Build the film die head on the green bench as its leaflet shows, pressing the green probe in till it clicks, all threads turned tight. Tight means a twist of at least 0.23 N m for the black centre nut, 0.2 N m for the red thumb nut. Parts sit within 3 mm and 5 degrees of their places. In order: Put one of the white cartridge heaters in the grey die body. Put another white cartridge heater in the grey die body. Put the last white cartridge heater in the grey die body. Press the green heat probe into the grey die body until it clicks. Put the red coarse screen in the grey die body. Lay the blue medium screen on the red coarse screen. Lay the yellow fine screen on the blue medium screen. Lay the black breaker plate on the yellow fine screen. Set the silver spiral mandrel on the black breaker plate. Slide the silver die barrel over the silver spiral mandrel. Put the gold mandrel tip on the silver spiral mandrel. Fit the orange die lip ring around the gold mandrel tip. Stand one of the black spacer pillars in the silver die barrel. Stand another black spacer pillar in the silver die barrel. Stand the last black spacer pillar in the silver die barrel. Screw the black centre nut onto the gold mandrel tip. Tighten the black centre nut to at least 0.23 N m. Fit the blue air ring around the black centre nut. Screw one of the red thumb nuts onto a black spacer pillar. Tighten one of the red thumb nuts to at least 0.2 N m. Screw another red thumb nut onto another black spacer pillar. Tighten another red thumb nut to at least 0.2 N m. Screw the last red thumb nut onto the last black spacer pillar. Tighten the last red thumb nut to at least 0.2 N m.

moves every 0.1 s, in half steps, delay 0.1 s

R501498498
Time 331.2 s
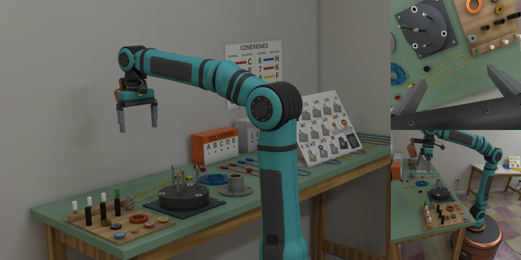C510 R451577689500600500418500443110

R491506491500504500500
R475518480500508500500
R453536463500516500500
R429554445500526500464
R412568434500534500500
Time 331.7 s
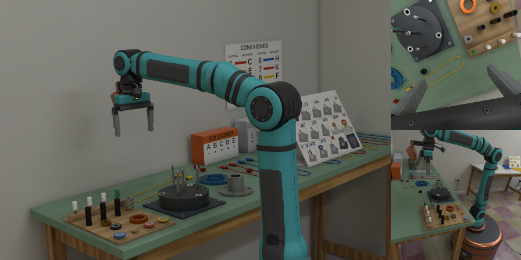C510 R446581686500600500415500447109

R399576427500542500460
R397580424500546500460
R396582423499550502468
R396580423499550502500
R396580422499550502500
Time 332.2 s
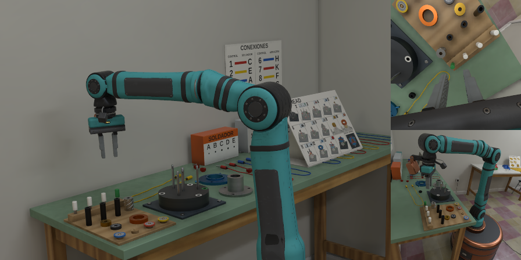C510 R423599670501600500402501479028

R398580423500546502500
R401578426500542502500
R414568436500534502500
R430552449500526502500
R455534466500516500500
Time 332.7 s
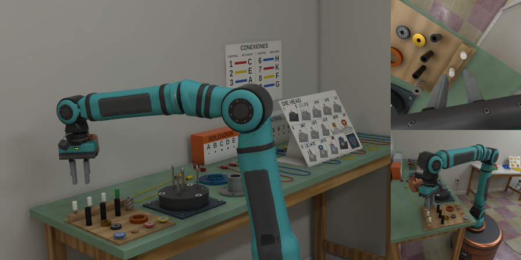C510 R403615656500600500400500508028

hold
R493504493
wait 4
R504496500
R506494499
hold
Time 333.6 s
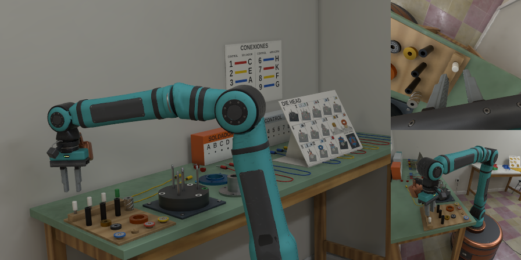C510 R400617653500600500401500511028

hold
hold
R502500500
R502510500
R502522500
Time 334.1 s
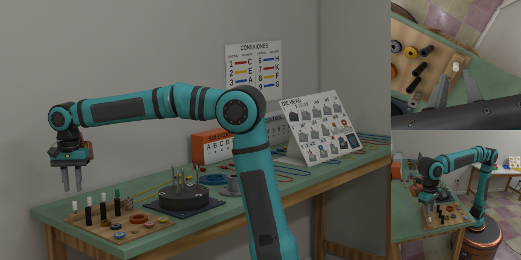C510 R400617653500600500401500511028

R504542500
R504556502
R504558502
R502548500
R502532500
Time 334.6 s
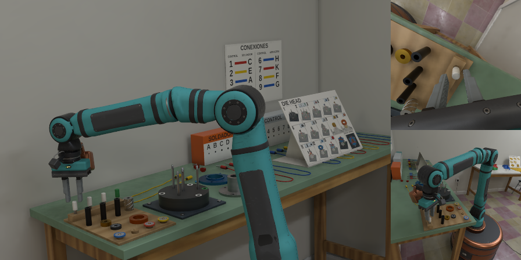C510 R400626654501600500401501511028

R502518500
R504508500
R504502500500500502479
hold
hold
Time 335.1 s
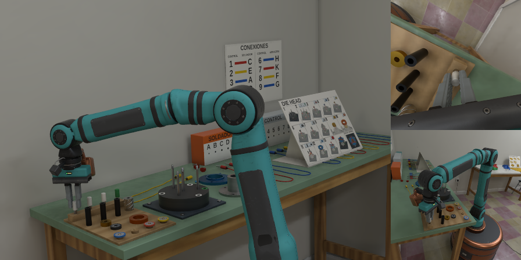C510 R400630654500600500401500511014

hold
R502492500
R502472500
R502444500500502500500
R508404499500506500500
R520378502500512500500
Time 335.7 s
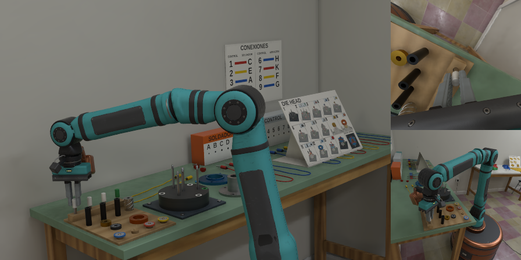C510 R400625654500600500401500511014

R561378509500518500500
R605400516500522500500
R643430521500526500500
R662452522500530500500
R667464526500532498500
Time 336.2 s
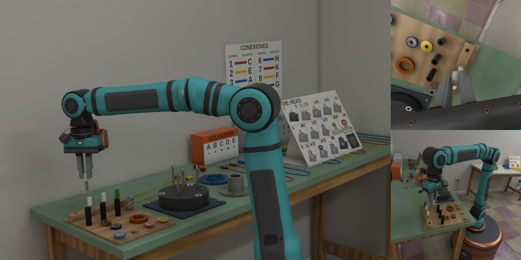C510 R417605656499600500403499525014

R668468527499534498500
R669470525499534498500
R668470524500534500500
R669470525501534497500
R670470525501534497500
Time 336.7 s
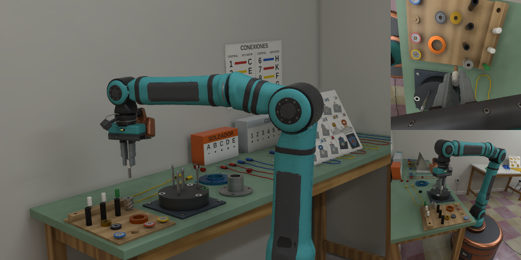C510 R448599661499600499411500545014

R669470525501534497500
R668474525502532499500
R667490524502532499500
R658516523502530499500
R621564518500528497500
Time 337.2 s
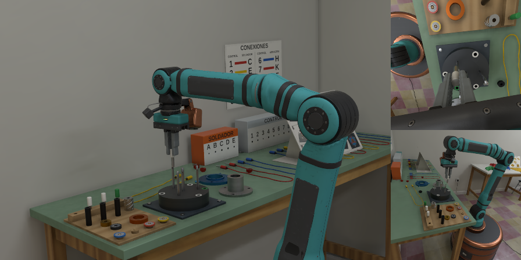C510 R485594667499600500426499567014

R576604511500526497500
R534616505500520497500
R511602502501514499500
R504564501501508498500
hold
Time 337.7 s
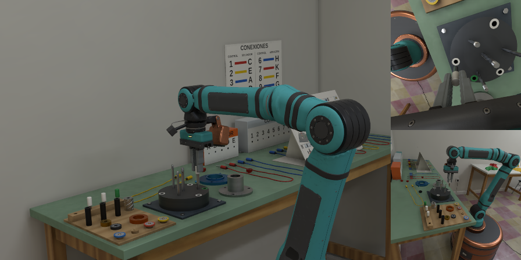C510 R498613669500600500437500577014

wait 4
R500498497
hold
hold
R500498497
hold
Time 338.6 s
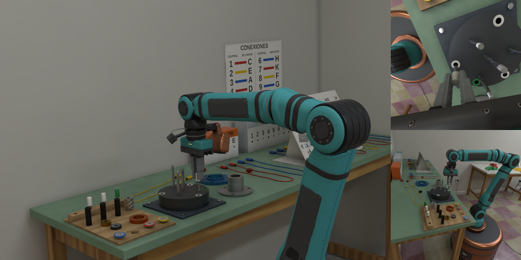C510 R498616669500600500438500578014

hold
R502502497
R502506497
R502512497
R501516496
R501516498
R501512498
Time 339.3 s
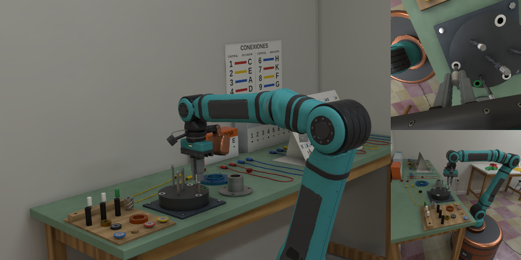C510 R498618669500600500438500578014

R501510498
R501512498
R501520498
R501528498
R501536498
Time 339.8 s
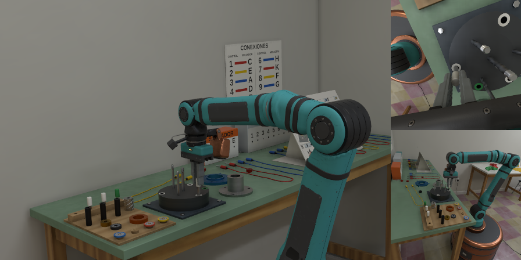C510 R498621669500600500438500578014

R501538498
R501528498
R501518498
hold
hold
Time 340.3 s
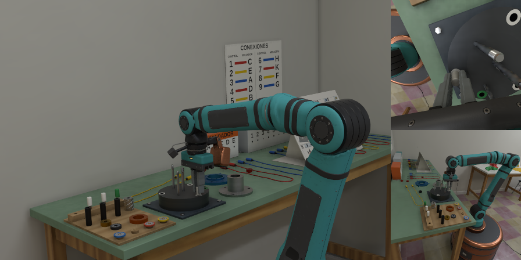C510 R498628669500600500438500578014

hold
R501500498500500500510
hold
hold
hold
R501484498
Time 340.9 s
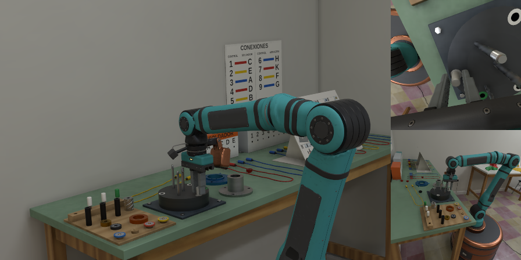C510 R498628669500600500438500578024

R501458498
R497420498502496501500
R487384497502492501500
R458374495500484500500
R415392493500478500500
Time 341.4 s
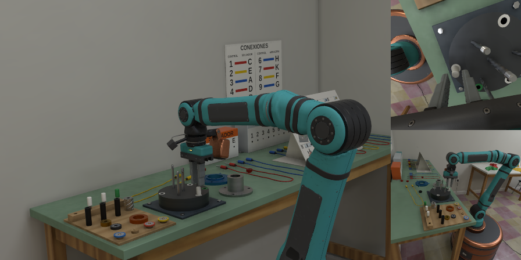C510 R497615668500600500436500577024

R374434490498472499500
R347476490499470501500
R336508489499468501503
R333530488499466501500
R334540486498466501500
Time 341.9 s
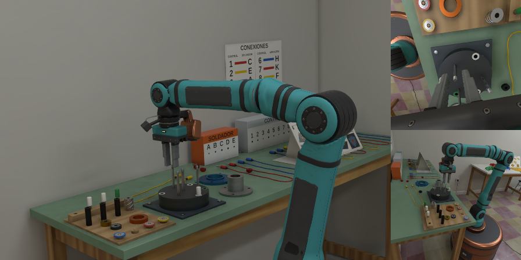C510 R474605667500600500424500564027

R335544485498466501500
R336544487499466503500
R336544486501468502500
R337544488501470502500
R340544488501472502500
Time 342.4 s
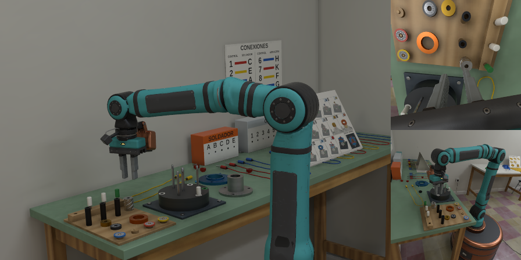C510 R440613665501600500410500544027

R355540488498476501500
R380532490499480503500
R419522493
R456512495
hold
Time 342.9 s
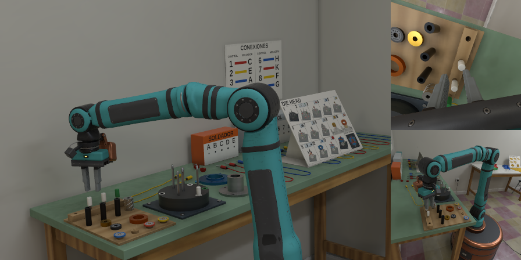C510 R411621663500600500404500529027

hold
R502500499500500500500
hold
R502500499
R502512499
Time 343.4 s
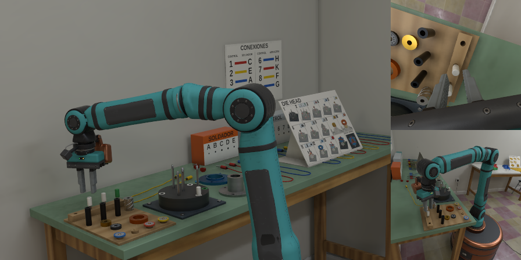C510 R410621663500600500404500529027

R502526499
R502540501
R502544501
R502536501
R504524499
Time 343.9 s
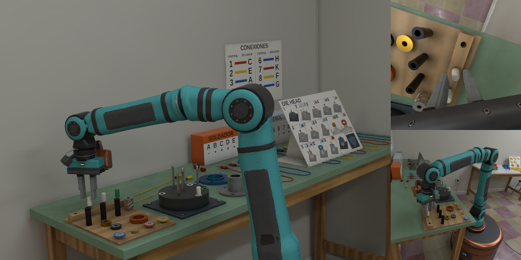C510 R410628663500600500404500529027

hold
R504502499500500500480
R502498499
hold
hold
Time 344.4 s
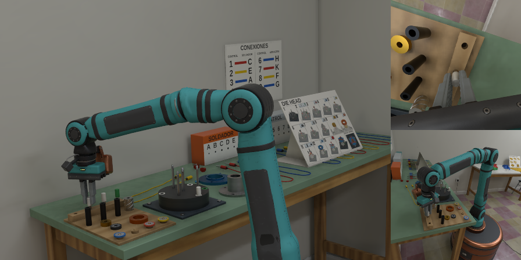C510 R410630663500600500404500529014

R502494499
R502474499
R504446499501498502500
R508406500501490502500
R520382504500478500500
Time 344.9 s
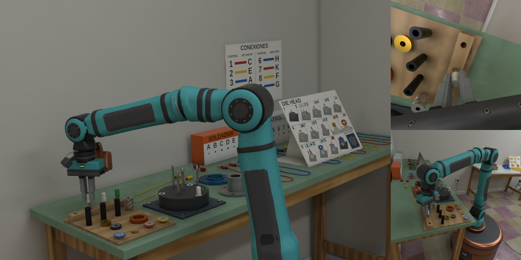C510 R410626663500600500404500528014

R560396514500464500500
R606432527500454500500
R643472535500446500500
R658498539500442500500
R662512541500440500500
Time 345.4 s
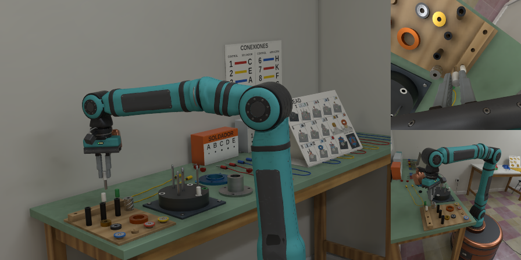C510 R427611667500600500400500500014

R660518541500442498500
R660520541500444498500
R652520537502450498500
R625526529502460499500
R593530521502472501500
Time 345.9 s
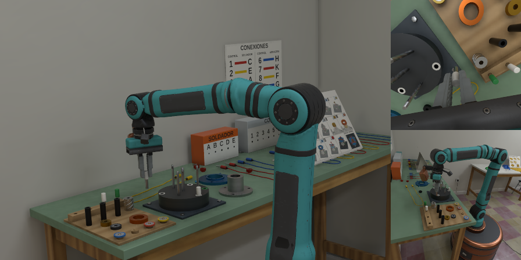C510 R458615675500600499408499461014

R552526512501484498500
hold
hold
R503498499
hold
hold
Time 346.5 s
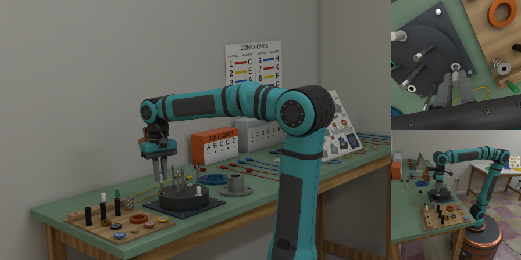C510 R467619678500600500412500453014

hold
R501502498
R501506498
R501510498
R501512498
R501520498
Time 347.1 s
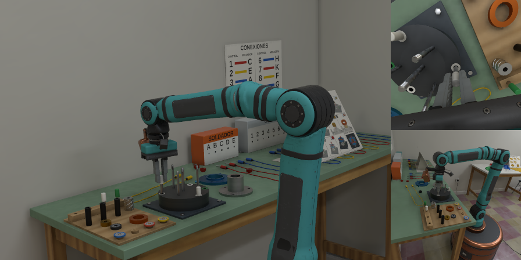C510 R467620678500600500412500453014

R501528498
R501534498
R501536498
R503530499
R503520499
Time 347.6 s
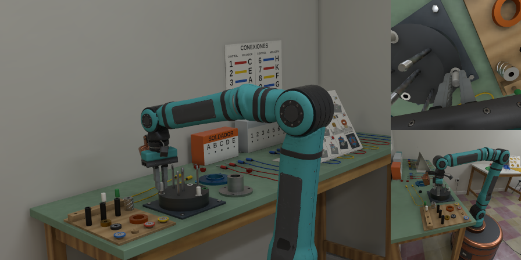C510 R467626678500600500412500453014

hold
hold
R501500498
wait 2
R501500498500498500510
hold
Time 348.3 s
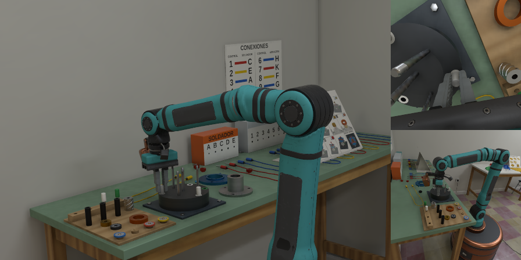C510 R467628678500600500412500452024

hold
hold
R501484498
R501458498
R495426497500506500500
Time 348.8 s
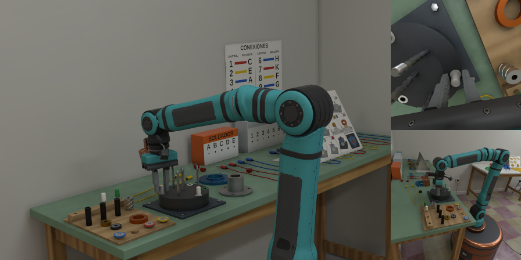C510 R467627678501600500412500452024

R484396496499514502500
R452408492500526500500
R409448489500536500500
R370496485500544500504
R348528482500548500500
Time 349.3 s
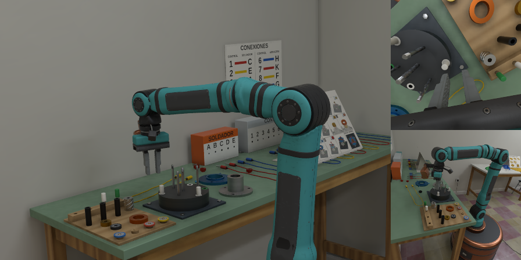C510 R458612676500600500406500465024

R342538479500548500500
R346538479500546502500
R363534481500538502500
R387528485500530502500
R422518490500518502500
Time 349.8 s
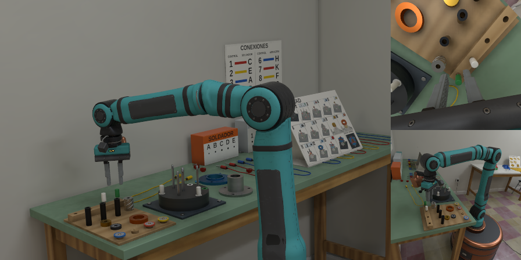C510 R425620673501600500400501498028

R458508493500510502500
hold
hold
hold
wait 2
R504498502
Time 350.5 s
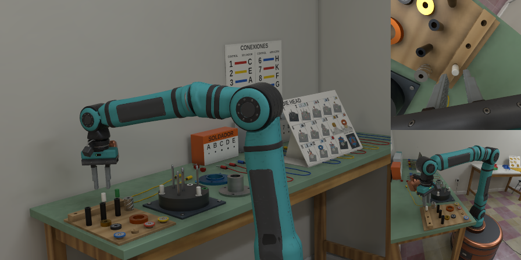C510 R420621672500600500400500503028

hold
hold
R504498500
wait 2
R502512500
R504528498
R504542498
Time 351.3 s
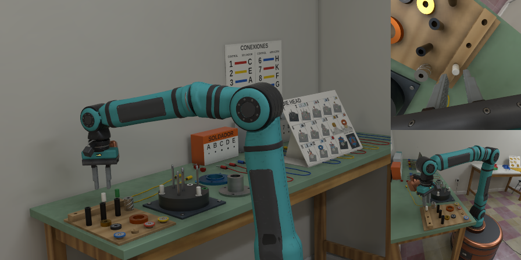C510 R420622672500600500400500503028

R504544498
R502534500500500500500
R502522500
R502510500
R502502500500500500479
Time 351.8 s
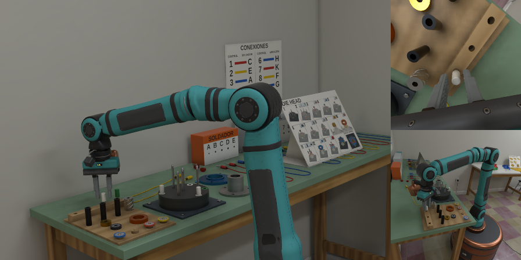C510 R420630672500600500400500503028

hold
hold
hold
R502494498
R502476498
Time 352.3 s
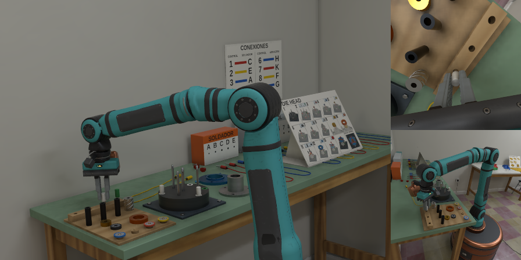C510 R420630672500600500400500503014

R504450500
R506414502500504500500
R516386506500508500500
R551386519500514500500
R589402532500516500500
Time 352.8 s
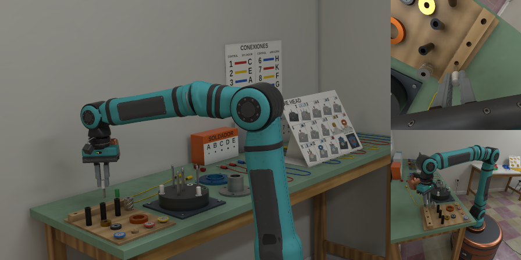C510 R421617673500600500400500505014

R623422544500520500500
R637434550500522500500
R641440552500524500500
R641444554500526500500
R642446553502526498500
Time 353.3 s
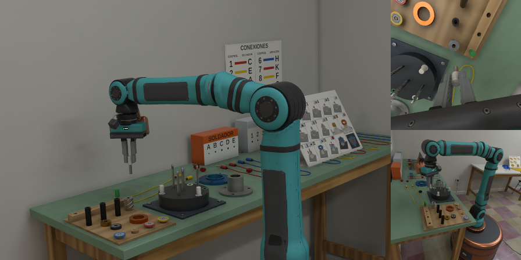C510 R445602682499600499402499520014

R645452554502526498500
R647464554501526498500
R648482555501526498500
R639516554501526497500
R626554548501524497500
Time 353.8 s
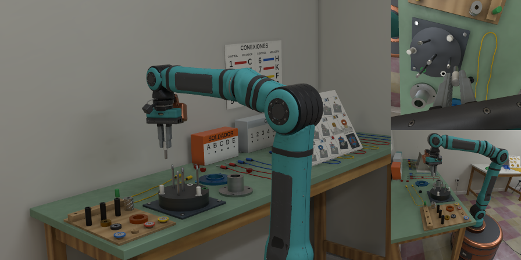C510 R475594693499600500407500538014

R594594536500522500500
R564616523502518499500
R532614510502514499500
R515594503502510499500
R506558499
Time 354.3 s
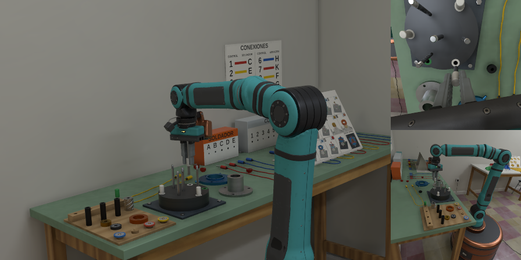C510 R491615699500600500414500551014

R503526498500504500500
hold
hold
R499498498
hold
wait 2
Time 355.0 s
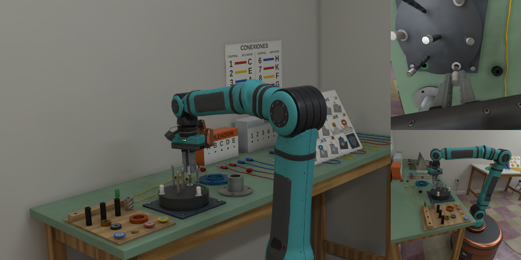C510 R491619699500600500415500552014

R499498498
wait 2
R501500497
R501504497
R501508497
R501512497
R502520499
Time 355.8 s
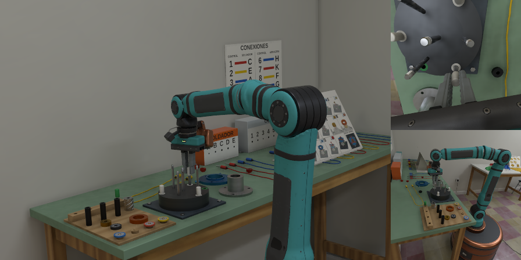C510 R490620699500600500415500552014

R502528499
R502536499
R501538497
R501528497
R501518497
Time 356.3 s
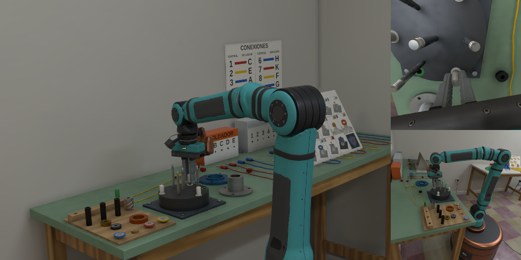C510 R490626699500600500415500552014

hold
hold
hold
R501498497500500500510
hold
hold
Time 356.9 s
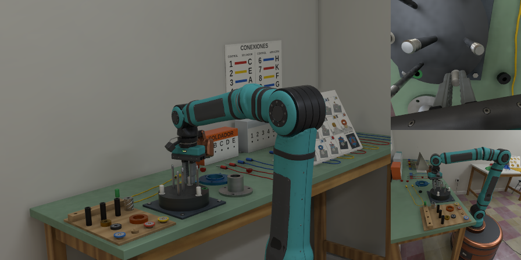C510 R490628699500600500415500552023

R500498500
R500494500
R500476500
R501448497
R496412498500504500500
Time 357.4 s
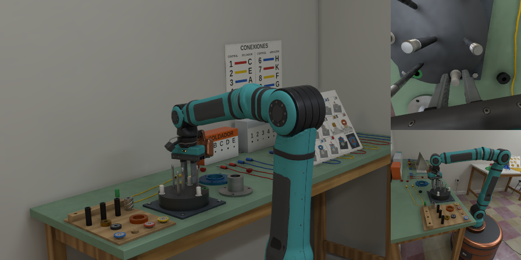C510 R490626699500600500415500552024

R487388494500510500500
R456386485500518500500
R420404475500526500503
R386444464500530500500
R366484460500532500504
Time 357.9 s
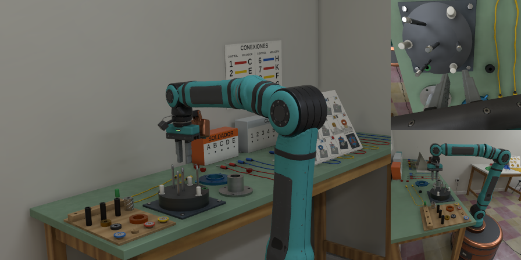C510 R485608698500600500419500559024

R361520456500534500500
R360540456499534501500
R362550456499534501500
R361554456499534501500
R366554458499532502500
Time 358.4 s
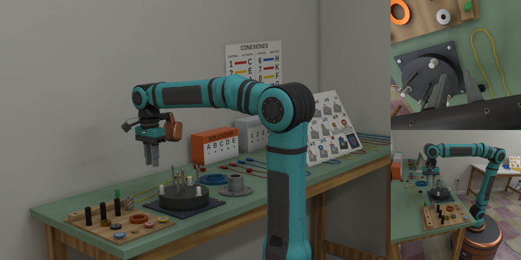C510 R457610690501600500436500576028

R372554460500528503500
R395546466501522503500
R418534472499514502500
R452520483499508502500
hold
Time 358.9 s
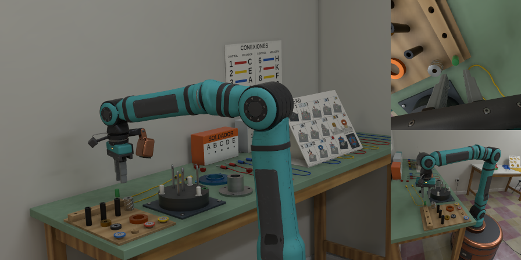C510 R431620682500600500451500587028

R495502497
hold
hold
R503498499500500500500
hold
R504498500
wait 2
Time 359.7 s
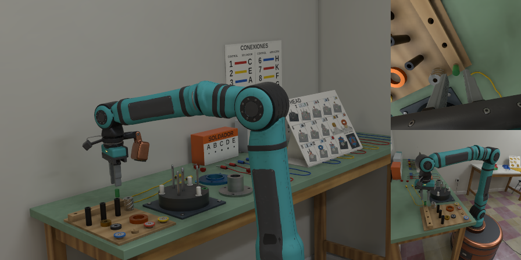C510 R430621681500600500452500588028

R503512499
R503528499
R503542499
R503546499
R503536499
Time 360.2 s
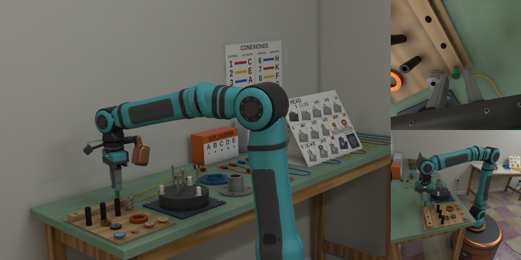C510 R430627681500600500452500588028

R503524499
R503510499
R503502499500500500479
hold
hold
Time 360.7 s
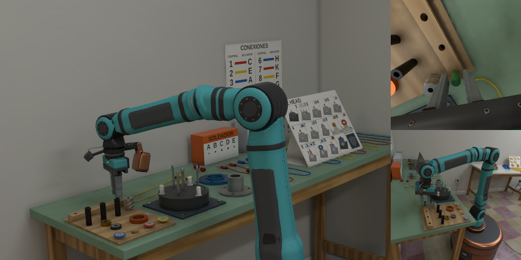C510 R430631681500600500452500588014

hold
R503494499
R503476499
R503450499
R503414499502504501500
R509384500500508500500
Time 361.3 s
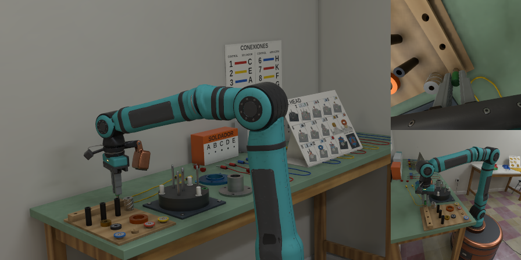C510 R430628681500600500452500588013

R531370501500512500500
R562372503500514500500
R600392505500518500500
R627414507500520500500
R643436509500522500500
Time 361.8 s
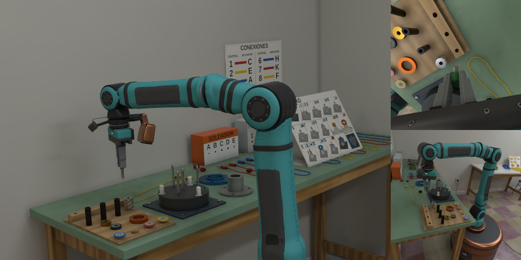C510 R438604682500600500459500591013

R650448509500522500500
R653454508500522500500
R654458508501522498500
R654458509501524498500
R655464509501524498500
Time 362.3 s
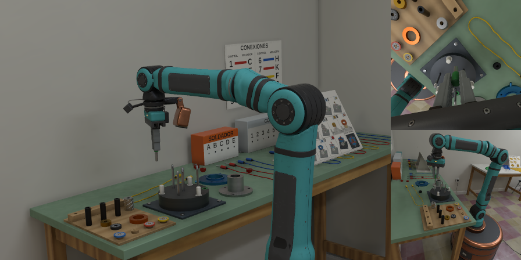C510 R471592684499600500476500597013

R656476510500524498500
R649498507500522498500
R621546506500522498500
R582592505500520498500
R544628502500518498500
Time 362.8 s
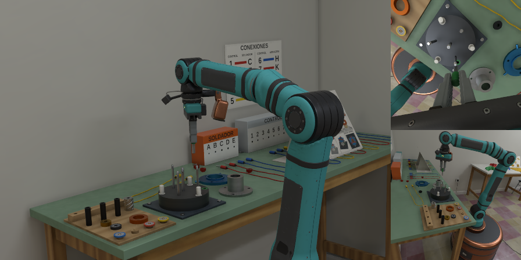C510 R498590686499600500490500600013

R520638501500516498500
R506622498502514498500
R502594498
R500556498500506500500
hold
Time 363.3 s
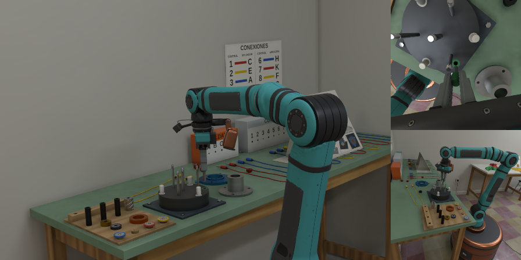C510 R503615686500600500501500600013

hold
hold
R502498498
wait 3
R500498498
hold
hold
R500500496
R500504496
R500510498
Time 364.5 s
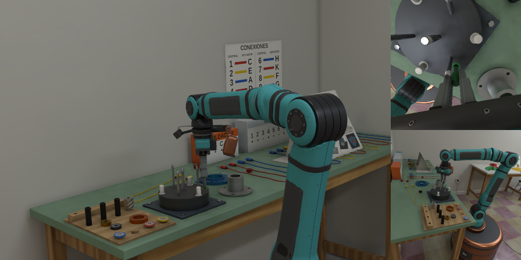C510 R503619686500600500503500600013

R500514498
R502520498
R502526498
R502528498
R500528498
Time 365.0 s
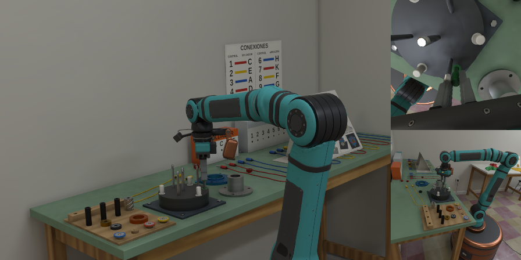C510 R503622686500600500503500600014

R500526498500500500500
R500526498
R500524498
R500528498
R500526498
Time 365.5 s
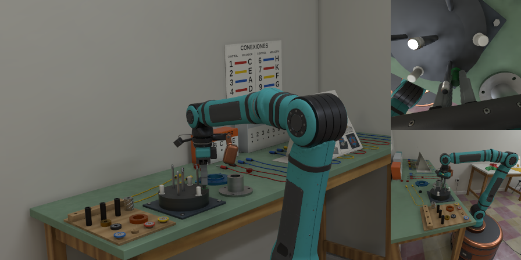C510 R503626686500600500503500600014

R500520498
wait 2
R500506498
R500500496
hold
R500498496500500500510
hold
R502498498
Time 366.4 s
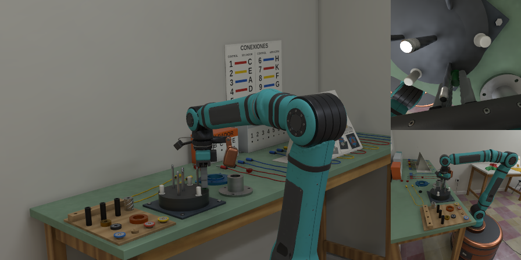C510 R503628686500600500503500600024

hold
R502494500
R500476498
R500452496500498500500
R504420488500494500500
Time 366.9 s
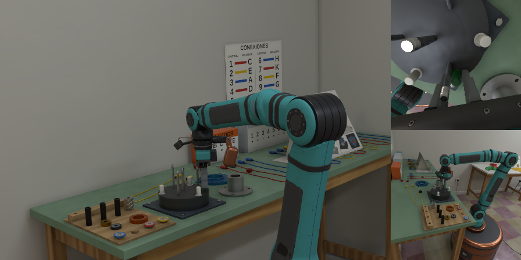C510 R503627686500600500503500600024

R507398474500488500518
R517398442500478500500
R524410408500470500513
R531428387500466500500
R531438384500468500500
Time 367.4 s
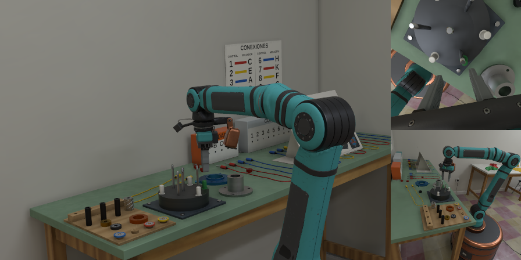C510 R506608676500600500490500599047

R527452401500474500500
R520462422498482500500
R512478453
R505488479
R502496492500498502500
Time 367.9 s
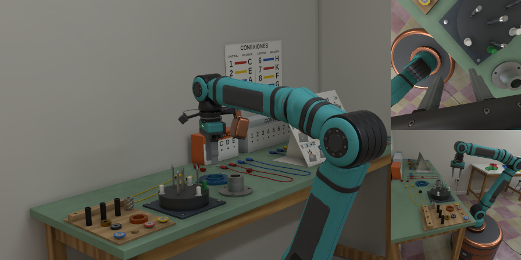C510 R510600659500600500475500597047

hold
hold
hold
E508493
E532473
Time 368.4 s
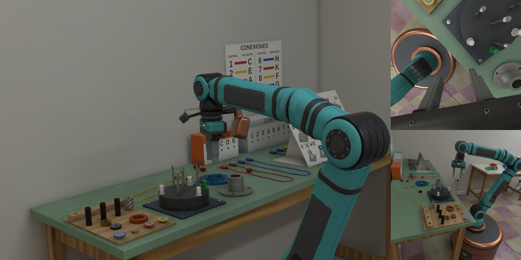C510 R510600659500600500474500597047

E565445
E598418
E618401
E620399
E603413
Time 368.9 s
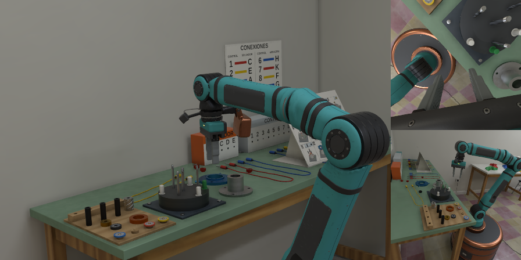C510 R510600659500600500474500597047

E569441
hold
hold
hold
hold
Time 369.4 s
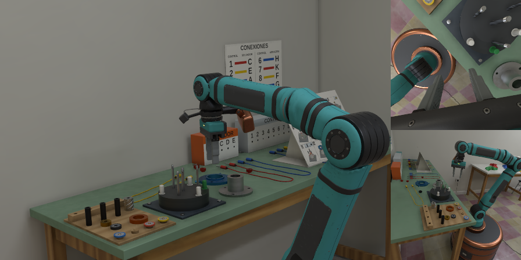C510 R510600659500600500474500597047

hold
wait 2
E487512
E459535
E424564
E395589
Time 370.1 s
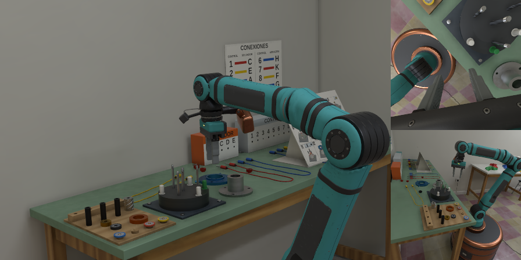C510 R510600659500600500474500597047

E380602
E383599
E405579
E440550
hold
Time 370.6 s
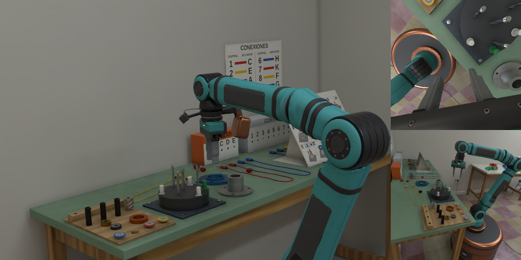C510 R510600659500600500474500597047

hold
hold
hold
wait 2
R480512489500498500500
R459528475500494500500
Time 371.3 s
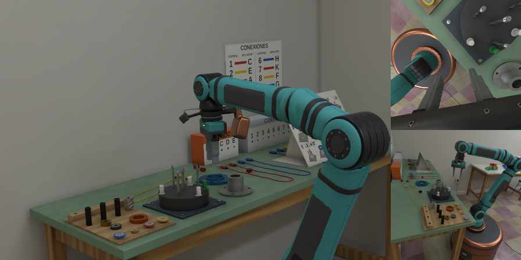C510 R510600658500600500474500597047

R429548456500488500500
R408562443500484500500
R390572434500478500500
R380578428498476499500
R376580425497474501500
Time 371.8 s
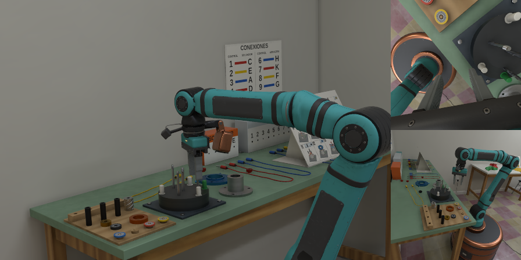C510 R491612648501600501463500593047

R376582423499474502500
R376582424499474502500
R380580427499476502500
R398568437499482502500
R419552449499488502500
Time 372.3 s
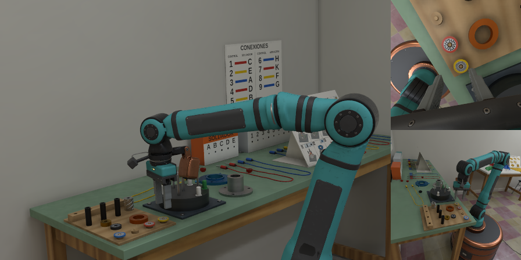C510 R469628634501600501449500586047

R450532467499492502500
hold
hold
hold
hold
R501514498
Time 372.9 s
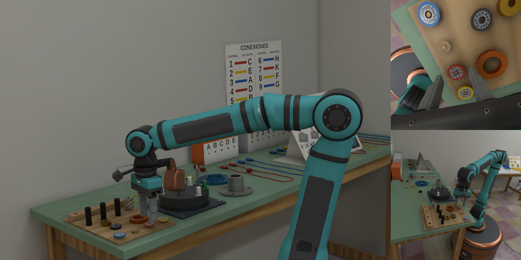C510 R460633629500600500445500583047

R501526498
R501530498
R501520498
R503510499
R503504499500500500476
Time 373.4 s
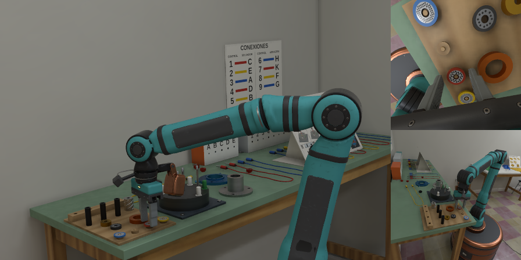C510 R460637629500600500445500583047

hold
hold
hold
R500494500
R501474498
R502448501500496500500
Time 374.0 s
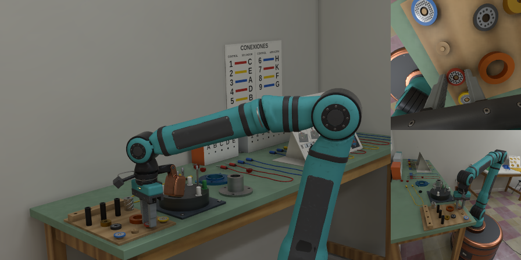C510 R460638629500600500445500583032

R511416519500486500500
R523394544500476500500
R540394579500466500500
R552404607500458500500
R561418626500452500500
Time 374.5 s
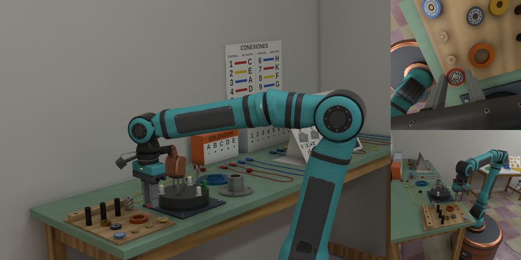C510 R463622635500600500436500577032

R566424634503450500500
R568428636503450500500
R568432637503450500500
R568446638502454499500
R566468633502458499500
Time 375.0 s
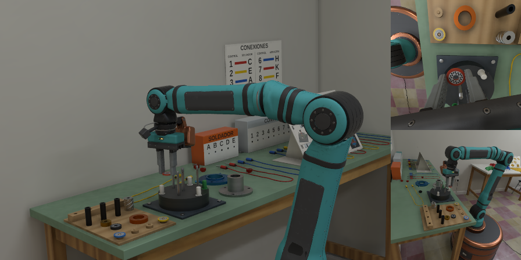C510 R475607662499600499414500551032

R553504603504466498500
R535532568504476498500
R518536532502486499500
hold
hold
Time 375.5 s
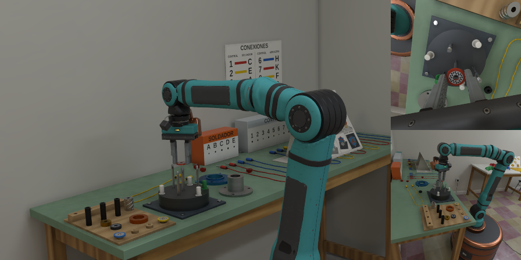C510 R485607681500600500405500530032

hold
hold
R502502499
R502506499
R501510498
R501514498
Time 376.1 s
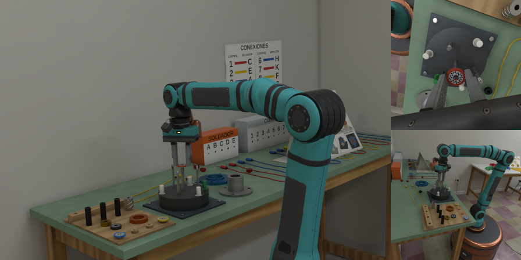C510 R485609682500600500404500529032

R501520498
R502528499
R500544500
R500560500
R501572498
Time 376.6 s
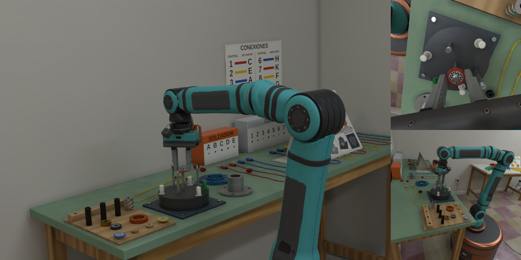C510 R485613682500600500404500529032

R501572498502500499500
R501562498
R501550498
R502532499
R502518499
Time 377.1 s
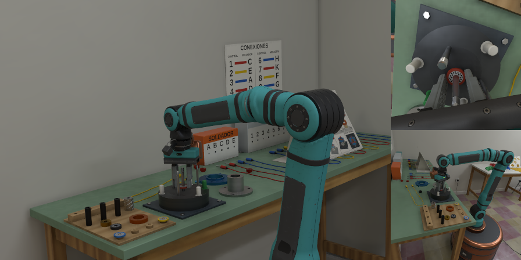C510 R485627682500600500404500529032

hold
hold
hold
R501500498500500500510
hold
hold
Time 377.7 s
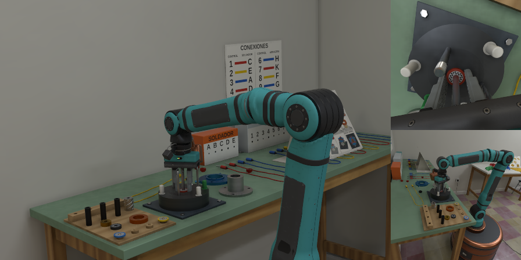C510 R485630682500600500404500529042

hold
R499484498500498500500
R499460498
R499424498500492500500
R501388498500482500500
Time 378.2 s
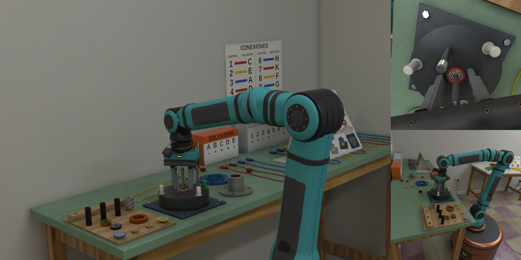C510 R485625682500600500404500528042

R494368485500472500500
R480364464500464500500
R459394433500460500500
R440440402500456500500
R428490381498454500503
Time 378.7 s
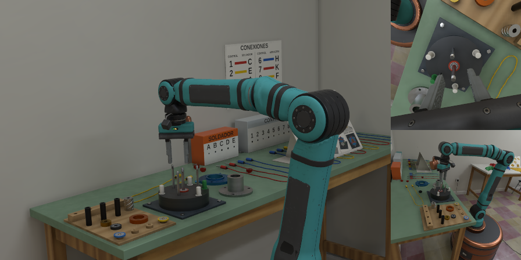C510 R480602673500600501400500504042

R421530371498452500500
R421552370498450500503
R422564372498450502500
R424570374498450502500
R424574374500450502500
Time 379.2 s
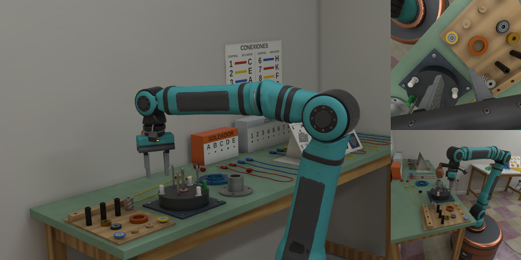C510 R465609650501600500404501473046

R424574375499452502500
R425576375499454502500
R427572376497458501500
R428572379497460501500
R435564391497466501500
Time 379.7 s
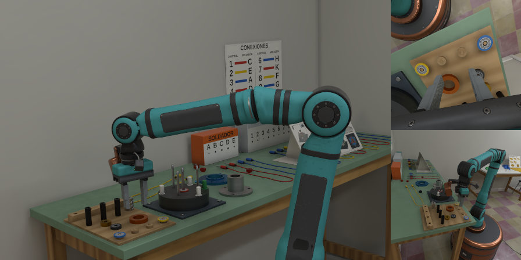C510 R450624626501600501418501443046

R447554409499474502500
R464538437499484502500
R481520464
R492508485
hold
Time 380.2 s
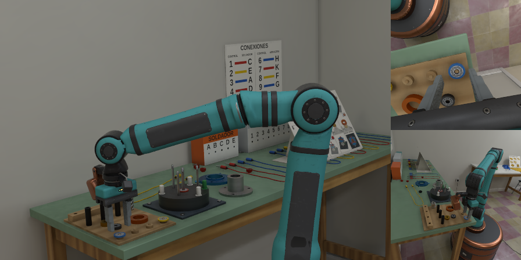C510 R441633611500600501427501431046

hold
hold
R501514499
R503526500
R503530500
R503522500
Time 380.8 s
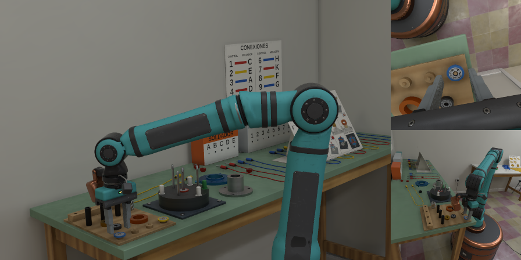C510 R440636611500600500427500432046

hold
R501502499500500500477
hold
hold
hold
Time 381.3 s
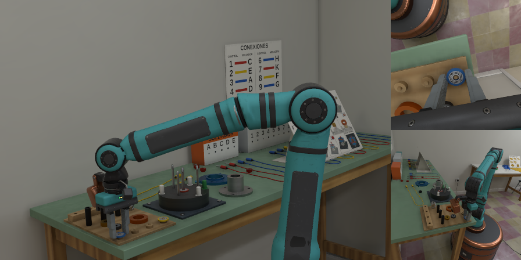C510 R440638611500600500427500432033

R503494500
R503476500500498500500
R507456507500496500500
R524436533500486500500
R544428564500476500500
R561428594500464500500
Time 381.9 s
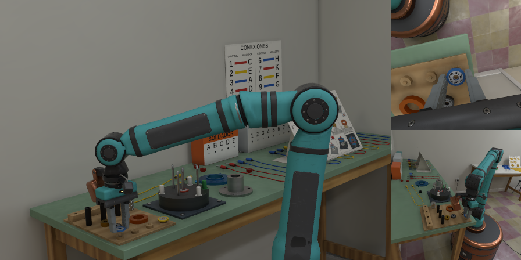C510 R441633612500600500429500430033

R573432613501456501500
R578438620501450502500
R582438624502448499500
R581440624502446499500
R580440625502444499500
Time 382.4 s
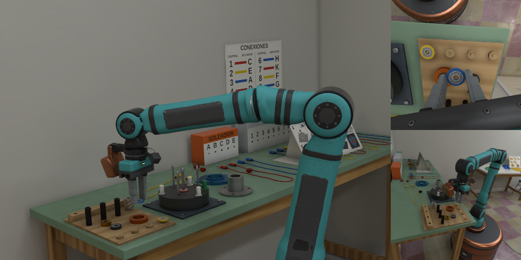C510 R455619634499600499453499412033

R581440624502442499500
R582438626502442499500
R582440625502444499500
R581444626502446500500
R580462623502452498500
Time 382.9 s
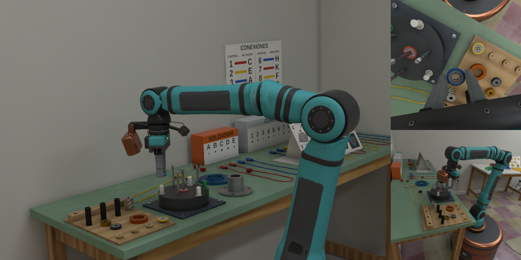C510 R471607659499600499491499400033

R576484617502456498500
R559514589502466498500
R538536557502474498500
R520536526
hold
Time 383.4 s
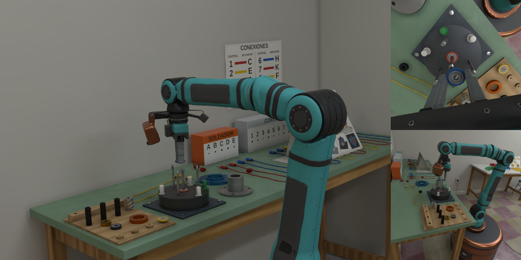C510 R485606681500600499521499402033

hold
R500500500
hold
hold
hold
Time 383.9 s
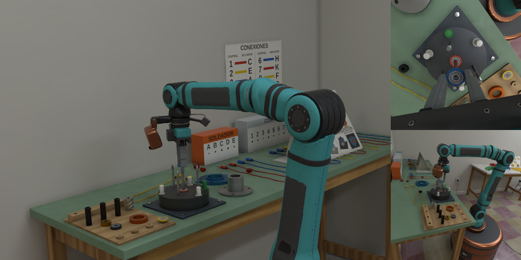C510 R485608682500600500523500403033

R502502499
R502506499
R502510499
R500514498
R500518498
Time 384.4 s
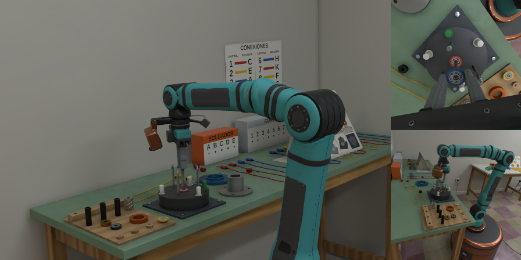C510 R485609682500600500523500403033

R500526498
R500542498
R500558498
R502568499
R502568499
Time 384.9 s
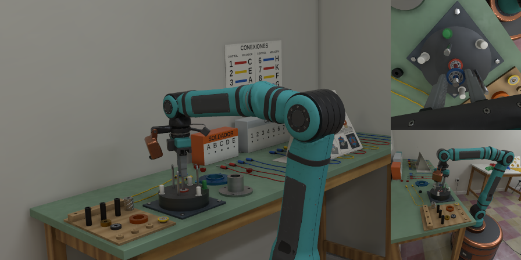C510 R485617682500600500523500403033

R502558499
R500546498
R500530500
R500518498
hold
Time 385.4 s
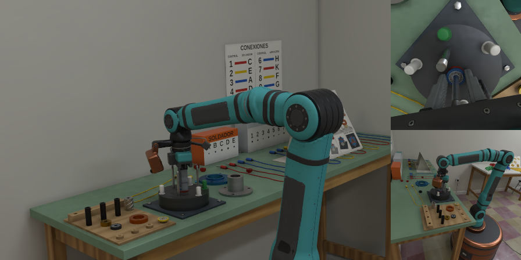C510 R485628682500600500523500403033

hold
hold
R502500499500500500510
R502500499500500500509
hold
hold
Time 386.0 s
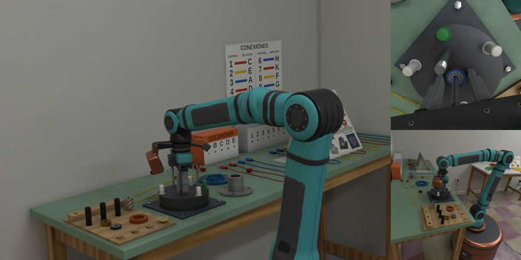C510 R485629682500600500523500403042

R500484498
R500460498
R500424498
R500388498500498500500
R498364491500496500500
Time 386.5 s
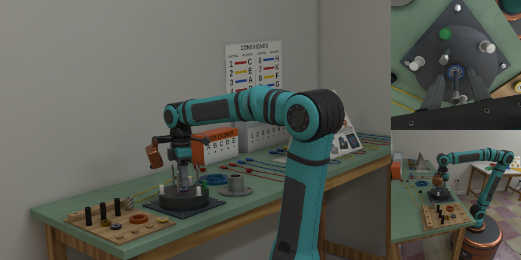C510 R485622682500600500523500403042

R493354478
R484384449500494500503
R471442410
R462508383500494500503
R459558375500494500500
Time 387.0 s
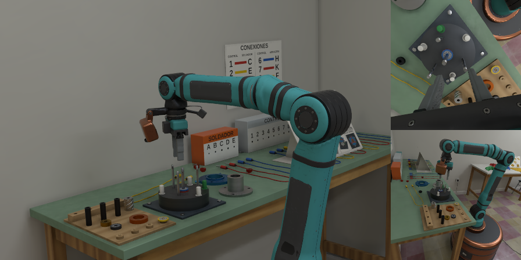C510 R481601670500600500526500404047

R461586377
R461600381499494502500
R463606385
R466610392498494501500
R471604411
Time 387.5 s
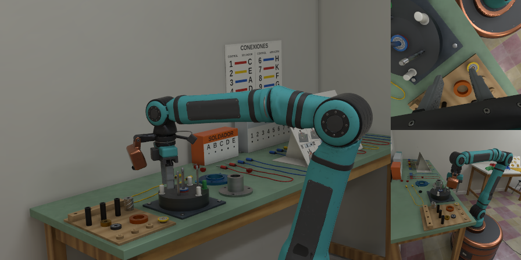C510 R473620647500600501530501405047

R480592437
R488568465
R497540484
hold
hold
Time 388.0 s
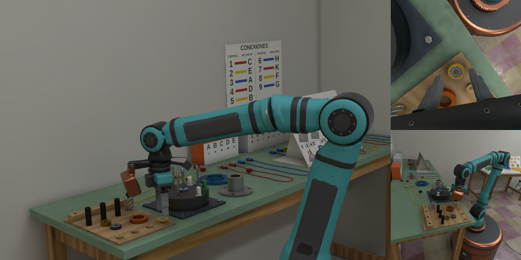C510 R470633639500600500531500405047

hold
hold
R501512498
R501526498
R501530498
R501522498
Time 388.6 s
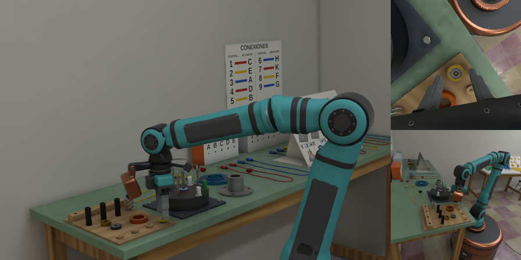C510 R470635639500600500531500405047

hold
R503502499500498500476
hold
R503498499
hold
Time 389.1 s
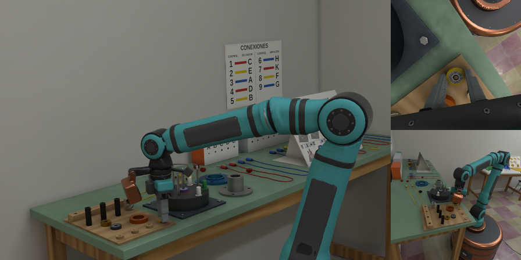C510 R470638639500600500532500405033

R501494498
R503474499
R503446503
R509408522
R517378544502498501500
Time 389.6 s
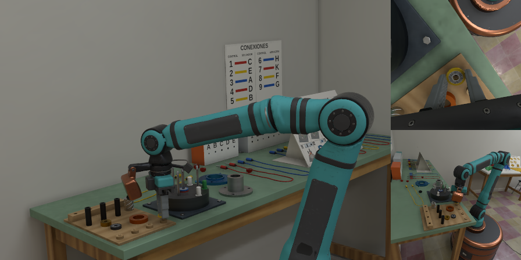C510 R470633639500600500532500405033

R527370577502496501500
R538376601500492500500
R545394626501492498500
R550412639501492498500
R552436645503494499500
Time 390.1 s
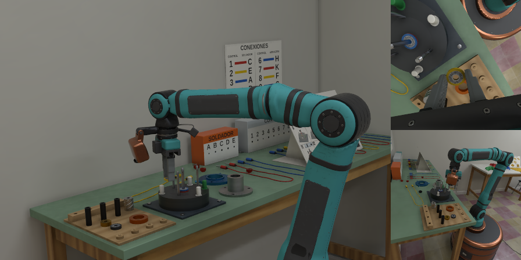C510 R476609657499600499536499407033

R552460644503494499500
R543500614503494499500
R529532577
R517536537
R507524514
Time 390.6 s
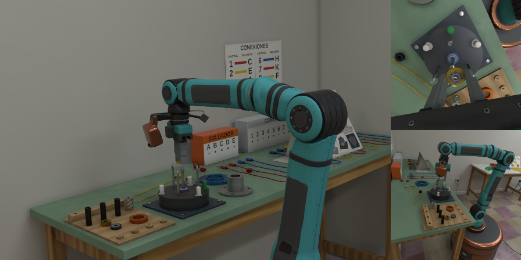C510 R485607681500600500539500408033

hold
hold
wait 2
R501502498
R501506498
R501510498
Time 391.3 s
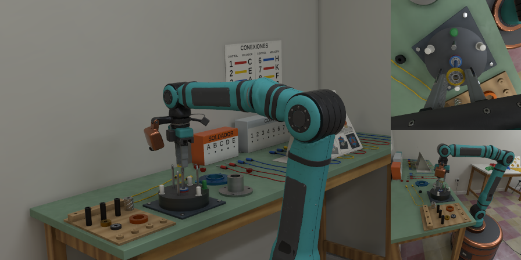C510 R485608682500600500539500408033

R501514498
R501522498
R500536500
R500558500
R503576499
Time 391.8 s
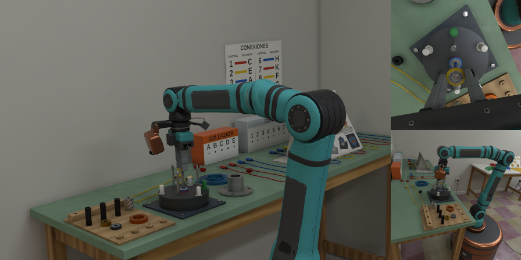C510 R485612682500600500539500408033

R503578499
R501566498
R501544498
R501524498
hold
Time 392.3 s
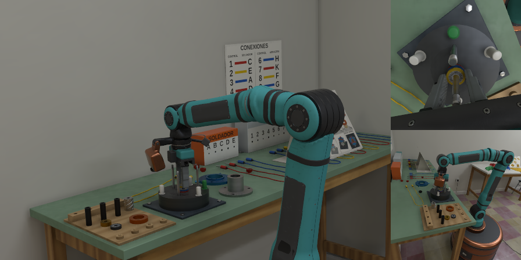C510 R485627682500600500539500408033

R501502498
hold
hold
R501500498500500500510
hold
hold
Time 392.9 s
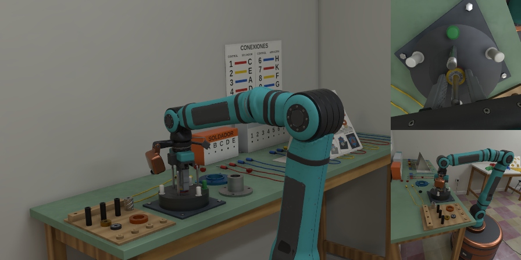C510 R485628682500600500539500408043

hold
R501484498500498500500
R501460498500496500500
R501424498500488500500
R499390497500474500500
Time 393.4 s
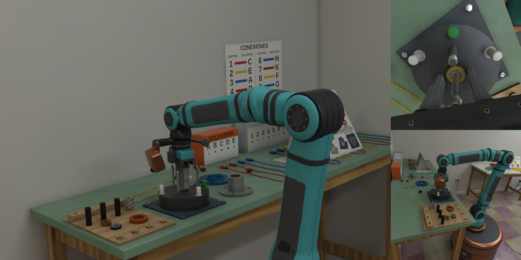C510 R485623682500600500541500409043

R485374484500460500500
R463380462500450500500
R437416433500442500500
R415468408500436500500
R404518396500432500503
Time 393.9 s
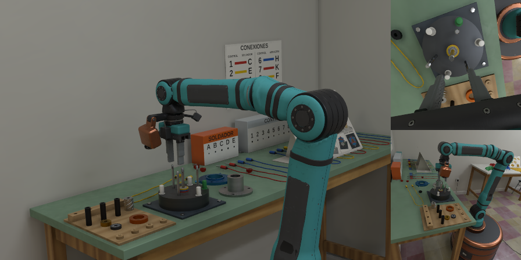C510 R477603673500600500570500428043

R400552394500430500500
R401570395500430500503
R401578398498428501500
R403582398498430501500
R403584400498432501500
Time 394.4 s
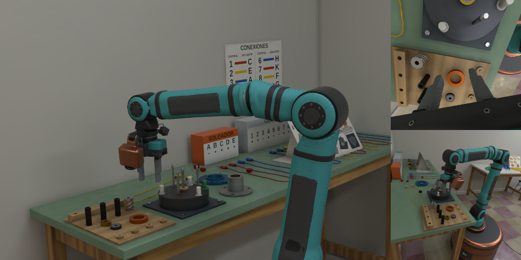C510 R458614655500600501594500466047

R406584399498438501500
R408580403498442500500
R418572413498452500500
R434560428498462502500
R454542448498476502500
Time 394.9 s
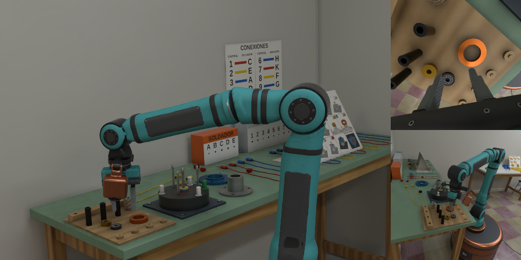C510 R440630636501600501600499506047

R477524470
hold
R499502496
hold
hold
R502508500
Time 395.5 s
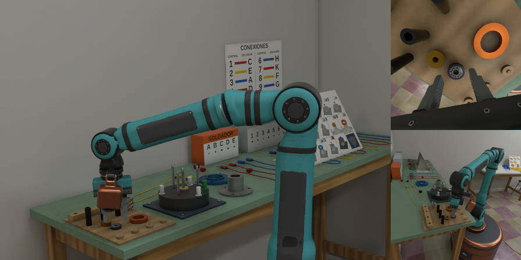C510 R435634631500600500599500514047

R502516500
R502526500
R502526500
R502520498
R502512498
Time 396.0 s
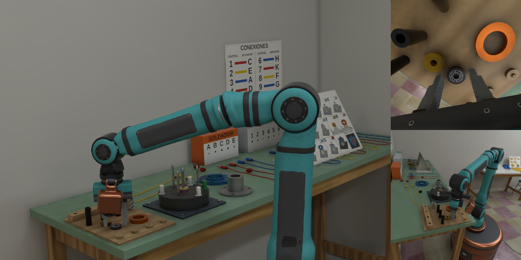C510 R435639631500600500599500514047

R502506498
R502502500500500500476
hold
hold
hold
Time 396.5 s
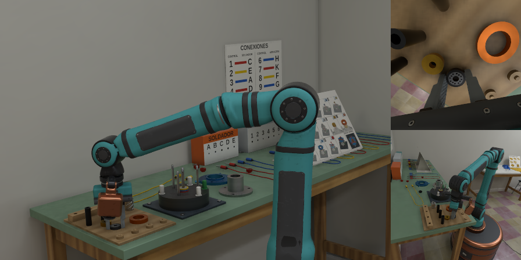C510 R435640631500600500599500514032

R504494499
R504476501500502500500
R509452505500506500500
R530432528500520500500
R556420554500536500500
R582418579500554500500
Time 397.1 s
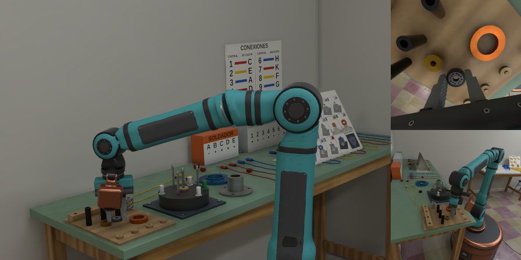C510 R438631635500600499600500505032

R595420593502564500500
R601422599502574500500
R603424602502578500500
R604426603501582498500
R604426603501582497500
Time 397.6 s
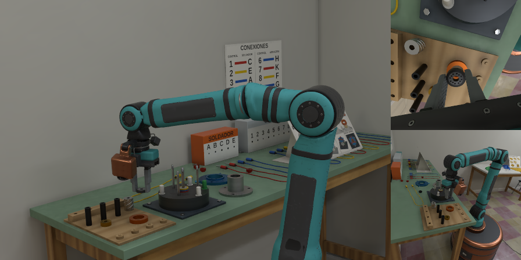C510 R456617652499600499592500461032

R604426603501582497500
R605430604502578499500
R605444602502572499500
R599466599501564499500
R578502576502552497500
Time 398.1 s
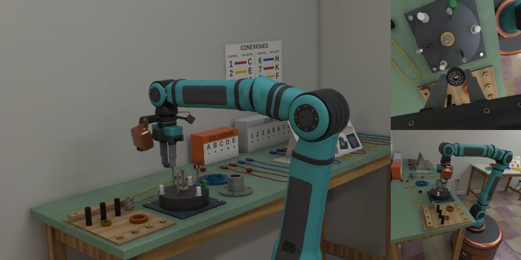C510 R477604673499600499558500419032

R551530550502538497500
R526534523
hold
R504506502502502501500
hold
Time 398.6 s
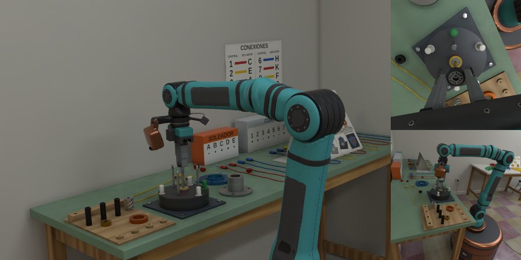C510 R485608682500600500540500408032

hold
hold
R501500498
R501502498
R501506498
R501512498
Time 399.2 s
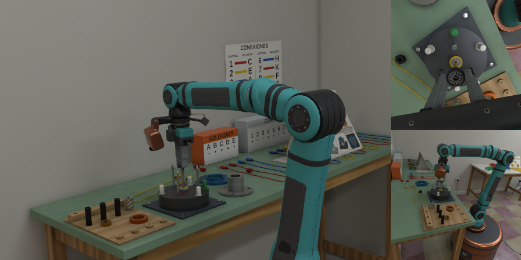C510 R485608682500600500540500408032

R501522498
R501534498
R501554498
R501572498
R501574498
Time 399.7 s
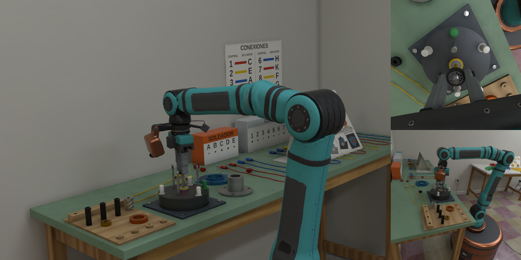C510 R485615682500600500540500408032

R501564498
R501540498
R503524499
hold
hold
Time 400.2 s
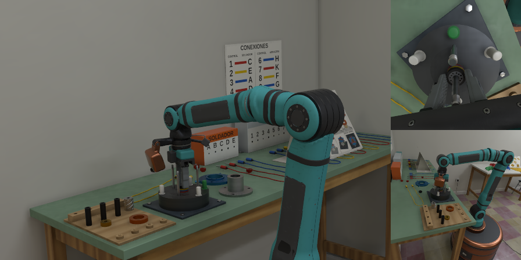C510 R485626682500600500540500408032

hold
R501500498500500500510
hold
hold
hold
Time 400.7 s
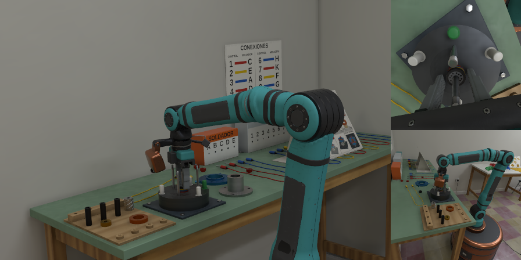C510 R485626682500600500540500408042

R501492498
R501470498
R501442498500502500500
R501402498500504500500
R493374497500506500500
R465372491500510500500
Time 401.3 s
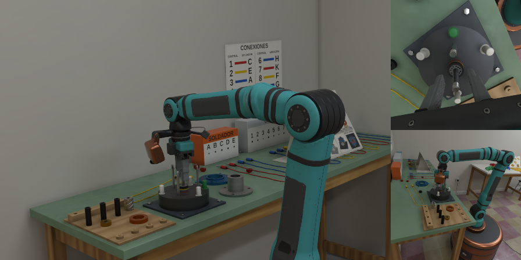C510 R485616682500600500539500408042

R431396483500512500504
R397456476500512500500
R376518471500512500500
R369566468500512500500
R369590468500512500500
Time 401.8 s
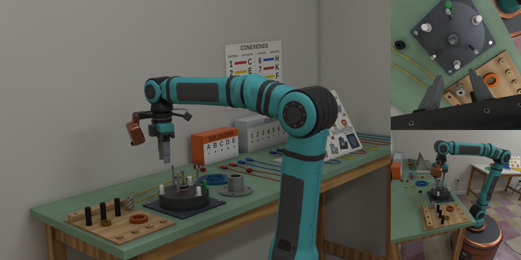C510 R468604678500600500531500405046

R374598468499512502500
R381598471499510502500
R401584474499508502500
R423564480
R454538486500504502500
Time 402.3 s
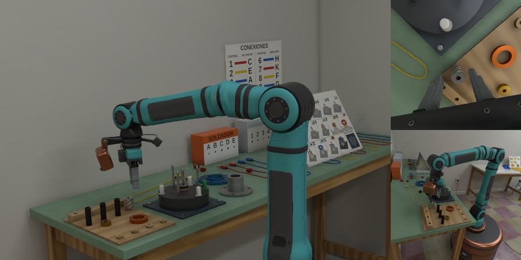C510 R443624672501600500524500403046

R479518493
hold
hold
hold
hold
R502516500
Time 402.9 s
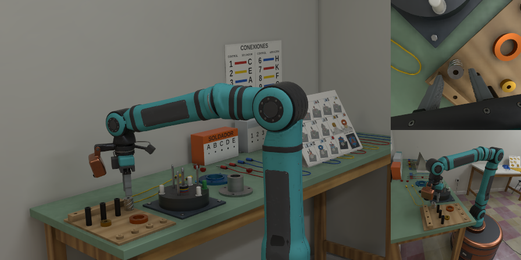C510 R440626672500600500523500403046

R502532500
R502548499
R502550499
R502538499
R502526499
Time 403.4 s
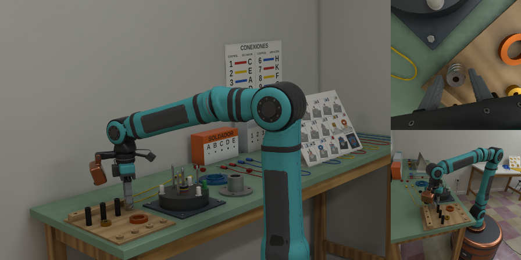C510 R440635672500600500523500403046

hold
R500504498500500500477
hold
hold
R502498500
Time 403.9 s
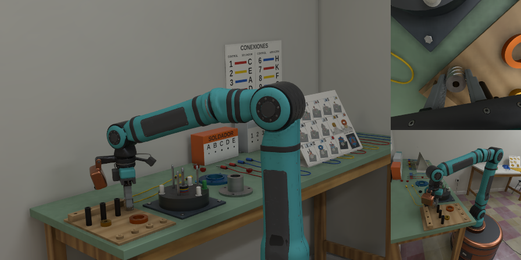C510 R440636672500600500523500403033

R502494500
R502476500
R508450500
R532418505
R563396513
R596392520
R619398526
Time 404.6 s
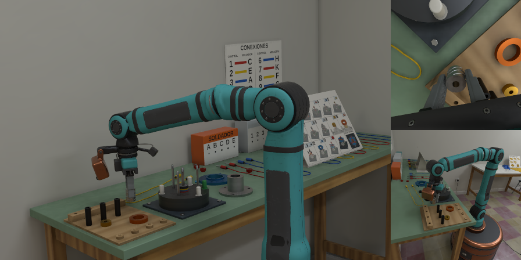C510 R444626673500600500523500403033

R633408529
R639414530
R639418530
R633428529
R610460523
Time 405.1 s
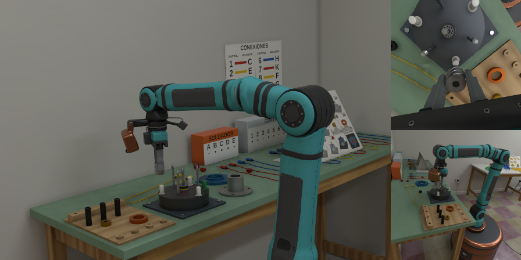C510 R472606679499600500523500403033

R580492517
R547510509
hold
R508502500
hold
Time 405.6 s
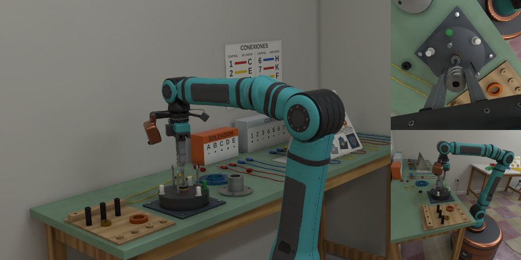C510 R485604682500600500523500403033

hold
R500500498
R500504498
R500508498
R502512499
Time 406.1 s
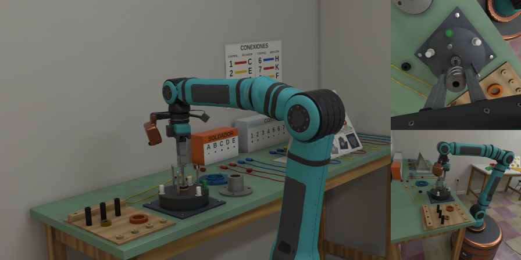C510 R485605682500600500523500403033

R502520499
R502528499
R500546498
R500562498
R500564498
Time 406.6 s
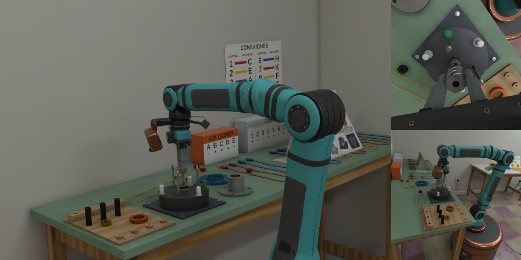C510 R485611682500600500523500403033

R500554498
R500534498
R502520499
hold
hold
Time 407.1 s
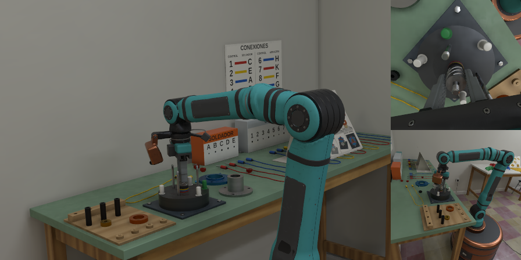C510 R485621682500600500523500403033

hold
hold
R500498498500500500510
R500498498500500500509
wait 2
R500494498
R502474499
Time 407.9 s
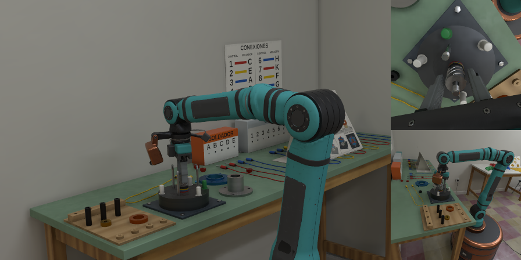C510 R485621682500600500523500403042

R502446499
R509408504
R520388511500498500507
R554412533
R588458554500498500520
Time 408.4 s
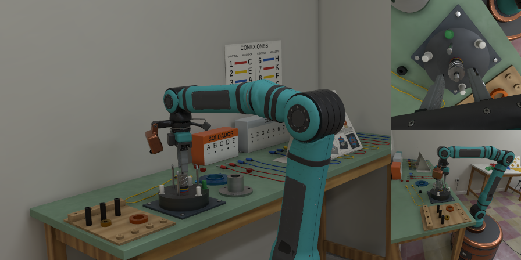C510 R486609683500600500523500403043

R615510571500498500500
R624544575500498500508
R625562578
R623568576500498498500
R622570574
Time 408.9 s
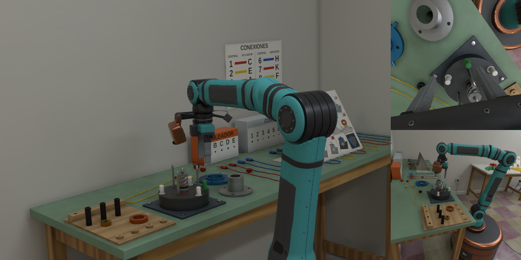C510 R509610697499600499525500403071

R614568570502498499500
R598558560502498499500
R577544547
R549526527
hold
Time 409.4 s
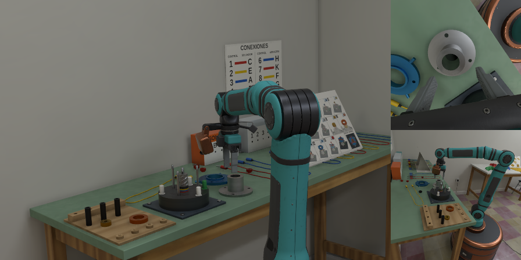C510 R529622710499600500526500403071

hold
hold
hold
R501508498
R500518500
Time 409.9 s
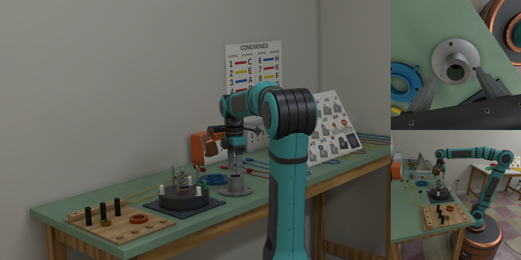C510 R531623711500600500526500403071

R500534500
R500544500500498500500
R501544498
R501538496
R501526498
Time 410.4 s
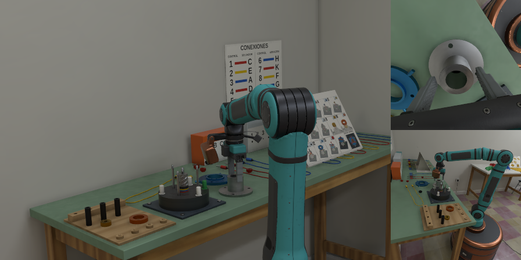C510 R531631711500600500527500404071

R501514498
hold
R501500498500500500476
hold
hold
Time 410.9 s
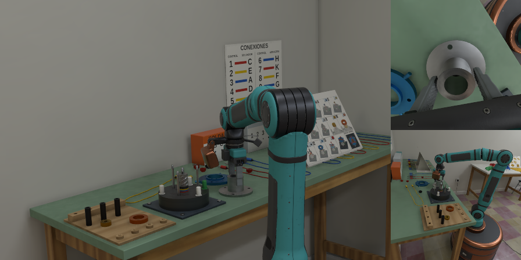C510 R531634711500600500527500404057

hold
R501494498
R501474498
R499444498
R495398495500502500500
R486362490
R465338476
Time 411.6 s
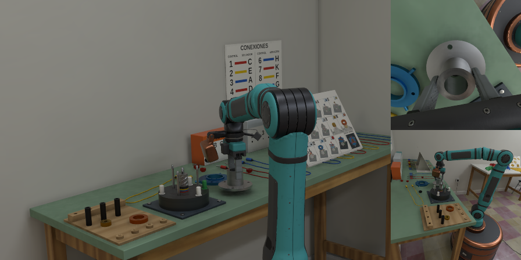C510 R531625711500600499526499404058

R439340459502502501500
R409366438
R386396424502502501500
R368426414502502501500
R361446408500504500500
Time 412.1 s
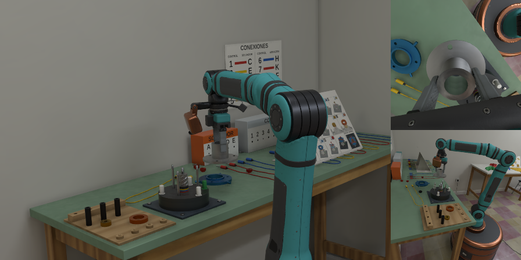C510 R513598700500600500525500403058

R359462406
R364476410
R390498426
R424518447
R460520470
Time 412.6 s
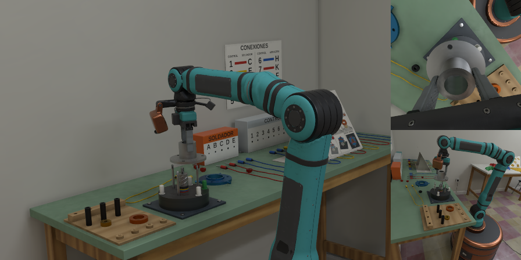C510 R489596684501600500524500403058

hold
R495496495
hold
hold
R502494499
R502496499
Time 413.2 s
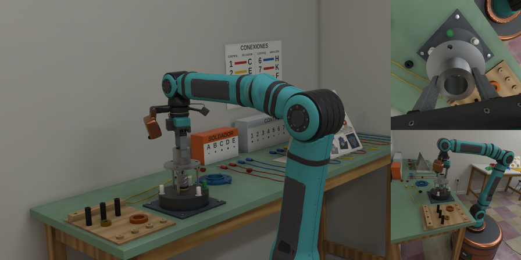C510 R485599682500600500524500403058

R502500499
R500504498
R500512498
R500520498
R502538499
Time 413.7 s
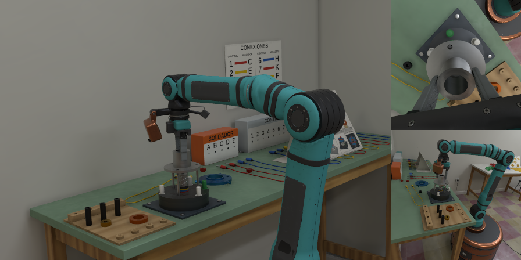C510 R485602682500600500524500403058

R502554499
R502566499
R500566498
R500556498
R501542496
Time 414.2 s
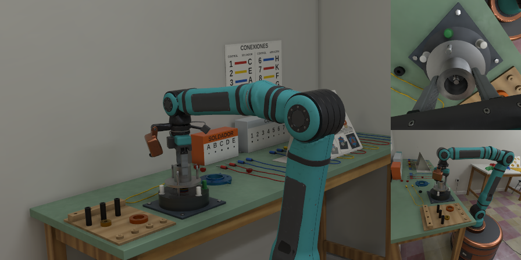C510 R485616682500600500524500403058

R502524499
R502508499
hold
hold
R500500498500500500510
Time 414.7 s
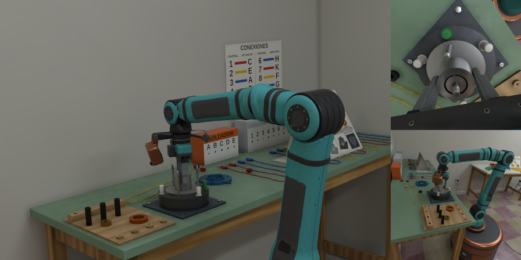C510 R485621682500600500524500403058

R500500498500500500508
hold
hold
R500496498
R502474499
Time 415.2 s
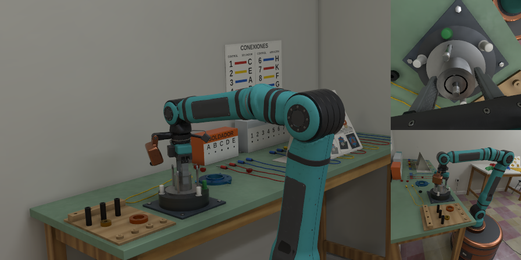C510 R485621682500600500524500403066

R500446498
R500408498500496500500
R494384492500490500500
R464394471500482500500
R429422446500478500496
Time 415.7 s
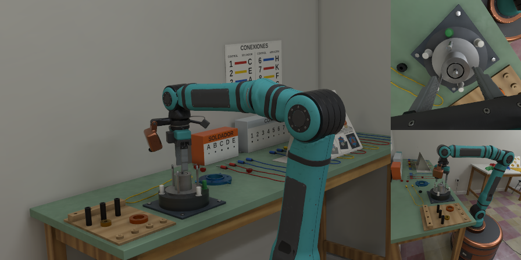C510 R485607682500600500526500404066

R397464423500472500500
R382494411500470500492
R377514406500468500500
R373520405499466502494
R373522404499466502500
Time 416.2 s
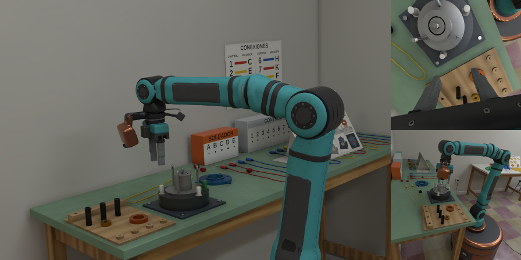C510 R461602664501600501547500412049

R374524405499464502497
R376526404497466501500
R378534406497466501500
R384552411499466502500
R399576422499468502500
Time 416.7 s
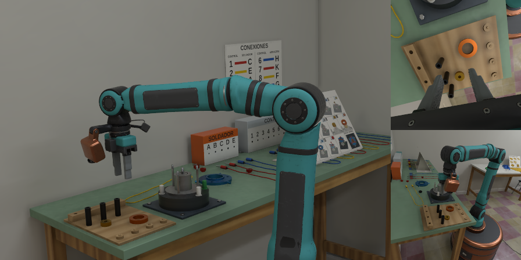C510 R436608645501600500567500426046

R429604444499470501500
R460622469499474501500
R486616488499480501500
R499594496498486501500
R502556499
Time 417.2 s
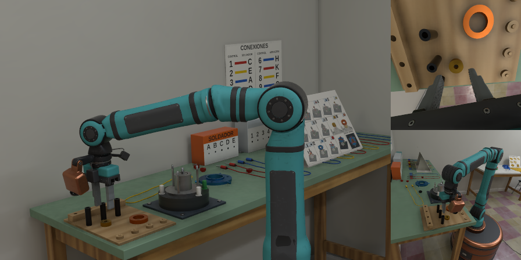C510 R426630638501600500579500439046

R502526499
R502506499501498502500
hold
hold
hold
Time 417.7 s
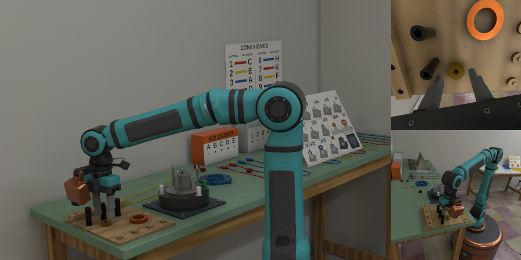C510 R426633638500600500580500440046

hold
hold
R504498502
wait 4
R503508498
R503518498
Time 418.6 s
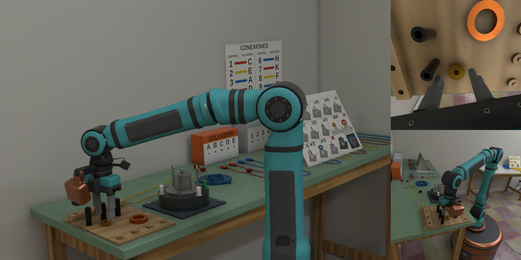C510 R426633639500600500580500440046

R503528498
R503530500
R503524500
R503516500
hold
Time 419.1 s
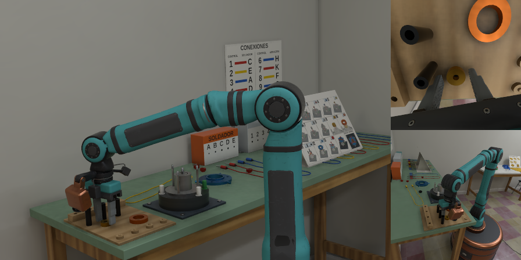C510 R426639639500600500580500440046

R502502499500500500476
hold
hold
hold
R503494500
R503476500
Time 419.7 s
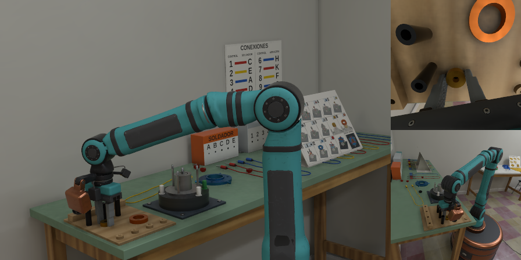C510 R426640639500600500580500440033

R504450499
R504414499498502501500
R507382502498504501500
R521366514500506500500
R543364530500508500500
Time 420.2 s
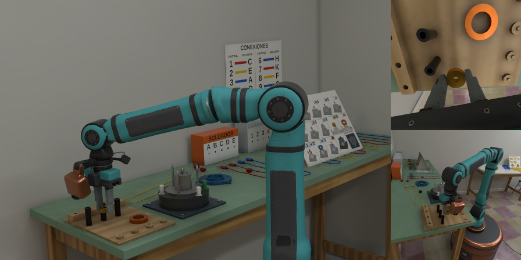C510 R427626639500600500579500439033

R572384551500508500500
R597406568500510500500
R614436580502510499500
R623460588502510499500
R627480592502510499500
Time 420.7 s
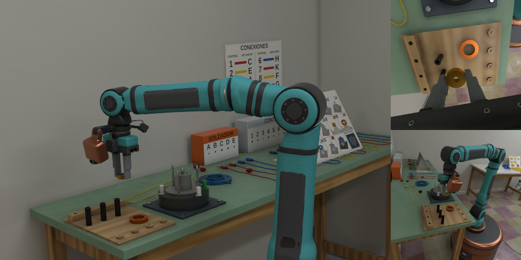C510 R443605651499600500575500434033

R629492594501508499500
R630498595501508499500
R630500595501508499500
R628502591501508499500
R621504586501508499500
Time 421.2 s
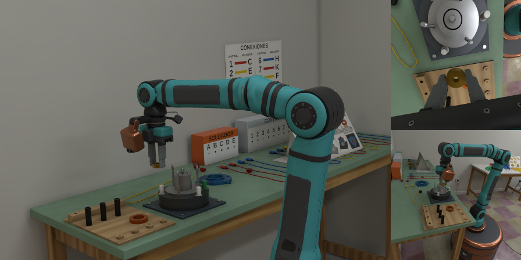C510 R469604670499600499571500430033

R598514569
R571522550501504499500
R542520529
R520512514
hold
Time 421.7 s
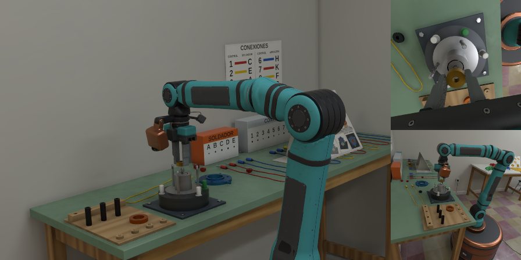C510 R485607682499600500569500427033

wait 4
R500498497
hold
hold
R500498497
hold
hold
R501502499
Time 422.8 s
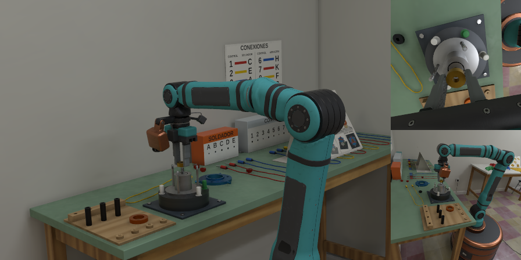C510 R485608682500600500569500427033

R501506499
R501510499
R501512499
R501516499
R501518499
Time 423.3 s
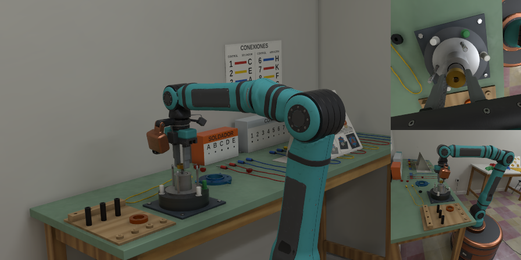C510 R485610682500600500569500427033

R501520499
R501522499
R501518499
R501512499
hold
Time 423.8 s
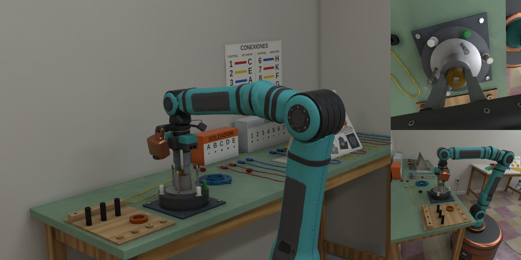C510 R485614682500600500569500427033

hold
R501498499500500500510
R501498499500500500509
hold
hold
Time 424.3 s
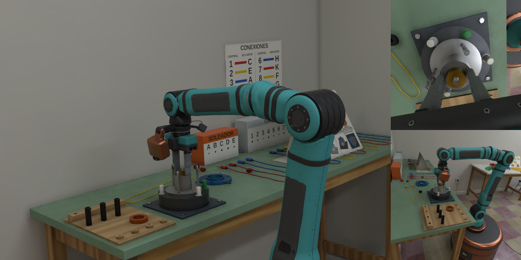C510 R485614682500600500569500427042

R501494499
R500476497
R497452494
R481432476500502500500
R462430453500504500509
R438466428500506500500
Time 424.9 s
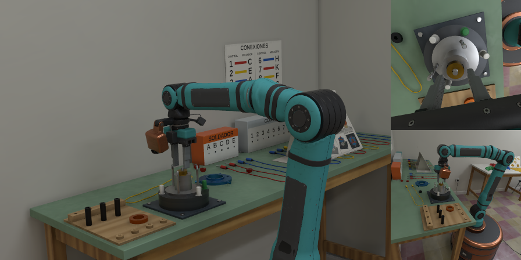C510 R483606679500600500568500427050

R425512414500506500514
R418558406500506500500
R417580407500506500507
R419590407500506500500
R421592411499506502500
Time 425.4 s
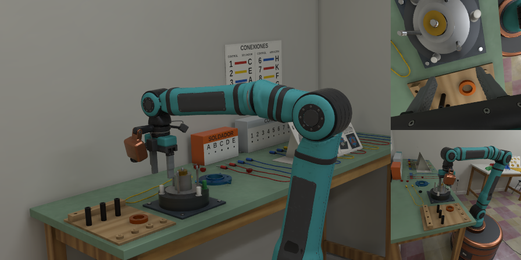C510 R468613663500600501565500424071

R424592414499506502500
R429588417
R439574429499504502500
R454556445
R472534467
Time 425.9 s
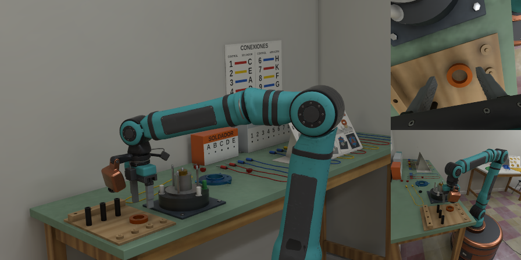C510 R453630647501600501563500422071

hold
hold
R501500498
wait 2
R501508498
R503520500
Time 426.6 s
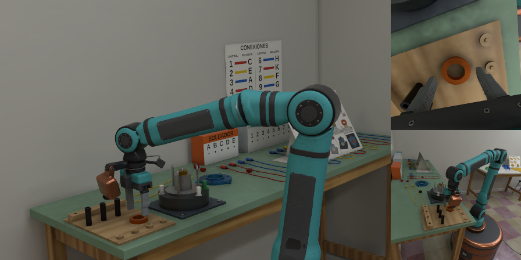C510 R451633644500600500562500422071

R503530500
R503532500
R501526498
R501516498
hold
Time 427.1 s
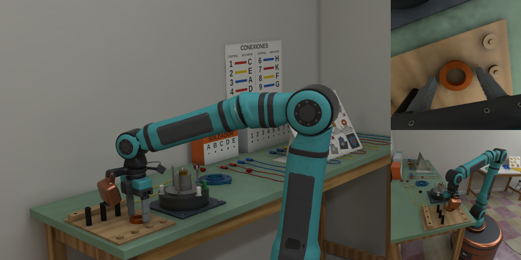C510 R451639644500600500562500422071

R501502498500500500476
hold
hold
hold
R503494500
R503478500500502500500
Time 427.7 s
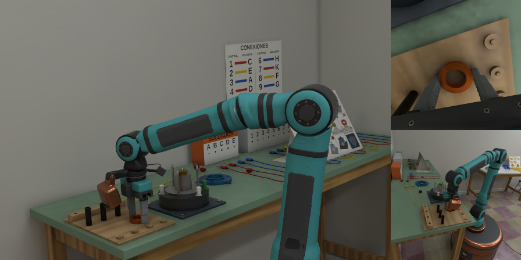C510 R451640644500600500562500422057

R505452504500504500500
R514418514500508500500
R529390528500514500500
R548378549500522500500
R565380567500528500500
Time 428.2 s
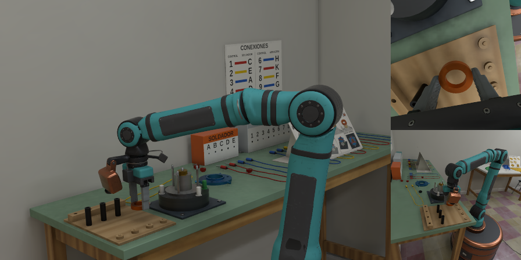C510 R453627647500600500558500419057

R579394583500530500500
R587408594501532498500
R594420601503532499500
R599432606503532499500
R599450606503530499500
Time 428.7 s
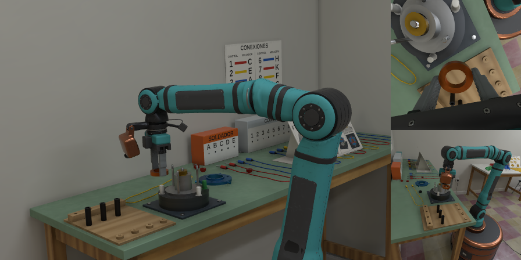C510 R469607665499600499539500408057

R596474600501526498500
R573508576501520498500
R548534548501514498500
R523534523
R510522509
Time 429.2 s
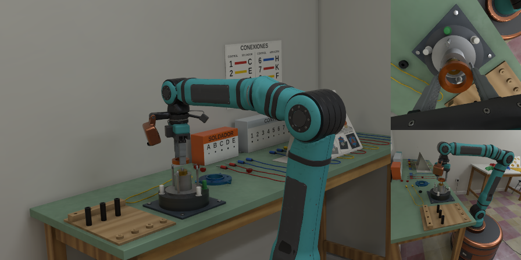C510 R485606681500600499524499403057

hold
hold
hold
R500506498
R500512498
R500516498
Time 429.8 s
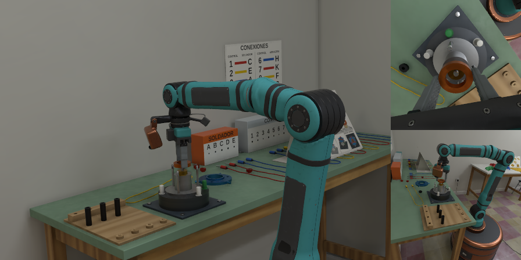C510 R485608682500600500523500403057

R500514498
R500512498
R500512498
R500516498
R500518498
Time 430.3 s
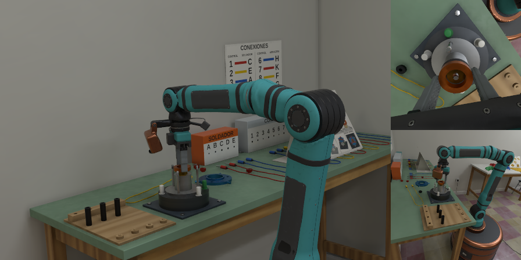C510 R485611682500600500523500403057

R500514498
R502508499
R502502499
hold
hold
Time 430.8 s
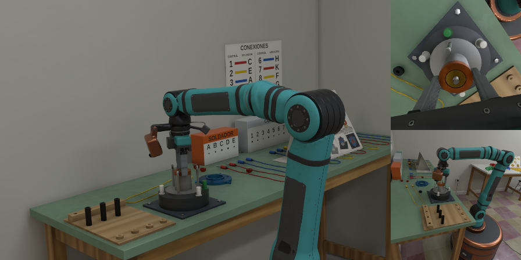C510 R485614682500600500523500403057

R500500498500502500510
hold
hold
hold
R502494499
R502472499
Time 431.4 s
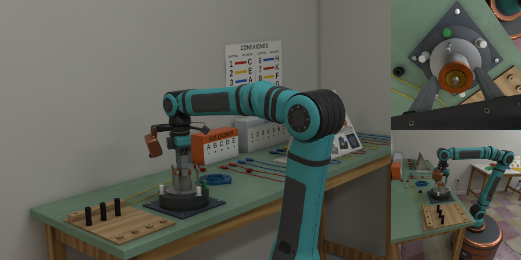C510 R485615682500600500523500403067

R499448498
R484424490500502500500
R463422481500504500488
R428456467500508500500
R398502453500510500484
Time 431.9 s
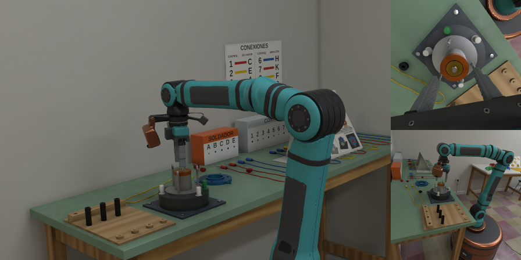C510 R483605681500600500522500402055

R377540443500512500500
R369556438500514500493
R369560438500514500500
R368562437500514502500
R371560440500512502500
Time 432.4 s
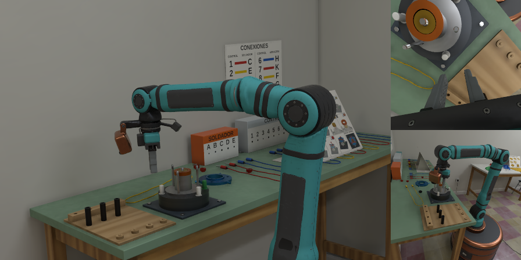C510 R457611669501600500512500401031

R378556441500510502500
R396546452500508502500
R419536461
R452522476
hold
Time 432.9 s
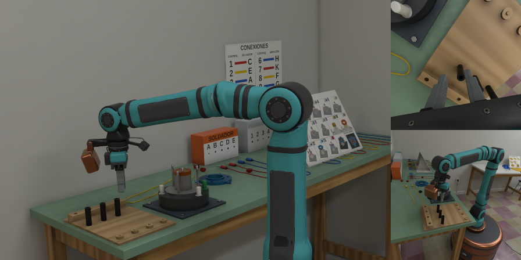C510 R436621660501600501507501400031

hold
hold
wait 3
R504498500
hold
hold
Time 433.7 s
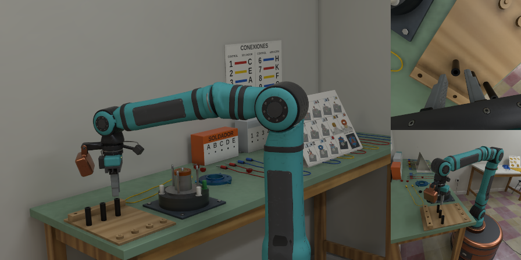C510 R433622658500600500506500400031

hold
R502514500
R502530500
R502546500
R502550500
R504540498
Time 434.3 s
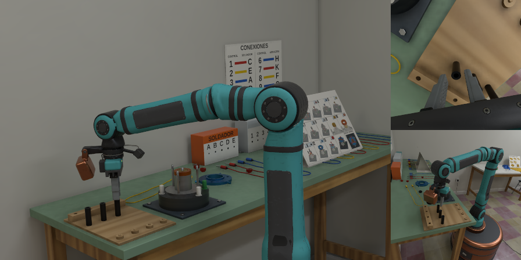C510 R433626659500600500506500400031

R502526498
hold
R502504500500500500477
hold
R502498500
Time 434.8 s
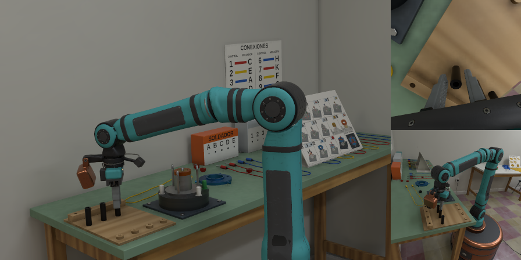C510 R433632659500600500506500400018

hold
R502494498
R502474498
R504448500500502500500
R512410503
R525382510500506500500
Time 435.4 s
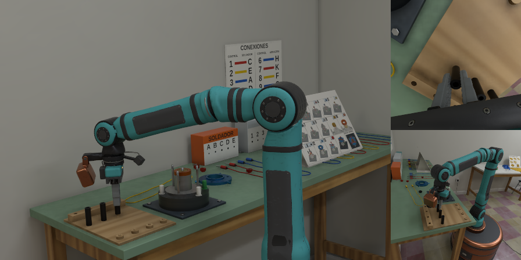C510 R433628659500600500506500400017

R559376521500506500500
R592388537500510500500
R624414549500510500500
R641436556500510500500
R647450559500510500500
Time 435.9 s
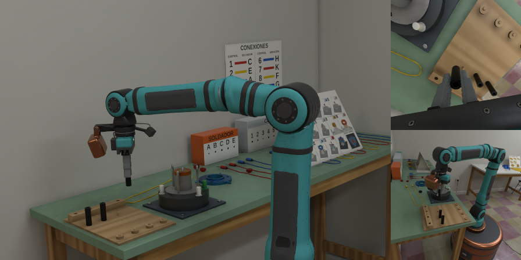C510 R448606665500600500500500400017

R650458559500512498500
R651462561500512498500
R652464561502512498500
R651466560502510498500
R644474556502508498500
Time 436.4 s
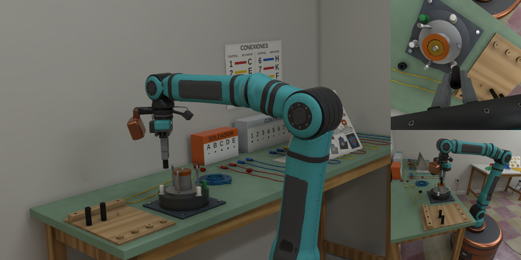C510 R475599676499600499493499400017

R614498545502506498500
R579520531
R544526516
R521518506500502498500
hold
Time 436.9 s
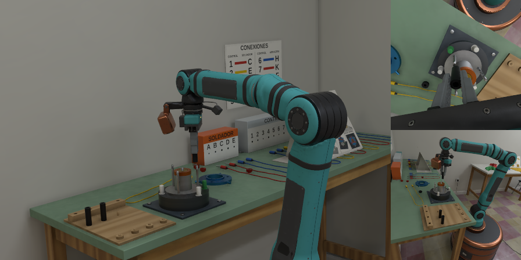C510 R497599685500600500489500401017

R502500500
hold
hold
R502502498
R502504498
R502510498
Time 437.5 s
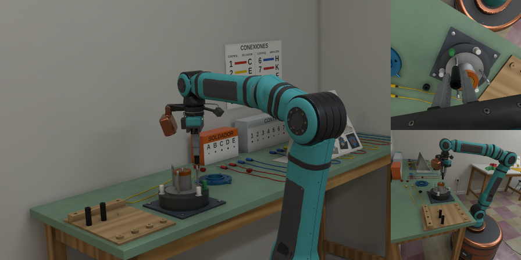C510 R498600685500600500488500401017

R500512500
R500518498
R500526498
R502542498
R502556498
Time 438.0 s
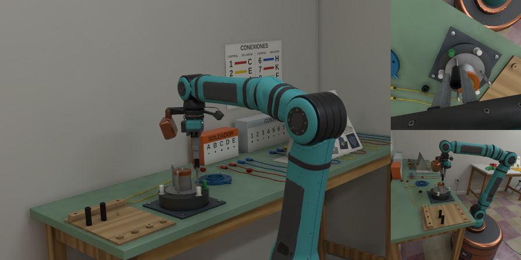C510 R497603685500600499488500401017

R502566498
R502566498
R502558498
R502544500
R500528500
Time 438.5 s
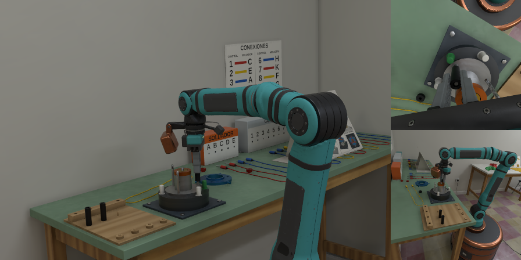C510 R498616685500600499488500401017

R500516500
hold
hold
hold
R502498498500500500510
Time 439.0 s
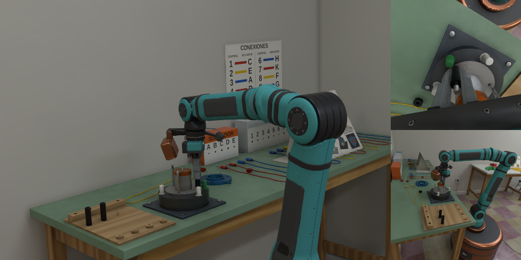C510 R497620685500600500488500401017

R502498498500500500509
hold
hold
R502494500
R502474500
R500446498
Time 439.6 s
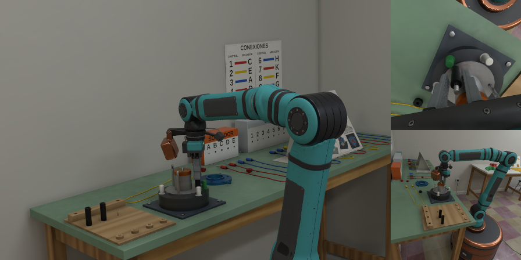C510 R498620685500600500488500401026

R495410495502502502500
R485390490502506502500
R448418472500510500500
R407464454500514500500
R376510439498516498500
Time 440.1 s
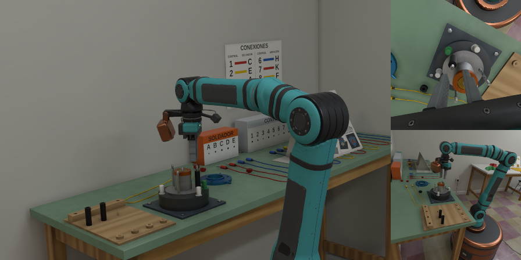C510 R493603683500600500485500401026

R363530433500518500503
R361538431500518500500
R360542430500520502500
R359542429499520502500
R361542430499520502500
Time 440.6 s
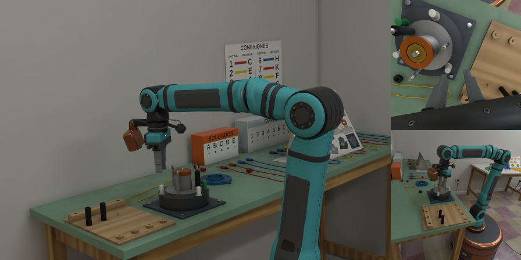C510 R466610670501600501472501404029

R359540430499520502500
R361542431499518503503
R364542431499518503500
R371540435498516501500
R391532444500512500500
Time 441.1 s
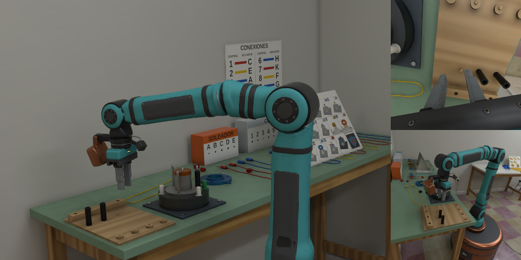C510 R437618656500600500460500409032

R416526457500508500500
R449514473
R476506487499502503500
hold
hold
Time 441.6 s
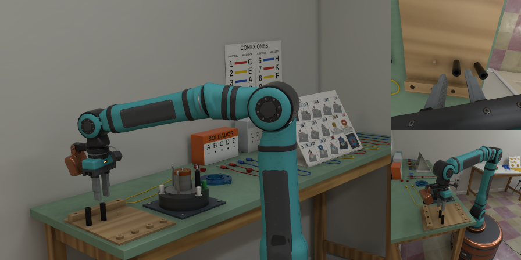C510 R423622649500600500455500411032

hold
R502514499
R502532499
R502548499
R502550499
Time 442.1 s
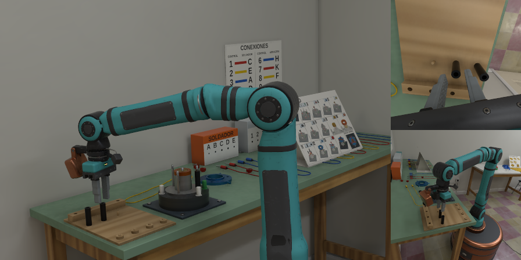C510 R423625649500600500455500411032

R504540498
R504526498
hold
R503502501500500500476
hold
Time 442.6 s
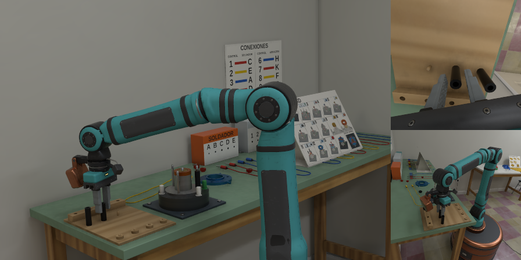C510 R423632649500600500455500411032

hold
R502498499
R502494499
R502476499
R504452500
R508416503500504500500
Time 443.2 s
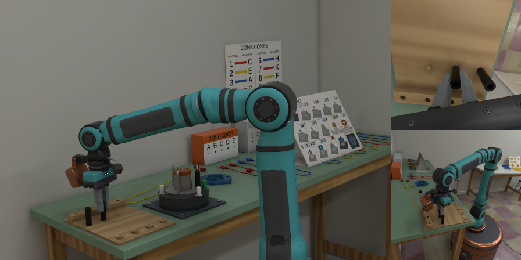C510 R423631649500600500455500411016

R519390511500508500500
R549394536500514500500
R582414561500516500500
R609438582500520500500
R620450590500522500500
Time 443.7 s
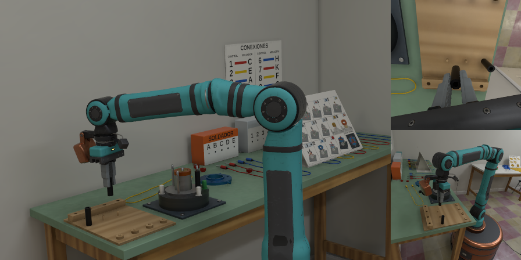C510 R433612657500600499447499415016

R623454593502522499500
R624456593502522499500
R623458594502522499500
R624458594502522499500
R621458592502520499500
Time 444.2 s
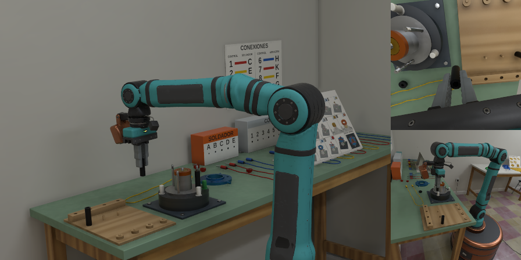C510 R456604675499600499436499423016

R616462588502518499500
R595478570501514499500
R571496553501510499500
R543506531
hold
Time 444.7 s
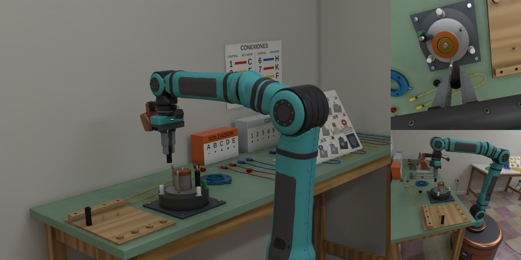C510 R475599690499600500428499431016

hold
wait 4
R499498499
hold
hold
hold
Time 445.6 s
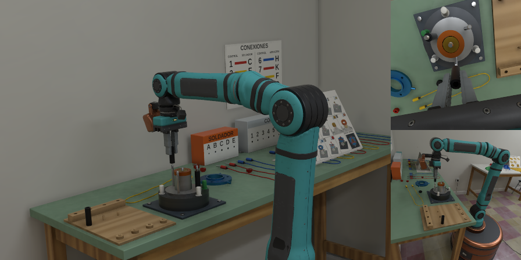C510 R477600691500600500427500431016

hold
R501500499
R501504499
R501510499
R501514499
R501518499
R501526499
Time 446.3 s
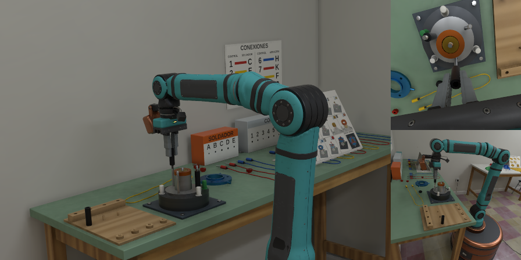C510 R477602691500600500427500431016

R501540499
R501556499
R501566499
R501566496
R501556496
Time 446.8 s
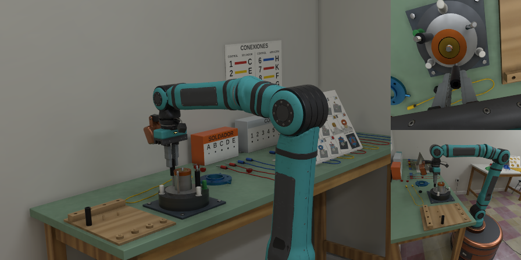C510 R477613691500600500427500431016

R501544499
R501528499
R500516500
R501506499
hold
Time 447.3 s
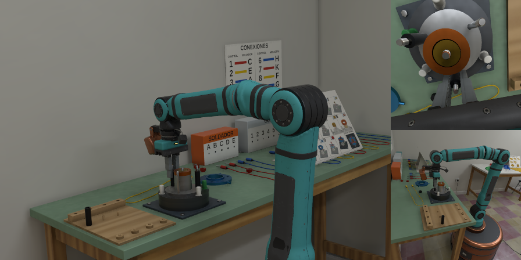C510 R476620691500600500427500431016

hold
R501498499500500500510
hold
hold
hold
R501484499
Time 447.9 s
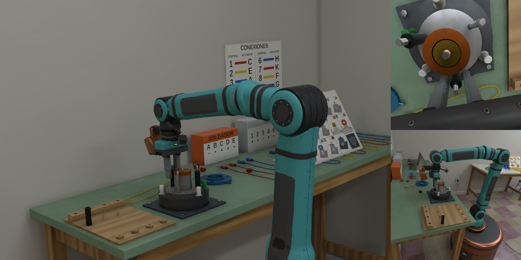C510 R477620691500600500427500431026

R501460499
R500424497500502500500
R498390496500506500500
R477390478500508500500
R440422450500512500500
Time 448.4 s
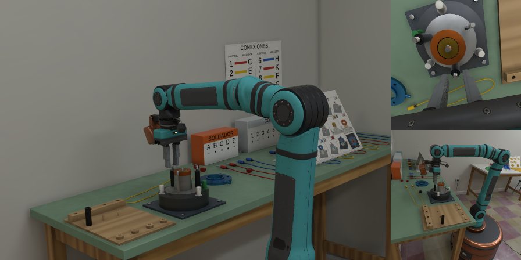C510 R476608691500600500426500433026

R408472423500514500500
R387512407500516500500
R382534401500518500503
R380544400500520500500
R380548400499520502504
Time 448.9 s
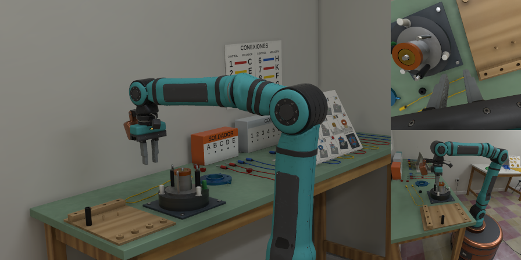C510 R455605673501600501419501442029

R380550400499520502500
R379550400499520502500
R380548401499520502500
R382548400499518502500
R385546402499516502500
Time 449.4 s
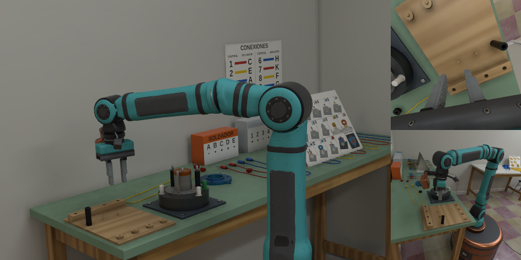C510 R430615654501600501411501454031

R397542413499514502500
R414534429499510502500
R443524451
R471514472
R490504487
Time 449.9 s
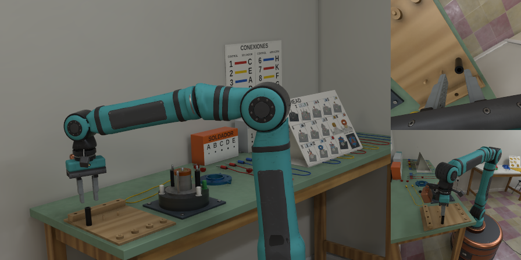C510 R413622640500600501408501460031

hold
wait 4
R504496502
hold
R504496502500502500500
hold
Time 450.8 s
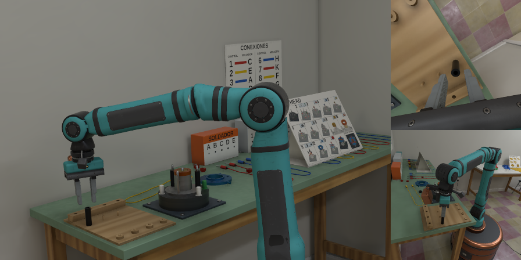C510 R413622640500600500408500460031

hold
hold
R503514499
R503530499
R503548499
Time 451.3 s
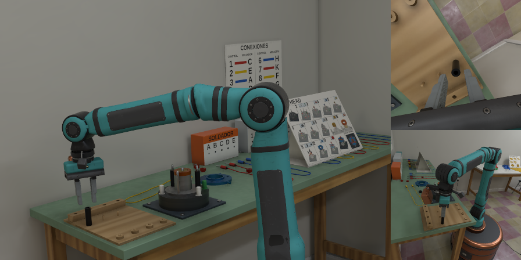C510 R413623640500600500408500461031

R503550499
R502540501
R502526501
hold
R503502499500500500477
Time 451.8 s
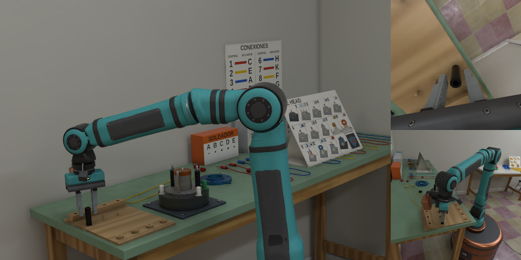C510 R413632640500600500408500461031

hold
R503498499
hold
R503494499
R503474499
R504448500
R514410504500504500500
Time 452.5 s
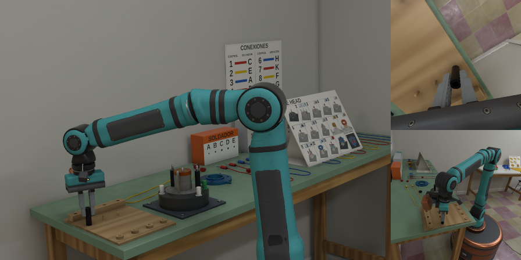C510 R413632640500600500408500461016

R529386513500508500500
R568392529500514500500
R609416546500516500500
R639442558500520500500
R649452564500520500500
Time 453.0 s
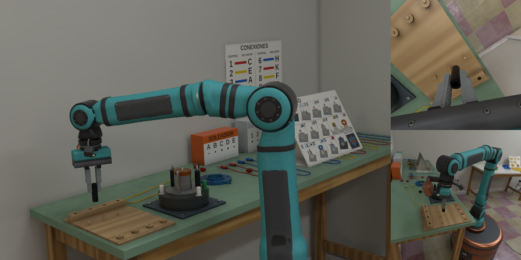C510 R422613644500600500406500466016

R652456564500522500500
R652458565500522500500
R653458564502522499500
R653460565502522498500
R651460563502520498500
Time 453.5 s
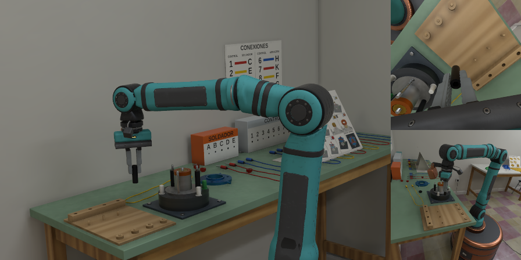C510 R452604657499600499402499481016

R644464562500518498500
R619478550500514498500
R591496537502510498500
R552506522
hold
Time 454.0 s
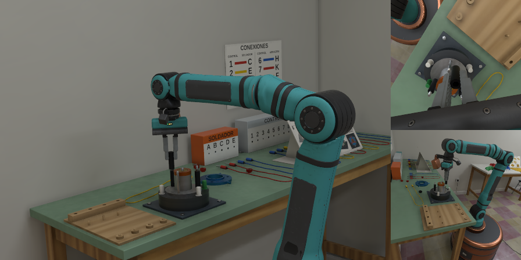C510 R480599669499600499400499494016

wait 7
R500498498
hold
hold
R502502498
R502504498
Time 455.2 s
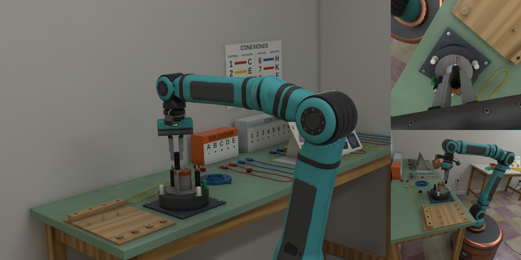C510 R482600670500600500400500494016

R502510498
R500512498
R500518500
R500524500
R502540500
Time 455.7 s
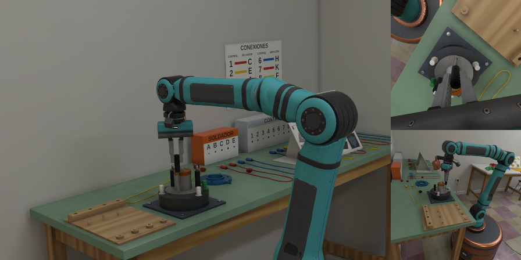C510 R482602670500600500400500494016

R502556498
R502566498
R500566498
R500558498
R500546498
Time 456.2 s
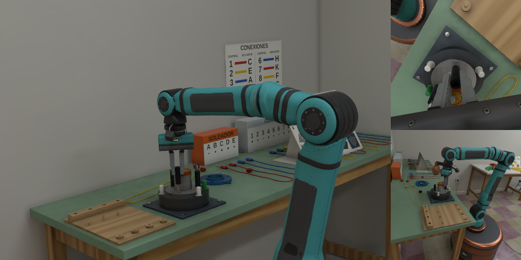C510 R482613670500600500400500494016

R502528498
R502516498
hold
hold
hold
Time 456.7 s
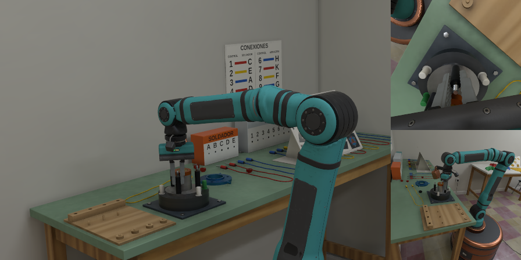C510 R482620670500600500400500494016

R500498498500500500510
hold
hold
hold
R502486500
R502460500
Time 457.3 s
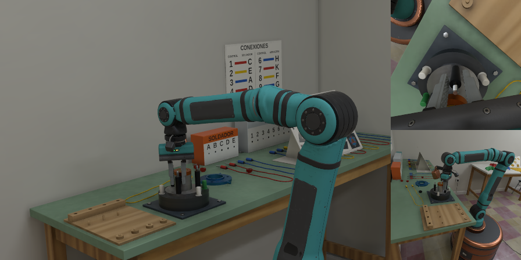C510 R481620670500600500400500494026

R502426502500494500500
R500392508500482500500
R498398538500466500500
R491436583500450500500
R487480625500436500509
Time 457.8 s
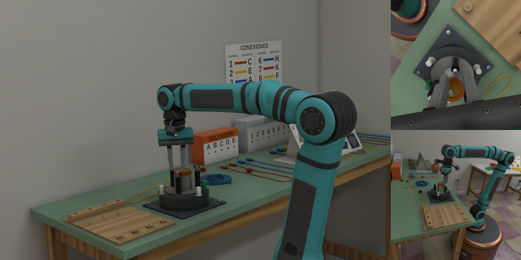C510 R481606672500600500401500486026

R482510650500428500500
R484526657500422500515
R485536655500420500500
R486552649500420500500
R486570636501422498500
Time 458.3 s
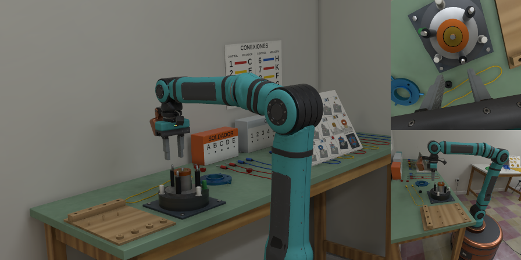C510 R478606700500600499420499440042

R488594615503426500500
R492614589503432500500
R495618559501442502500
R498604533500456500500
R499574513500472500500
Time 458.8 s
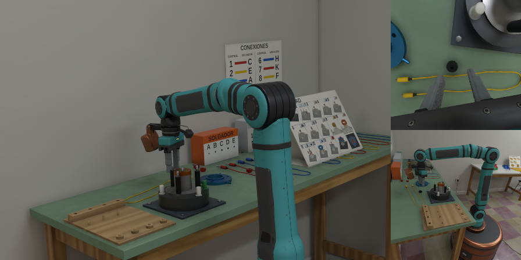C510 R475627724500600500463500407042

hold
R501514497
hold
hold
hold
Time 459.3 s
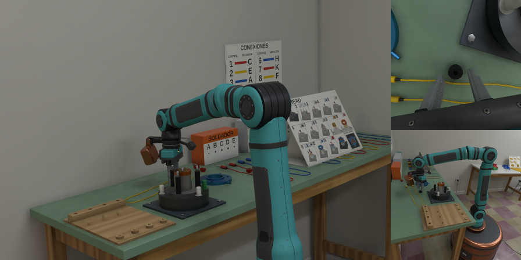C510 R475635725500600499471500404042

R500508500500510500500
R500518500500518500500
R500528500500520500500
R502530499
R501524497
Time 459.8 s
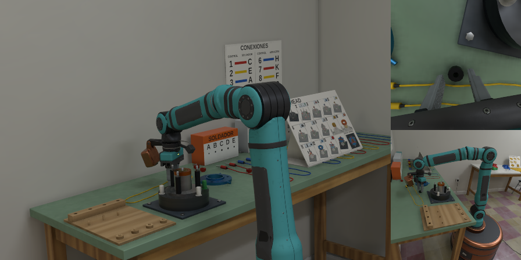C510 R475638725500600499463500407042

R501516497
hold
R502500499502500499477
R502498499
hold
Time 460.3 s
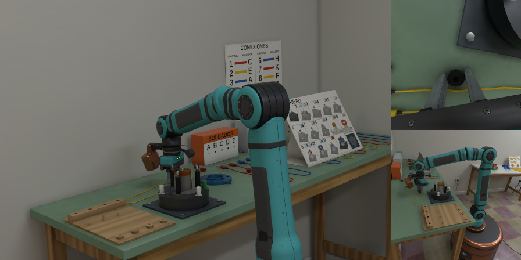C510 R475641725500600500462500408028

hold
R499494498
R500478496501496502500
R501454493501488502500
R505428481500460500500
R509410467500430500500
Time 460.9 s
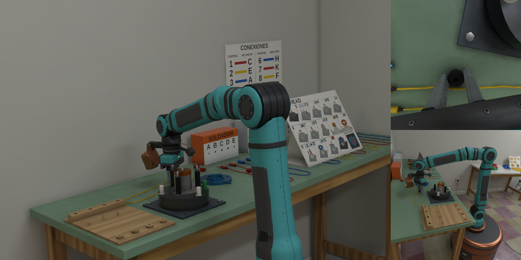C510 R475639725500600500464500407028

R513406449500404500500
R516412439500394500500
R516424435498390500500
R516434433498390500500
R515440432498390500500
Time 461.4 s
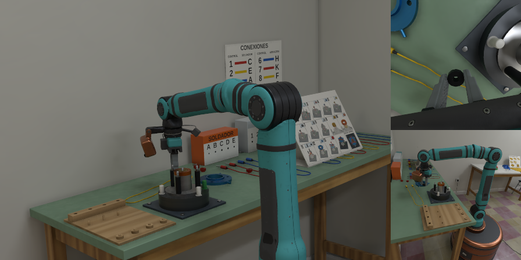C510 R478621716500600501524501403028

R517444429500390500500
R517446428500390500500
R518448428500390500500
R517448426499390498500
R519448422499390498500
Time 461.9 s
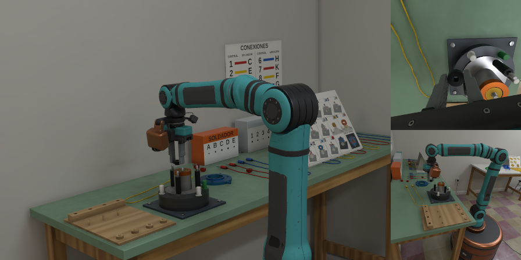C510 R481610702500600500586501449028

R520456415499390498500
R521470409500392500500
R517500425500406500500
R513524449500428500500
R506530475498456500500
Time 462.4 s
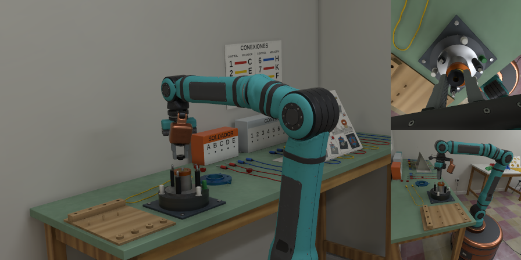C510 R484603685500600501597500523028

hold
R502506496
hold
hold
hold
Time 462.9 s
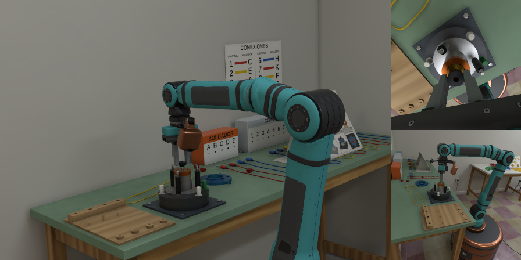C510 R485607682500600500591500542028

R501500498
R502504496
R502508496
R501510498
R501510498
R503508499500506500500
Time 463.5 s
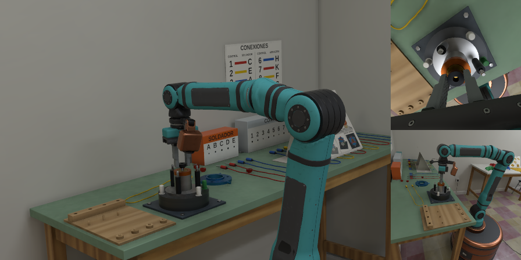C510 R485609682500600500591500541028

R503506499500544500500
R501502498500588500500
R501500498500622500500
R500500498500638500500
R502500498500642500500
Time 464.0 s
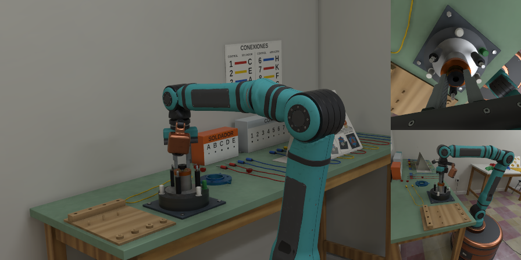C510 R485610682500600500600500496028

R502500498500642500500
R501500497500642500500
R501500497500642500500
R501500499500644500500
R501500498500644500500
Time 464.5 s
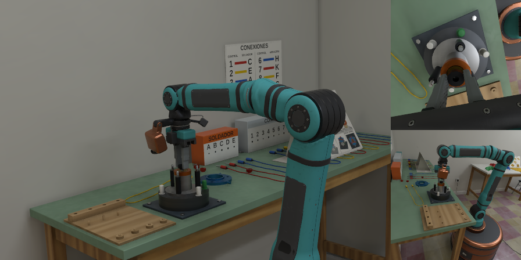C510 R485610682500600500541500409028

R501500498500642500500
R500500498500642500500
R502500498500642500500
R502500498500642500500
R502500499500642500500
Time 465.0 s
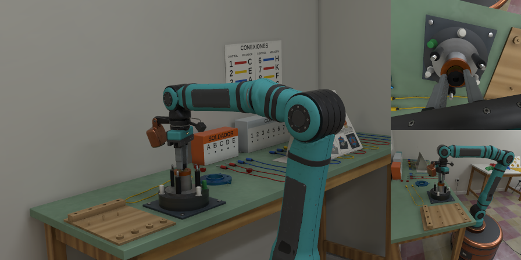C510 R485610682500600500452500412028

R502500499500642500500
R501500499500642500500
R501500498500642500500
R501500498500642500500
R502500498500642500500
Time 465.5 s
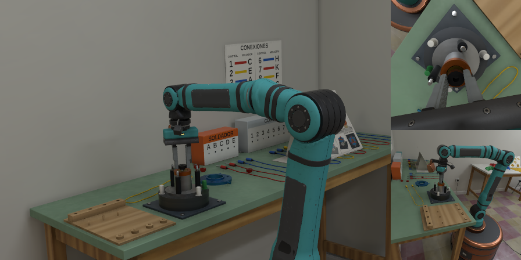C510 R485610682500600500400500493028

R502500498500642500500
R501500498500642500500
R502500499500642500500
R502500499500642500500
R501500499500642500500
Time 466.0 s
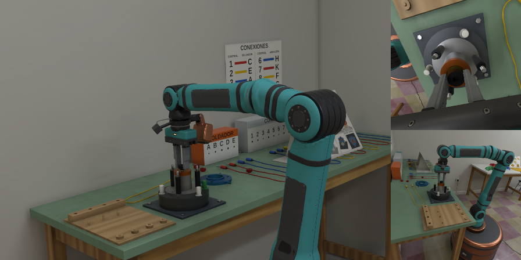C510 R485610682500600500441500581028

R501500498500642500500
R501500498500642500500
R502500498500642500500
R502500498500622500500
R501500498500580500500
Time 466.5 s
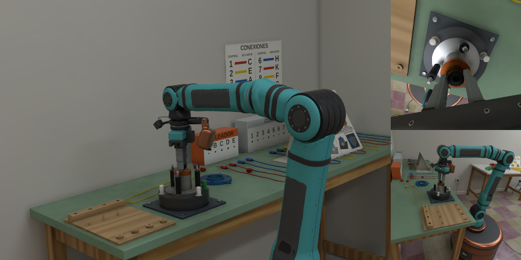C510 R485610682500600500537500593028

hold
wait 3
R502500499500500500510
R502500499500500500509
hold
hold
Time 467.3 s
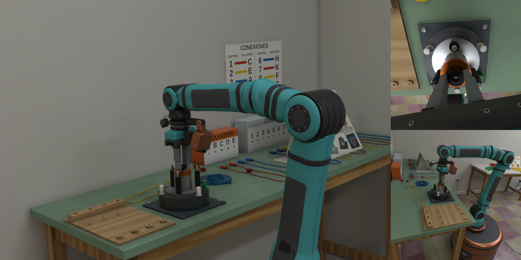C510 R485610682500600500559500580028

hold
hold
R502498499500494500500
R500498497500458500500
R500498497500416500500
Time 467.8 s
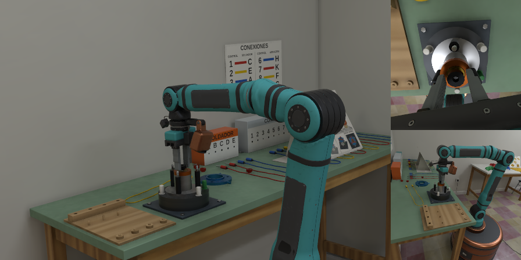C510 R485610682500600500559500581037

R501498497500380500500
R502496499500364500500
R502496499500360500500
R502496500500360500500
R500498498500360500500
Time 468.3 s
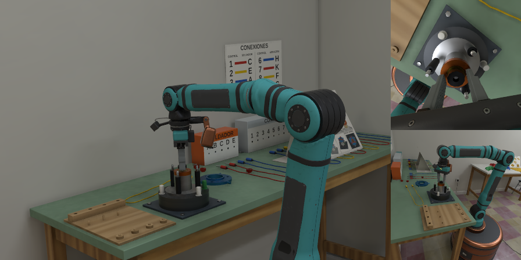C510 R485610682500600500487500599037

R501498498500358500500
R501498498500358500500
R501498499500358500500
R502498499501360502500
R501498497501360502500
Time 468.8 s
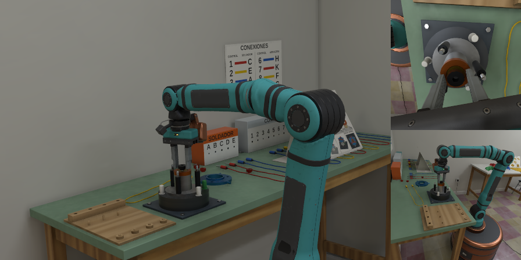C510 R485610682501600500406501533037

R501498498500360502500
R502496498500358500500
R502498498500358500500
R501498498500358500500
R501498498500360500500
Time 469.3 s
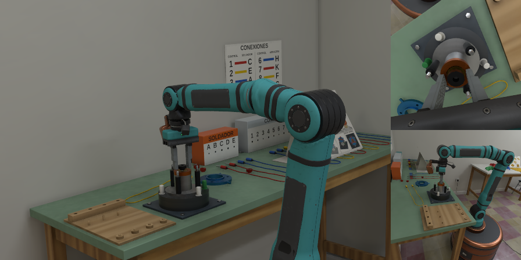C510 R485610682500600500422500438037

R501498499500360500500
R502498499500360500500
R502498499498358501500
R502498500498358500500
R500498500500358500500
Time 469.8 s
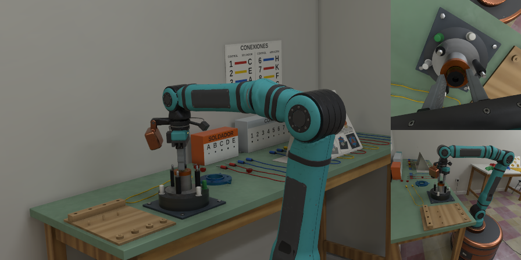C510 R485610682500600500500500400037

R500498498500360500500
R501498498500360500500
R501498498500360500500
R501498499500358500500
R502498499500358500500
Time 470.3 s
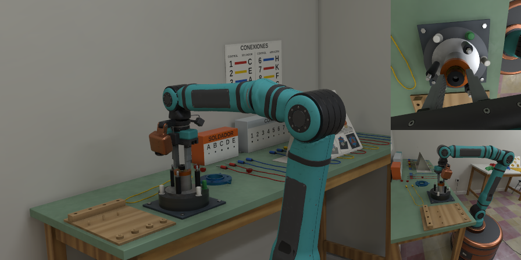C510 R485610682500600500590500456037

R501498497500358500500
R502498498500376500500
R500498498500418500500
R500498498500460500500
hold
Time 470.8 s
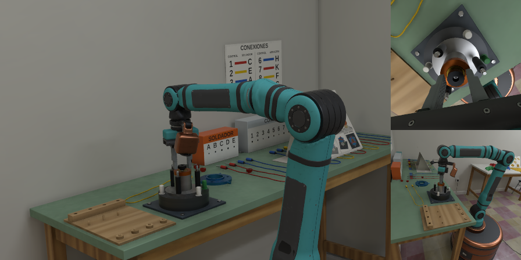C510 R485610682500600500594500535037

hold
hold
R503498499500500500480
hold
hold
hold
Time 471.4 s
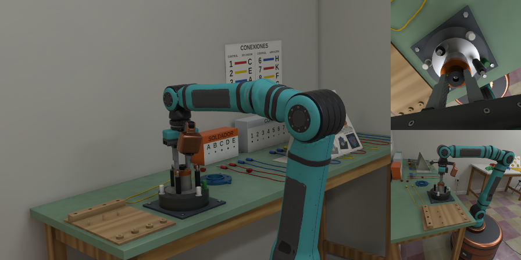C510 R485610682500600500592500540028

R501498498500502500500
R501498498500536500500
R501498498500580500500
R501498498500618500500
R502498499500634500500
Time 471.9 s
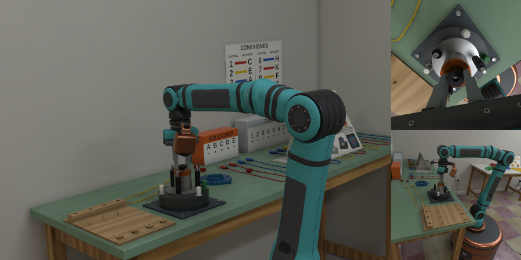C510 R485610682500600500599500516028

R502498498500640500500
R502498500500642500500
R502498499500642500500
R502498499500642500500
R501498499500640500500
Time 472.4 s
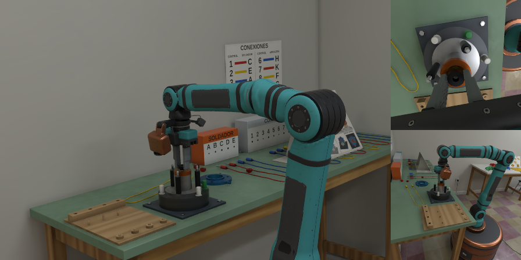C510 R485610682500600500560500420028

R501498498500640500500
R503498499500640500500
R502498499500642500500
R502498498500642500500
R502498498500642500500
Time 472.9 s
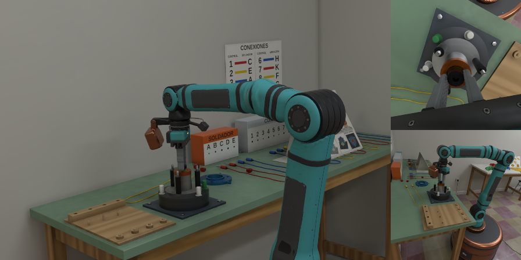C510 R485610682500600500474500404028

R501498497500640500500
R502498499500640500500
R503498497500642500500
R501498498500642500500
R501498498500642500500
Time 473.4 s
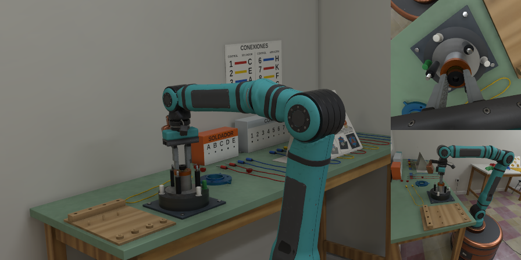C510 R485610682500600500402500481028

R502498498500640500500
R502498498500640500500
R502498498500642500500
R501498497500642500500
R501498497500642500500
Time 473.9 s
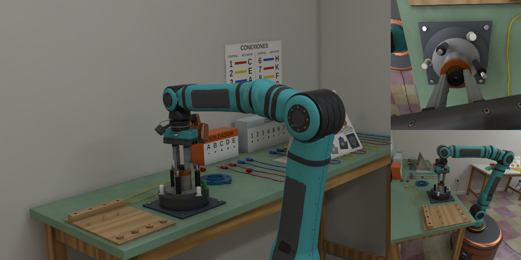C510 R485610682500600500424500565028

R501498499500640500500
R501498498500640500500
R501498498500640500500
R500498498500642500500
R500498498500628500500
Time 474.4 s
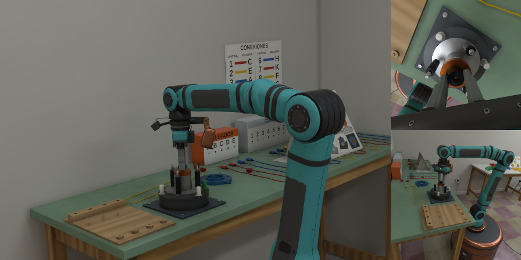C510 R485610682500600500514500599028

R501498498500588500500
R502498499500546500500
hold
hold
hold
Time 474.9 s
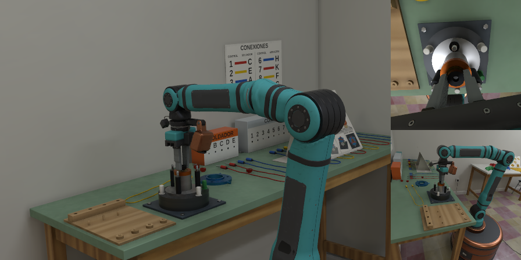C510 R485610682500600500559500581028

R502498499500500500510
R502498499500500500509
hold
hold
R500498497500498500500
R500498497500468500500
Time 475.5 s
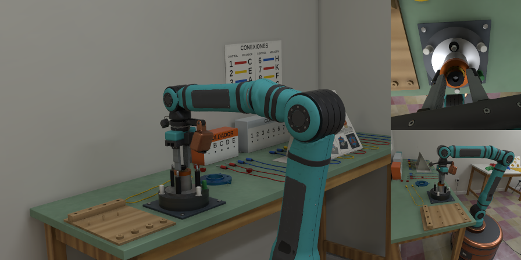C510 R485610682500600500559500580037

R500498497500424500500
R502498499500386500500
R502496499500366500500
R502496499500360500500
R500498498502358500500
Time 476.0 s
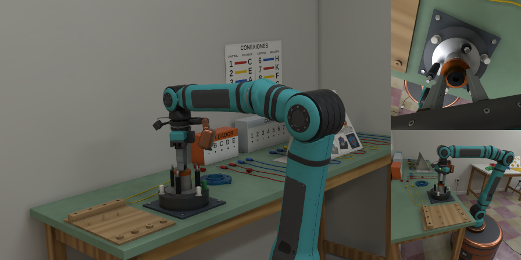C510 R485610682500600499502501600037

R500498498502358500500
R501498498502360501500
R503498499500360500500
R501498498500360500500
R502498499500358500500
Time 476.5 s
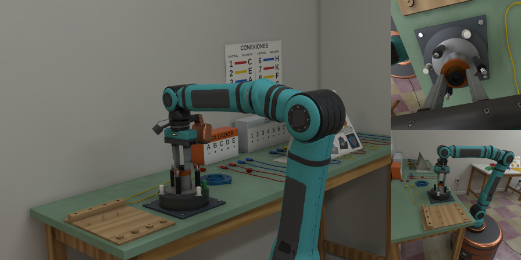C510 R485610682500600500422500563037

R501498497500358500500
R501498498501358502500
R502498498500360502500
R502498498500360502500
R503498499500360500500
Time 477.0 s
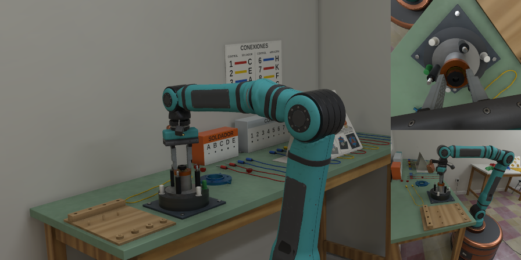C510 R485610682500600500405500468037

R501498498500358500500
R501498499500358500500
R502498499500358500500
R502498499500360500500
R500498500500360500500
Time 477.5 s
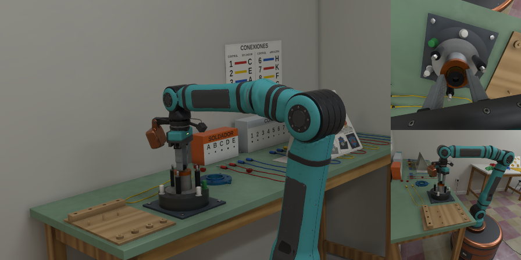C510 R485610682500600500487500401037

R500498500500360500500
R500498498500358500500
R501498498500358500500
R501498498500358500500
R501498499500360500500
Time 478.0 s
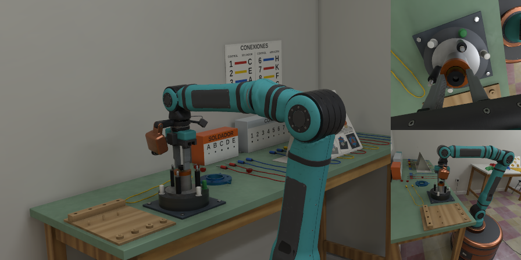C510 R485610682500600500570500428037

R502498499499360498500
R502498499499360498500
R502498498500368500500
R500498498500408500500
R500498498500450500500
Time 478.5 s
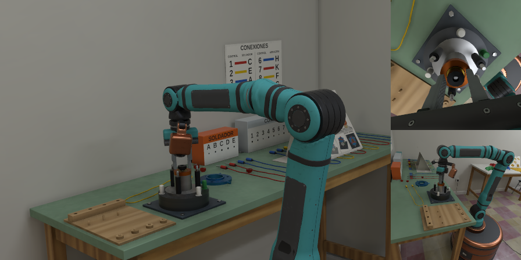C510 R485610682500600500598500520037

hold
hold
hold
R503498499500500500480
hold
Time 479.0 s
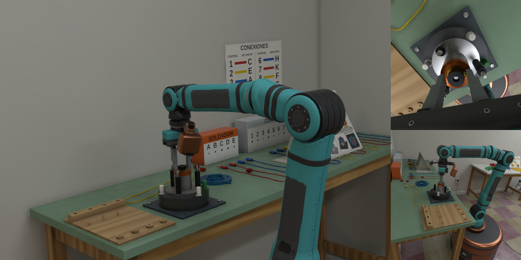C510 R485610682500600500591500541037

hold
hold
R501498498500502500500
R501498498500528500500
R501498498500572500500
R501498498500612500500
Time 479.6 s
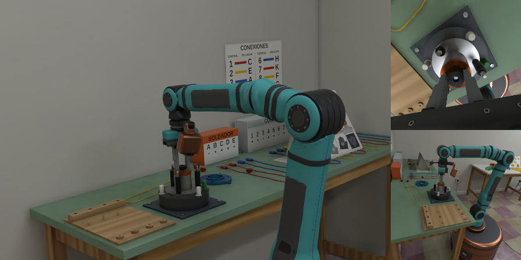C510 R485610682500600500592500538028

R502498499500634500500
R502498498500640500500
R502498498500640500500
R501498498500640500500
R501498497500640500500
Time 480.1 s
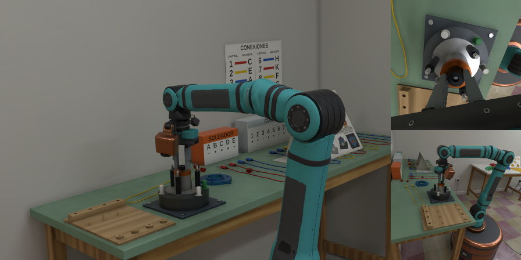C510 R485610682500600500588500453028

R502498499500642500500
R501498498500642500500
R501498498500642500500
R501498498500640500500
R502498498500640500500
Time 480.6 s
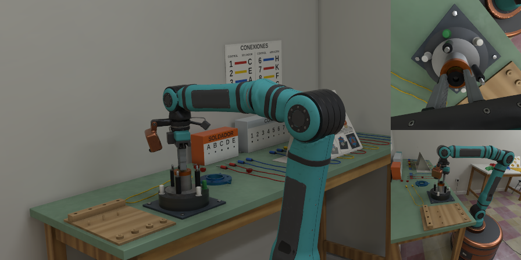C510 R485610682500600500507500400028

R502498498500640500500
R501498497500642500500
R502498499500642500500
R501498499500642500500
R501498498500642500500
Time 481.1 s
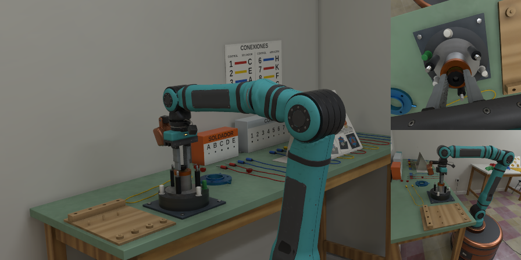C510 R485610682500600500420500440028

R501498498500642500500
R502498499500640500500
R502498498500640500500
R502498498500640500500
R502498499500642500500
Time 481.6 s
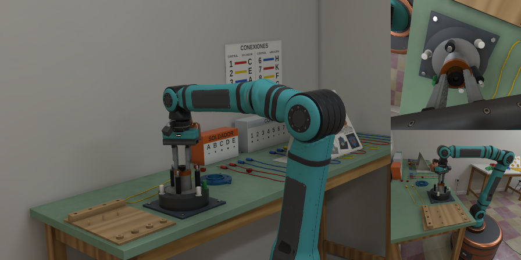C510 R485610682500600500411500545028

R502498499500642500500
R501498499500642500500
R501498498500642500500
R501498498500640500500
R502498498500640500500
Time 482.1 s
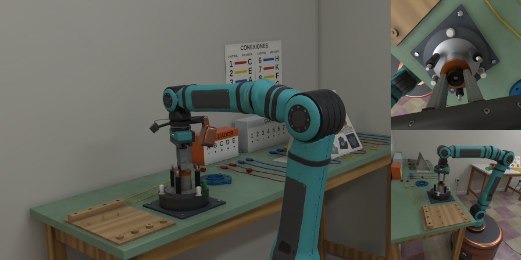C510 R485611682500600500481500598028

R502498498500634500500
R502498498500598500500
hold
hold
hold
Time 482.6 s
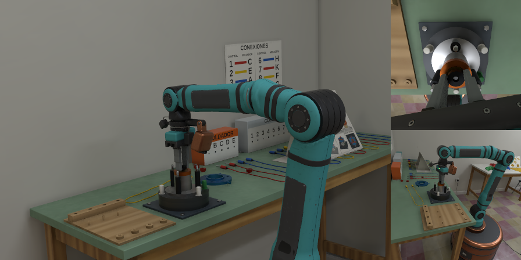C510 R485611682500600500558500582028

hold
hold
R502498499500500500510
R502498499500500500509
hold
hold
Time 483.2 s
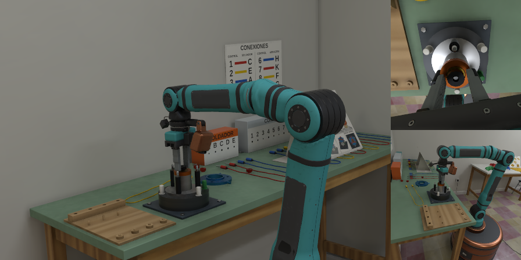C510 R485611682500600500559500581038

R502498499500478500500
R500498497500436500500
R500498497500396500500
R501498497500372500500
R502498499500364500500
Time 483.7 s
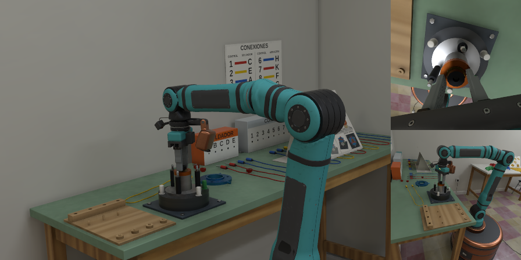C510 R485611682500600500526500597037

R502498500500362500500
R502498498500362500500
R500498498500362500500
R501498498500362500500
R501498498502362501500
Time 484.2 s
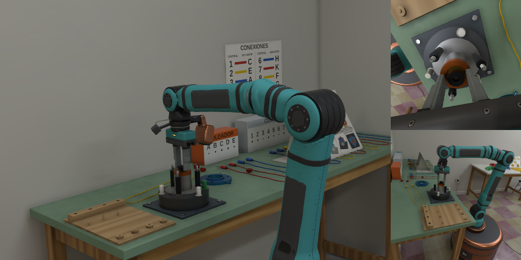C510 R485611682500600500434500575037

R501498499501362501500
R502496496501362502500
R501496497500362500500
R502498498500364500500
R502498500500364500500
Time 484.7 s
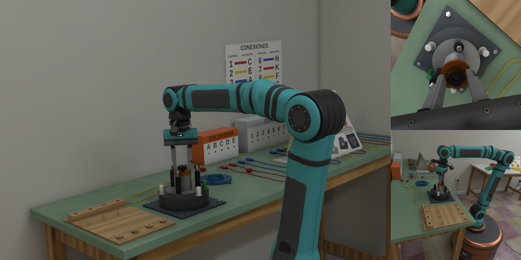C510 R485610682500600500403500477037

R502498500500364500500
R501498498500386500500
R501498498500426500500
R501498499500466500480
R502498499
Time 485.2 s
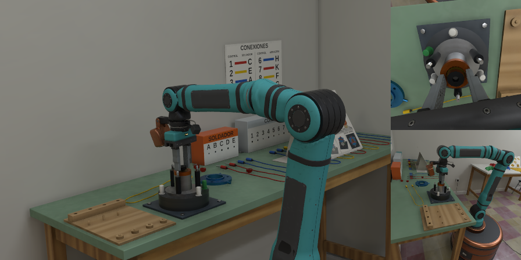C510 R485610682500600500440500420037

hold
hold
R502498499500526500500
R502498499500566500500
R502498499500606500500
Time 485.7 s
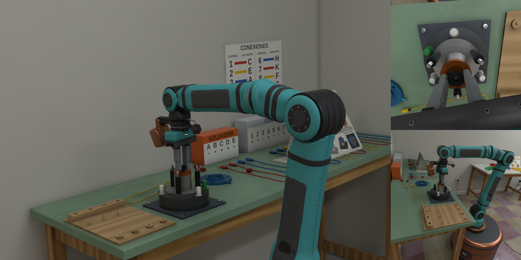C510 R485610682500600500432500427028

R501498499500630500500
R501498498500638500500
R501498498500638500500
R501498498500638500500
R502498498500638500500
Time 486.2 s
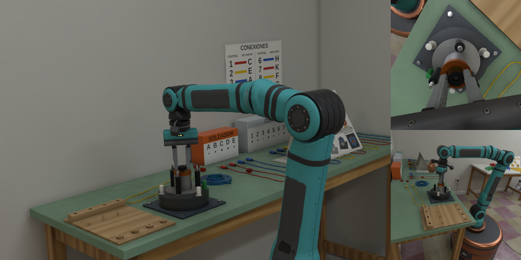C510 R485611682500600500400500503028

R502498498500640500500
R502498499500640500500
R502498499500640500500
R501498499500638500500
R501498498500638500500
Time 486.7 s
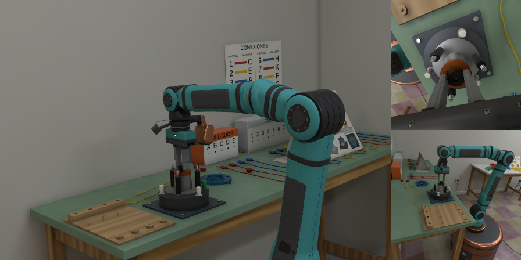C510 R485611682500600499448500585028

R503498499500638500500
R502498499500616500500
R502498498500574500500
hold
hold
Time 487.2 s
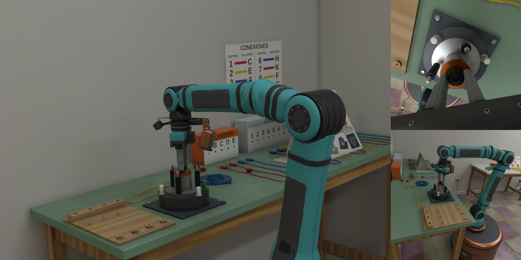C510 R485611682500600500525500597029

hold
hold
R501498498500502500510
R501498498500502500509
hold
hold
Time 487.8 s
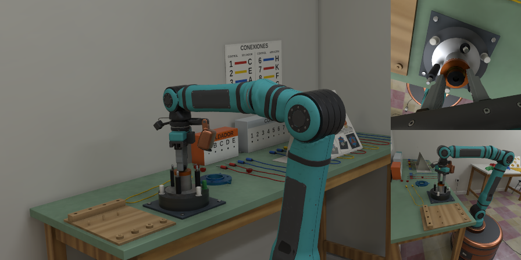C510 R485611682500600500527500596038

R502494499
R502474499500498500500
R504452505
R516448535500492500500
R532464572500486500509
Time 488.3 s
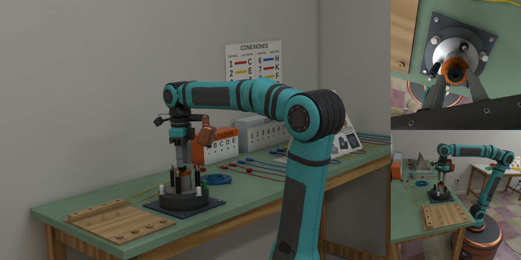C510 R486606682500600500526500597038

R546502606500480500500
R554536623500476500517
R557558629502472500500
R559568632502470500518
R559570632502470498500
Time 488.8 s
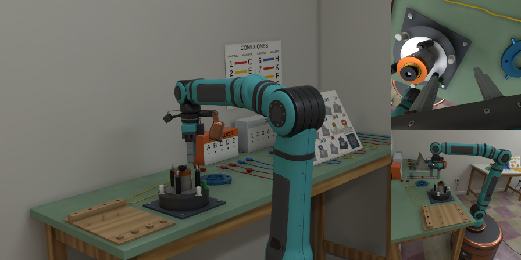C510 R495609704499600499511501599074

R559570632502470498500
R559570632502470498500
R558570632502470500500
R556570629502472500500
R553566623502474500503
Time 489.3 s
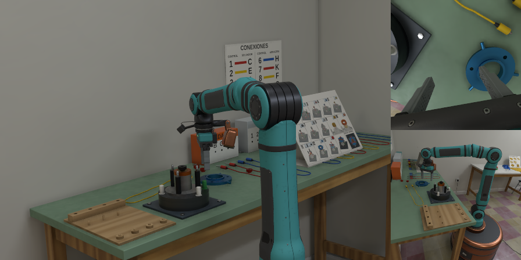C510 R506624732500600499489501599082

R547556603502480498500
R537542579502486498500
R523526547
hold
hold
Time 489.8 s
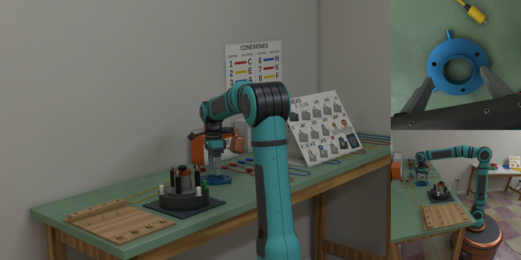C510 R514634750500600500477500597085

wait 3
R499498498
hold
R497496497
hold
R498496498
hold
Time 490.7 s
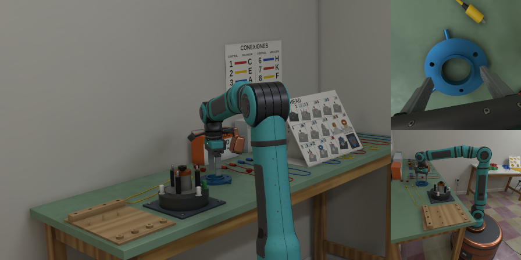C510 R514634750500600500478500597085

hold
R500514498
R500530498500498500500
R500534498
R500524498
hold
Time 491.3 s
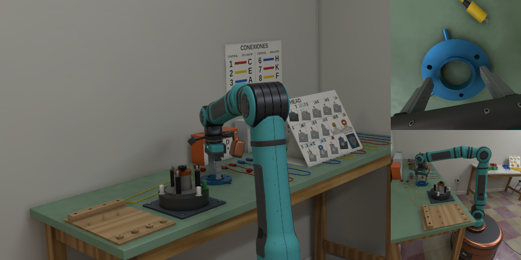C510 R514638750500600500477500597085

R499502498500500500475
hold
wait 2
R500494498
R499478496500498500500
R497456487500492500500
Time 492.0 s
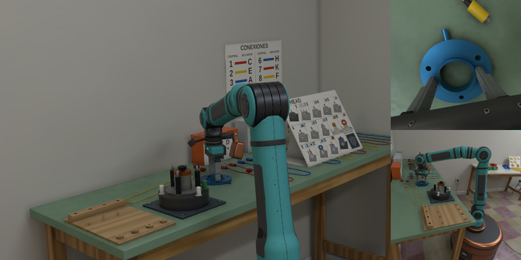C510 R514639750500600500477500597071

R486428464500472500500
R475408436500450500500
R462402410502428501500
R454406391500412500500
R450414381500402500500
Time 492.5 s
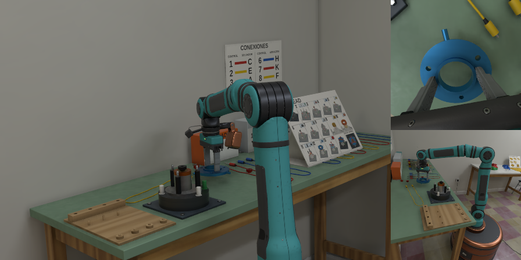C510 R510625740500600500450500586071

R449418376500394500500
R449420378499392501500
R450420378498390501500
R451422378498390501500
R449424378498390501500
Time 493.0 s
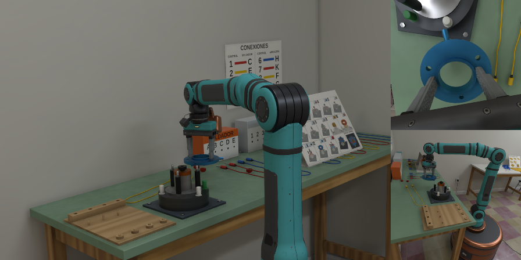C510 R500610718500600500407500536071

R449428374500390500500
R448436372500394502500
R449466374500402502500
R453502384498414501500
R464536415497432501500
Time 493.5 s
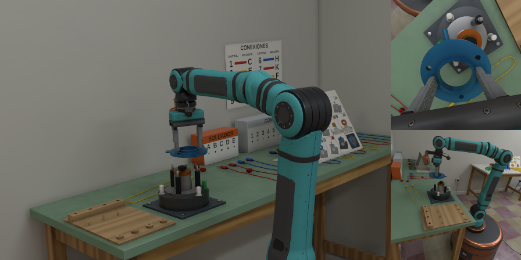C510 R490597693500600501408501461071

R480550451497450501500
R493542480499472502500
hold
hold
hold
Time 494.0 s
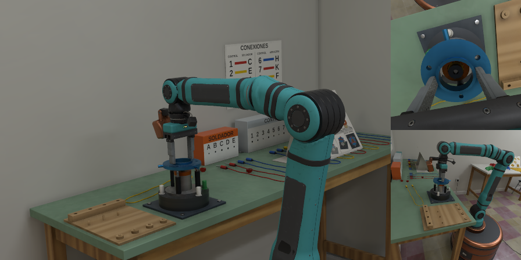C510 R485604682500600500427500432071

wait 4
R501498499
hold
hold
hold
R501496499500498500500
hold
R501502499
R501508499
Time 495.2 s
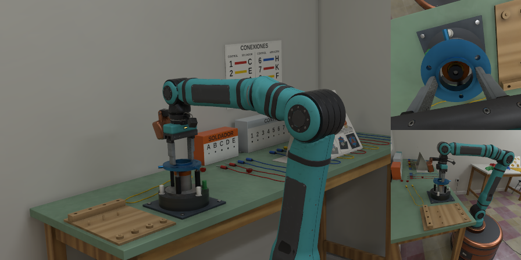C510 R485605682500600500428500431070

R501520499
R501526499
R501524499
R501516499
hold
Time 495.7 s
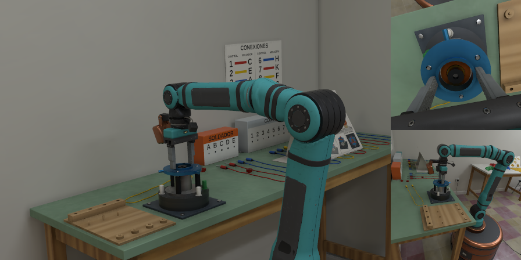C510 R485609682500600500428500431071

hold
hold
R501498499500500500510
R501498499500500500508
hold
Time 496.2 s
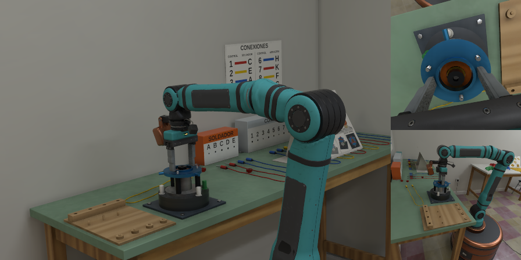C510 R485610682500600500428500431078

hold
R501486501500498500500
R503462506500496500500
R506448531500488500500
R514448569500478500500
R520472610500466500500
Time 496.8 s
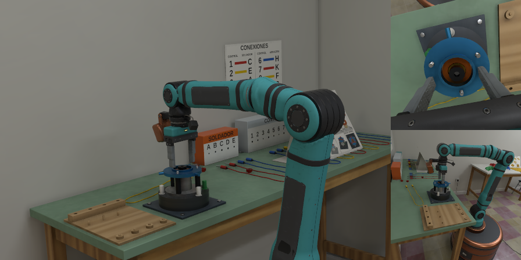C510 R486606683500600500429500429079

R524506637500458500500
R528532647500450500488
R528548648502446499500
R528552648502442499486
R528554646502440499500
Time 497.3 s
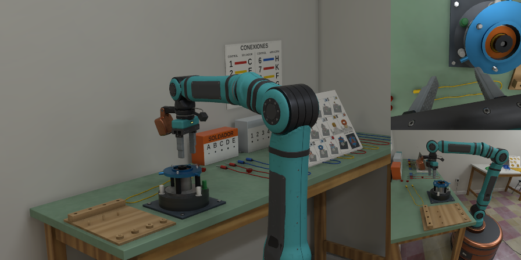C510 R490607712500600499457499410057

R527554648502438499488
R528554647502438499500
R527554648502438500497
R527554648500440500500
R528554647500442500500
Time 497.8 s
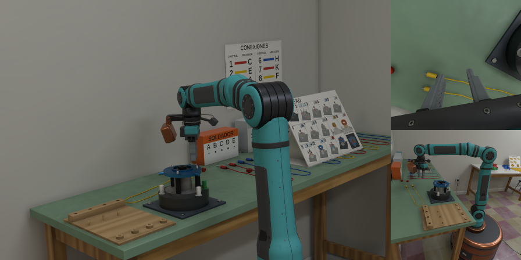C510 R496619743500600500499500400039

R527554647502444500500
R526552644502446500500
R525552642502452500500
R523546627502460501500
R519538602502470501500
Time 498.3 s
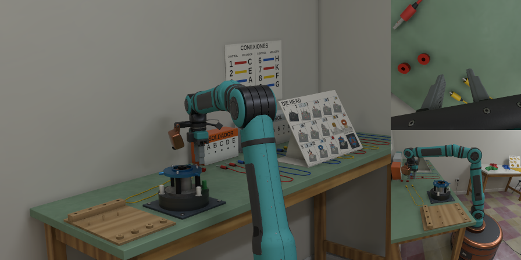C510 R501630773500600499537500407039

R514524569503480499500
R507510537
R503502513501496498500
hold
hold
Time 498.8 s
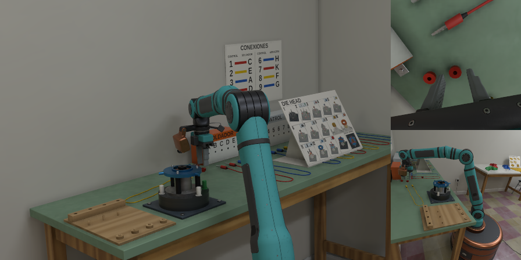C510 R503635785500600500547500412039

hold
hold
hold
R497496496
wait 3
R499496497
hold
hold
R499514497
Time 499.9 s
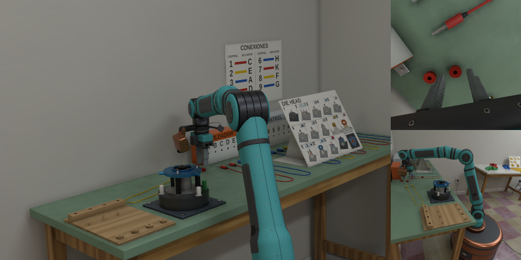C510 R503635785500600500547500412039

R499528497
R498532499
R500524500
hold
R501502498500500500475
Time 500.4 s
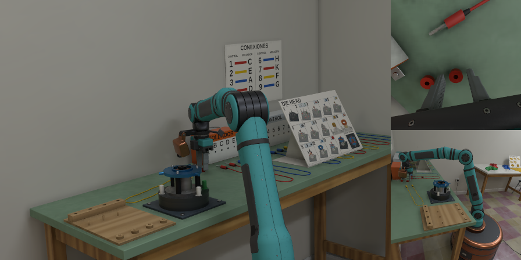C510 R503640785500600500547500412039

R499498497
hold
hold
R500494496
R499476493500498500500
R498454483500494500500
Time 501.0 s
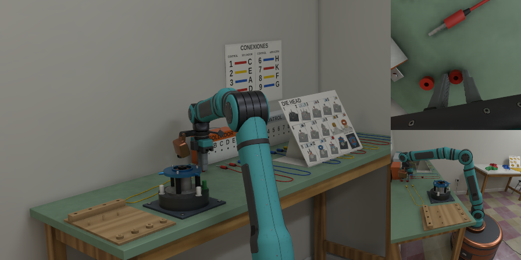C510 R503640785500600500547500412024

R496432452502484501500
R495424417500472500500
R494428381500458500500
R493436361500450500500
R492444351500444500500
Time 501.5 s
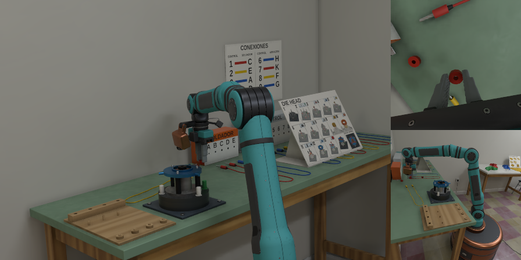C510 R502627772500600500562500421024

R492448349500440500500
R491448347499438499500
R492450347497436500500
R490450346498434501500
R491450346498432501500
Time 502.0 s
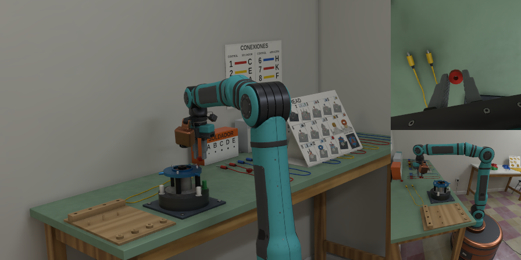C510 R500616738500600500591500459024

R492448346500432500500
R492448346500434500500
R491450346498438500500
R492450348498440500500
R492456350498446500500
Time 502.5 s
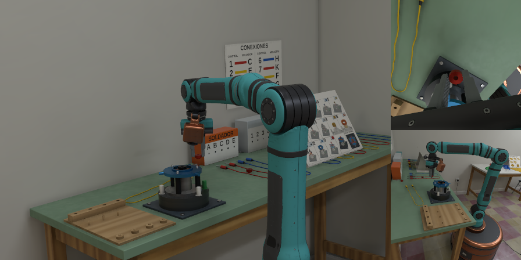C510 R499607710500600501600500500024

R494464358498450500500
R494490386498462500500
R497514420498472500500
R498522458
hold
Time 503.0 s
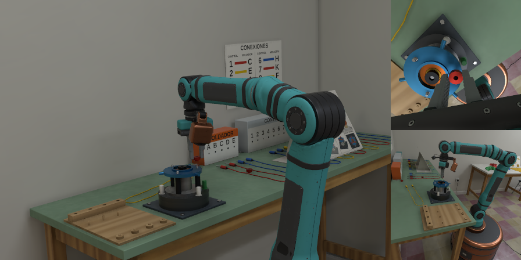C510 R497604686500600500595500530024

R500502494500498500500
hold
hold
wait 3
R503500499
hold
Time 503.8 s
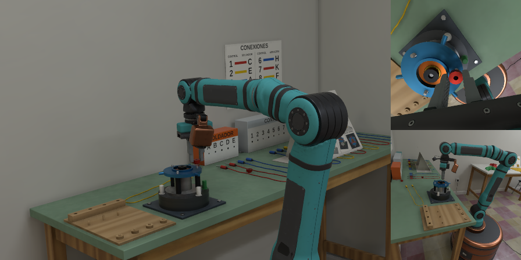C510 R497605685500600500595500531024

hold
R503498499
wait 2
R503500499
R501504498
R501508498
R501512498
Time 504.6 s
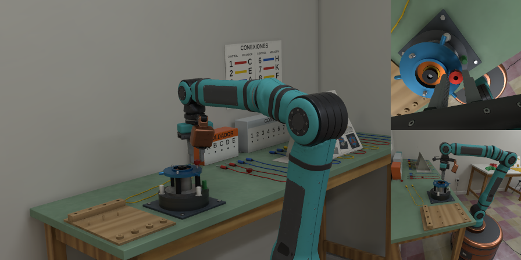C510 R497606685500600500595500531024

R503512499
R503510499500506500500
R501506498500544500500
R501502498500588500500
R500500500500622500500
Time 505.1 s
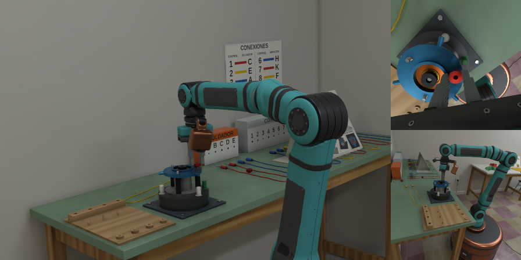C510 R497608685500600500599500512023

R502500500500636500500
R502500500500640500500
R502500499502642499500
R502500499502642499500
R503500500502642499500
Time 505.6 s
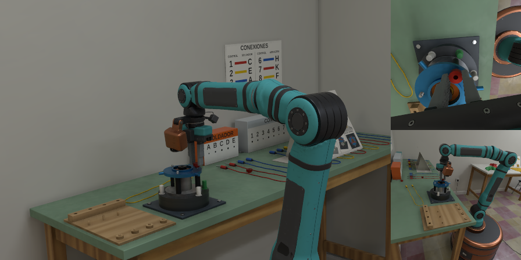C510 R497608685500600500572500431023

R503500500500642500500
R503500499500642500500
R504500499502642501500
R504500498502642500500
R504500498500642500500
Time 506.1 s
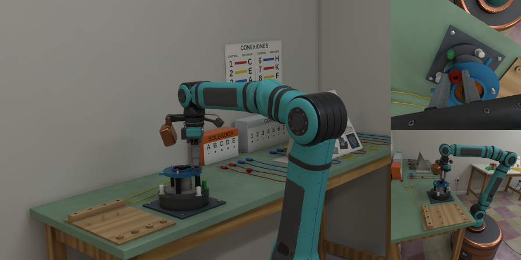C510 R497608685499600500470500405023

R503500497499642498500
R503500498499642498500
R503500497499642498500
R502500497500642500500
R504500497501642498500
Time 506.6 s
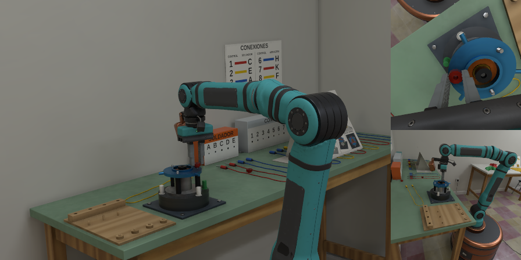C510 R497608685499600500403499475023

R503500497500640498500
R502500496498640500500
R501500496498642500500
R501500497498642501500
R501500497499642498500
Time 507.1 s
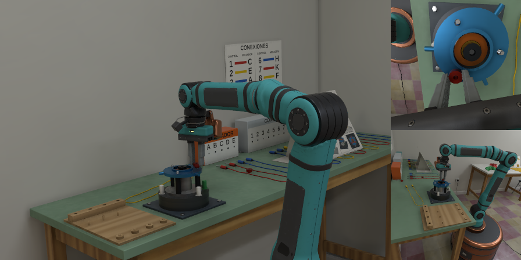C510 R498608685499600500421499561023

R502500496499642499500
R500500497498642499500
R501500498500642500500
R500500498500642500500
R500500498500642500500
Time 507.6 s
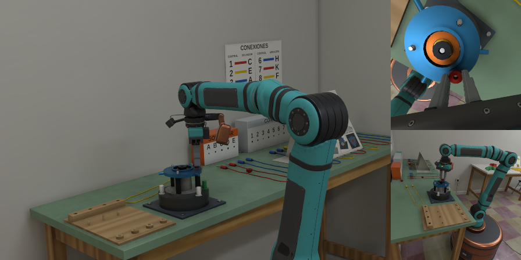C510 R498608685500600500519500598023

R500500498500620500500
R499500498500578500500
hold
R502500499498512501500
hold
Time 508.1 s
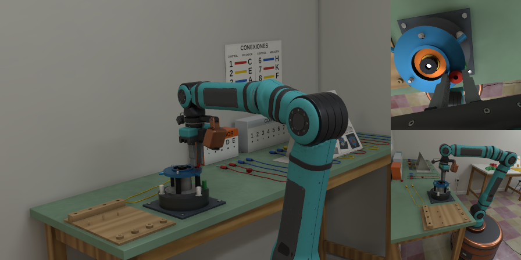C510 R498608685501600500567499574023

hold
R501500499501500501510
hold
hold
R501498499500498500500
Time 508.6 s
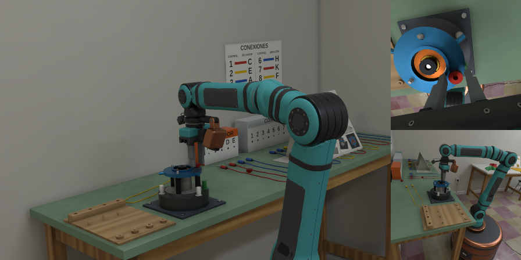C510 R498609685500600500568500573033

R501498499500494500500
R501498499500458500500
R500498497500416500500
R500496497500380500500
R499496498500364500500
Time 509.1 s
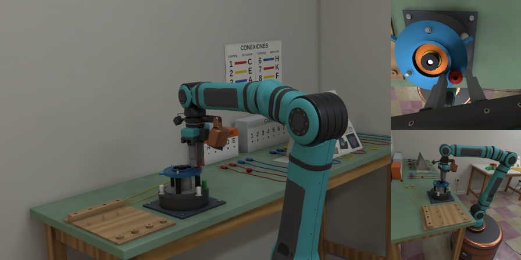C510 R498609685500600500546500589033

R500496500500360500500
R502498500500358500500
R502498498500360500500
R500498498500360500500
R501498498502360501500
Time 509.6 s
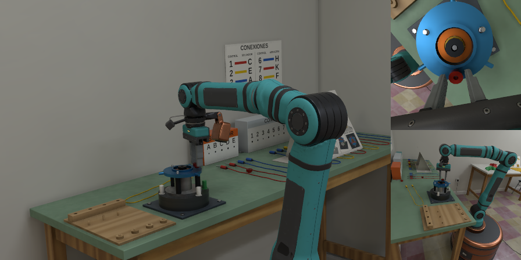C510 R497609685500600499442501582033

R501498498502358501500
R501498499501358501500
R501498497500358500500
R501498497500358500500
R502498498500360500500
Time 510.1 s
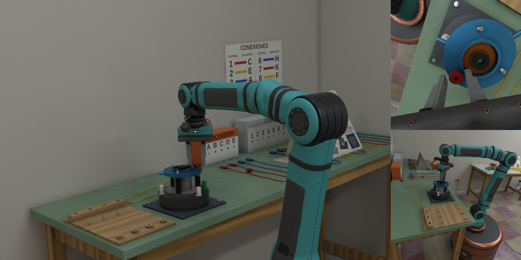C510 R497609685500600500400500504033

R502498498500360500500
R501498498500360500500
R501498498500358500500
R501498498499358502500
R502498499498358501500
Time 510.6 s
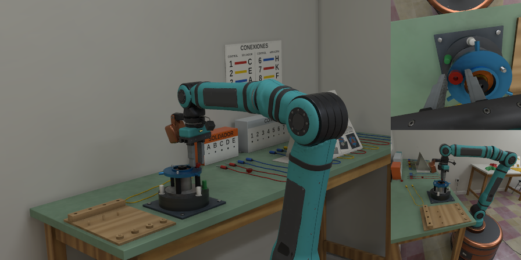C510 R497609685501600500443500418033

R502498499498360501500
R502498499500360500500
R502498498500360500500
R500498498500358500500
R501498498500358500500
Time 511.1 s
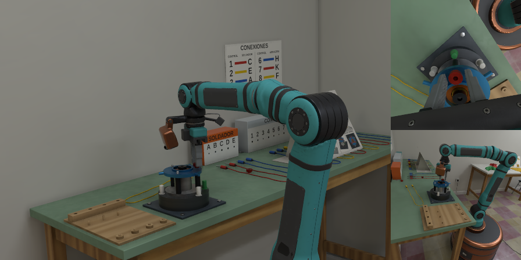C510 R498609685500600500539500408033

R500498500500358500500
R501498498500360500500
R502498499500360500500
R501498497500388500500
R501498498500430500500
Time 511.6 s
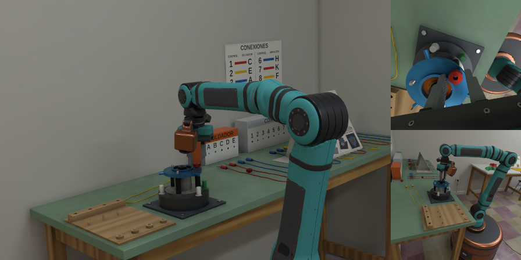C510 R497609685500600500600500491033

hold
hold
hold
hold
R500498500500500500480
hold
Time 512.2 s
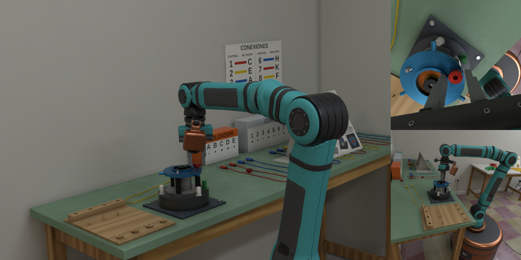C510 R497609685500600500600500504033

hold
hold
R502498498500510500500
R502498498500550500500
R502498498500592500500
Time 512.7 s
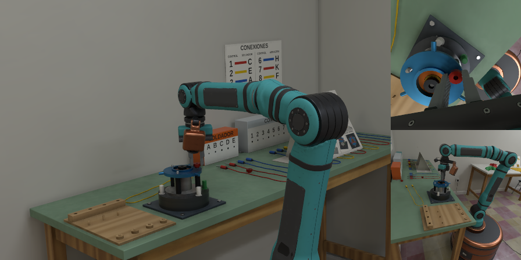C510 R497609685500600500600500502023

R502498498500624500500
R502498500500636500500
R502498499500640500500
R502498499500642500500
R501498499501642501500
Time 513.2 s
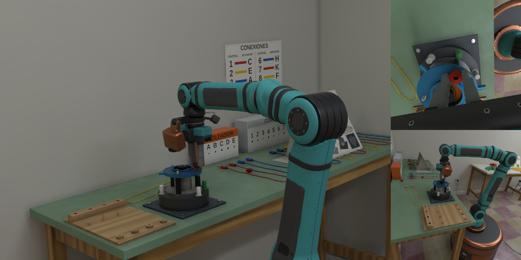C510 R497609685500600500557499418023

R501498498502642501500
R503498499502642501500
R502498498500640500500
R502498498500640500500
R502498498500640500500
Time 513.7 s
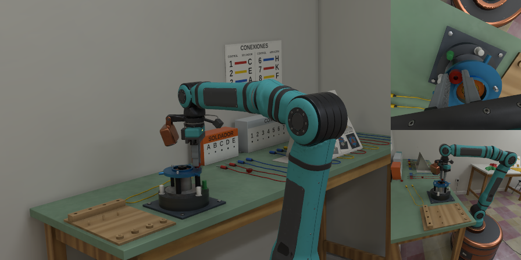C510 R497609685500600500471500404023

R503498497500642500500
R503498498502642499500
R503498497501642499500
R502498497501642498500
R501498496500642500500
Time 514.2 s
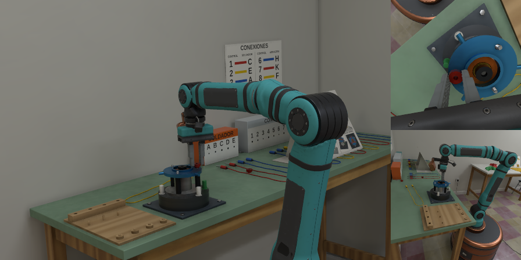C510 R497609685499600500404499474023

R502498498500640500500
R502498498498640500500
R501498498498640500500
R501498497497642499500
R500498497499642498500
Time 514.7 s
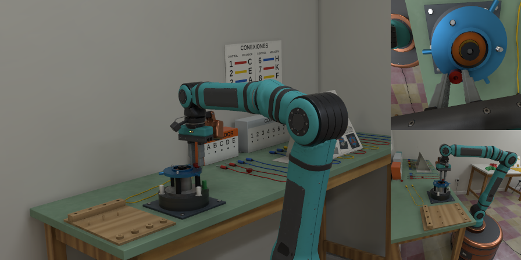C510 R497609685499600500426499567023

R501498499499642499500
R501498498500642500500
R501498498500642500500
R500498498500640500500
R500498498500638500500
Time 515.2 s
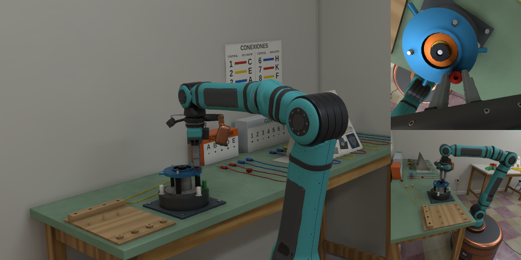C510 R497609685500600500518500598023

R501498498498604501500
R501498497498562501500
hold
R502498499
hold
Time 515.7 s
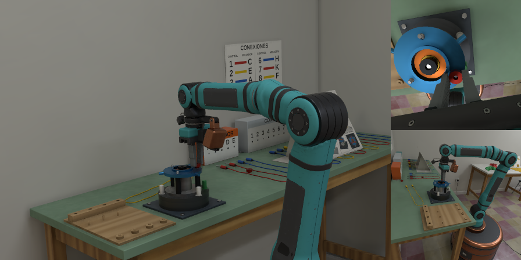C510 R497609685500600500568500574023

R501498499500500500500
hold
hold
R501498499500500500510
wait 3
R501498499500484500500
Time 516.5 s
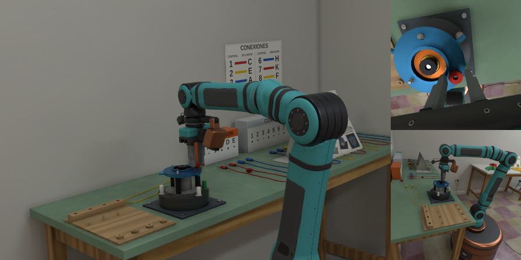C510 R497609685500600500568500573033

R501498499500442500500
R501498499500400500500
R500498497500372500500
R501498497500362500500
R499498498500358500500
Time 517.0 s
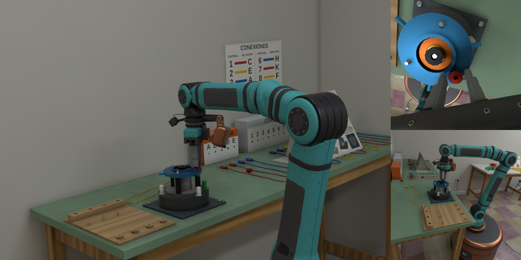C510 R497609685500600500511500599033

R500498498500358500500
R500498498500358500500
R501498498502360501500
R501498498502360501500
R501498498502358501500
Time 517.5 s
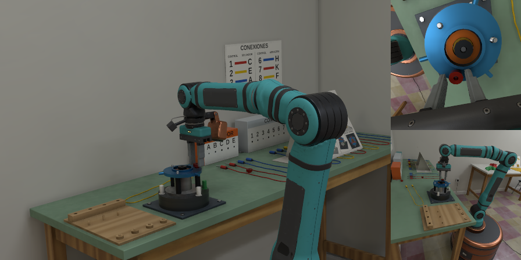C510 R497609685500600500428500570033

R502498499500358500500
R502498499500358500500
R501498498500360500500
R502498498500360500500
R502498498500360500500
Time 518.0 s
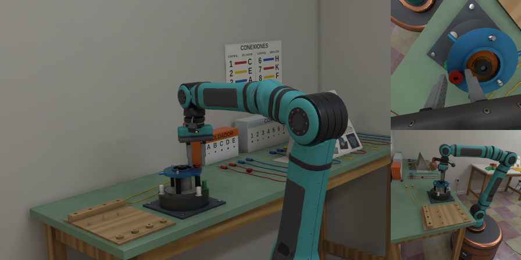C510 R497609685500600500406500467033

R503498499500358500500
R501498498499358502500
R501498499499358501500
R502498499500360500500
R502498499500360500500
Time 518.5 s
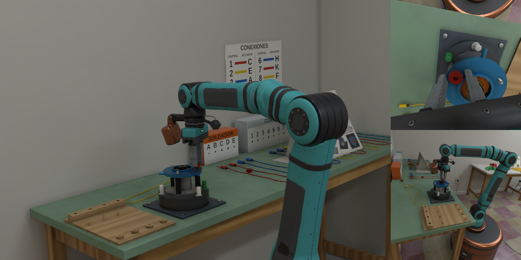C510 R497609685500600500468500405033

R502498498500360500500
R500498498500358500500
R500498498500358500500
R501498498500358500500
R501498498500360500500
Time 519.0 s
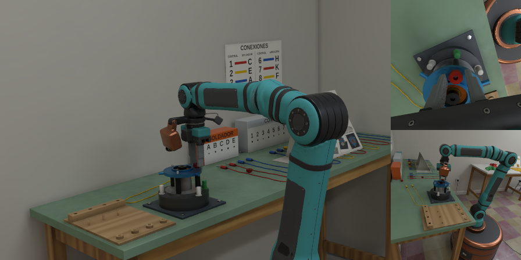C510 R497609685500600500563500422033

R501498499500360500500
R502498499500366500500
R502498499499404498500
R502498498500446498500
R500498498
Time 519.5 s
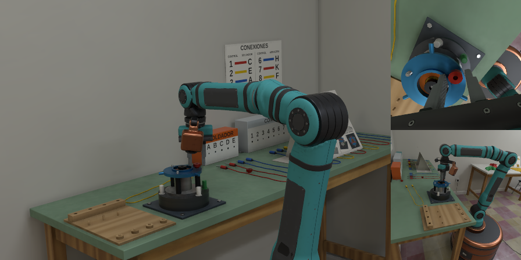C510 R497609685500600500600500502033

R500498498500496500500
hold
hold
R502498498500500500480
hold
hold
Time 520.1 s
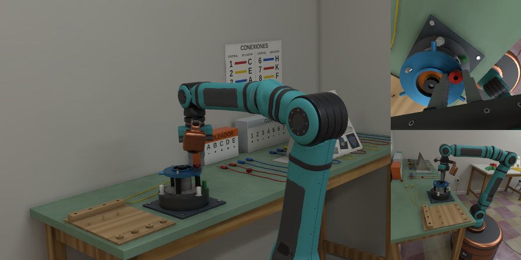C510 R497609685500600500600500504023

hold
R502498498500524500500
R502498498500568500500
R502498498500608500500
R502498498500632500500
R502498500500640500500
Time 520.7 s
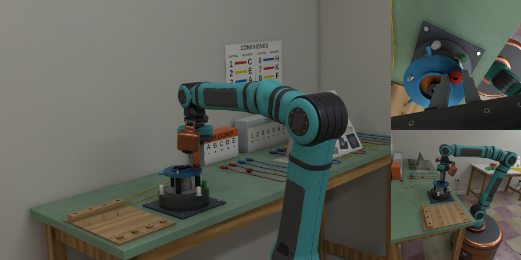C510 R497609685500600500594500467023

R502498499500642500500
R502498499500642500500
R501498499500642500500
R501498498500640500500
R503498499500640500500
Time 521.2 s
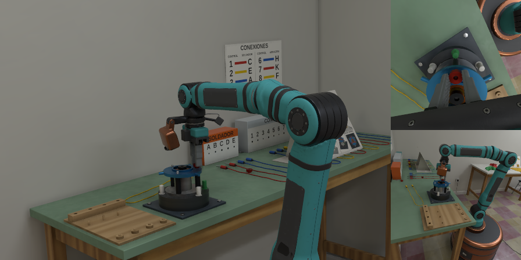C510 R497609685500600500522500403023

R502498498500640500500
R502498498500642500500
R501498498500642500500
R502498499500642500500
R502498499500642500500
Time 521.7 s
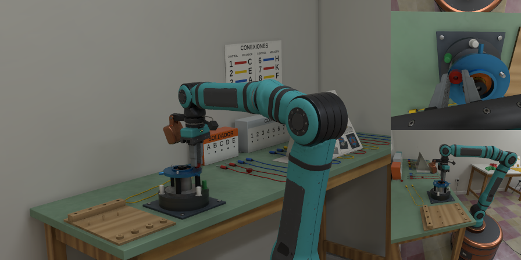C510 R497609685499600500437499422023

R501498498501642498500
R501498498501640498500
R502498499500640500500
R502498498500640500500
R502498498500642500500
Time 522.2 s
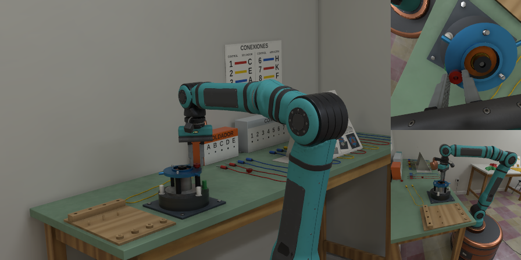C510 R497609685500600500401500511023

R501498497500642500500
R501498497500642500500
R502498499499640498500
R501498498498640499500
R501498498498642499500
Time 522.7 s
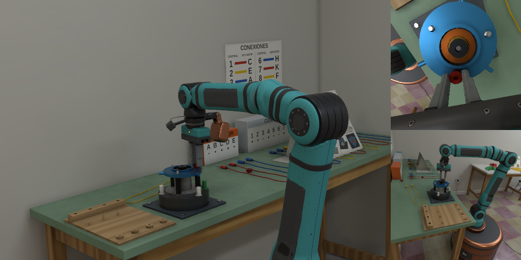C510 R497609685500600501457499590023

R500498498500642500500
R500498498500642500500
R502498498500628500500
R501498497500588500500
hold
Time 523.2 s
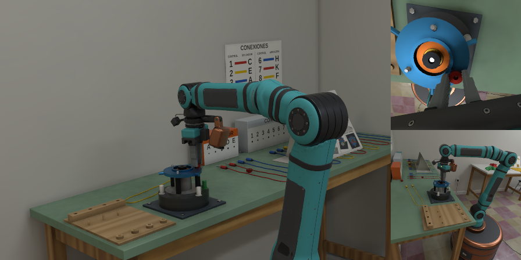C510 R497609685500600500552500585023

R502498499
hold
hold
R501498499499500501510
hold
hold
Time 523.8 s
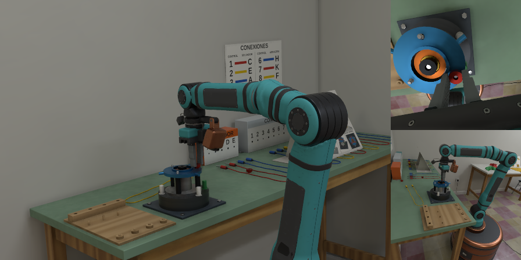C510 R497609685500600500568500574023

hold
hold
hold
hold
hold
R501498499501486501500
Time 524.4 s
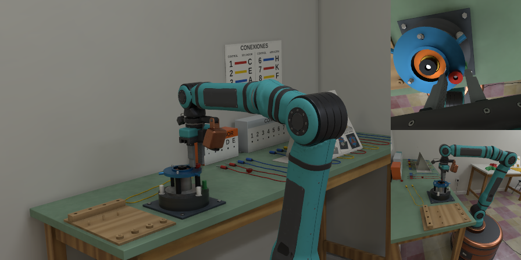C510 R497609685500600499568500574033

R501498499501446501500
R501498499500402500500
R500498497500370500500
R499498498502358499500
R501498497502354499500
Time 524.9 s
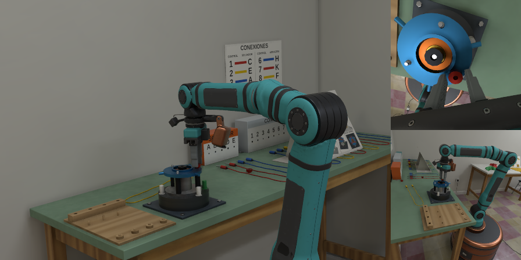C510 R497609685500600499521501598033

R502498498502354500500
R502498498500354500500
R501498498500354500500
R501498498500354500500
R501498499500354500500
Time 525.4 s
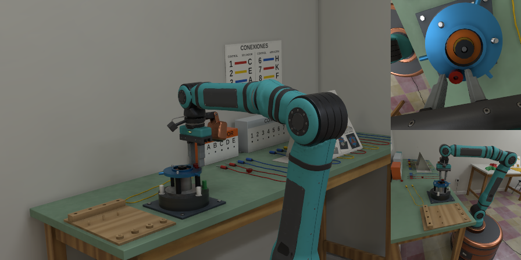C510 R497609685500600500426500567033

R502498499500354500500
R501498497500354500500
R502498498500356502500
R500498498500356502500
R500498498500356502500
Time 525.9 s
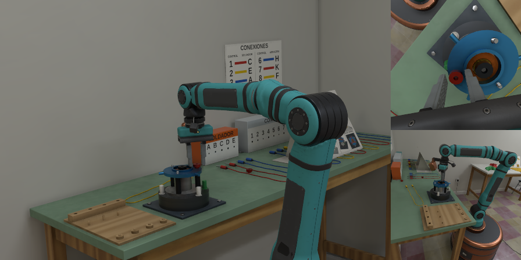C510 R497609685500600500404500471033

R501498498500354500500
R501498498500354500500
R501498499500354500500
R502498499500372500500
R502498499500414500500
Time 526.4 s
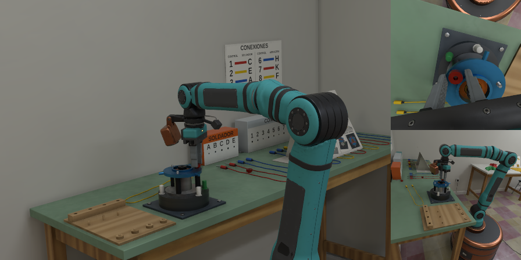C510 R497609685500600500485500401033

R502498500500458500480
hold
hold
hold
R500498498500516500500
R500498498500558500500
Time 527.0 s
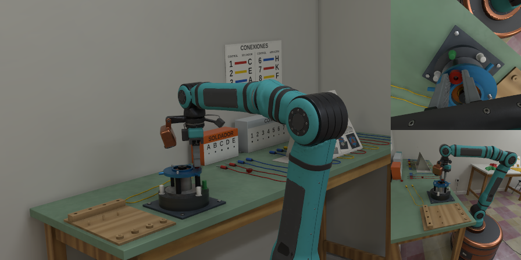C510 R497609685500600500504500400023

R500498498500600500500
R500498498500628500500
R502498498500638502500
R502498499501640502500
R502498499500640500500
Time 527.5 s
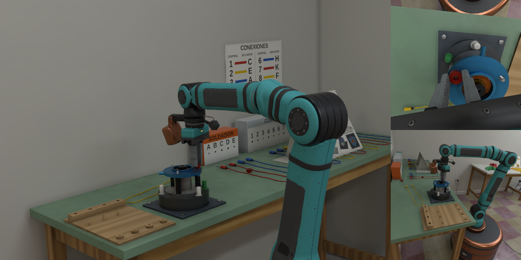C510 R497609685500600500444500417023

R501498499500640500500
R501498498500640500500
R501498498500640500500
R502498498500640500500
R502498498500640500500
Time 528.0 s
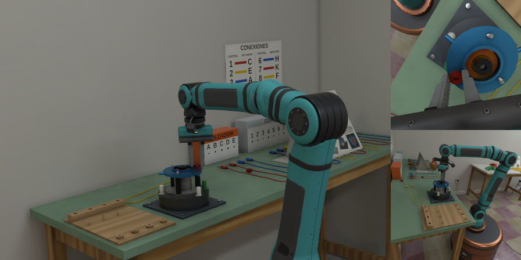C510 R497609685500600500400500503023

R502498500500642500500
R502498499500642500500
R502498499499642498500
R501498499499642499500
R501498498498626499500
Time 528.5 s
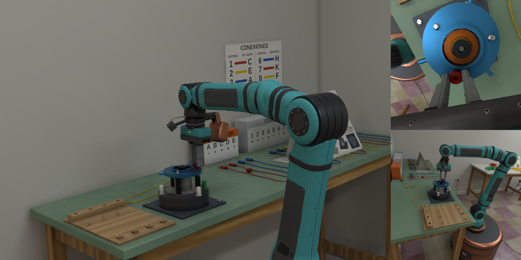C510 R497609685499600500448500585023

R501498498500586500500
hold
hold
hold
hold
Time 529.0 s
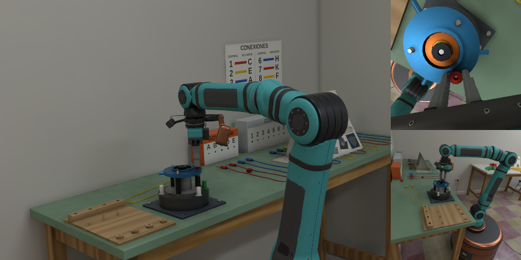C510 R497609685500600500503500600024

R502498498500528500500
R502498498500554500500
R502498498500554500500
hold
hold
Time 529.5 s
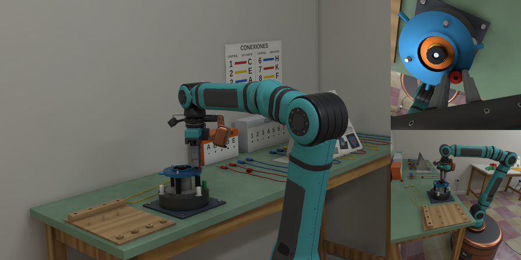C510 R497609685500600500526500596023

hold
hold
R501498498500502500511
hold
R501498498500502500500
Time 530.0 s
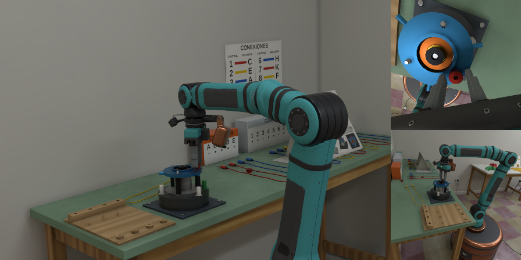C510 R497609685500600500528500596034

hold
R500494500
R502474501
R507456508500496500500
R527462542500486500500
R548484580500476500500
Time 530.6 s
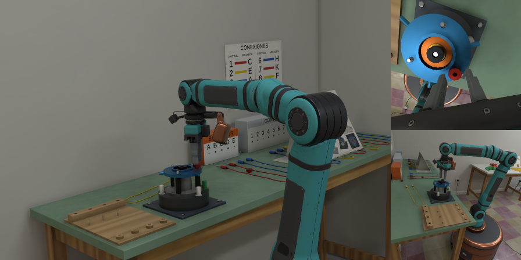C510 R498604686500600500526500596034

R566516613500466500500
R575532626500460500500
R579542630502454500500
R580544631502452500503
R579544632502448500500
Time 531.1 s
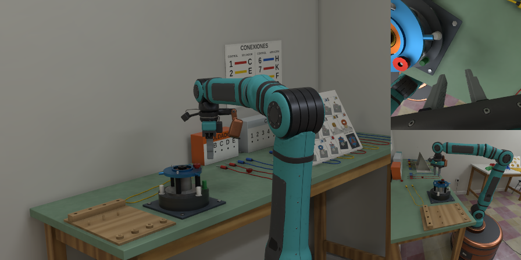C510 R513610711499600499498501600037

R580546631502446498500
R579546631502446498500
R579546631502446498500
R579544631502446499500
R579544631503446499500
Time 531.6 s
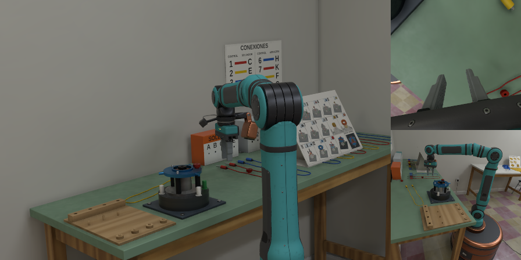C510 R527618736500600499465500594037

R580544631503448499500
R579546631501452498500
R576544629501456498500
R571544621501460498500
R556546596502468501500
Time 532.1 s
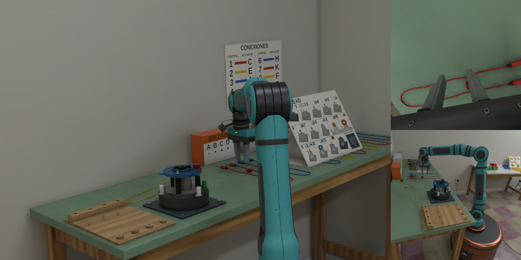C510 R543628763500600499435501576037

R542544567501476501500
R521532535
R511514514501494499500
hold
hold
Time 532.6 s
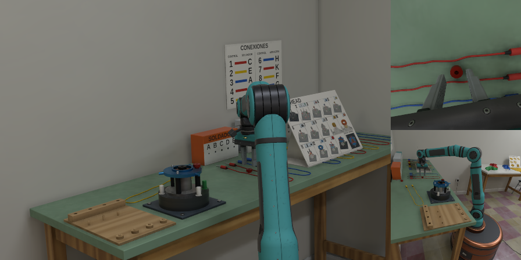C510 R550635774500600499425500567037

hold
hold
hold
R497496497
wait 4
R499506499
R499516499
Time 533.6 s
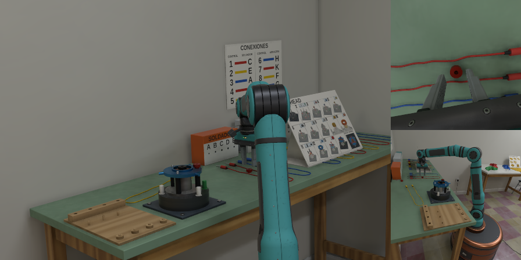C510 R550635774500600500425500567037

R499524499
R499526499
R500520497
R500512497
R500504497
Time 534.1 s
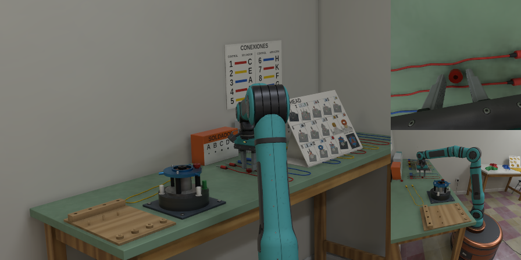C510 R549640774500600500425500567037

R499500499500500500478
hold
hold
hold
R500494497
R499474496500494500500
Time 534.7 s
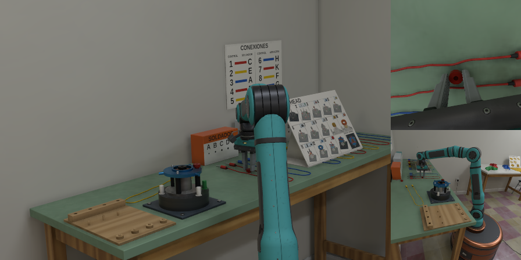C510 R549640774500600499425500567025

R495450491500482500500
R476428470503452500500
R454420445501422502500
R436428423501398502500
R426444413500386500500
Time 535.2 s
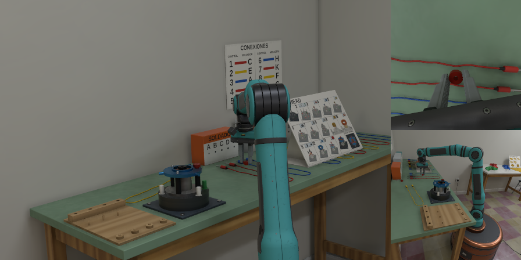C510 R545629769500600500409500542025

R424460413500382500500
R426468413500382500500
R430472416500382500500
R431472417500380502500
R433472421499380502500
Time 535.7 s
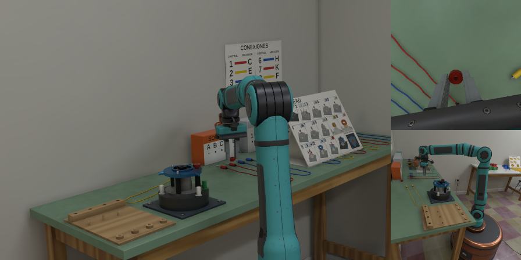C510 R529621750500600501412501453025

R435474422499380502500
R435474424500380500500
R437474425500380500500
R437474427498380501500
R437474427498380501500
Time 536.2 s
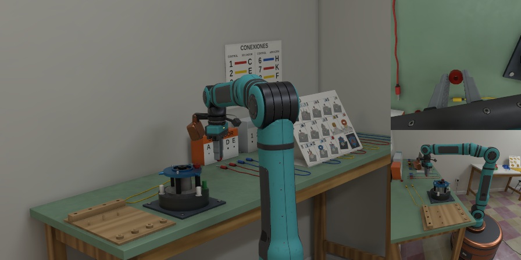C510 R515616735500600501478501402025

R436476426498382500500
R436474425500382500500
R437474424500382500500
R435474422500380500500
R433474423497380501500
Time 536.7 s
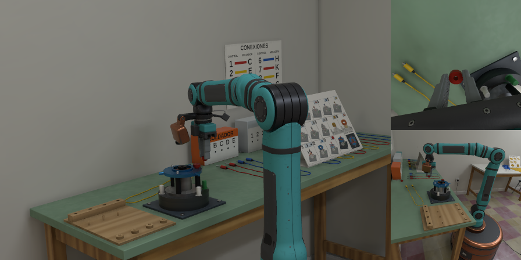C510 R503612722500600501552500414025

R432474421497380500500
R429472418499380501500
R426470412500380500500
R421468408500380500500
R420470407500386500500
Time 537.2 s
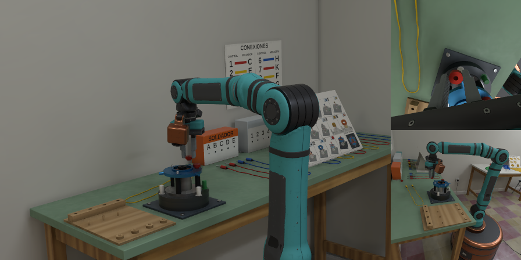C510 R489607705500600501599500483025

R429484417498402500500
R446498433498424502500
R466506459498452501500
hold
hold
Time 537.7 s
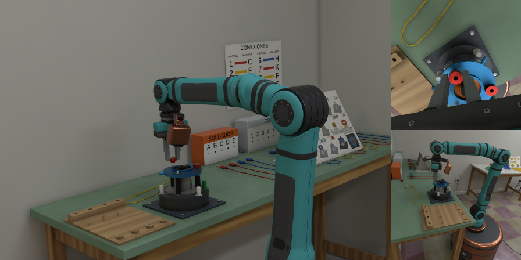C510 R477605691500600500591500542025

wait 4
R503498499
hold
hold
R503502499
R503506499
R503510499
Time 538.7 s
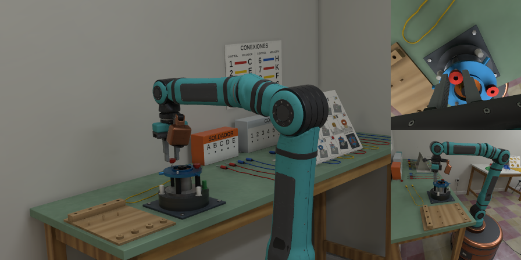C510 R477605691500600500591500542025

R501512498
R501510498
R501510498500508500500
R501506498500544500500
R501502498500588500500
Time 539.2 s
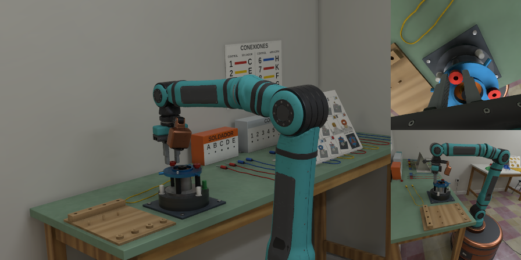C510 R477608691500600500591500540025

R503500499500622500500
R502500499500638500500
R502500498500642500500
R502500498500642500500
R501500497500642500500
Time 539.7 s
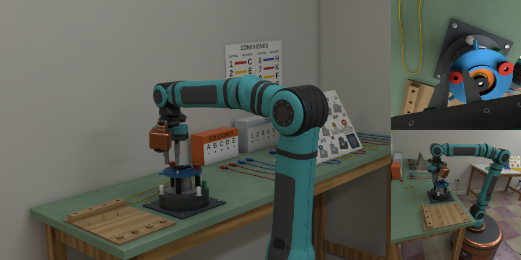C510 R477608691500600500590500457025

R502500499500642500500
R501500499500642500500
R501500498500642500500
R503500499500642500500
R502500498500642500500
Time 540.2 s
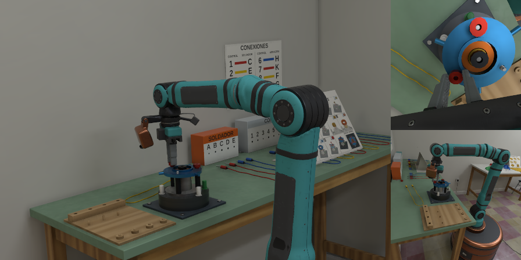C510 R477608691500600500521500402025

R502500498500640500500
R502500498500640500500
R502500499500642500500
R502500499500642500500
R501500499500642500500
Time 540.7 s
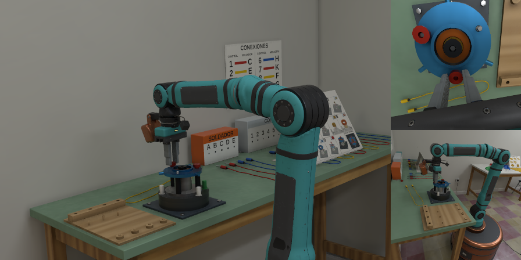C510 R477608691500600500429500430025

R503500499500642500500
R503500499500642500500
R502500498500642500500
R502500498500642500500
R502500500500642500500
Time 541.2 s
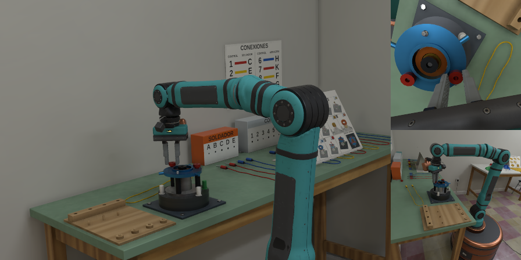C510 R477608691500600500403500523025

R504500498500642500500
R503500498500640500500
R503500500500640500500
R503500499500642500500
R503500499500642500500
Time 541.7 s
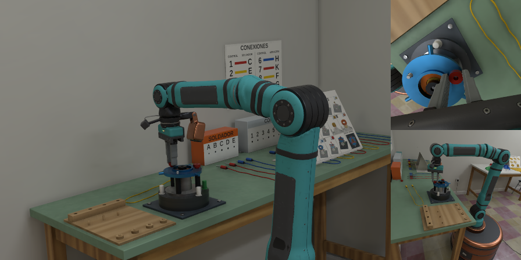C510 R477608691500600500477500597025

R502500498500642500500
R504500498500622500500
R504500499500580500500
R504500498
hold
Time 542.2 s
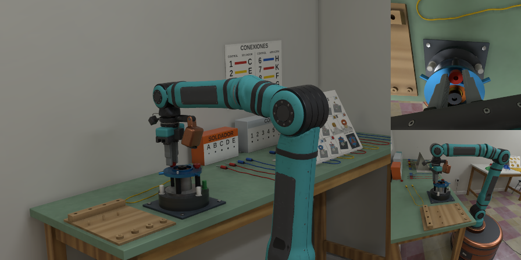C510 R477609691500600500555500584025

hold
hold
R503500498500500500510
R503500498500500500508
hold
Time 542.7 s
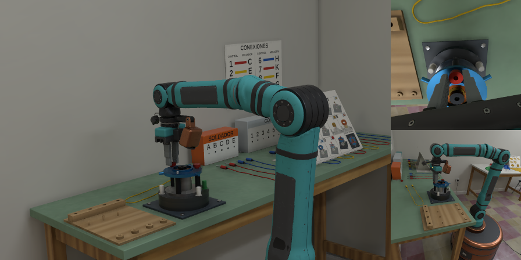C510 R477609691500600500559500581034

hold
R502498499500494500500
R502498499500458500500
R502498499500414500500
R502498499500380500500
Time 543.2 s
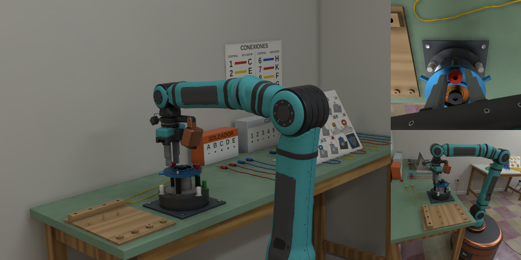C510 R477609691500600500543500590033

R499498498500364500500
R499496498500360500500
R500496498500358500500
R502496498500358500500
R503498499500360500500
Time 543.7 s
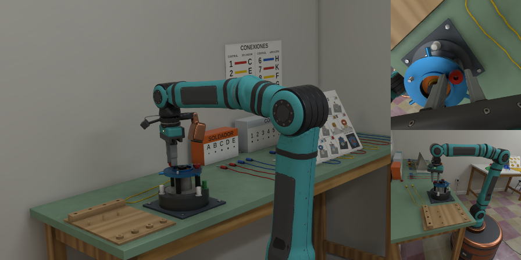C510 R477609691500600500457500591033

R501498498502360501500
R501498499501360501500
R500496497501358502500
R502496499500358500500
R501498498500358500500
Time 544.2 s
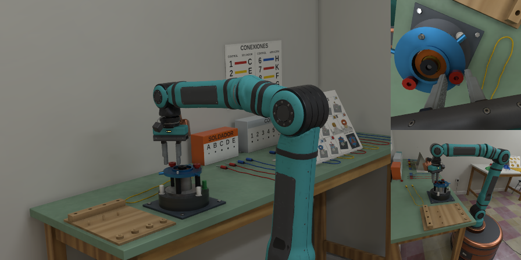C510 R477609691500600500401500513033

R502498498500360500500
R502498498500360500500
R501498498500360500500
R500498500500358500500
R501498499499358501500
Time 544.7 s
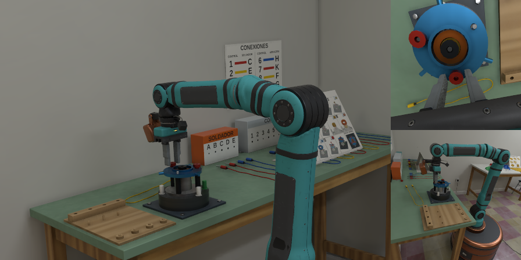C510 R477609691501600500444500417033

R502498499498358501500
R502498499500360500500
R502498498500360500500
R502498498500360500500
R502498498500358502500
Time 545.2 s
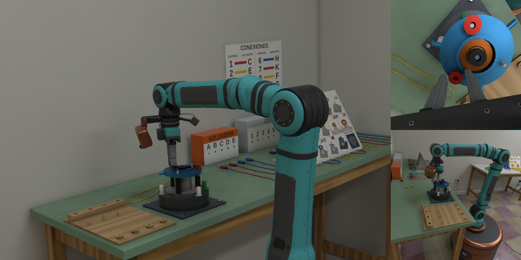C510 R477609691500600500540500408033

R500498500499358502500
R500498500500358500500
R501498499500360500500
R502498499500360500500
R501498497500388500500
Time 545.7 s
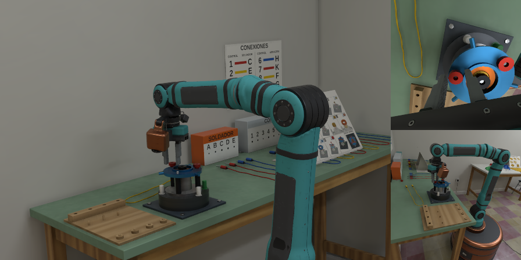C510 R477609691500600500597500476033

R502498498500430500500
hold
hold
hold
hold
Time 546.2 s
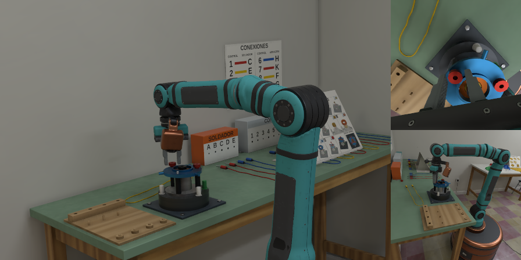C510 R477609691500600500599500516033

R500498500500500498480
hold
hold
hold
R502498498500510500500
R502498498500550500500
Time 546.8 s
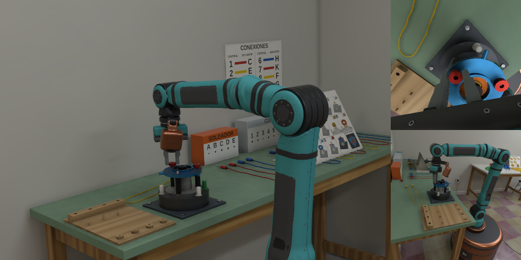C510 R477609691500600500599500516024

R502498498500592500500
R502498500500624500500
R502498500500636500500
R502498500500640500500
R502498499502642499500
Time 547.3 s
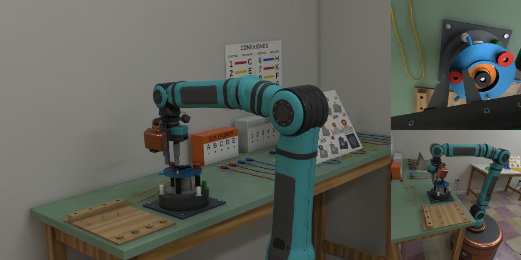C510 R477609691500600500586500449024

R502498499502642499500
R503498500500642500500
R503498499500642500500
R503498499500642500500
R502498498500640500500
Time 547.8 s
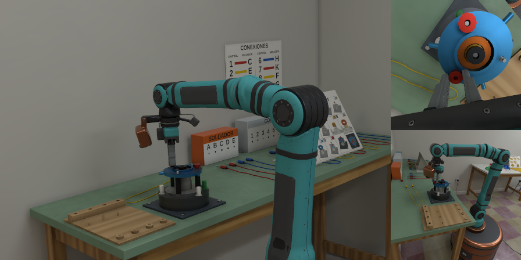C510 R476609691500600500492500400024

R504498498500640500500
R503498497500640500500
R504498498500642500500
R503498497500642500500
R503498497498642499500
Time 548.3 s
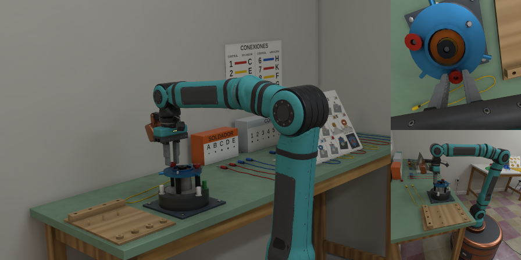C510 R477609691500600500417500444024

R502498496498642499500
R503498497498640499500
R502498498500640500500
R502498498500640500500
R501498497500642500500
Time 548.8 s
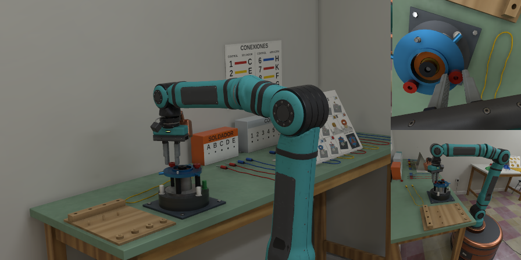C510 R477609691500600500409500540024

R501498497500642500500
R500498497500642500500
R501498498500642500500
R501498498500640500500
R500498498500640500500
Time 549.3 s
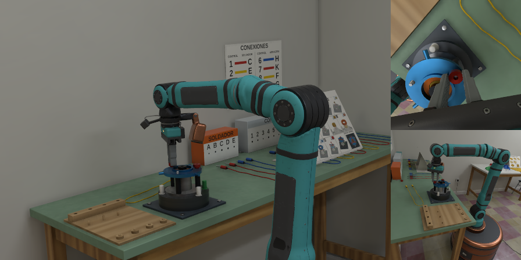C510 R477609691500600500486500599024

R500498498500638500500
R502498498500606500500
R501498497500562500500
hold
R502498499
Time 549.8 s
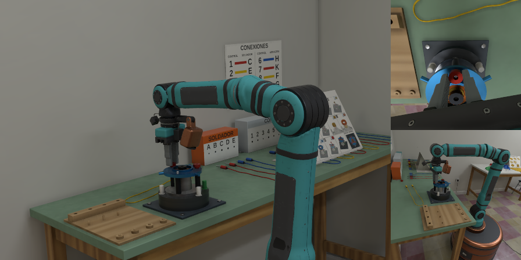C510 R477609691500600500558500582024

hold
hold
R502498499500500500510
R502498499500500500509
hold
hold
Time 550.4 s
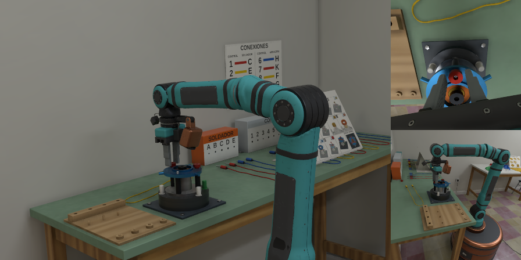C510 R477609691500600500558500581033

R502498499500484500500
R502498499500442500500
R502498499500400500500
R501498497500372500500
R501498497500362500500
R500498498500360500500
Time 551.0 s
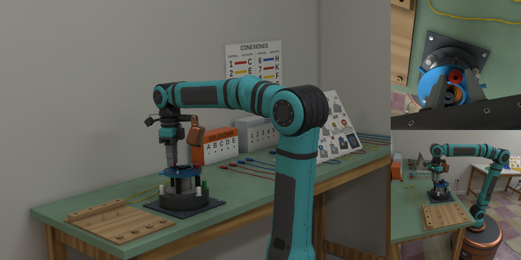C510 R477609691500600500518500598033

R500498498500358500500
R500498498500358500500
R501498498500358500500
R501498498500360500500
R501498499500360500500
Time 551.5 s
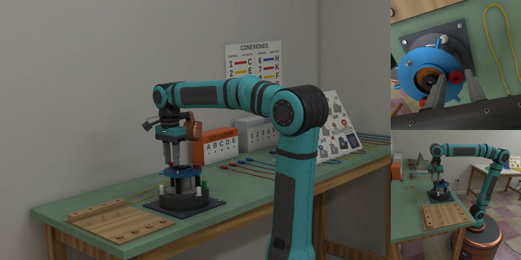C510 R477609691500600500420500560033

R502498499500360500500
R502498499501358502500
R502498498500358502500
R502498498500358502500
R502498499500360500500
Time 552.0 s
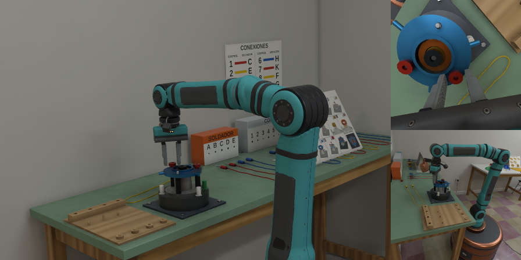C510 R477609691500600500403500475033

R503498499500360500500
R501498498500360500500
R502496499500358500500
R502498499500358500500
R502498499500358500500
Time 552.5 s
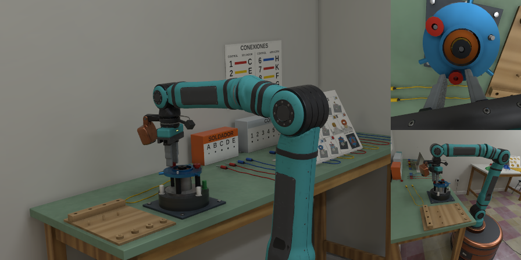C510 R477609691500600500479500402033

R502498498500360500500
R500498498500360500500
R501498498500360500500
R501498498498358499500
R501498498498358499500
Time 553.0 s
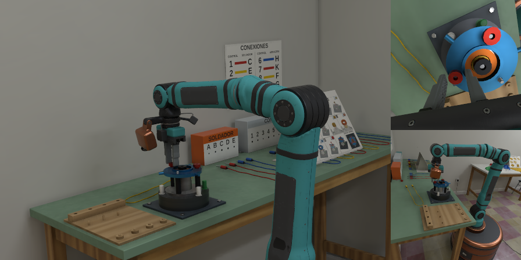C510 R477609691500600501564501423033

R502498499500358500500
R502498499500366500500
R502498499500404500500
hold
R500498498500482500500
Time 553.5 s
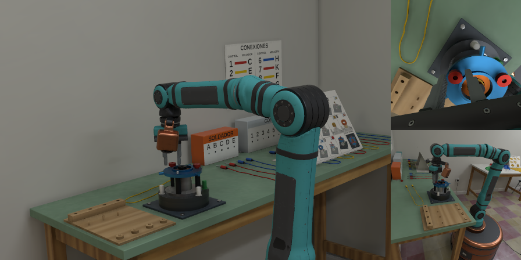C510 R477609691500600500600500508033

hold
hold
hold
R502498500500500500479
hold
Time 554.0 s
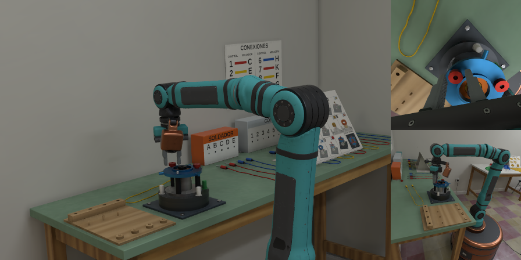C510 R477609691500600500599500516033

hold
hold
R502498500500524500500
R502498500500568500500
R502498500500608500500
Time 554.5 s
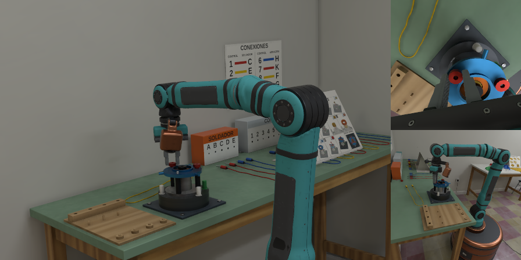C510 R477609691500600500599500511024

R502498500500632500500
R502498500500640500500
R502498499500642500500
R502498499500644500500
R503498500500642500500
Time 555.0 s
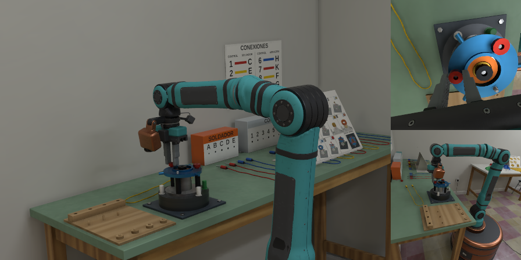C510 R477609691500600500569500427024

R503498500500642500500
R503498499500642500500
R502498499500642498500
R504498498500642498500
R504498497500640500500
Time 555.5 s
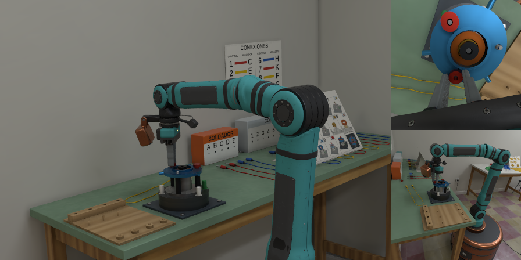C510 R476609691500600500474500403024

R504498499500642500500
R503498498500642500500
R503498497500642500500
R502498497500640500500
R503498497500640500500
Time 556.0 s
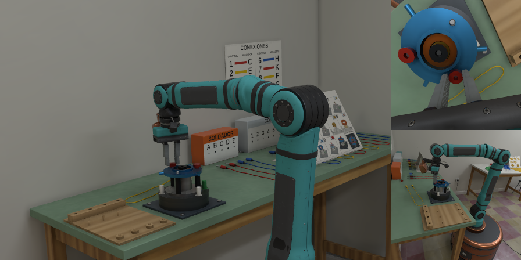C510 R477609691500600500405500470024

R502498498498640500500
R502498498498642500500
R502498498500642500500
R501498497500642500500
R501498497500642500500
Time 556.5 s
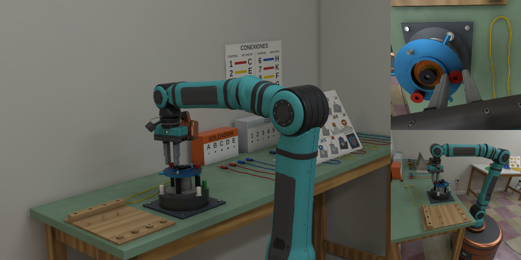C510 R477609691500600500424500565024

R501498499500640500500
R501498498500640500500
R501498498500640500500
R500498498500642500500
R502498498500628500500
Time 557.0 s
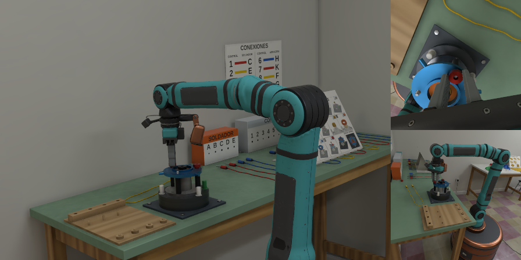C510 R477609691500600500513500599024

R501498498500588500500
R502498499498546501500
hold
hold
hold
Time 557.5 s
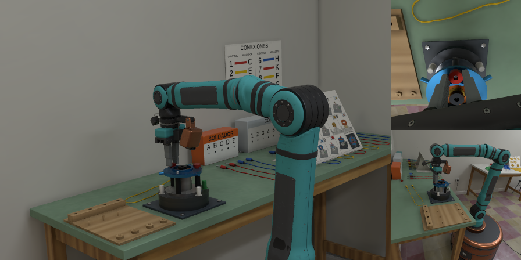C510 R477609691500600500559500581024

R502498499500500500510
R502498499500500500509
R502498499500498500500
R500498497500466500500
R500498497500422500500
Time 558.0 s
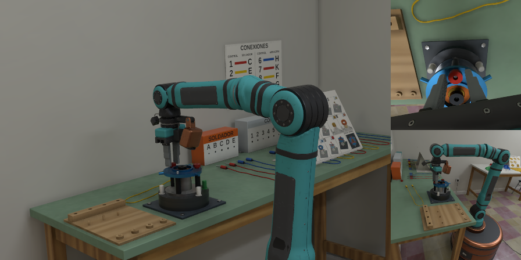C510 R477609691500600500556500583033

R501498497500382500500
R502498499500362500500
R502498499501356502500
R502498500500354502500
R500498498500354500500
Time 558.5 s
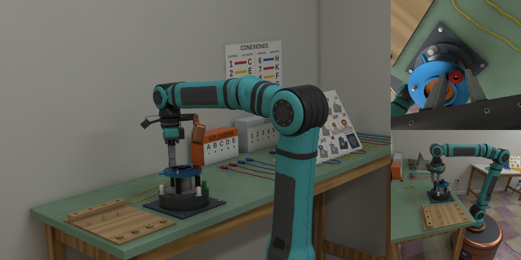C510 R477609691500600500468500595033

R501498498500354500500
R501498498500354500500
R501498499501354501500
R502496499501354502500
R501496497501354502500
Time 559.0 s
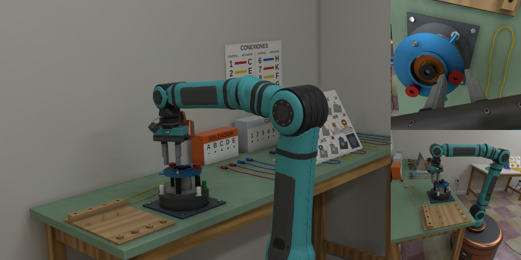C510 R477609691500600500402500520033

R502498498500356500500
R502498498500356500500
R502498498500354500500
R501498498500354500500
R501498498500354500500
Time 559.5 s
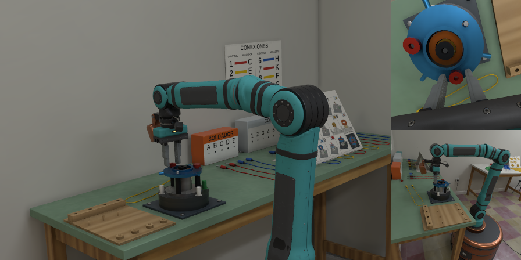C510 R477609691500600500425500433033

R501498499500354500500
R502498499498358501500
R502498499499392503500
R502498500500438502480
R500498498500476500500
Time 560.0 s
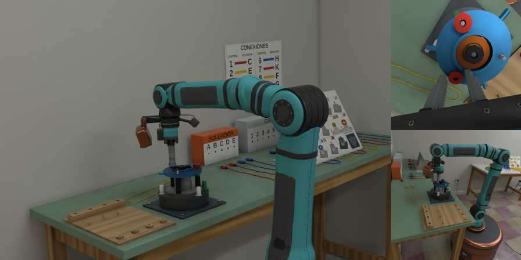C510 R477609691500600500510500401033

R500498498
hold
R500498498500504500500
R500498498500536500500
R500498498500580500500
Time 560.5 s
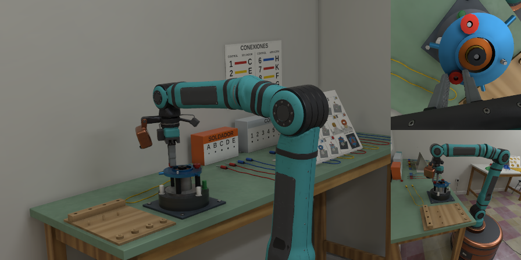C510 R477609691500600500512500401024

R500498498500616500500
R502498498500634500500
R502498498500638500500
R502498499500640500500
R502498499500642500500
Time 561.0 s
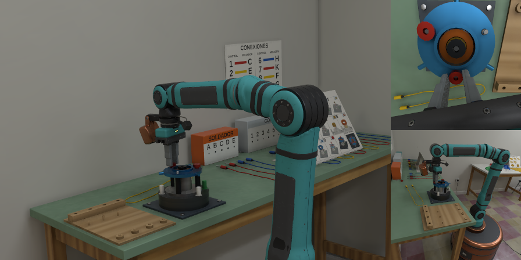C510 R477609691500600500430500429024

R501498499500642500500
R501498498500642500500
R501498498502640501500
R502498498502640500500
R502498500500640500500
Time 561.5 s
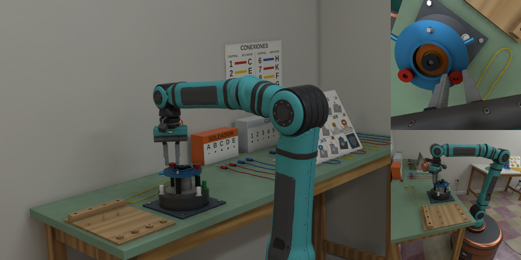C510 R477609691500600500401500511024

R502498500500640500500
R502498499499642498500
R502498499499642498500
R501498499499638499500
R501498498500606500500
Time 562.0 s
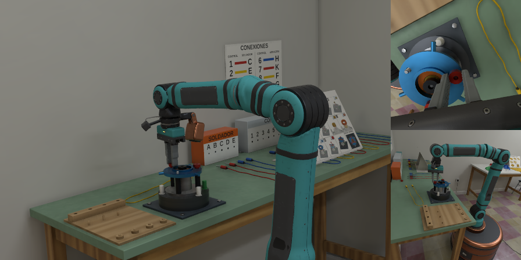C510 R477609691500600500455500589024

R501498498500564500500
hold
hold
hold
hold
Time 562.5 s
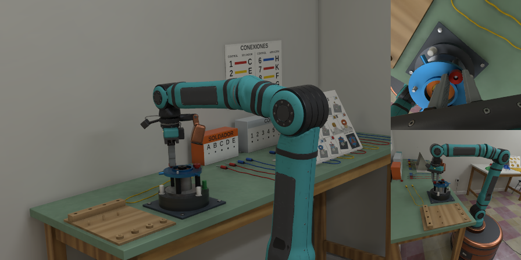C510 R477609691500600500491500600024

R502498498500500500510
hold
hold
hold
R502488500
R502466502500494500500
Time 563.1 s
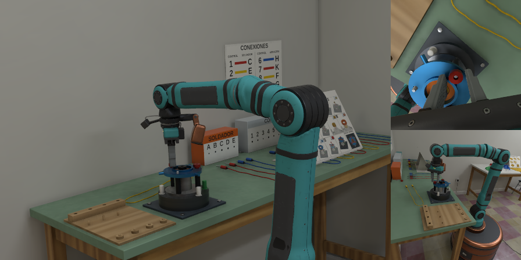C510 R477609691500600500491500600034

R506454523500478500500
R514468566500446500500
R521498605500416500500
R523524629500394500500
R525536631500386500500
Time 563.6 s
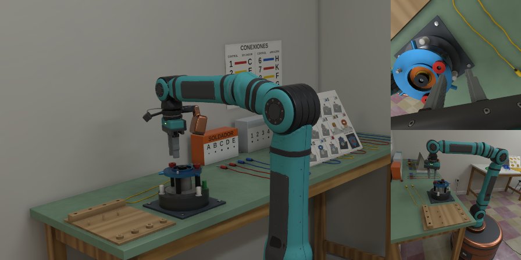C510 R479605702500600500460500592034

R525536624502382501500
R526536618502382501500
R524534614501380501500
R524536609502380499503
R521534609502380499500
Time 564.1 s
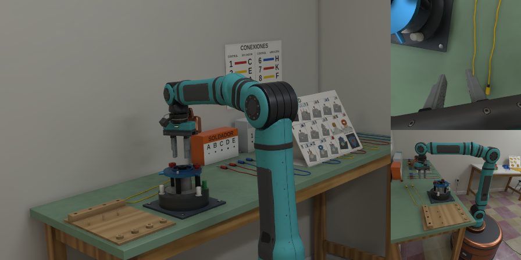C510 R484613730500600499403500524038

R522534606502380500500
R521532605502382502500
R521532605502382502500
R522532606502382501500
R521532607500380500500
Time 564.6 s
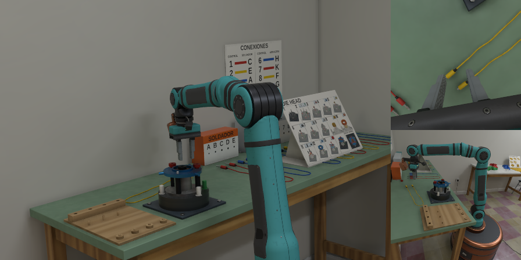C510 R488620750500600500413500450037

R521534610500380500500
R522534612500380500500
R524536616501380502500
R524538619502382499500
R524540626502384499500
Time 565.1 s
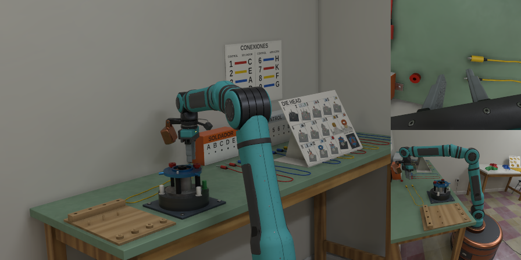C510 R493628776500600500489499401037

R524538624502394500500
R520534607500412500500
R516524579500438500500
R508512543500464500500
hold
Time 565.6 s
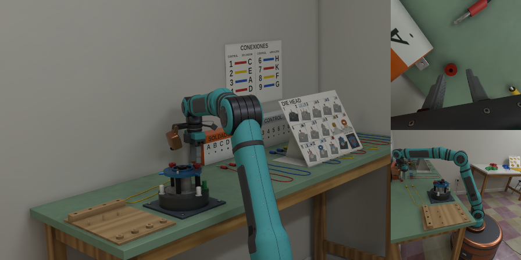C510 R496635796500600499544499410037

hold
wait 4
R497496496
hold
hold
hold
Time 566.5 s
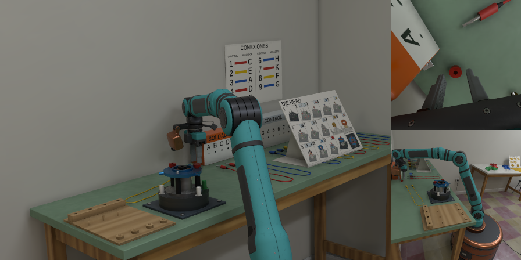C510 R496635797500600500548500412037

R501514498
R500528500
R500532500
R498522499
R499510497
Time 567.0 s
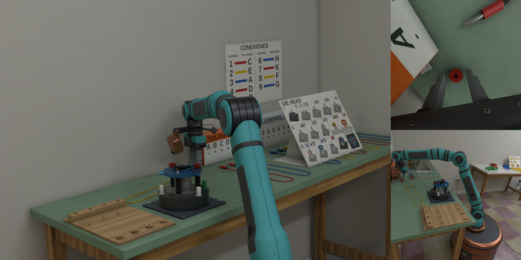C510 R496640797500600499548500412037

R500502496502500501477
hold
hold
hold
R499494497
R499476493
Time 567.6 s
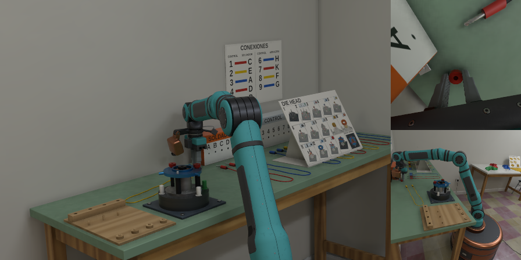C510 R496640797499600500548500412024

R498454483501496498500
R494432449501486498500
R491424413500474500500
R485428376500462500500
R483438357500456500500
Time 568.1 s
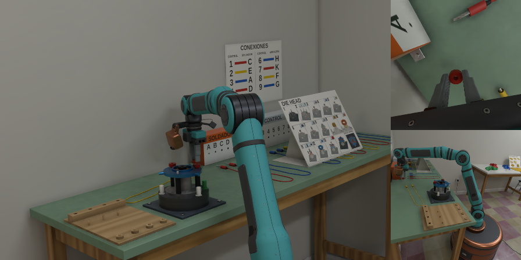C510 R495629786500600501558501418024

R481448347498450499500
R482452344498446499500
R482452344497444500500
R482452343499442501500
R482452342498440501500
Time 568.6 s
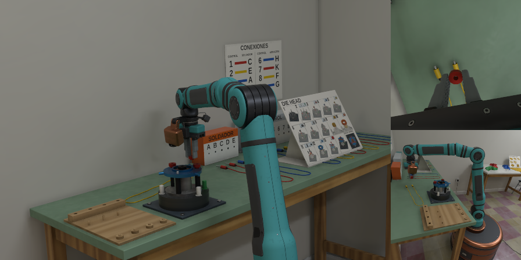C510 R491619755500600500584500446024

R481452343500438500500
R481452342500438500500
R481452343500438500500
R482452344498438501500
R481452344498438500500
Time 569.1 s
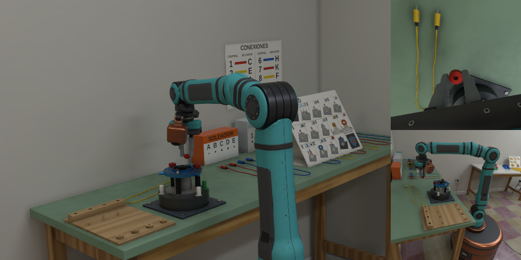C510 R488610723500600501599500487024

R483452343498440500500
R483452343498442500500
R483452343498444500500
R483456345498446500500
R483474347498450500500
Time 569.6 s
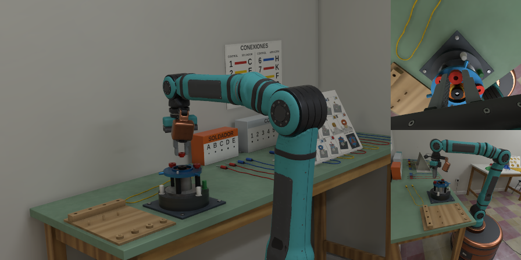C510 R484601694500600501597500524024

R483494356500456500500
R487524391500464500500
R491542431497474501500
R496538469
R498522487497494501500
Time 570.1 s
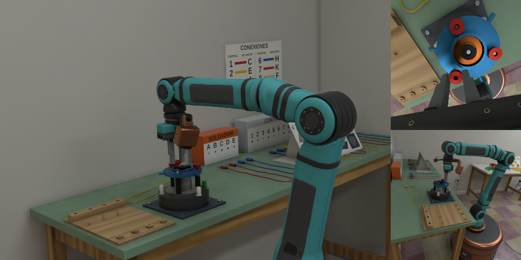C510 R482603671500600500587500550024

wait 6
R503498499
hold
hold
R503502499
R503504499
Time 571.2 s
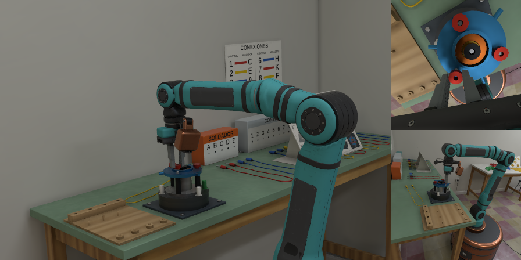C510 R482605670500600500586500551024

R503506499
R501504498
R501506498
R501508498
R501510498
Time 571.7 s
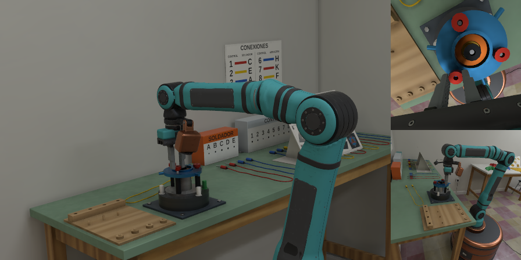C510 R482607670500600500586500551024

R501510498500508500500
R501506498500544500500
R501502498500588500500
R501500498502622501500
R501500498500636500500
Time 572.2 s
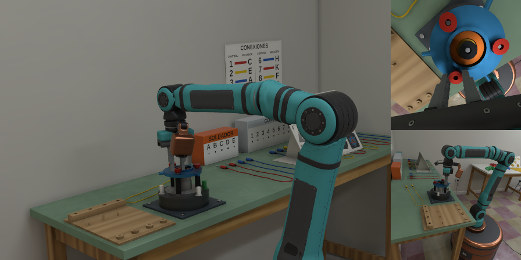C510 R482608670500600500597500524023

R502500498500640500500
R502500500500642500500
R502500500500642500500
R502500499500642500500
R502500499500642500500
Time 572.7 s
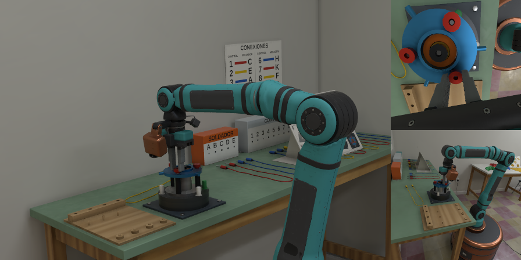C510 R481608670500600500566500425023

R501500498500642500500
R503500499500642500500
R503500499500642500500
R502500498500642500500
R502500500500642500500
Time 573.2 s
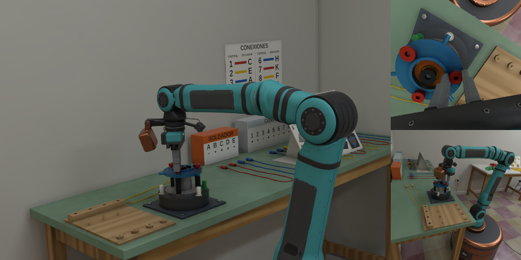C510 R481608670500600500481500402023

R502500499500642500500
R502500499500642500500
R502500499500640500500
R501500498500640500500
R503500499501642498500
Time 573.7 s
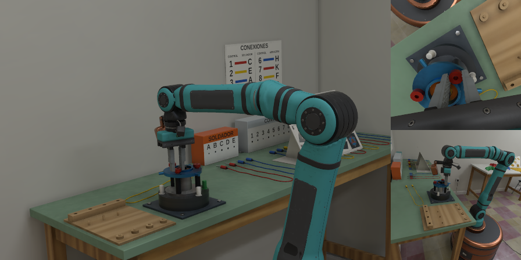C510 R482609670500600500407500464023

R502500499501642498500
R502500498500642498500
R502500498500642500500
R501500497500642500500
R502500499500642500500
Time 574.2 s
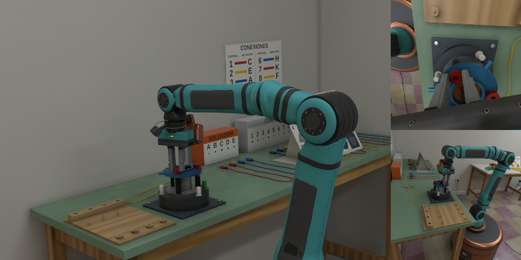C510 R482609670500600500420500560023

R501500499499642499500
R501500498500642500500
R501500498500642500500
R502500498500640500500
R502500498500620500500
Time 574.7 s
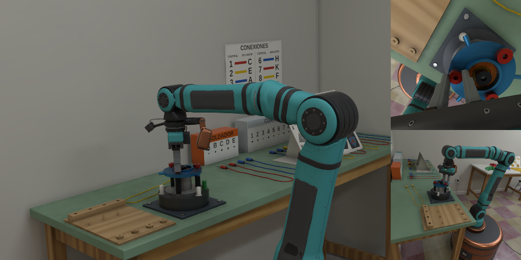C510 R482609670500600500508500600023

R502500498500578500500
hold
R502500499
hold
hold
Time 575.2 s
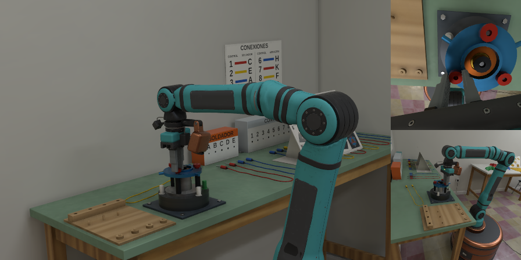C510 R482609670500600500551500586023

R502500499500500500510
hold
hold
hold
R501496497500480500500
R501496497500438500500
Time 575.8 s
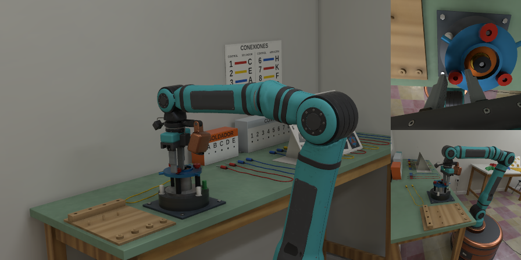C510 R482609670500600500550500586033

R502496499500396500500
R502498499500370500500
R502498499500362500500
R500498498500360500500
R500498498500358500500
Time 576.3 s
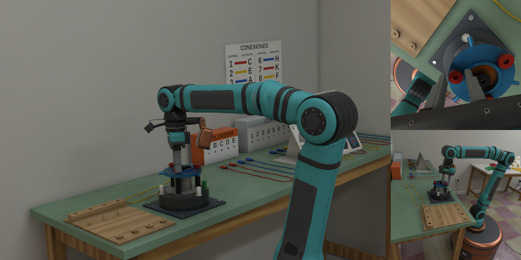C510 R482609670500600500478500597033

R501498498500358500500
R501498498500358500500
R501496499501358501500
R502496499501360502500
R502498499501360502500
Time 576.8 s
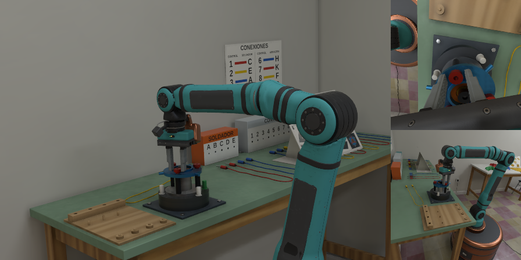C510 R482609670500600500405500533033

R502498500500360500500
R502498498500358500500
R500498498500358500500
R501498498500358500500
R501498498500360500500
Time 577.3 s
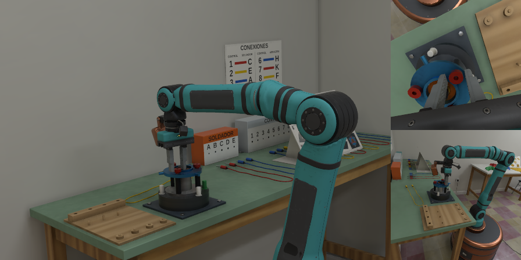C510 R482609670500600500429500430033

R501498499500360500500
R502498499498360501500
R502498499498358501500
R502498500500358500500
R502498498500358500500
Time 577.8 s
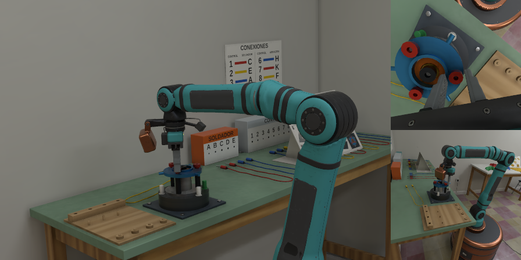C510 R482609670500600500521500402033

R500498498500360500500
R501498498500360500500
R501498498500360500500
R501498499500358500500
R502498499500358500500
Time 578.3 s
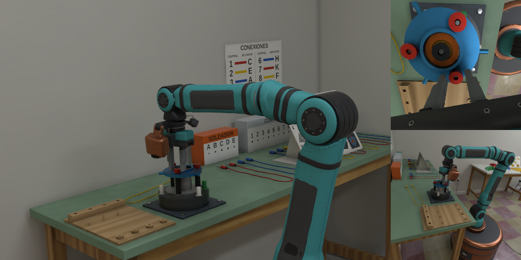C510 R482608670500600500594500465033

R502498499500368500500
R502498500500408500500
hold
R500498498
hold
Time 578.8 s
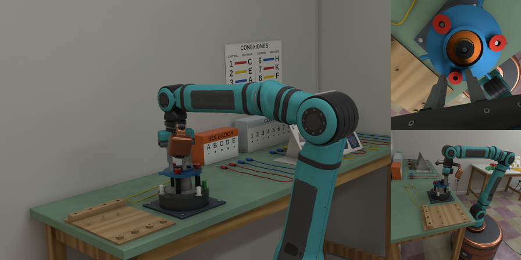C510 R482608670500600500597500525033

hold
R501498498500500500480
hold
hold
hold
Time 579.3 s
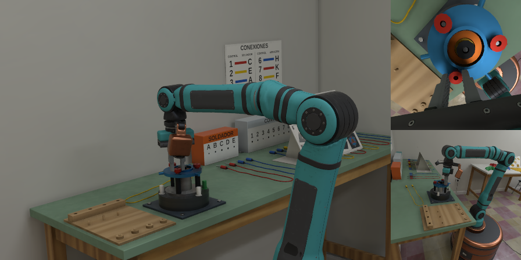C510 R482608670500600500597500525023

hold
R502498499500528500500
R502498499500572500500
R502498499500612500500
R502498498500632500500
R502498498500638500500
R502498500500640500500
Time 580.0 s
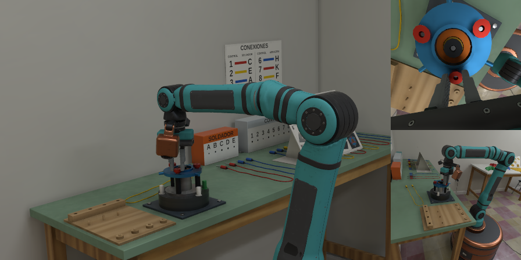C510 R482608670500600500594500466023

R502498499500642500500
R502500499500642500500
R501500499500642500500
R501500498500640500500
R501500498500640500500
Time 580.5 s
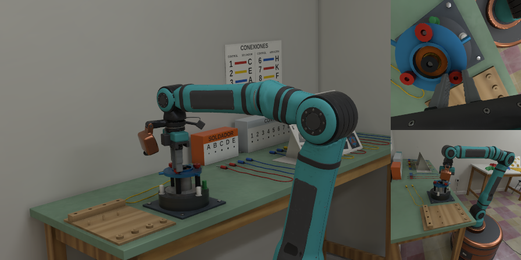C510 R482609670500600500531500405023

R502500498500640500500
R502500498500642500500
R502500499500642500500
R502498499500642500500
R502498499500640500500
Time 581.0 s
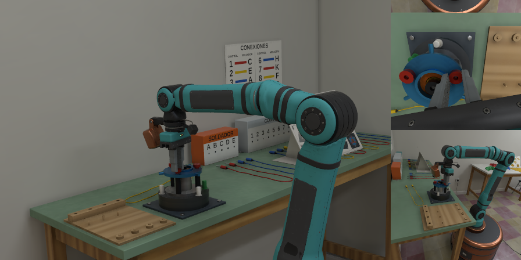C510 R482609670500600500437500423023

R501498498501640498500
R501498498503642499500
R502498499502642499500
R502498498500642500500
R502500500500640500500
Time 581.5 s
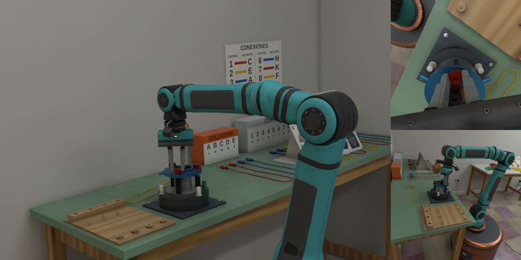C510 R482609670500600500403500522023

R502500499500640500500
R502500499500642500500
R501500499500642500500
R501500498500642500500
R501500498500640500500
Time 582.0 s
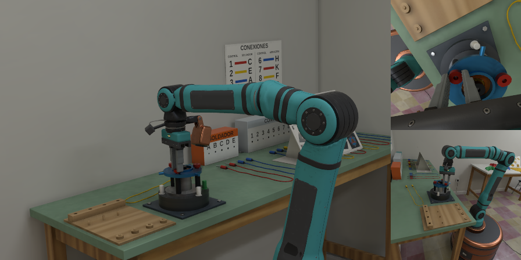C510 R482609670500600500457500591023

R502498499500640500500
R502498498500624500500
R502498500500584500500
hold
R502498499
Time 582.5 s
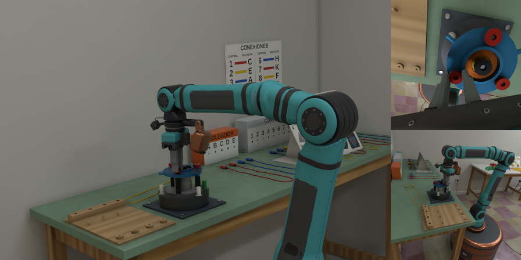C510 R482609670500600500545500589023

hold
hold
R502498499500500500510
hold
hold
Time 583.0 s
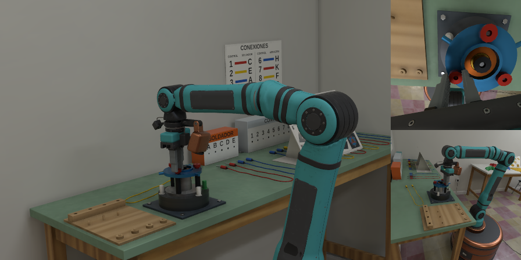C510 R482609670500600500550500586033

hold
R501498497500498500500
R501498497500464500500
R502498499500420500500
R502498499500382500500
R502498499500366500500
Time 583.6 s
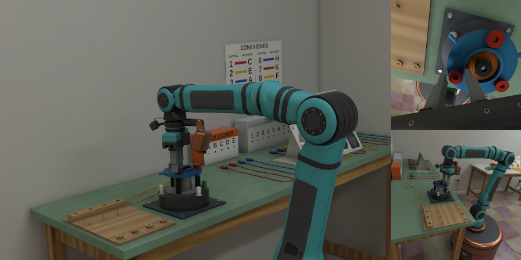C510 R482609670500600500518500598033

R502498498500360500500
R500498498500360500500
R500498498500358500500
R501498498500358500500
R501498498500358500500
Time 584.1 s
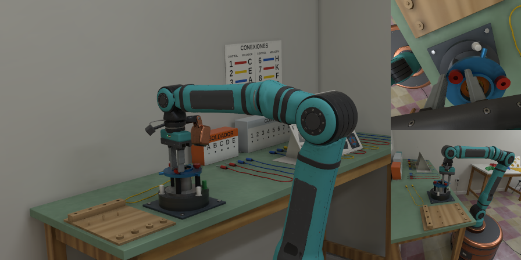C510 R482609670500600500435500576033

R501498499501360501500
R502498499501360502500
R502498499501360502500
R502498498500358500500
R502498498500358500500
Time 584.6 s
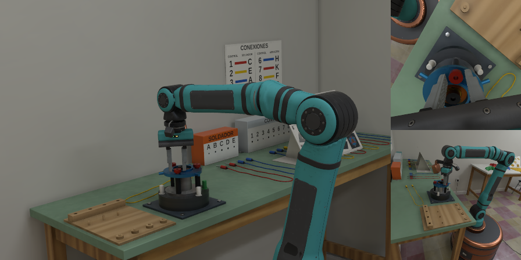C510 R482609670500600500403500475033

R500498498500358500500
R501498498500360500500
R501498498500360500500
R502500499500360500500
R502498499498358501500
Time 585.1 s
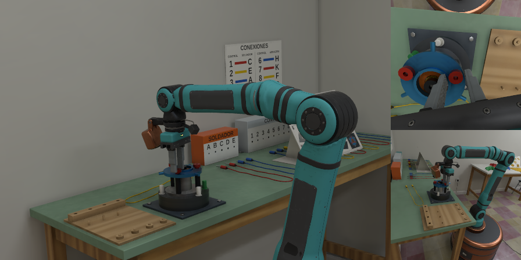C510 R482609670501600500460500409033

R502498499498358501500
R502498500500358500500
R502498498500360500500
R501498498500360500500
R501498498500360500500
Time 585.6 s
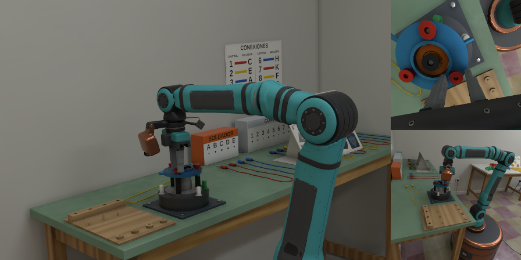C510 R482609670500600500556500417033

R501498498499358502500
R502498499500358500500
R502498499500358500500
R501498498500384500500
R502498498500426500500
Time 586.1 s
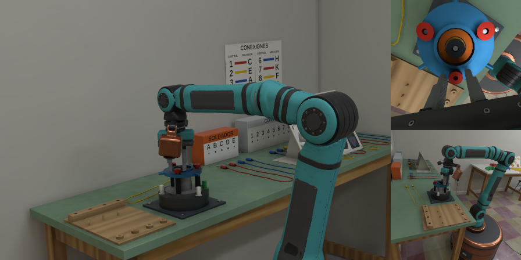C510 R482609670500600500599500511033

hold
hold
hold
hold
R501498498500500500480
hold
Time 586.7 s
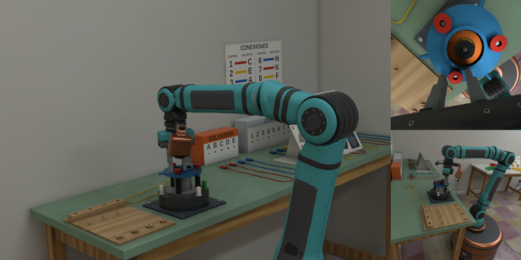C510 R482609670500600500597500525033

hold
hold
R502498501500508500500
R502498501500546500500
R502498500500588500500
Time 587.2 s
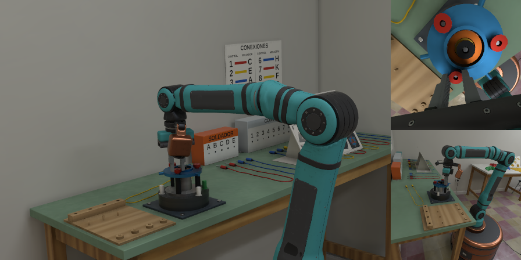C510 R482609670500600500598500520023

R502498500500622500500
R502498500500636500500
R502498500500642500500
R502498499500642500500
R502498499500644500500
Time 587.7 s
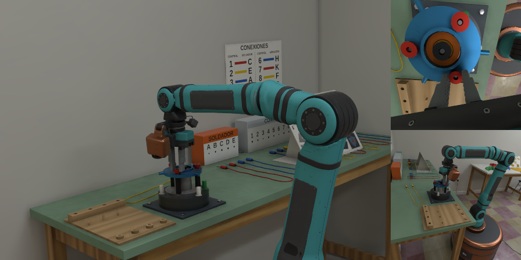C510 R482609670500600500575500434023

R502498499500642500500
R501498498500642500500
R503498499500642500500
R502498499500642500500
R502500498500642500500
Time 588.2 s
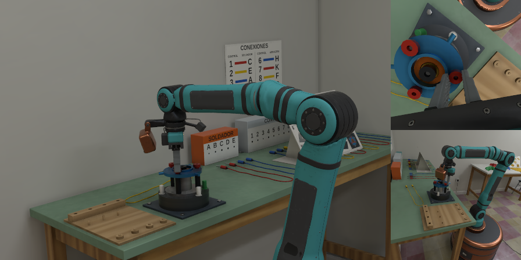C510 R482609670500600500494500400023

R502500500500640500500
R502500499500640500500
R502500499500640500500
R501498499500642500500
R501498498500642500500
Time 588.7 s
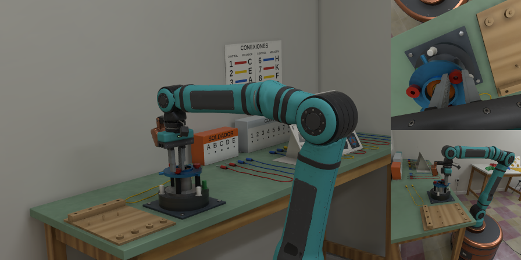C510 R482609670500600500412500452023

R501498498500642500500
R502498498500642500500
R502498498500640500500
R502498498500640500500
R502498499500640500500
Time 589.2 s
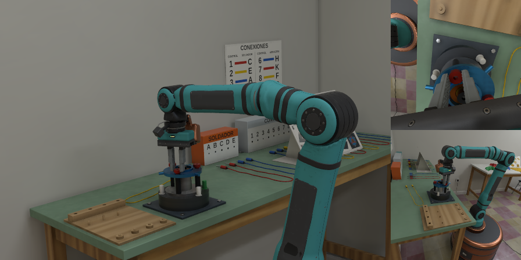C510 R482609670500600500412500548023

R502498499500642500500
R501498499500642500500
R501498498500642500500
R501500498500642500500
R500500498500640500500
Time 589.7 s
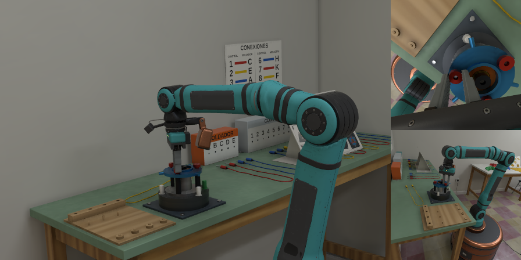C510 R482609670500600500494500600023

R500498498500608500500
R502498500500564500500
R502498499500526500500
hold
hold
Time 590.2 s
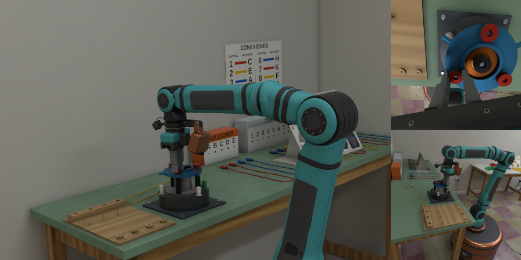C510 R482609670500600500550500587023

hold
R502498499500500500510
hold
hold
hold
R501498497500486500500
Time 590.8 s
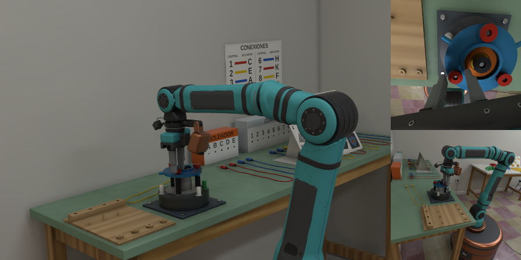C510 R482609670500600500550500586033

R501498497500446500500
R502498499500402500500
R500498500500370500500
R500498500500358500500
R500498498500354500500
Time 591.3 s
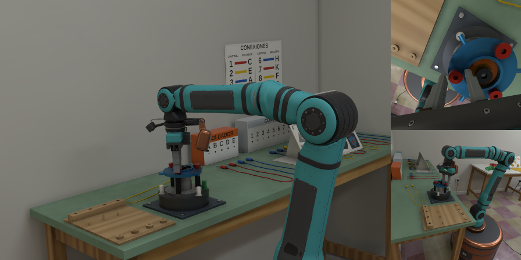C510 R482609670500600500489500599033

R502498498500354500500
R503498499500354500500
R501498498500354500500
R501500499500354500500
R500498497501354502500
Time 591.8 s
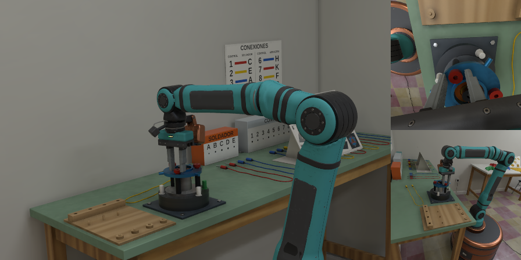C510 R482609670500600500409501541033

R501498497501354502500
R502498498500354502500
R502498498500354500500
R502498498500356500500
R503498499500356500500
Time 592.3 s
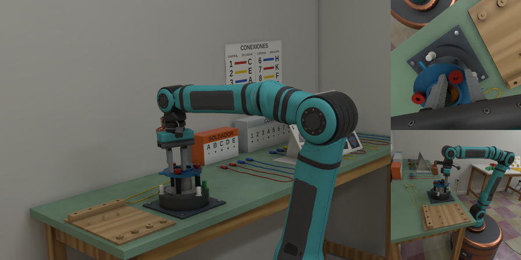C510 R482609670500600500413500451033

R501498498500356500500
R501498499500354500500
R502498499500354500500
R502498499498370501500
R502498500498414500500
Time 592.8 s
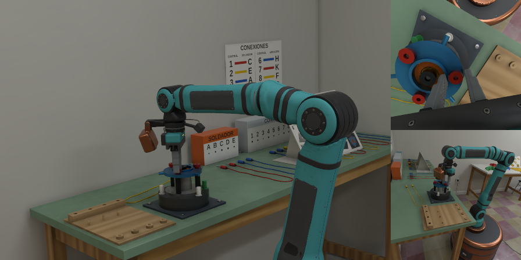C510 R482609670500600500507500400033

R500498500500458500480
hold
R500498498
hold
R501498498499518502500
R501498498499558502500
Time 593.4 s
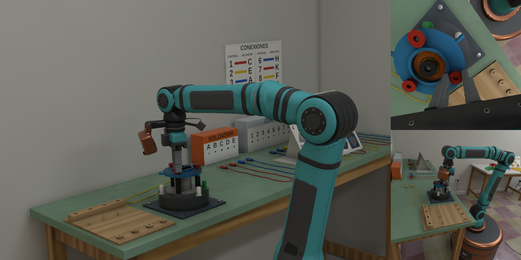C510 R482609670500600500525500403023

R500498498500600500500
R500498498500628500500
R502498498500638500500
R502498500500640500500
R502498499500640500500
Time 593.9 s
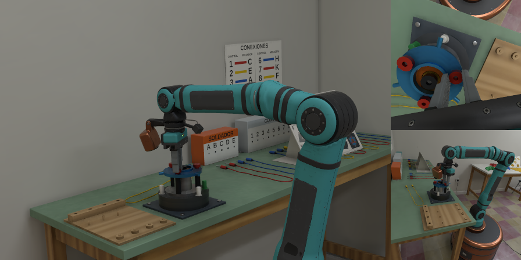C510 R482609670500600500462500407023

R502498499500640500500
R501498499500640500500
R501498498500640500500
R501498498500640500500
R502498500500640500500
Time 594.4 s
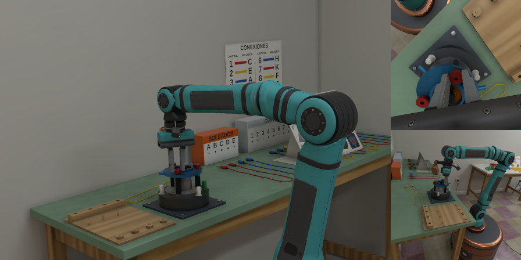C510 R482609670500600500402500481023

R502498500500642500500
R502498500500642498500
R502498499501642497500
R502498499501644497500
R501498499500626500500
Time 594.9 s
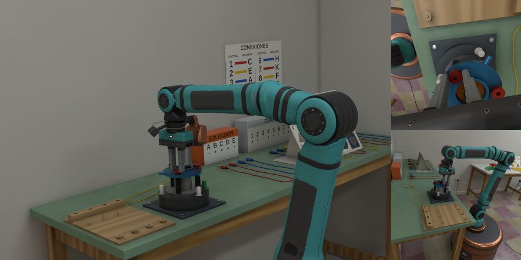C510 R482609670500600500431500572025

R501498498500586500500
hold
hold
hold
hold
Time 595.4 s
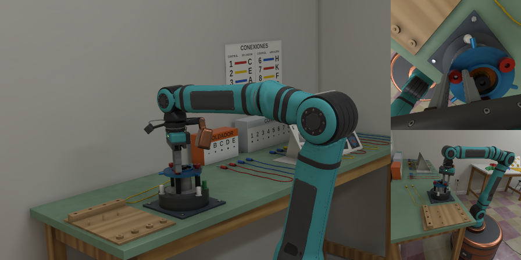C510 R482609670500600500481500598023

R500498498500502500511
hold
hold
R502482498
R505460495500498500510
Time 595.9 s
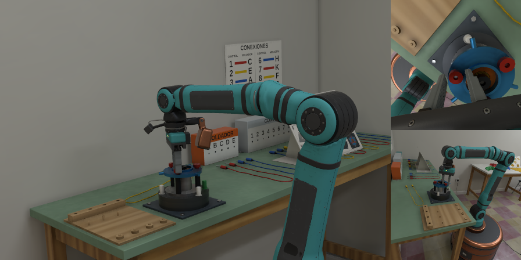C510 R482609670500600500481500598034

R517430483500488500500
R533408467500476500540
R551398449500464500540
R566398434500456500540
R572404426500452500526
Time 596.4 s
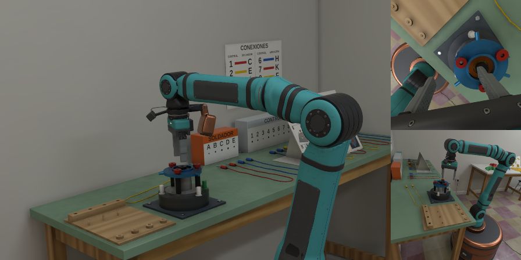C510 R486596666500600500471500596084

R572410427500454500500
R562426436500462500500
R548442449500472500500
R533464466
R517482482
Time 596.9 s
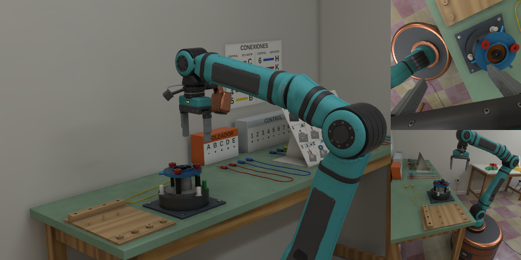C510 R499579652500600500444500583110

hold
hold
R500498500
hold
hold
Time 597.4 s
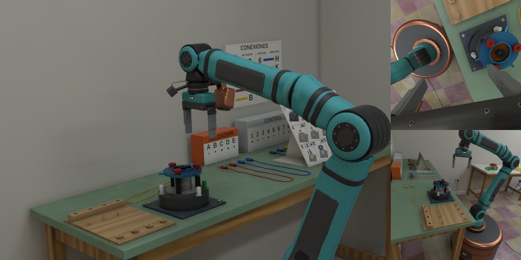C510 R501577650500600500442500581110

hold
hold
hold
hold
hold
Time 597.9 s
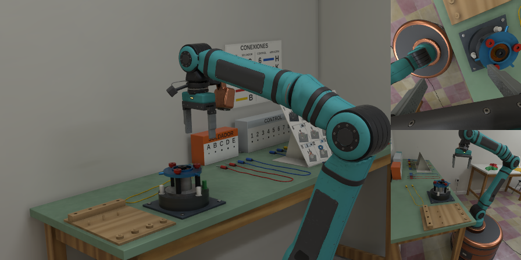C510 R501577650500600500442500581110

done
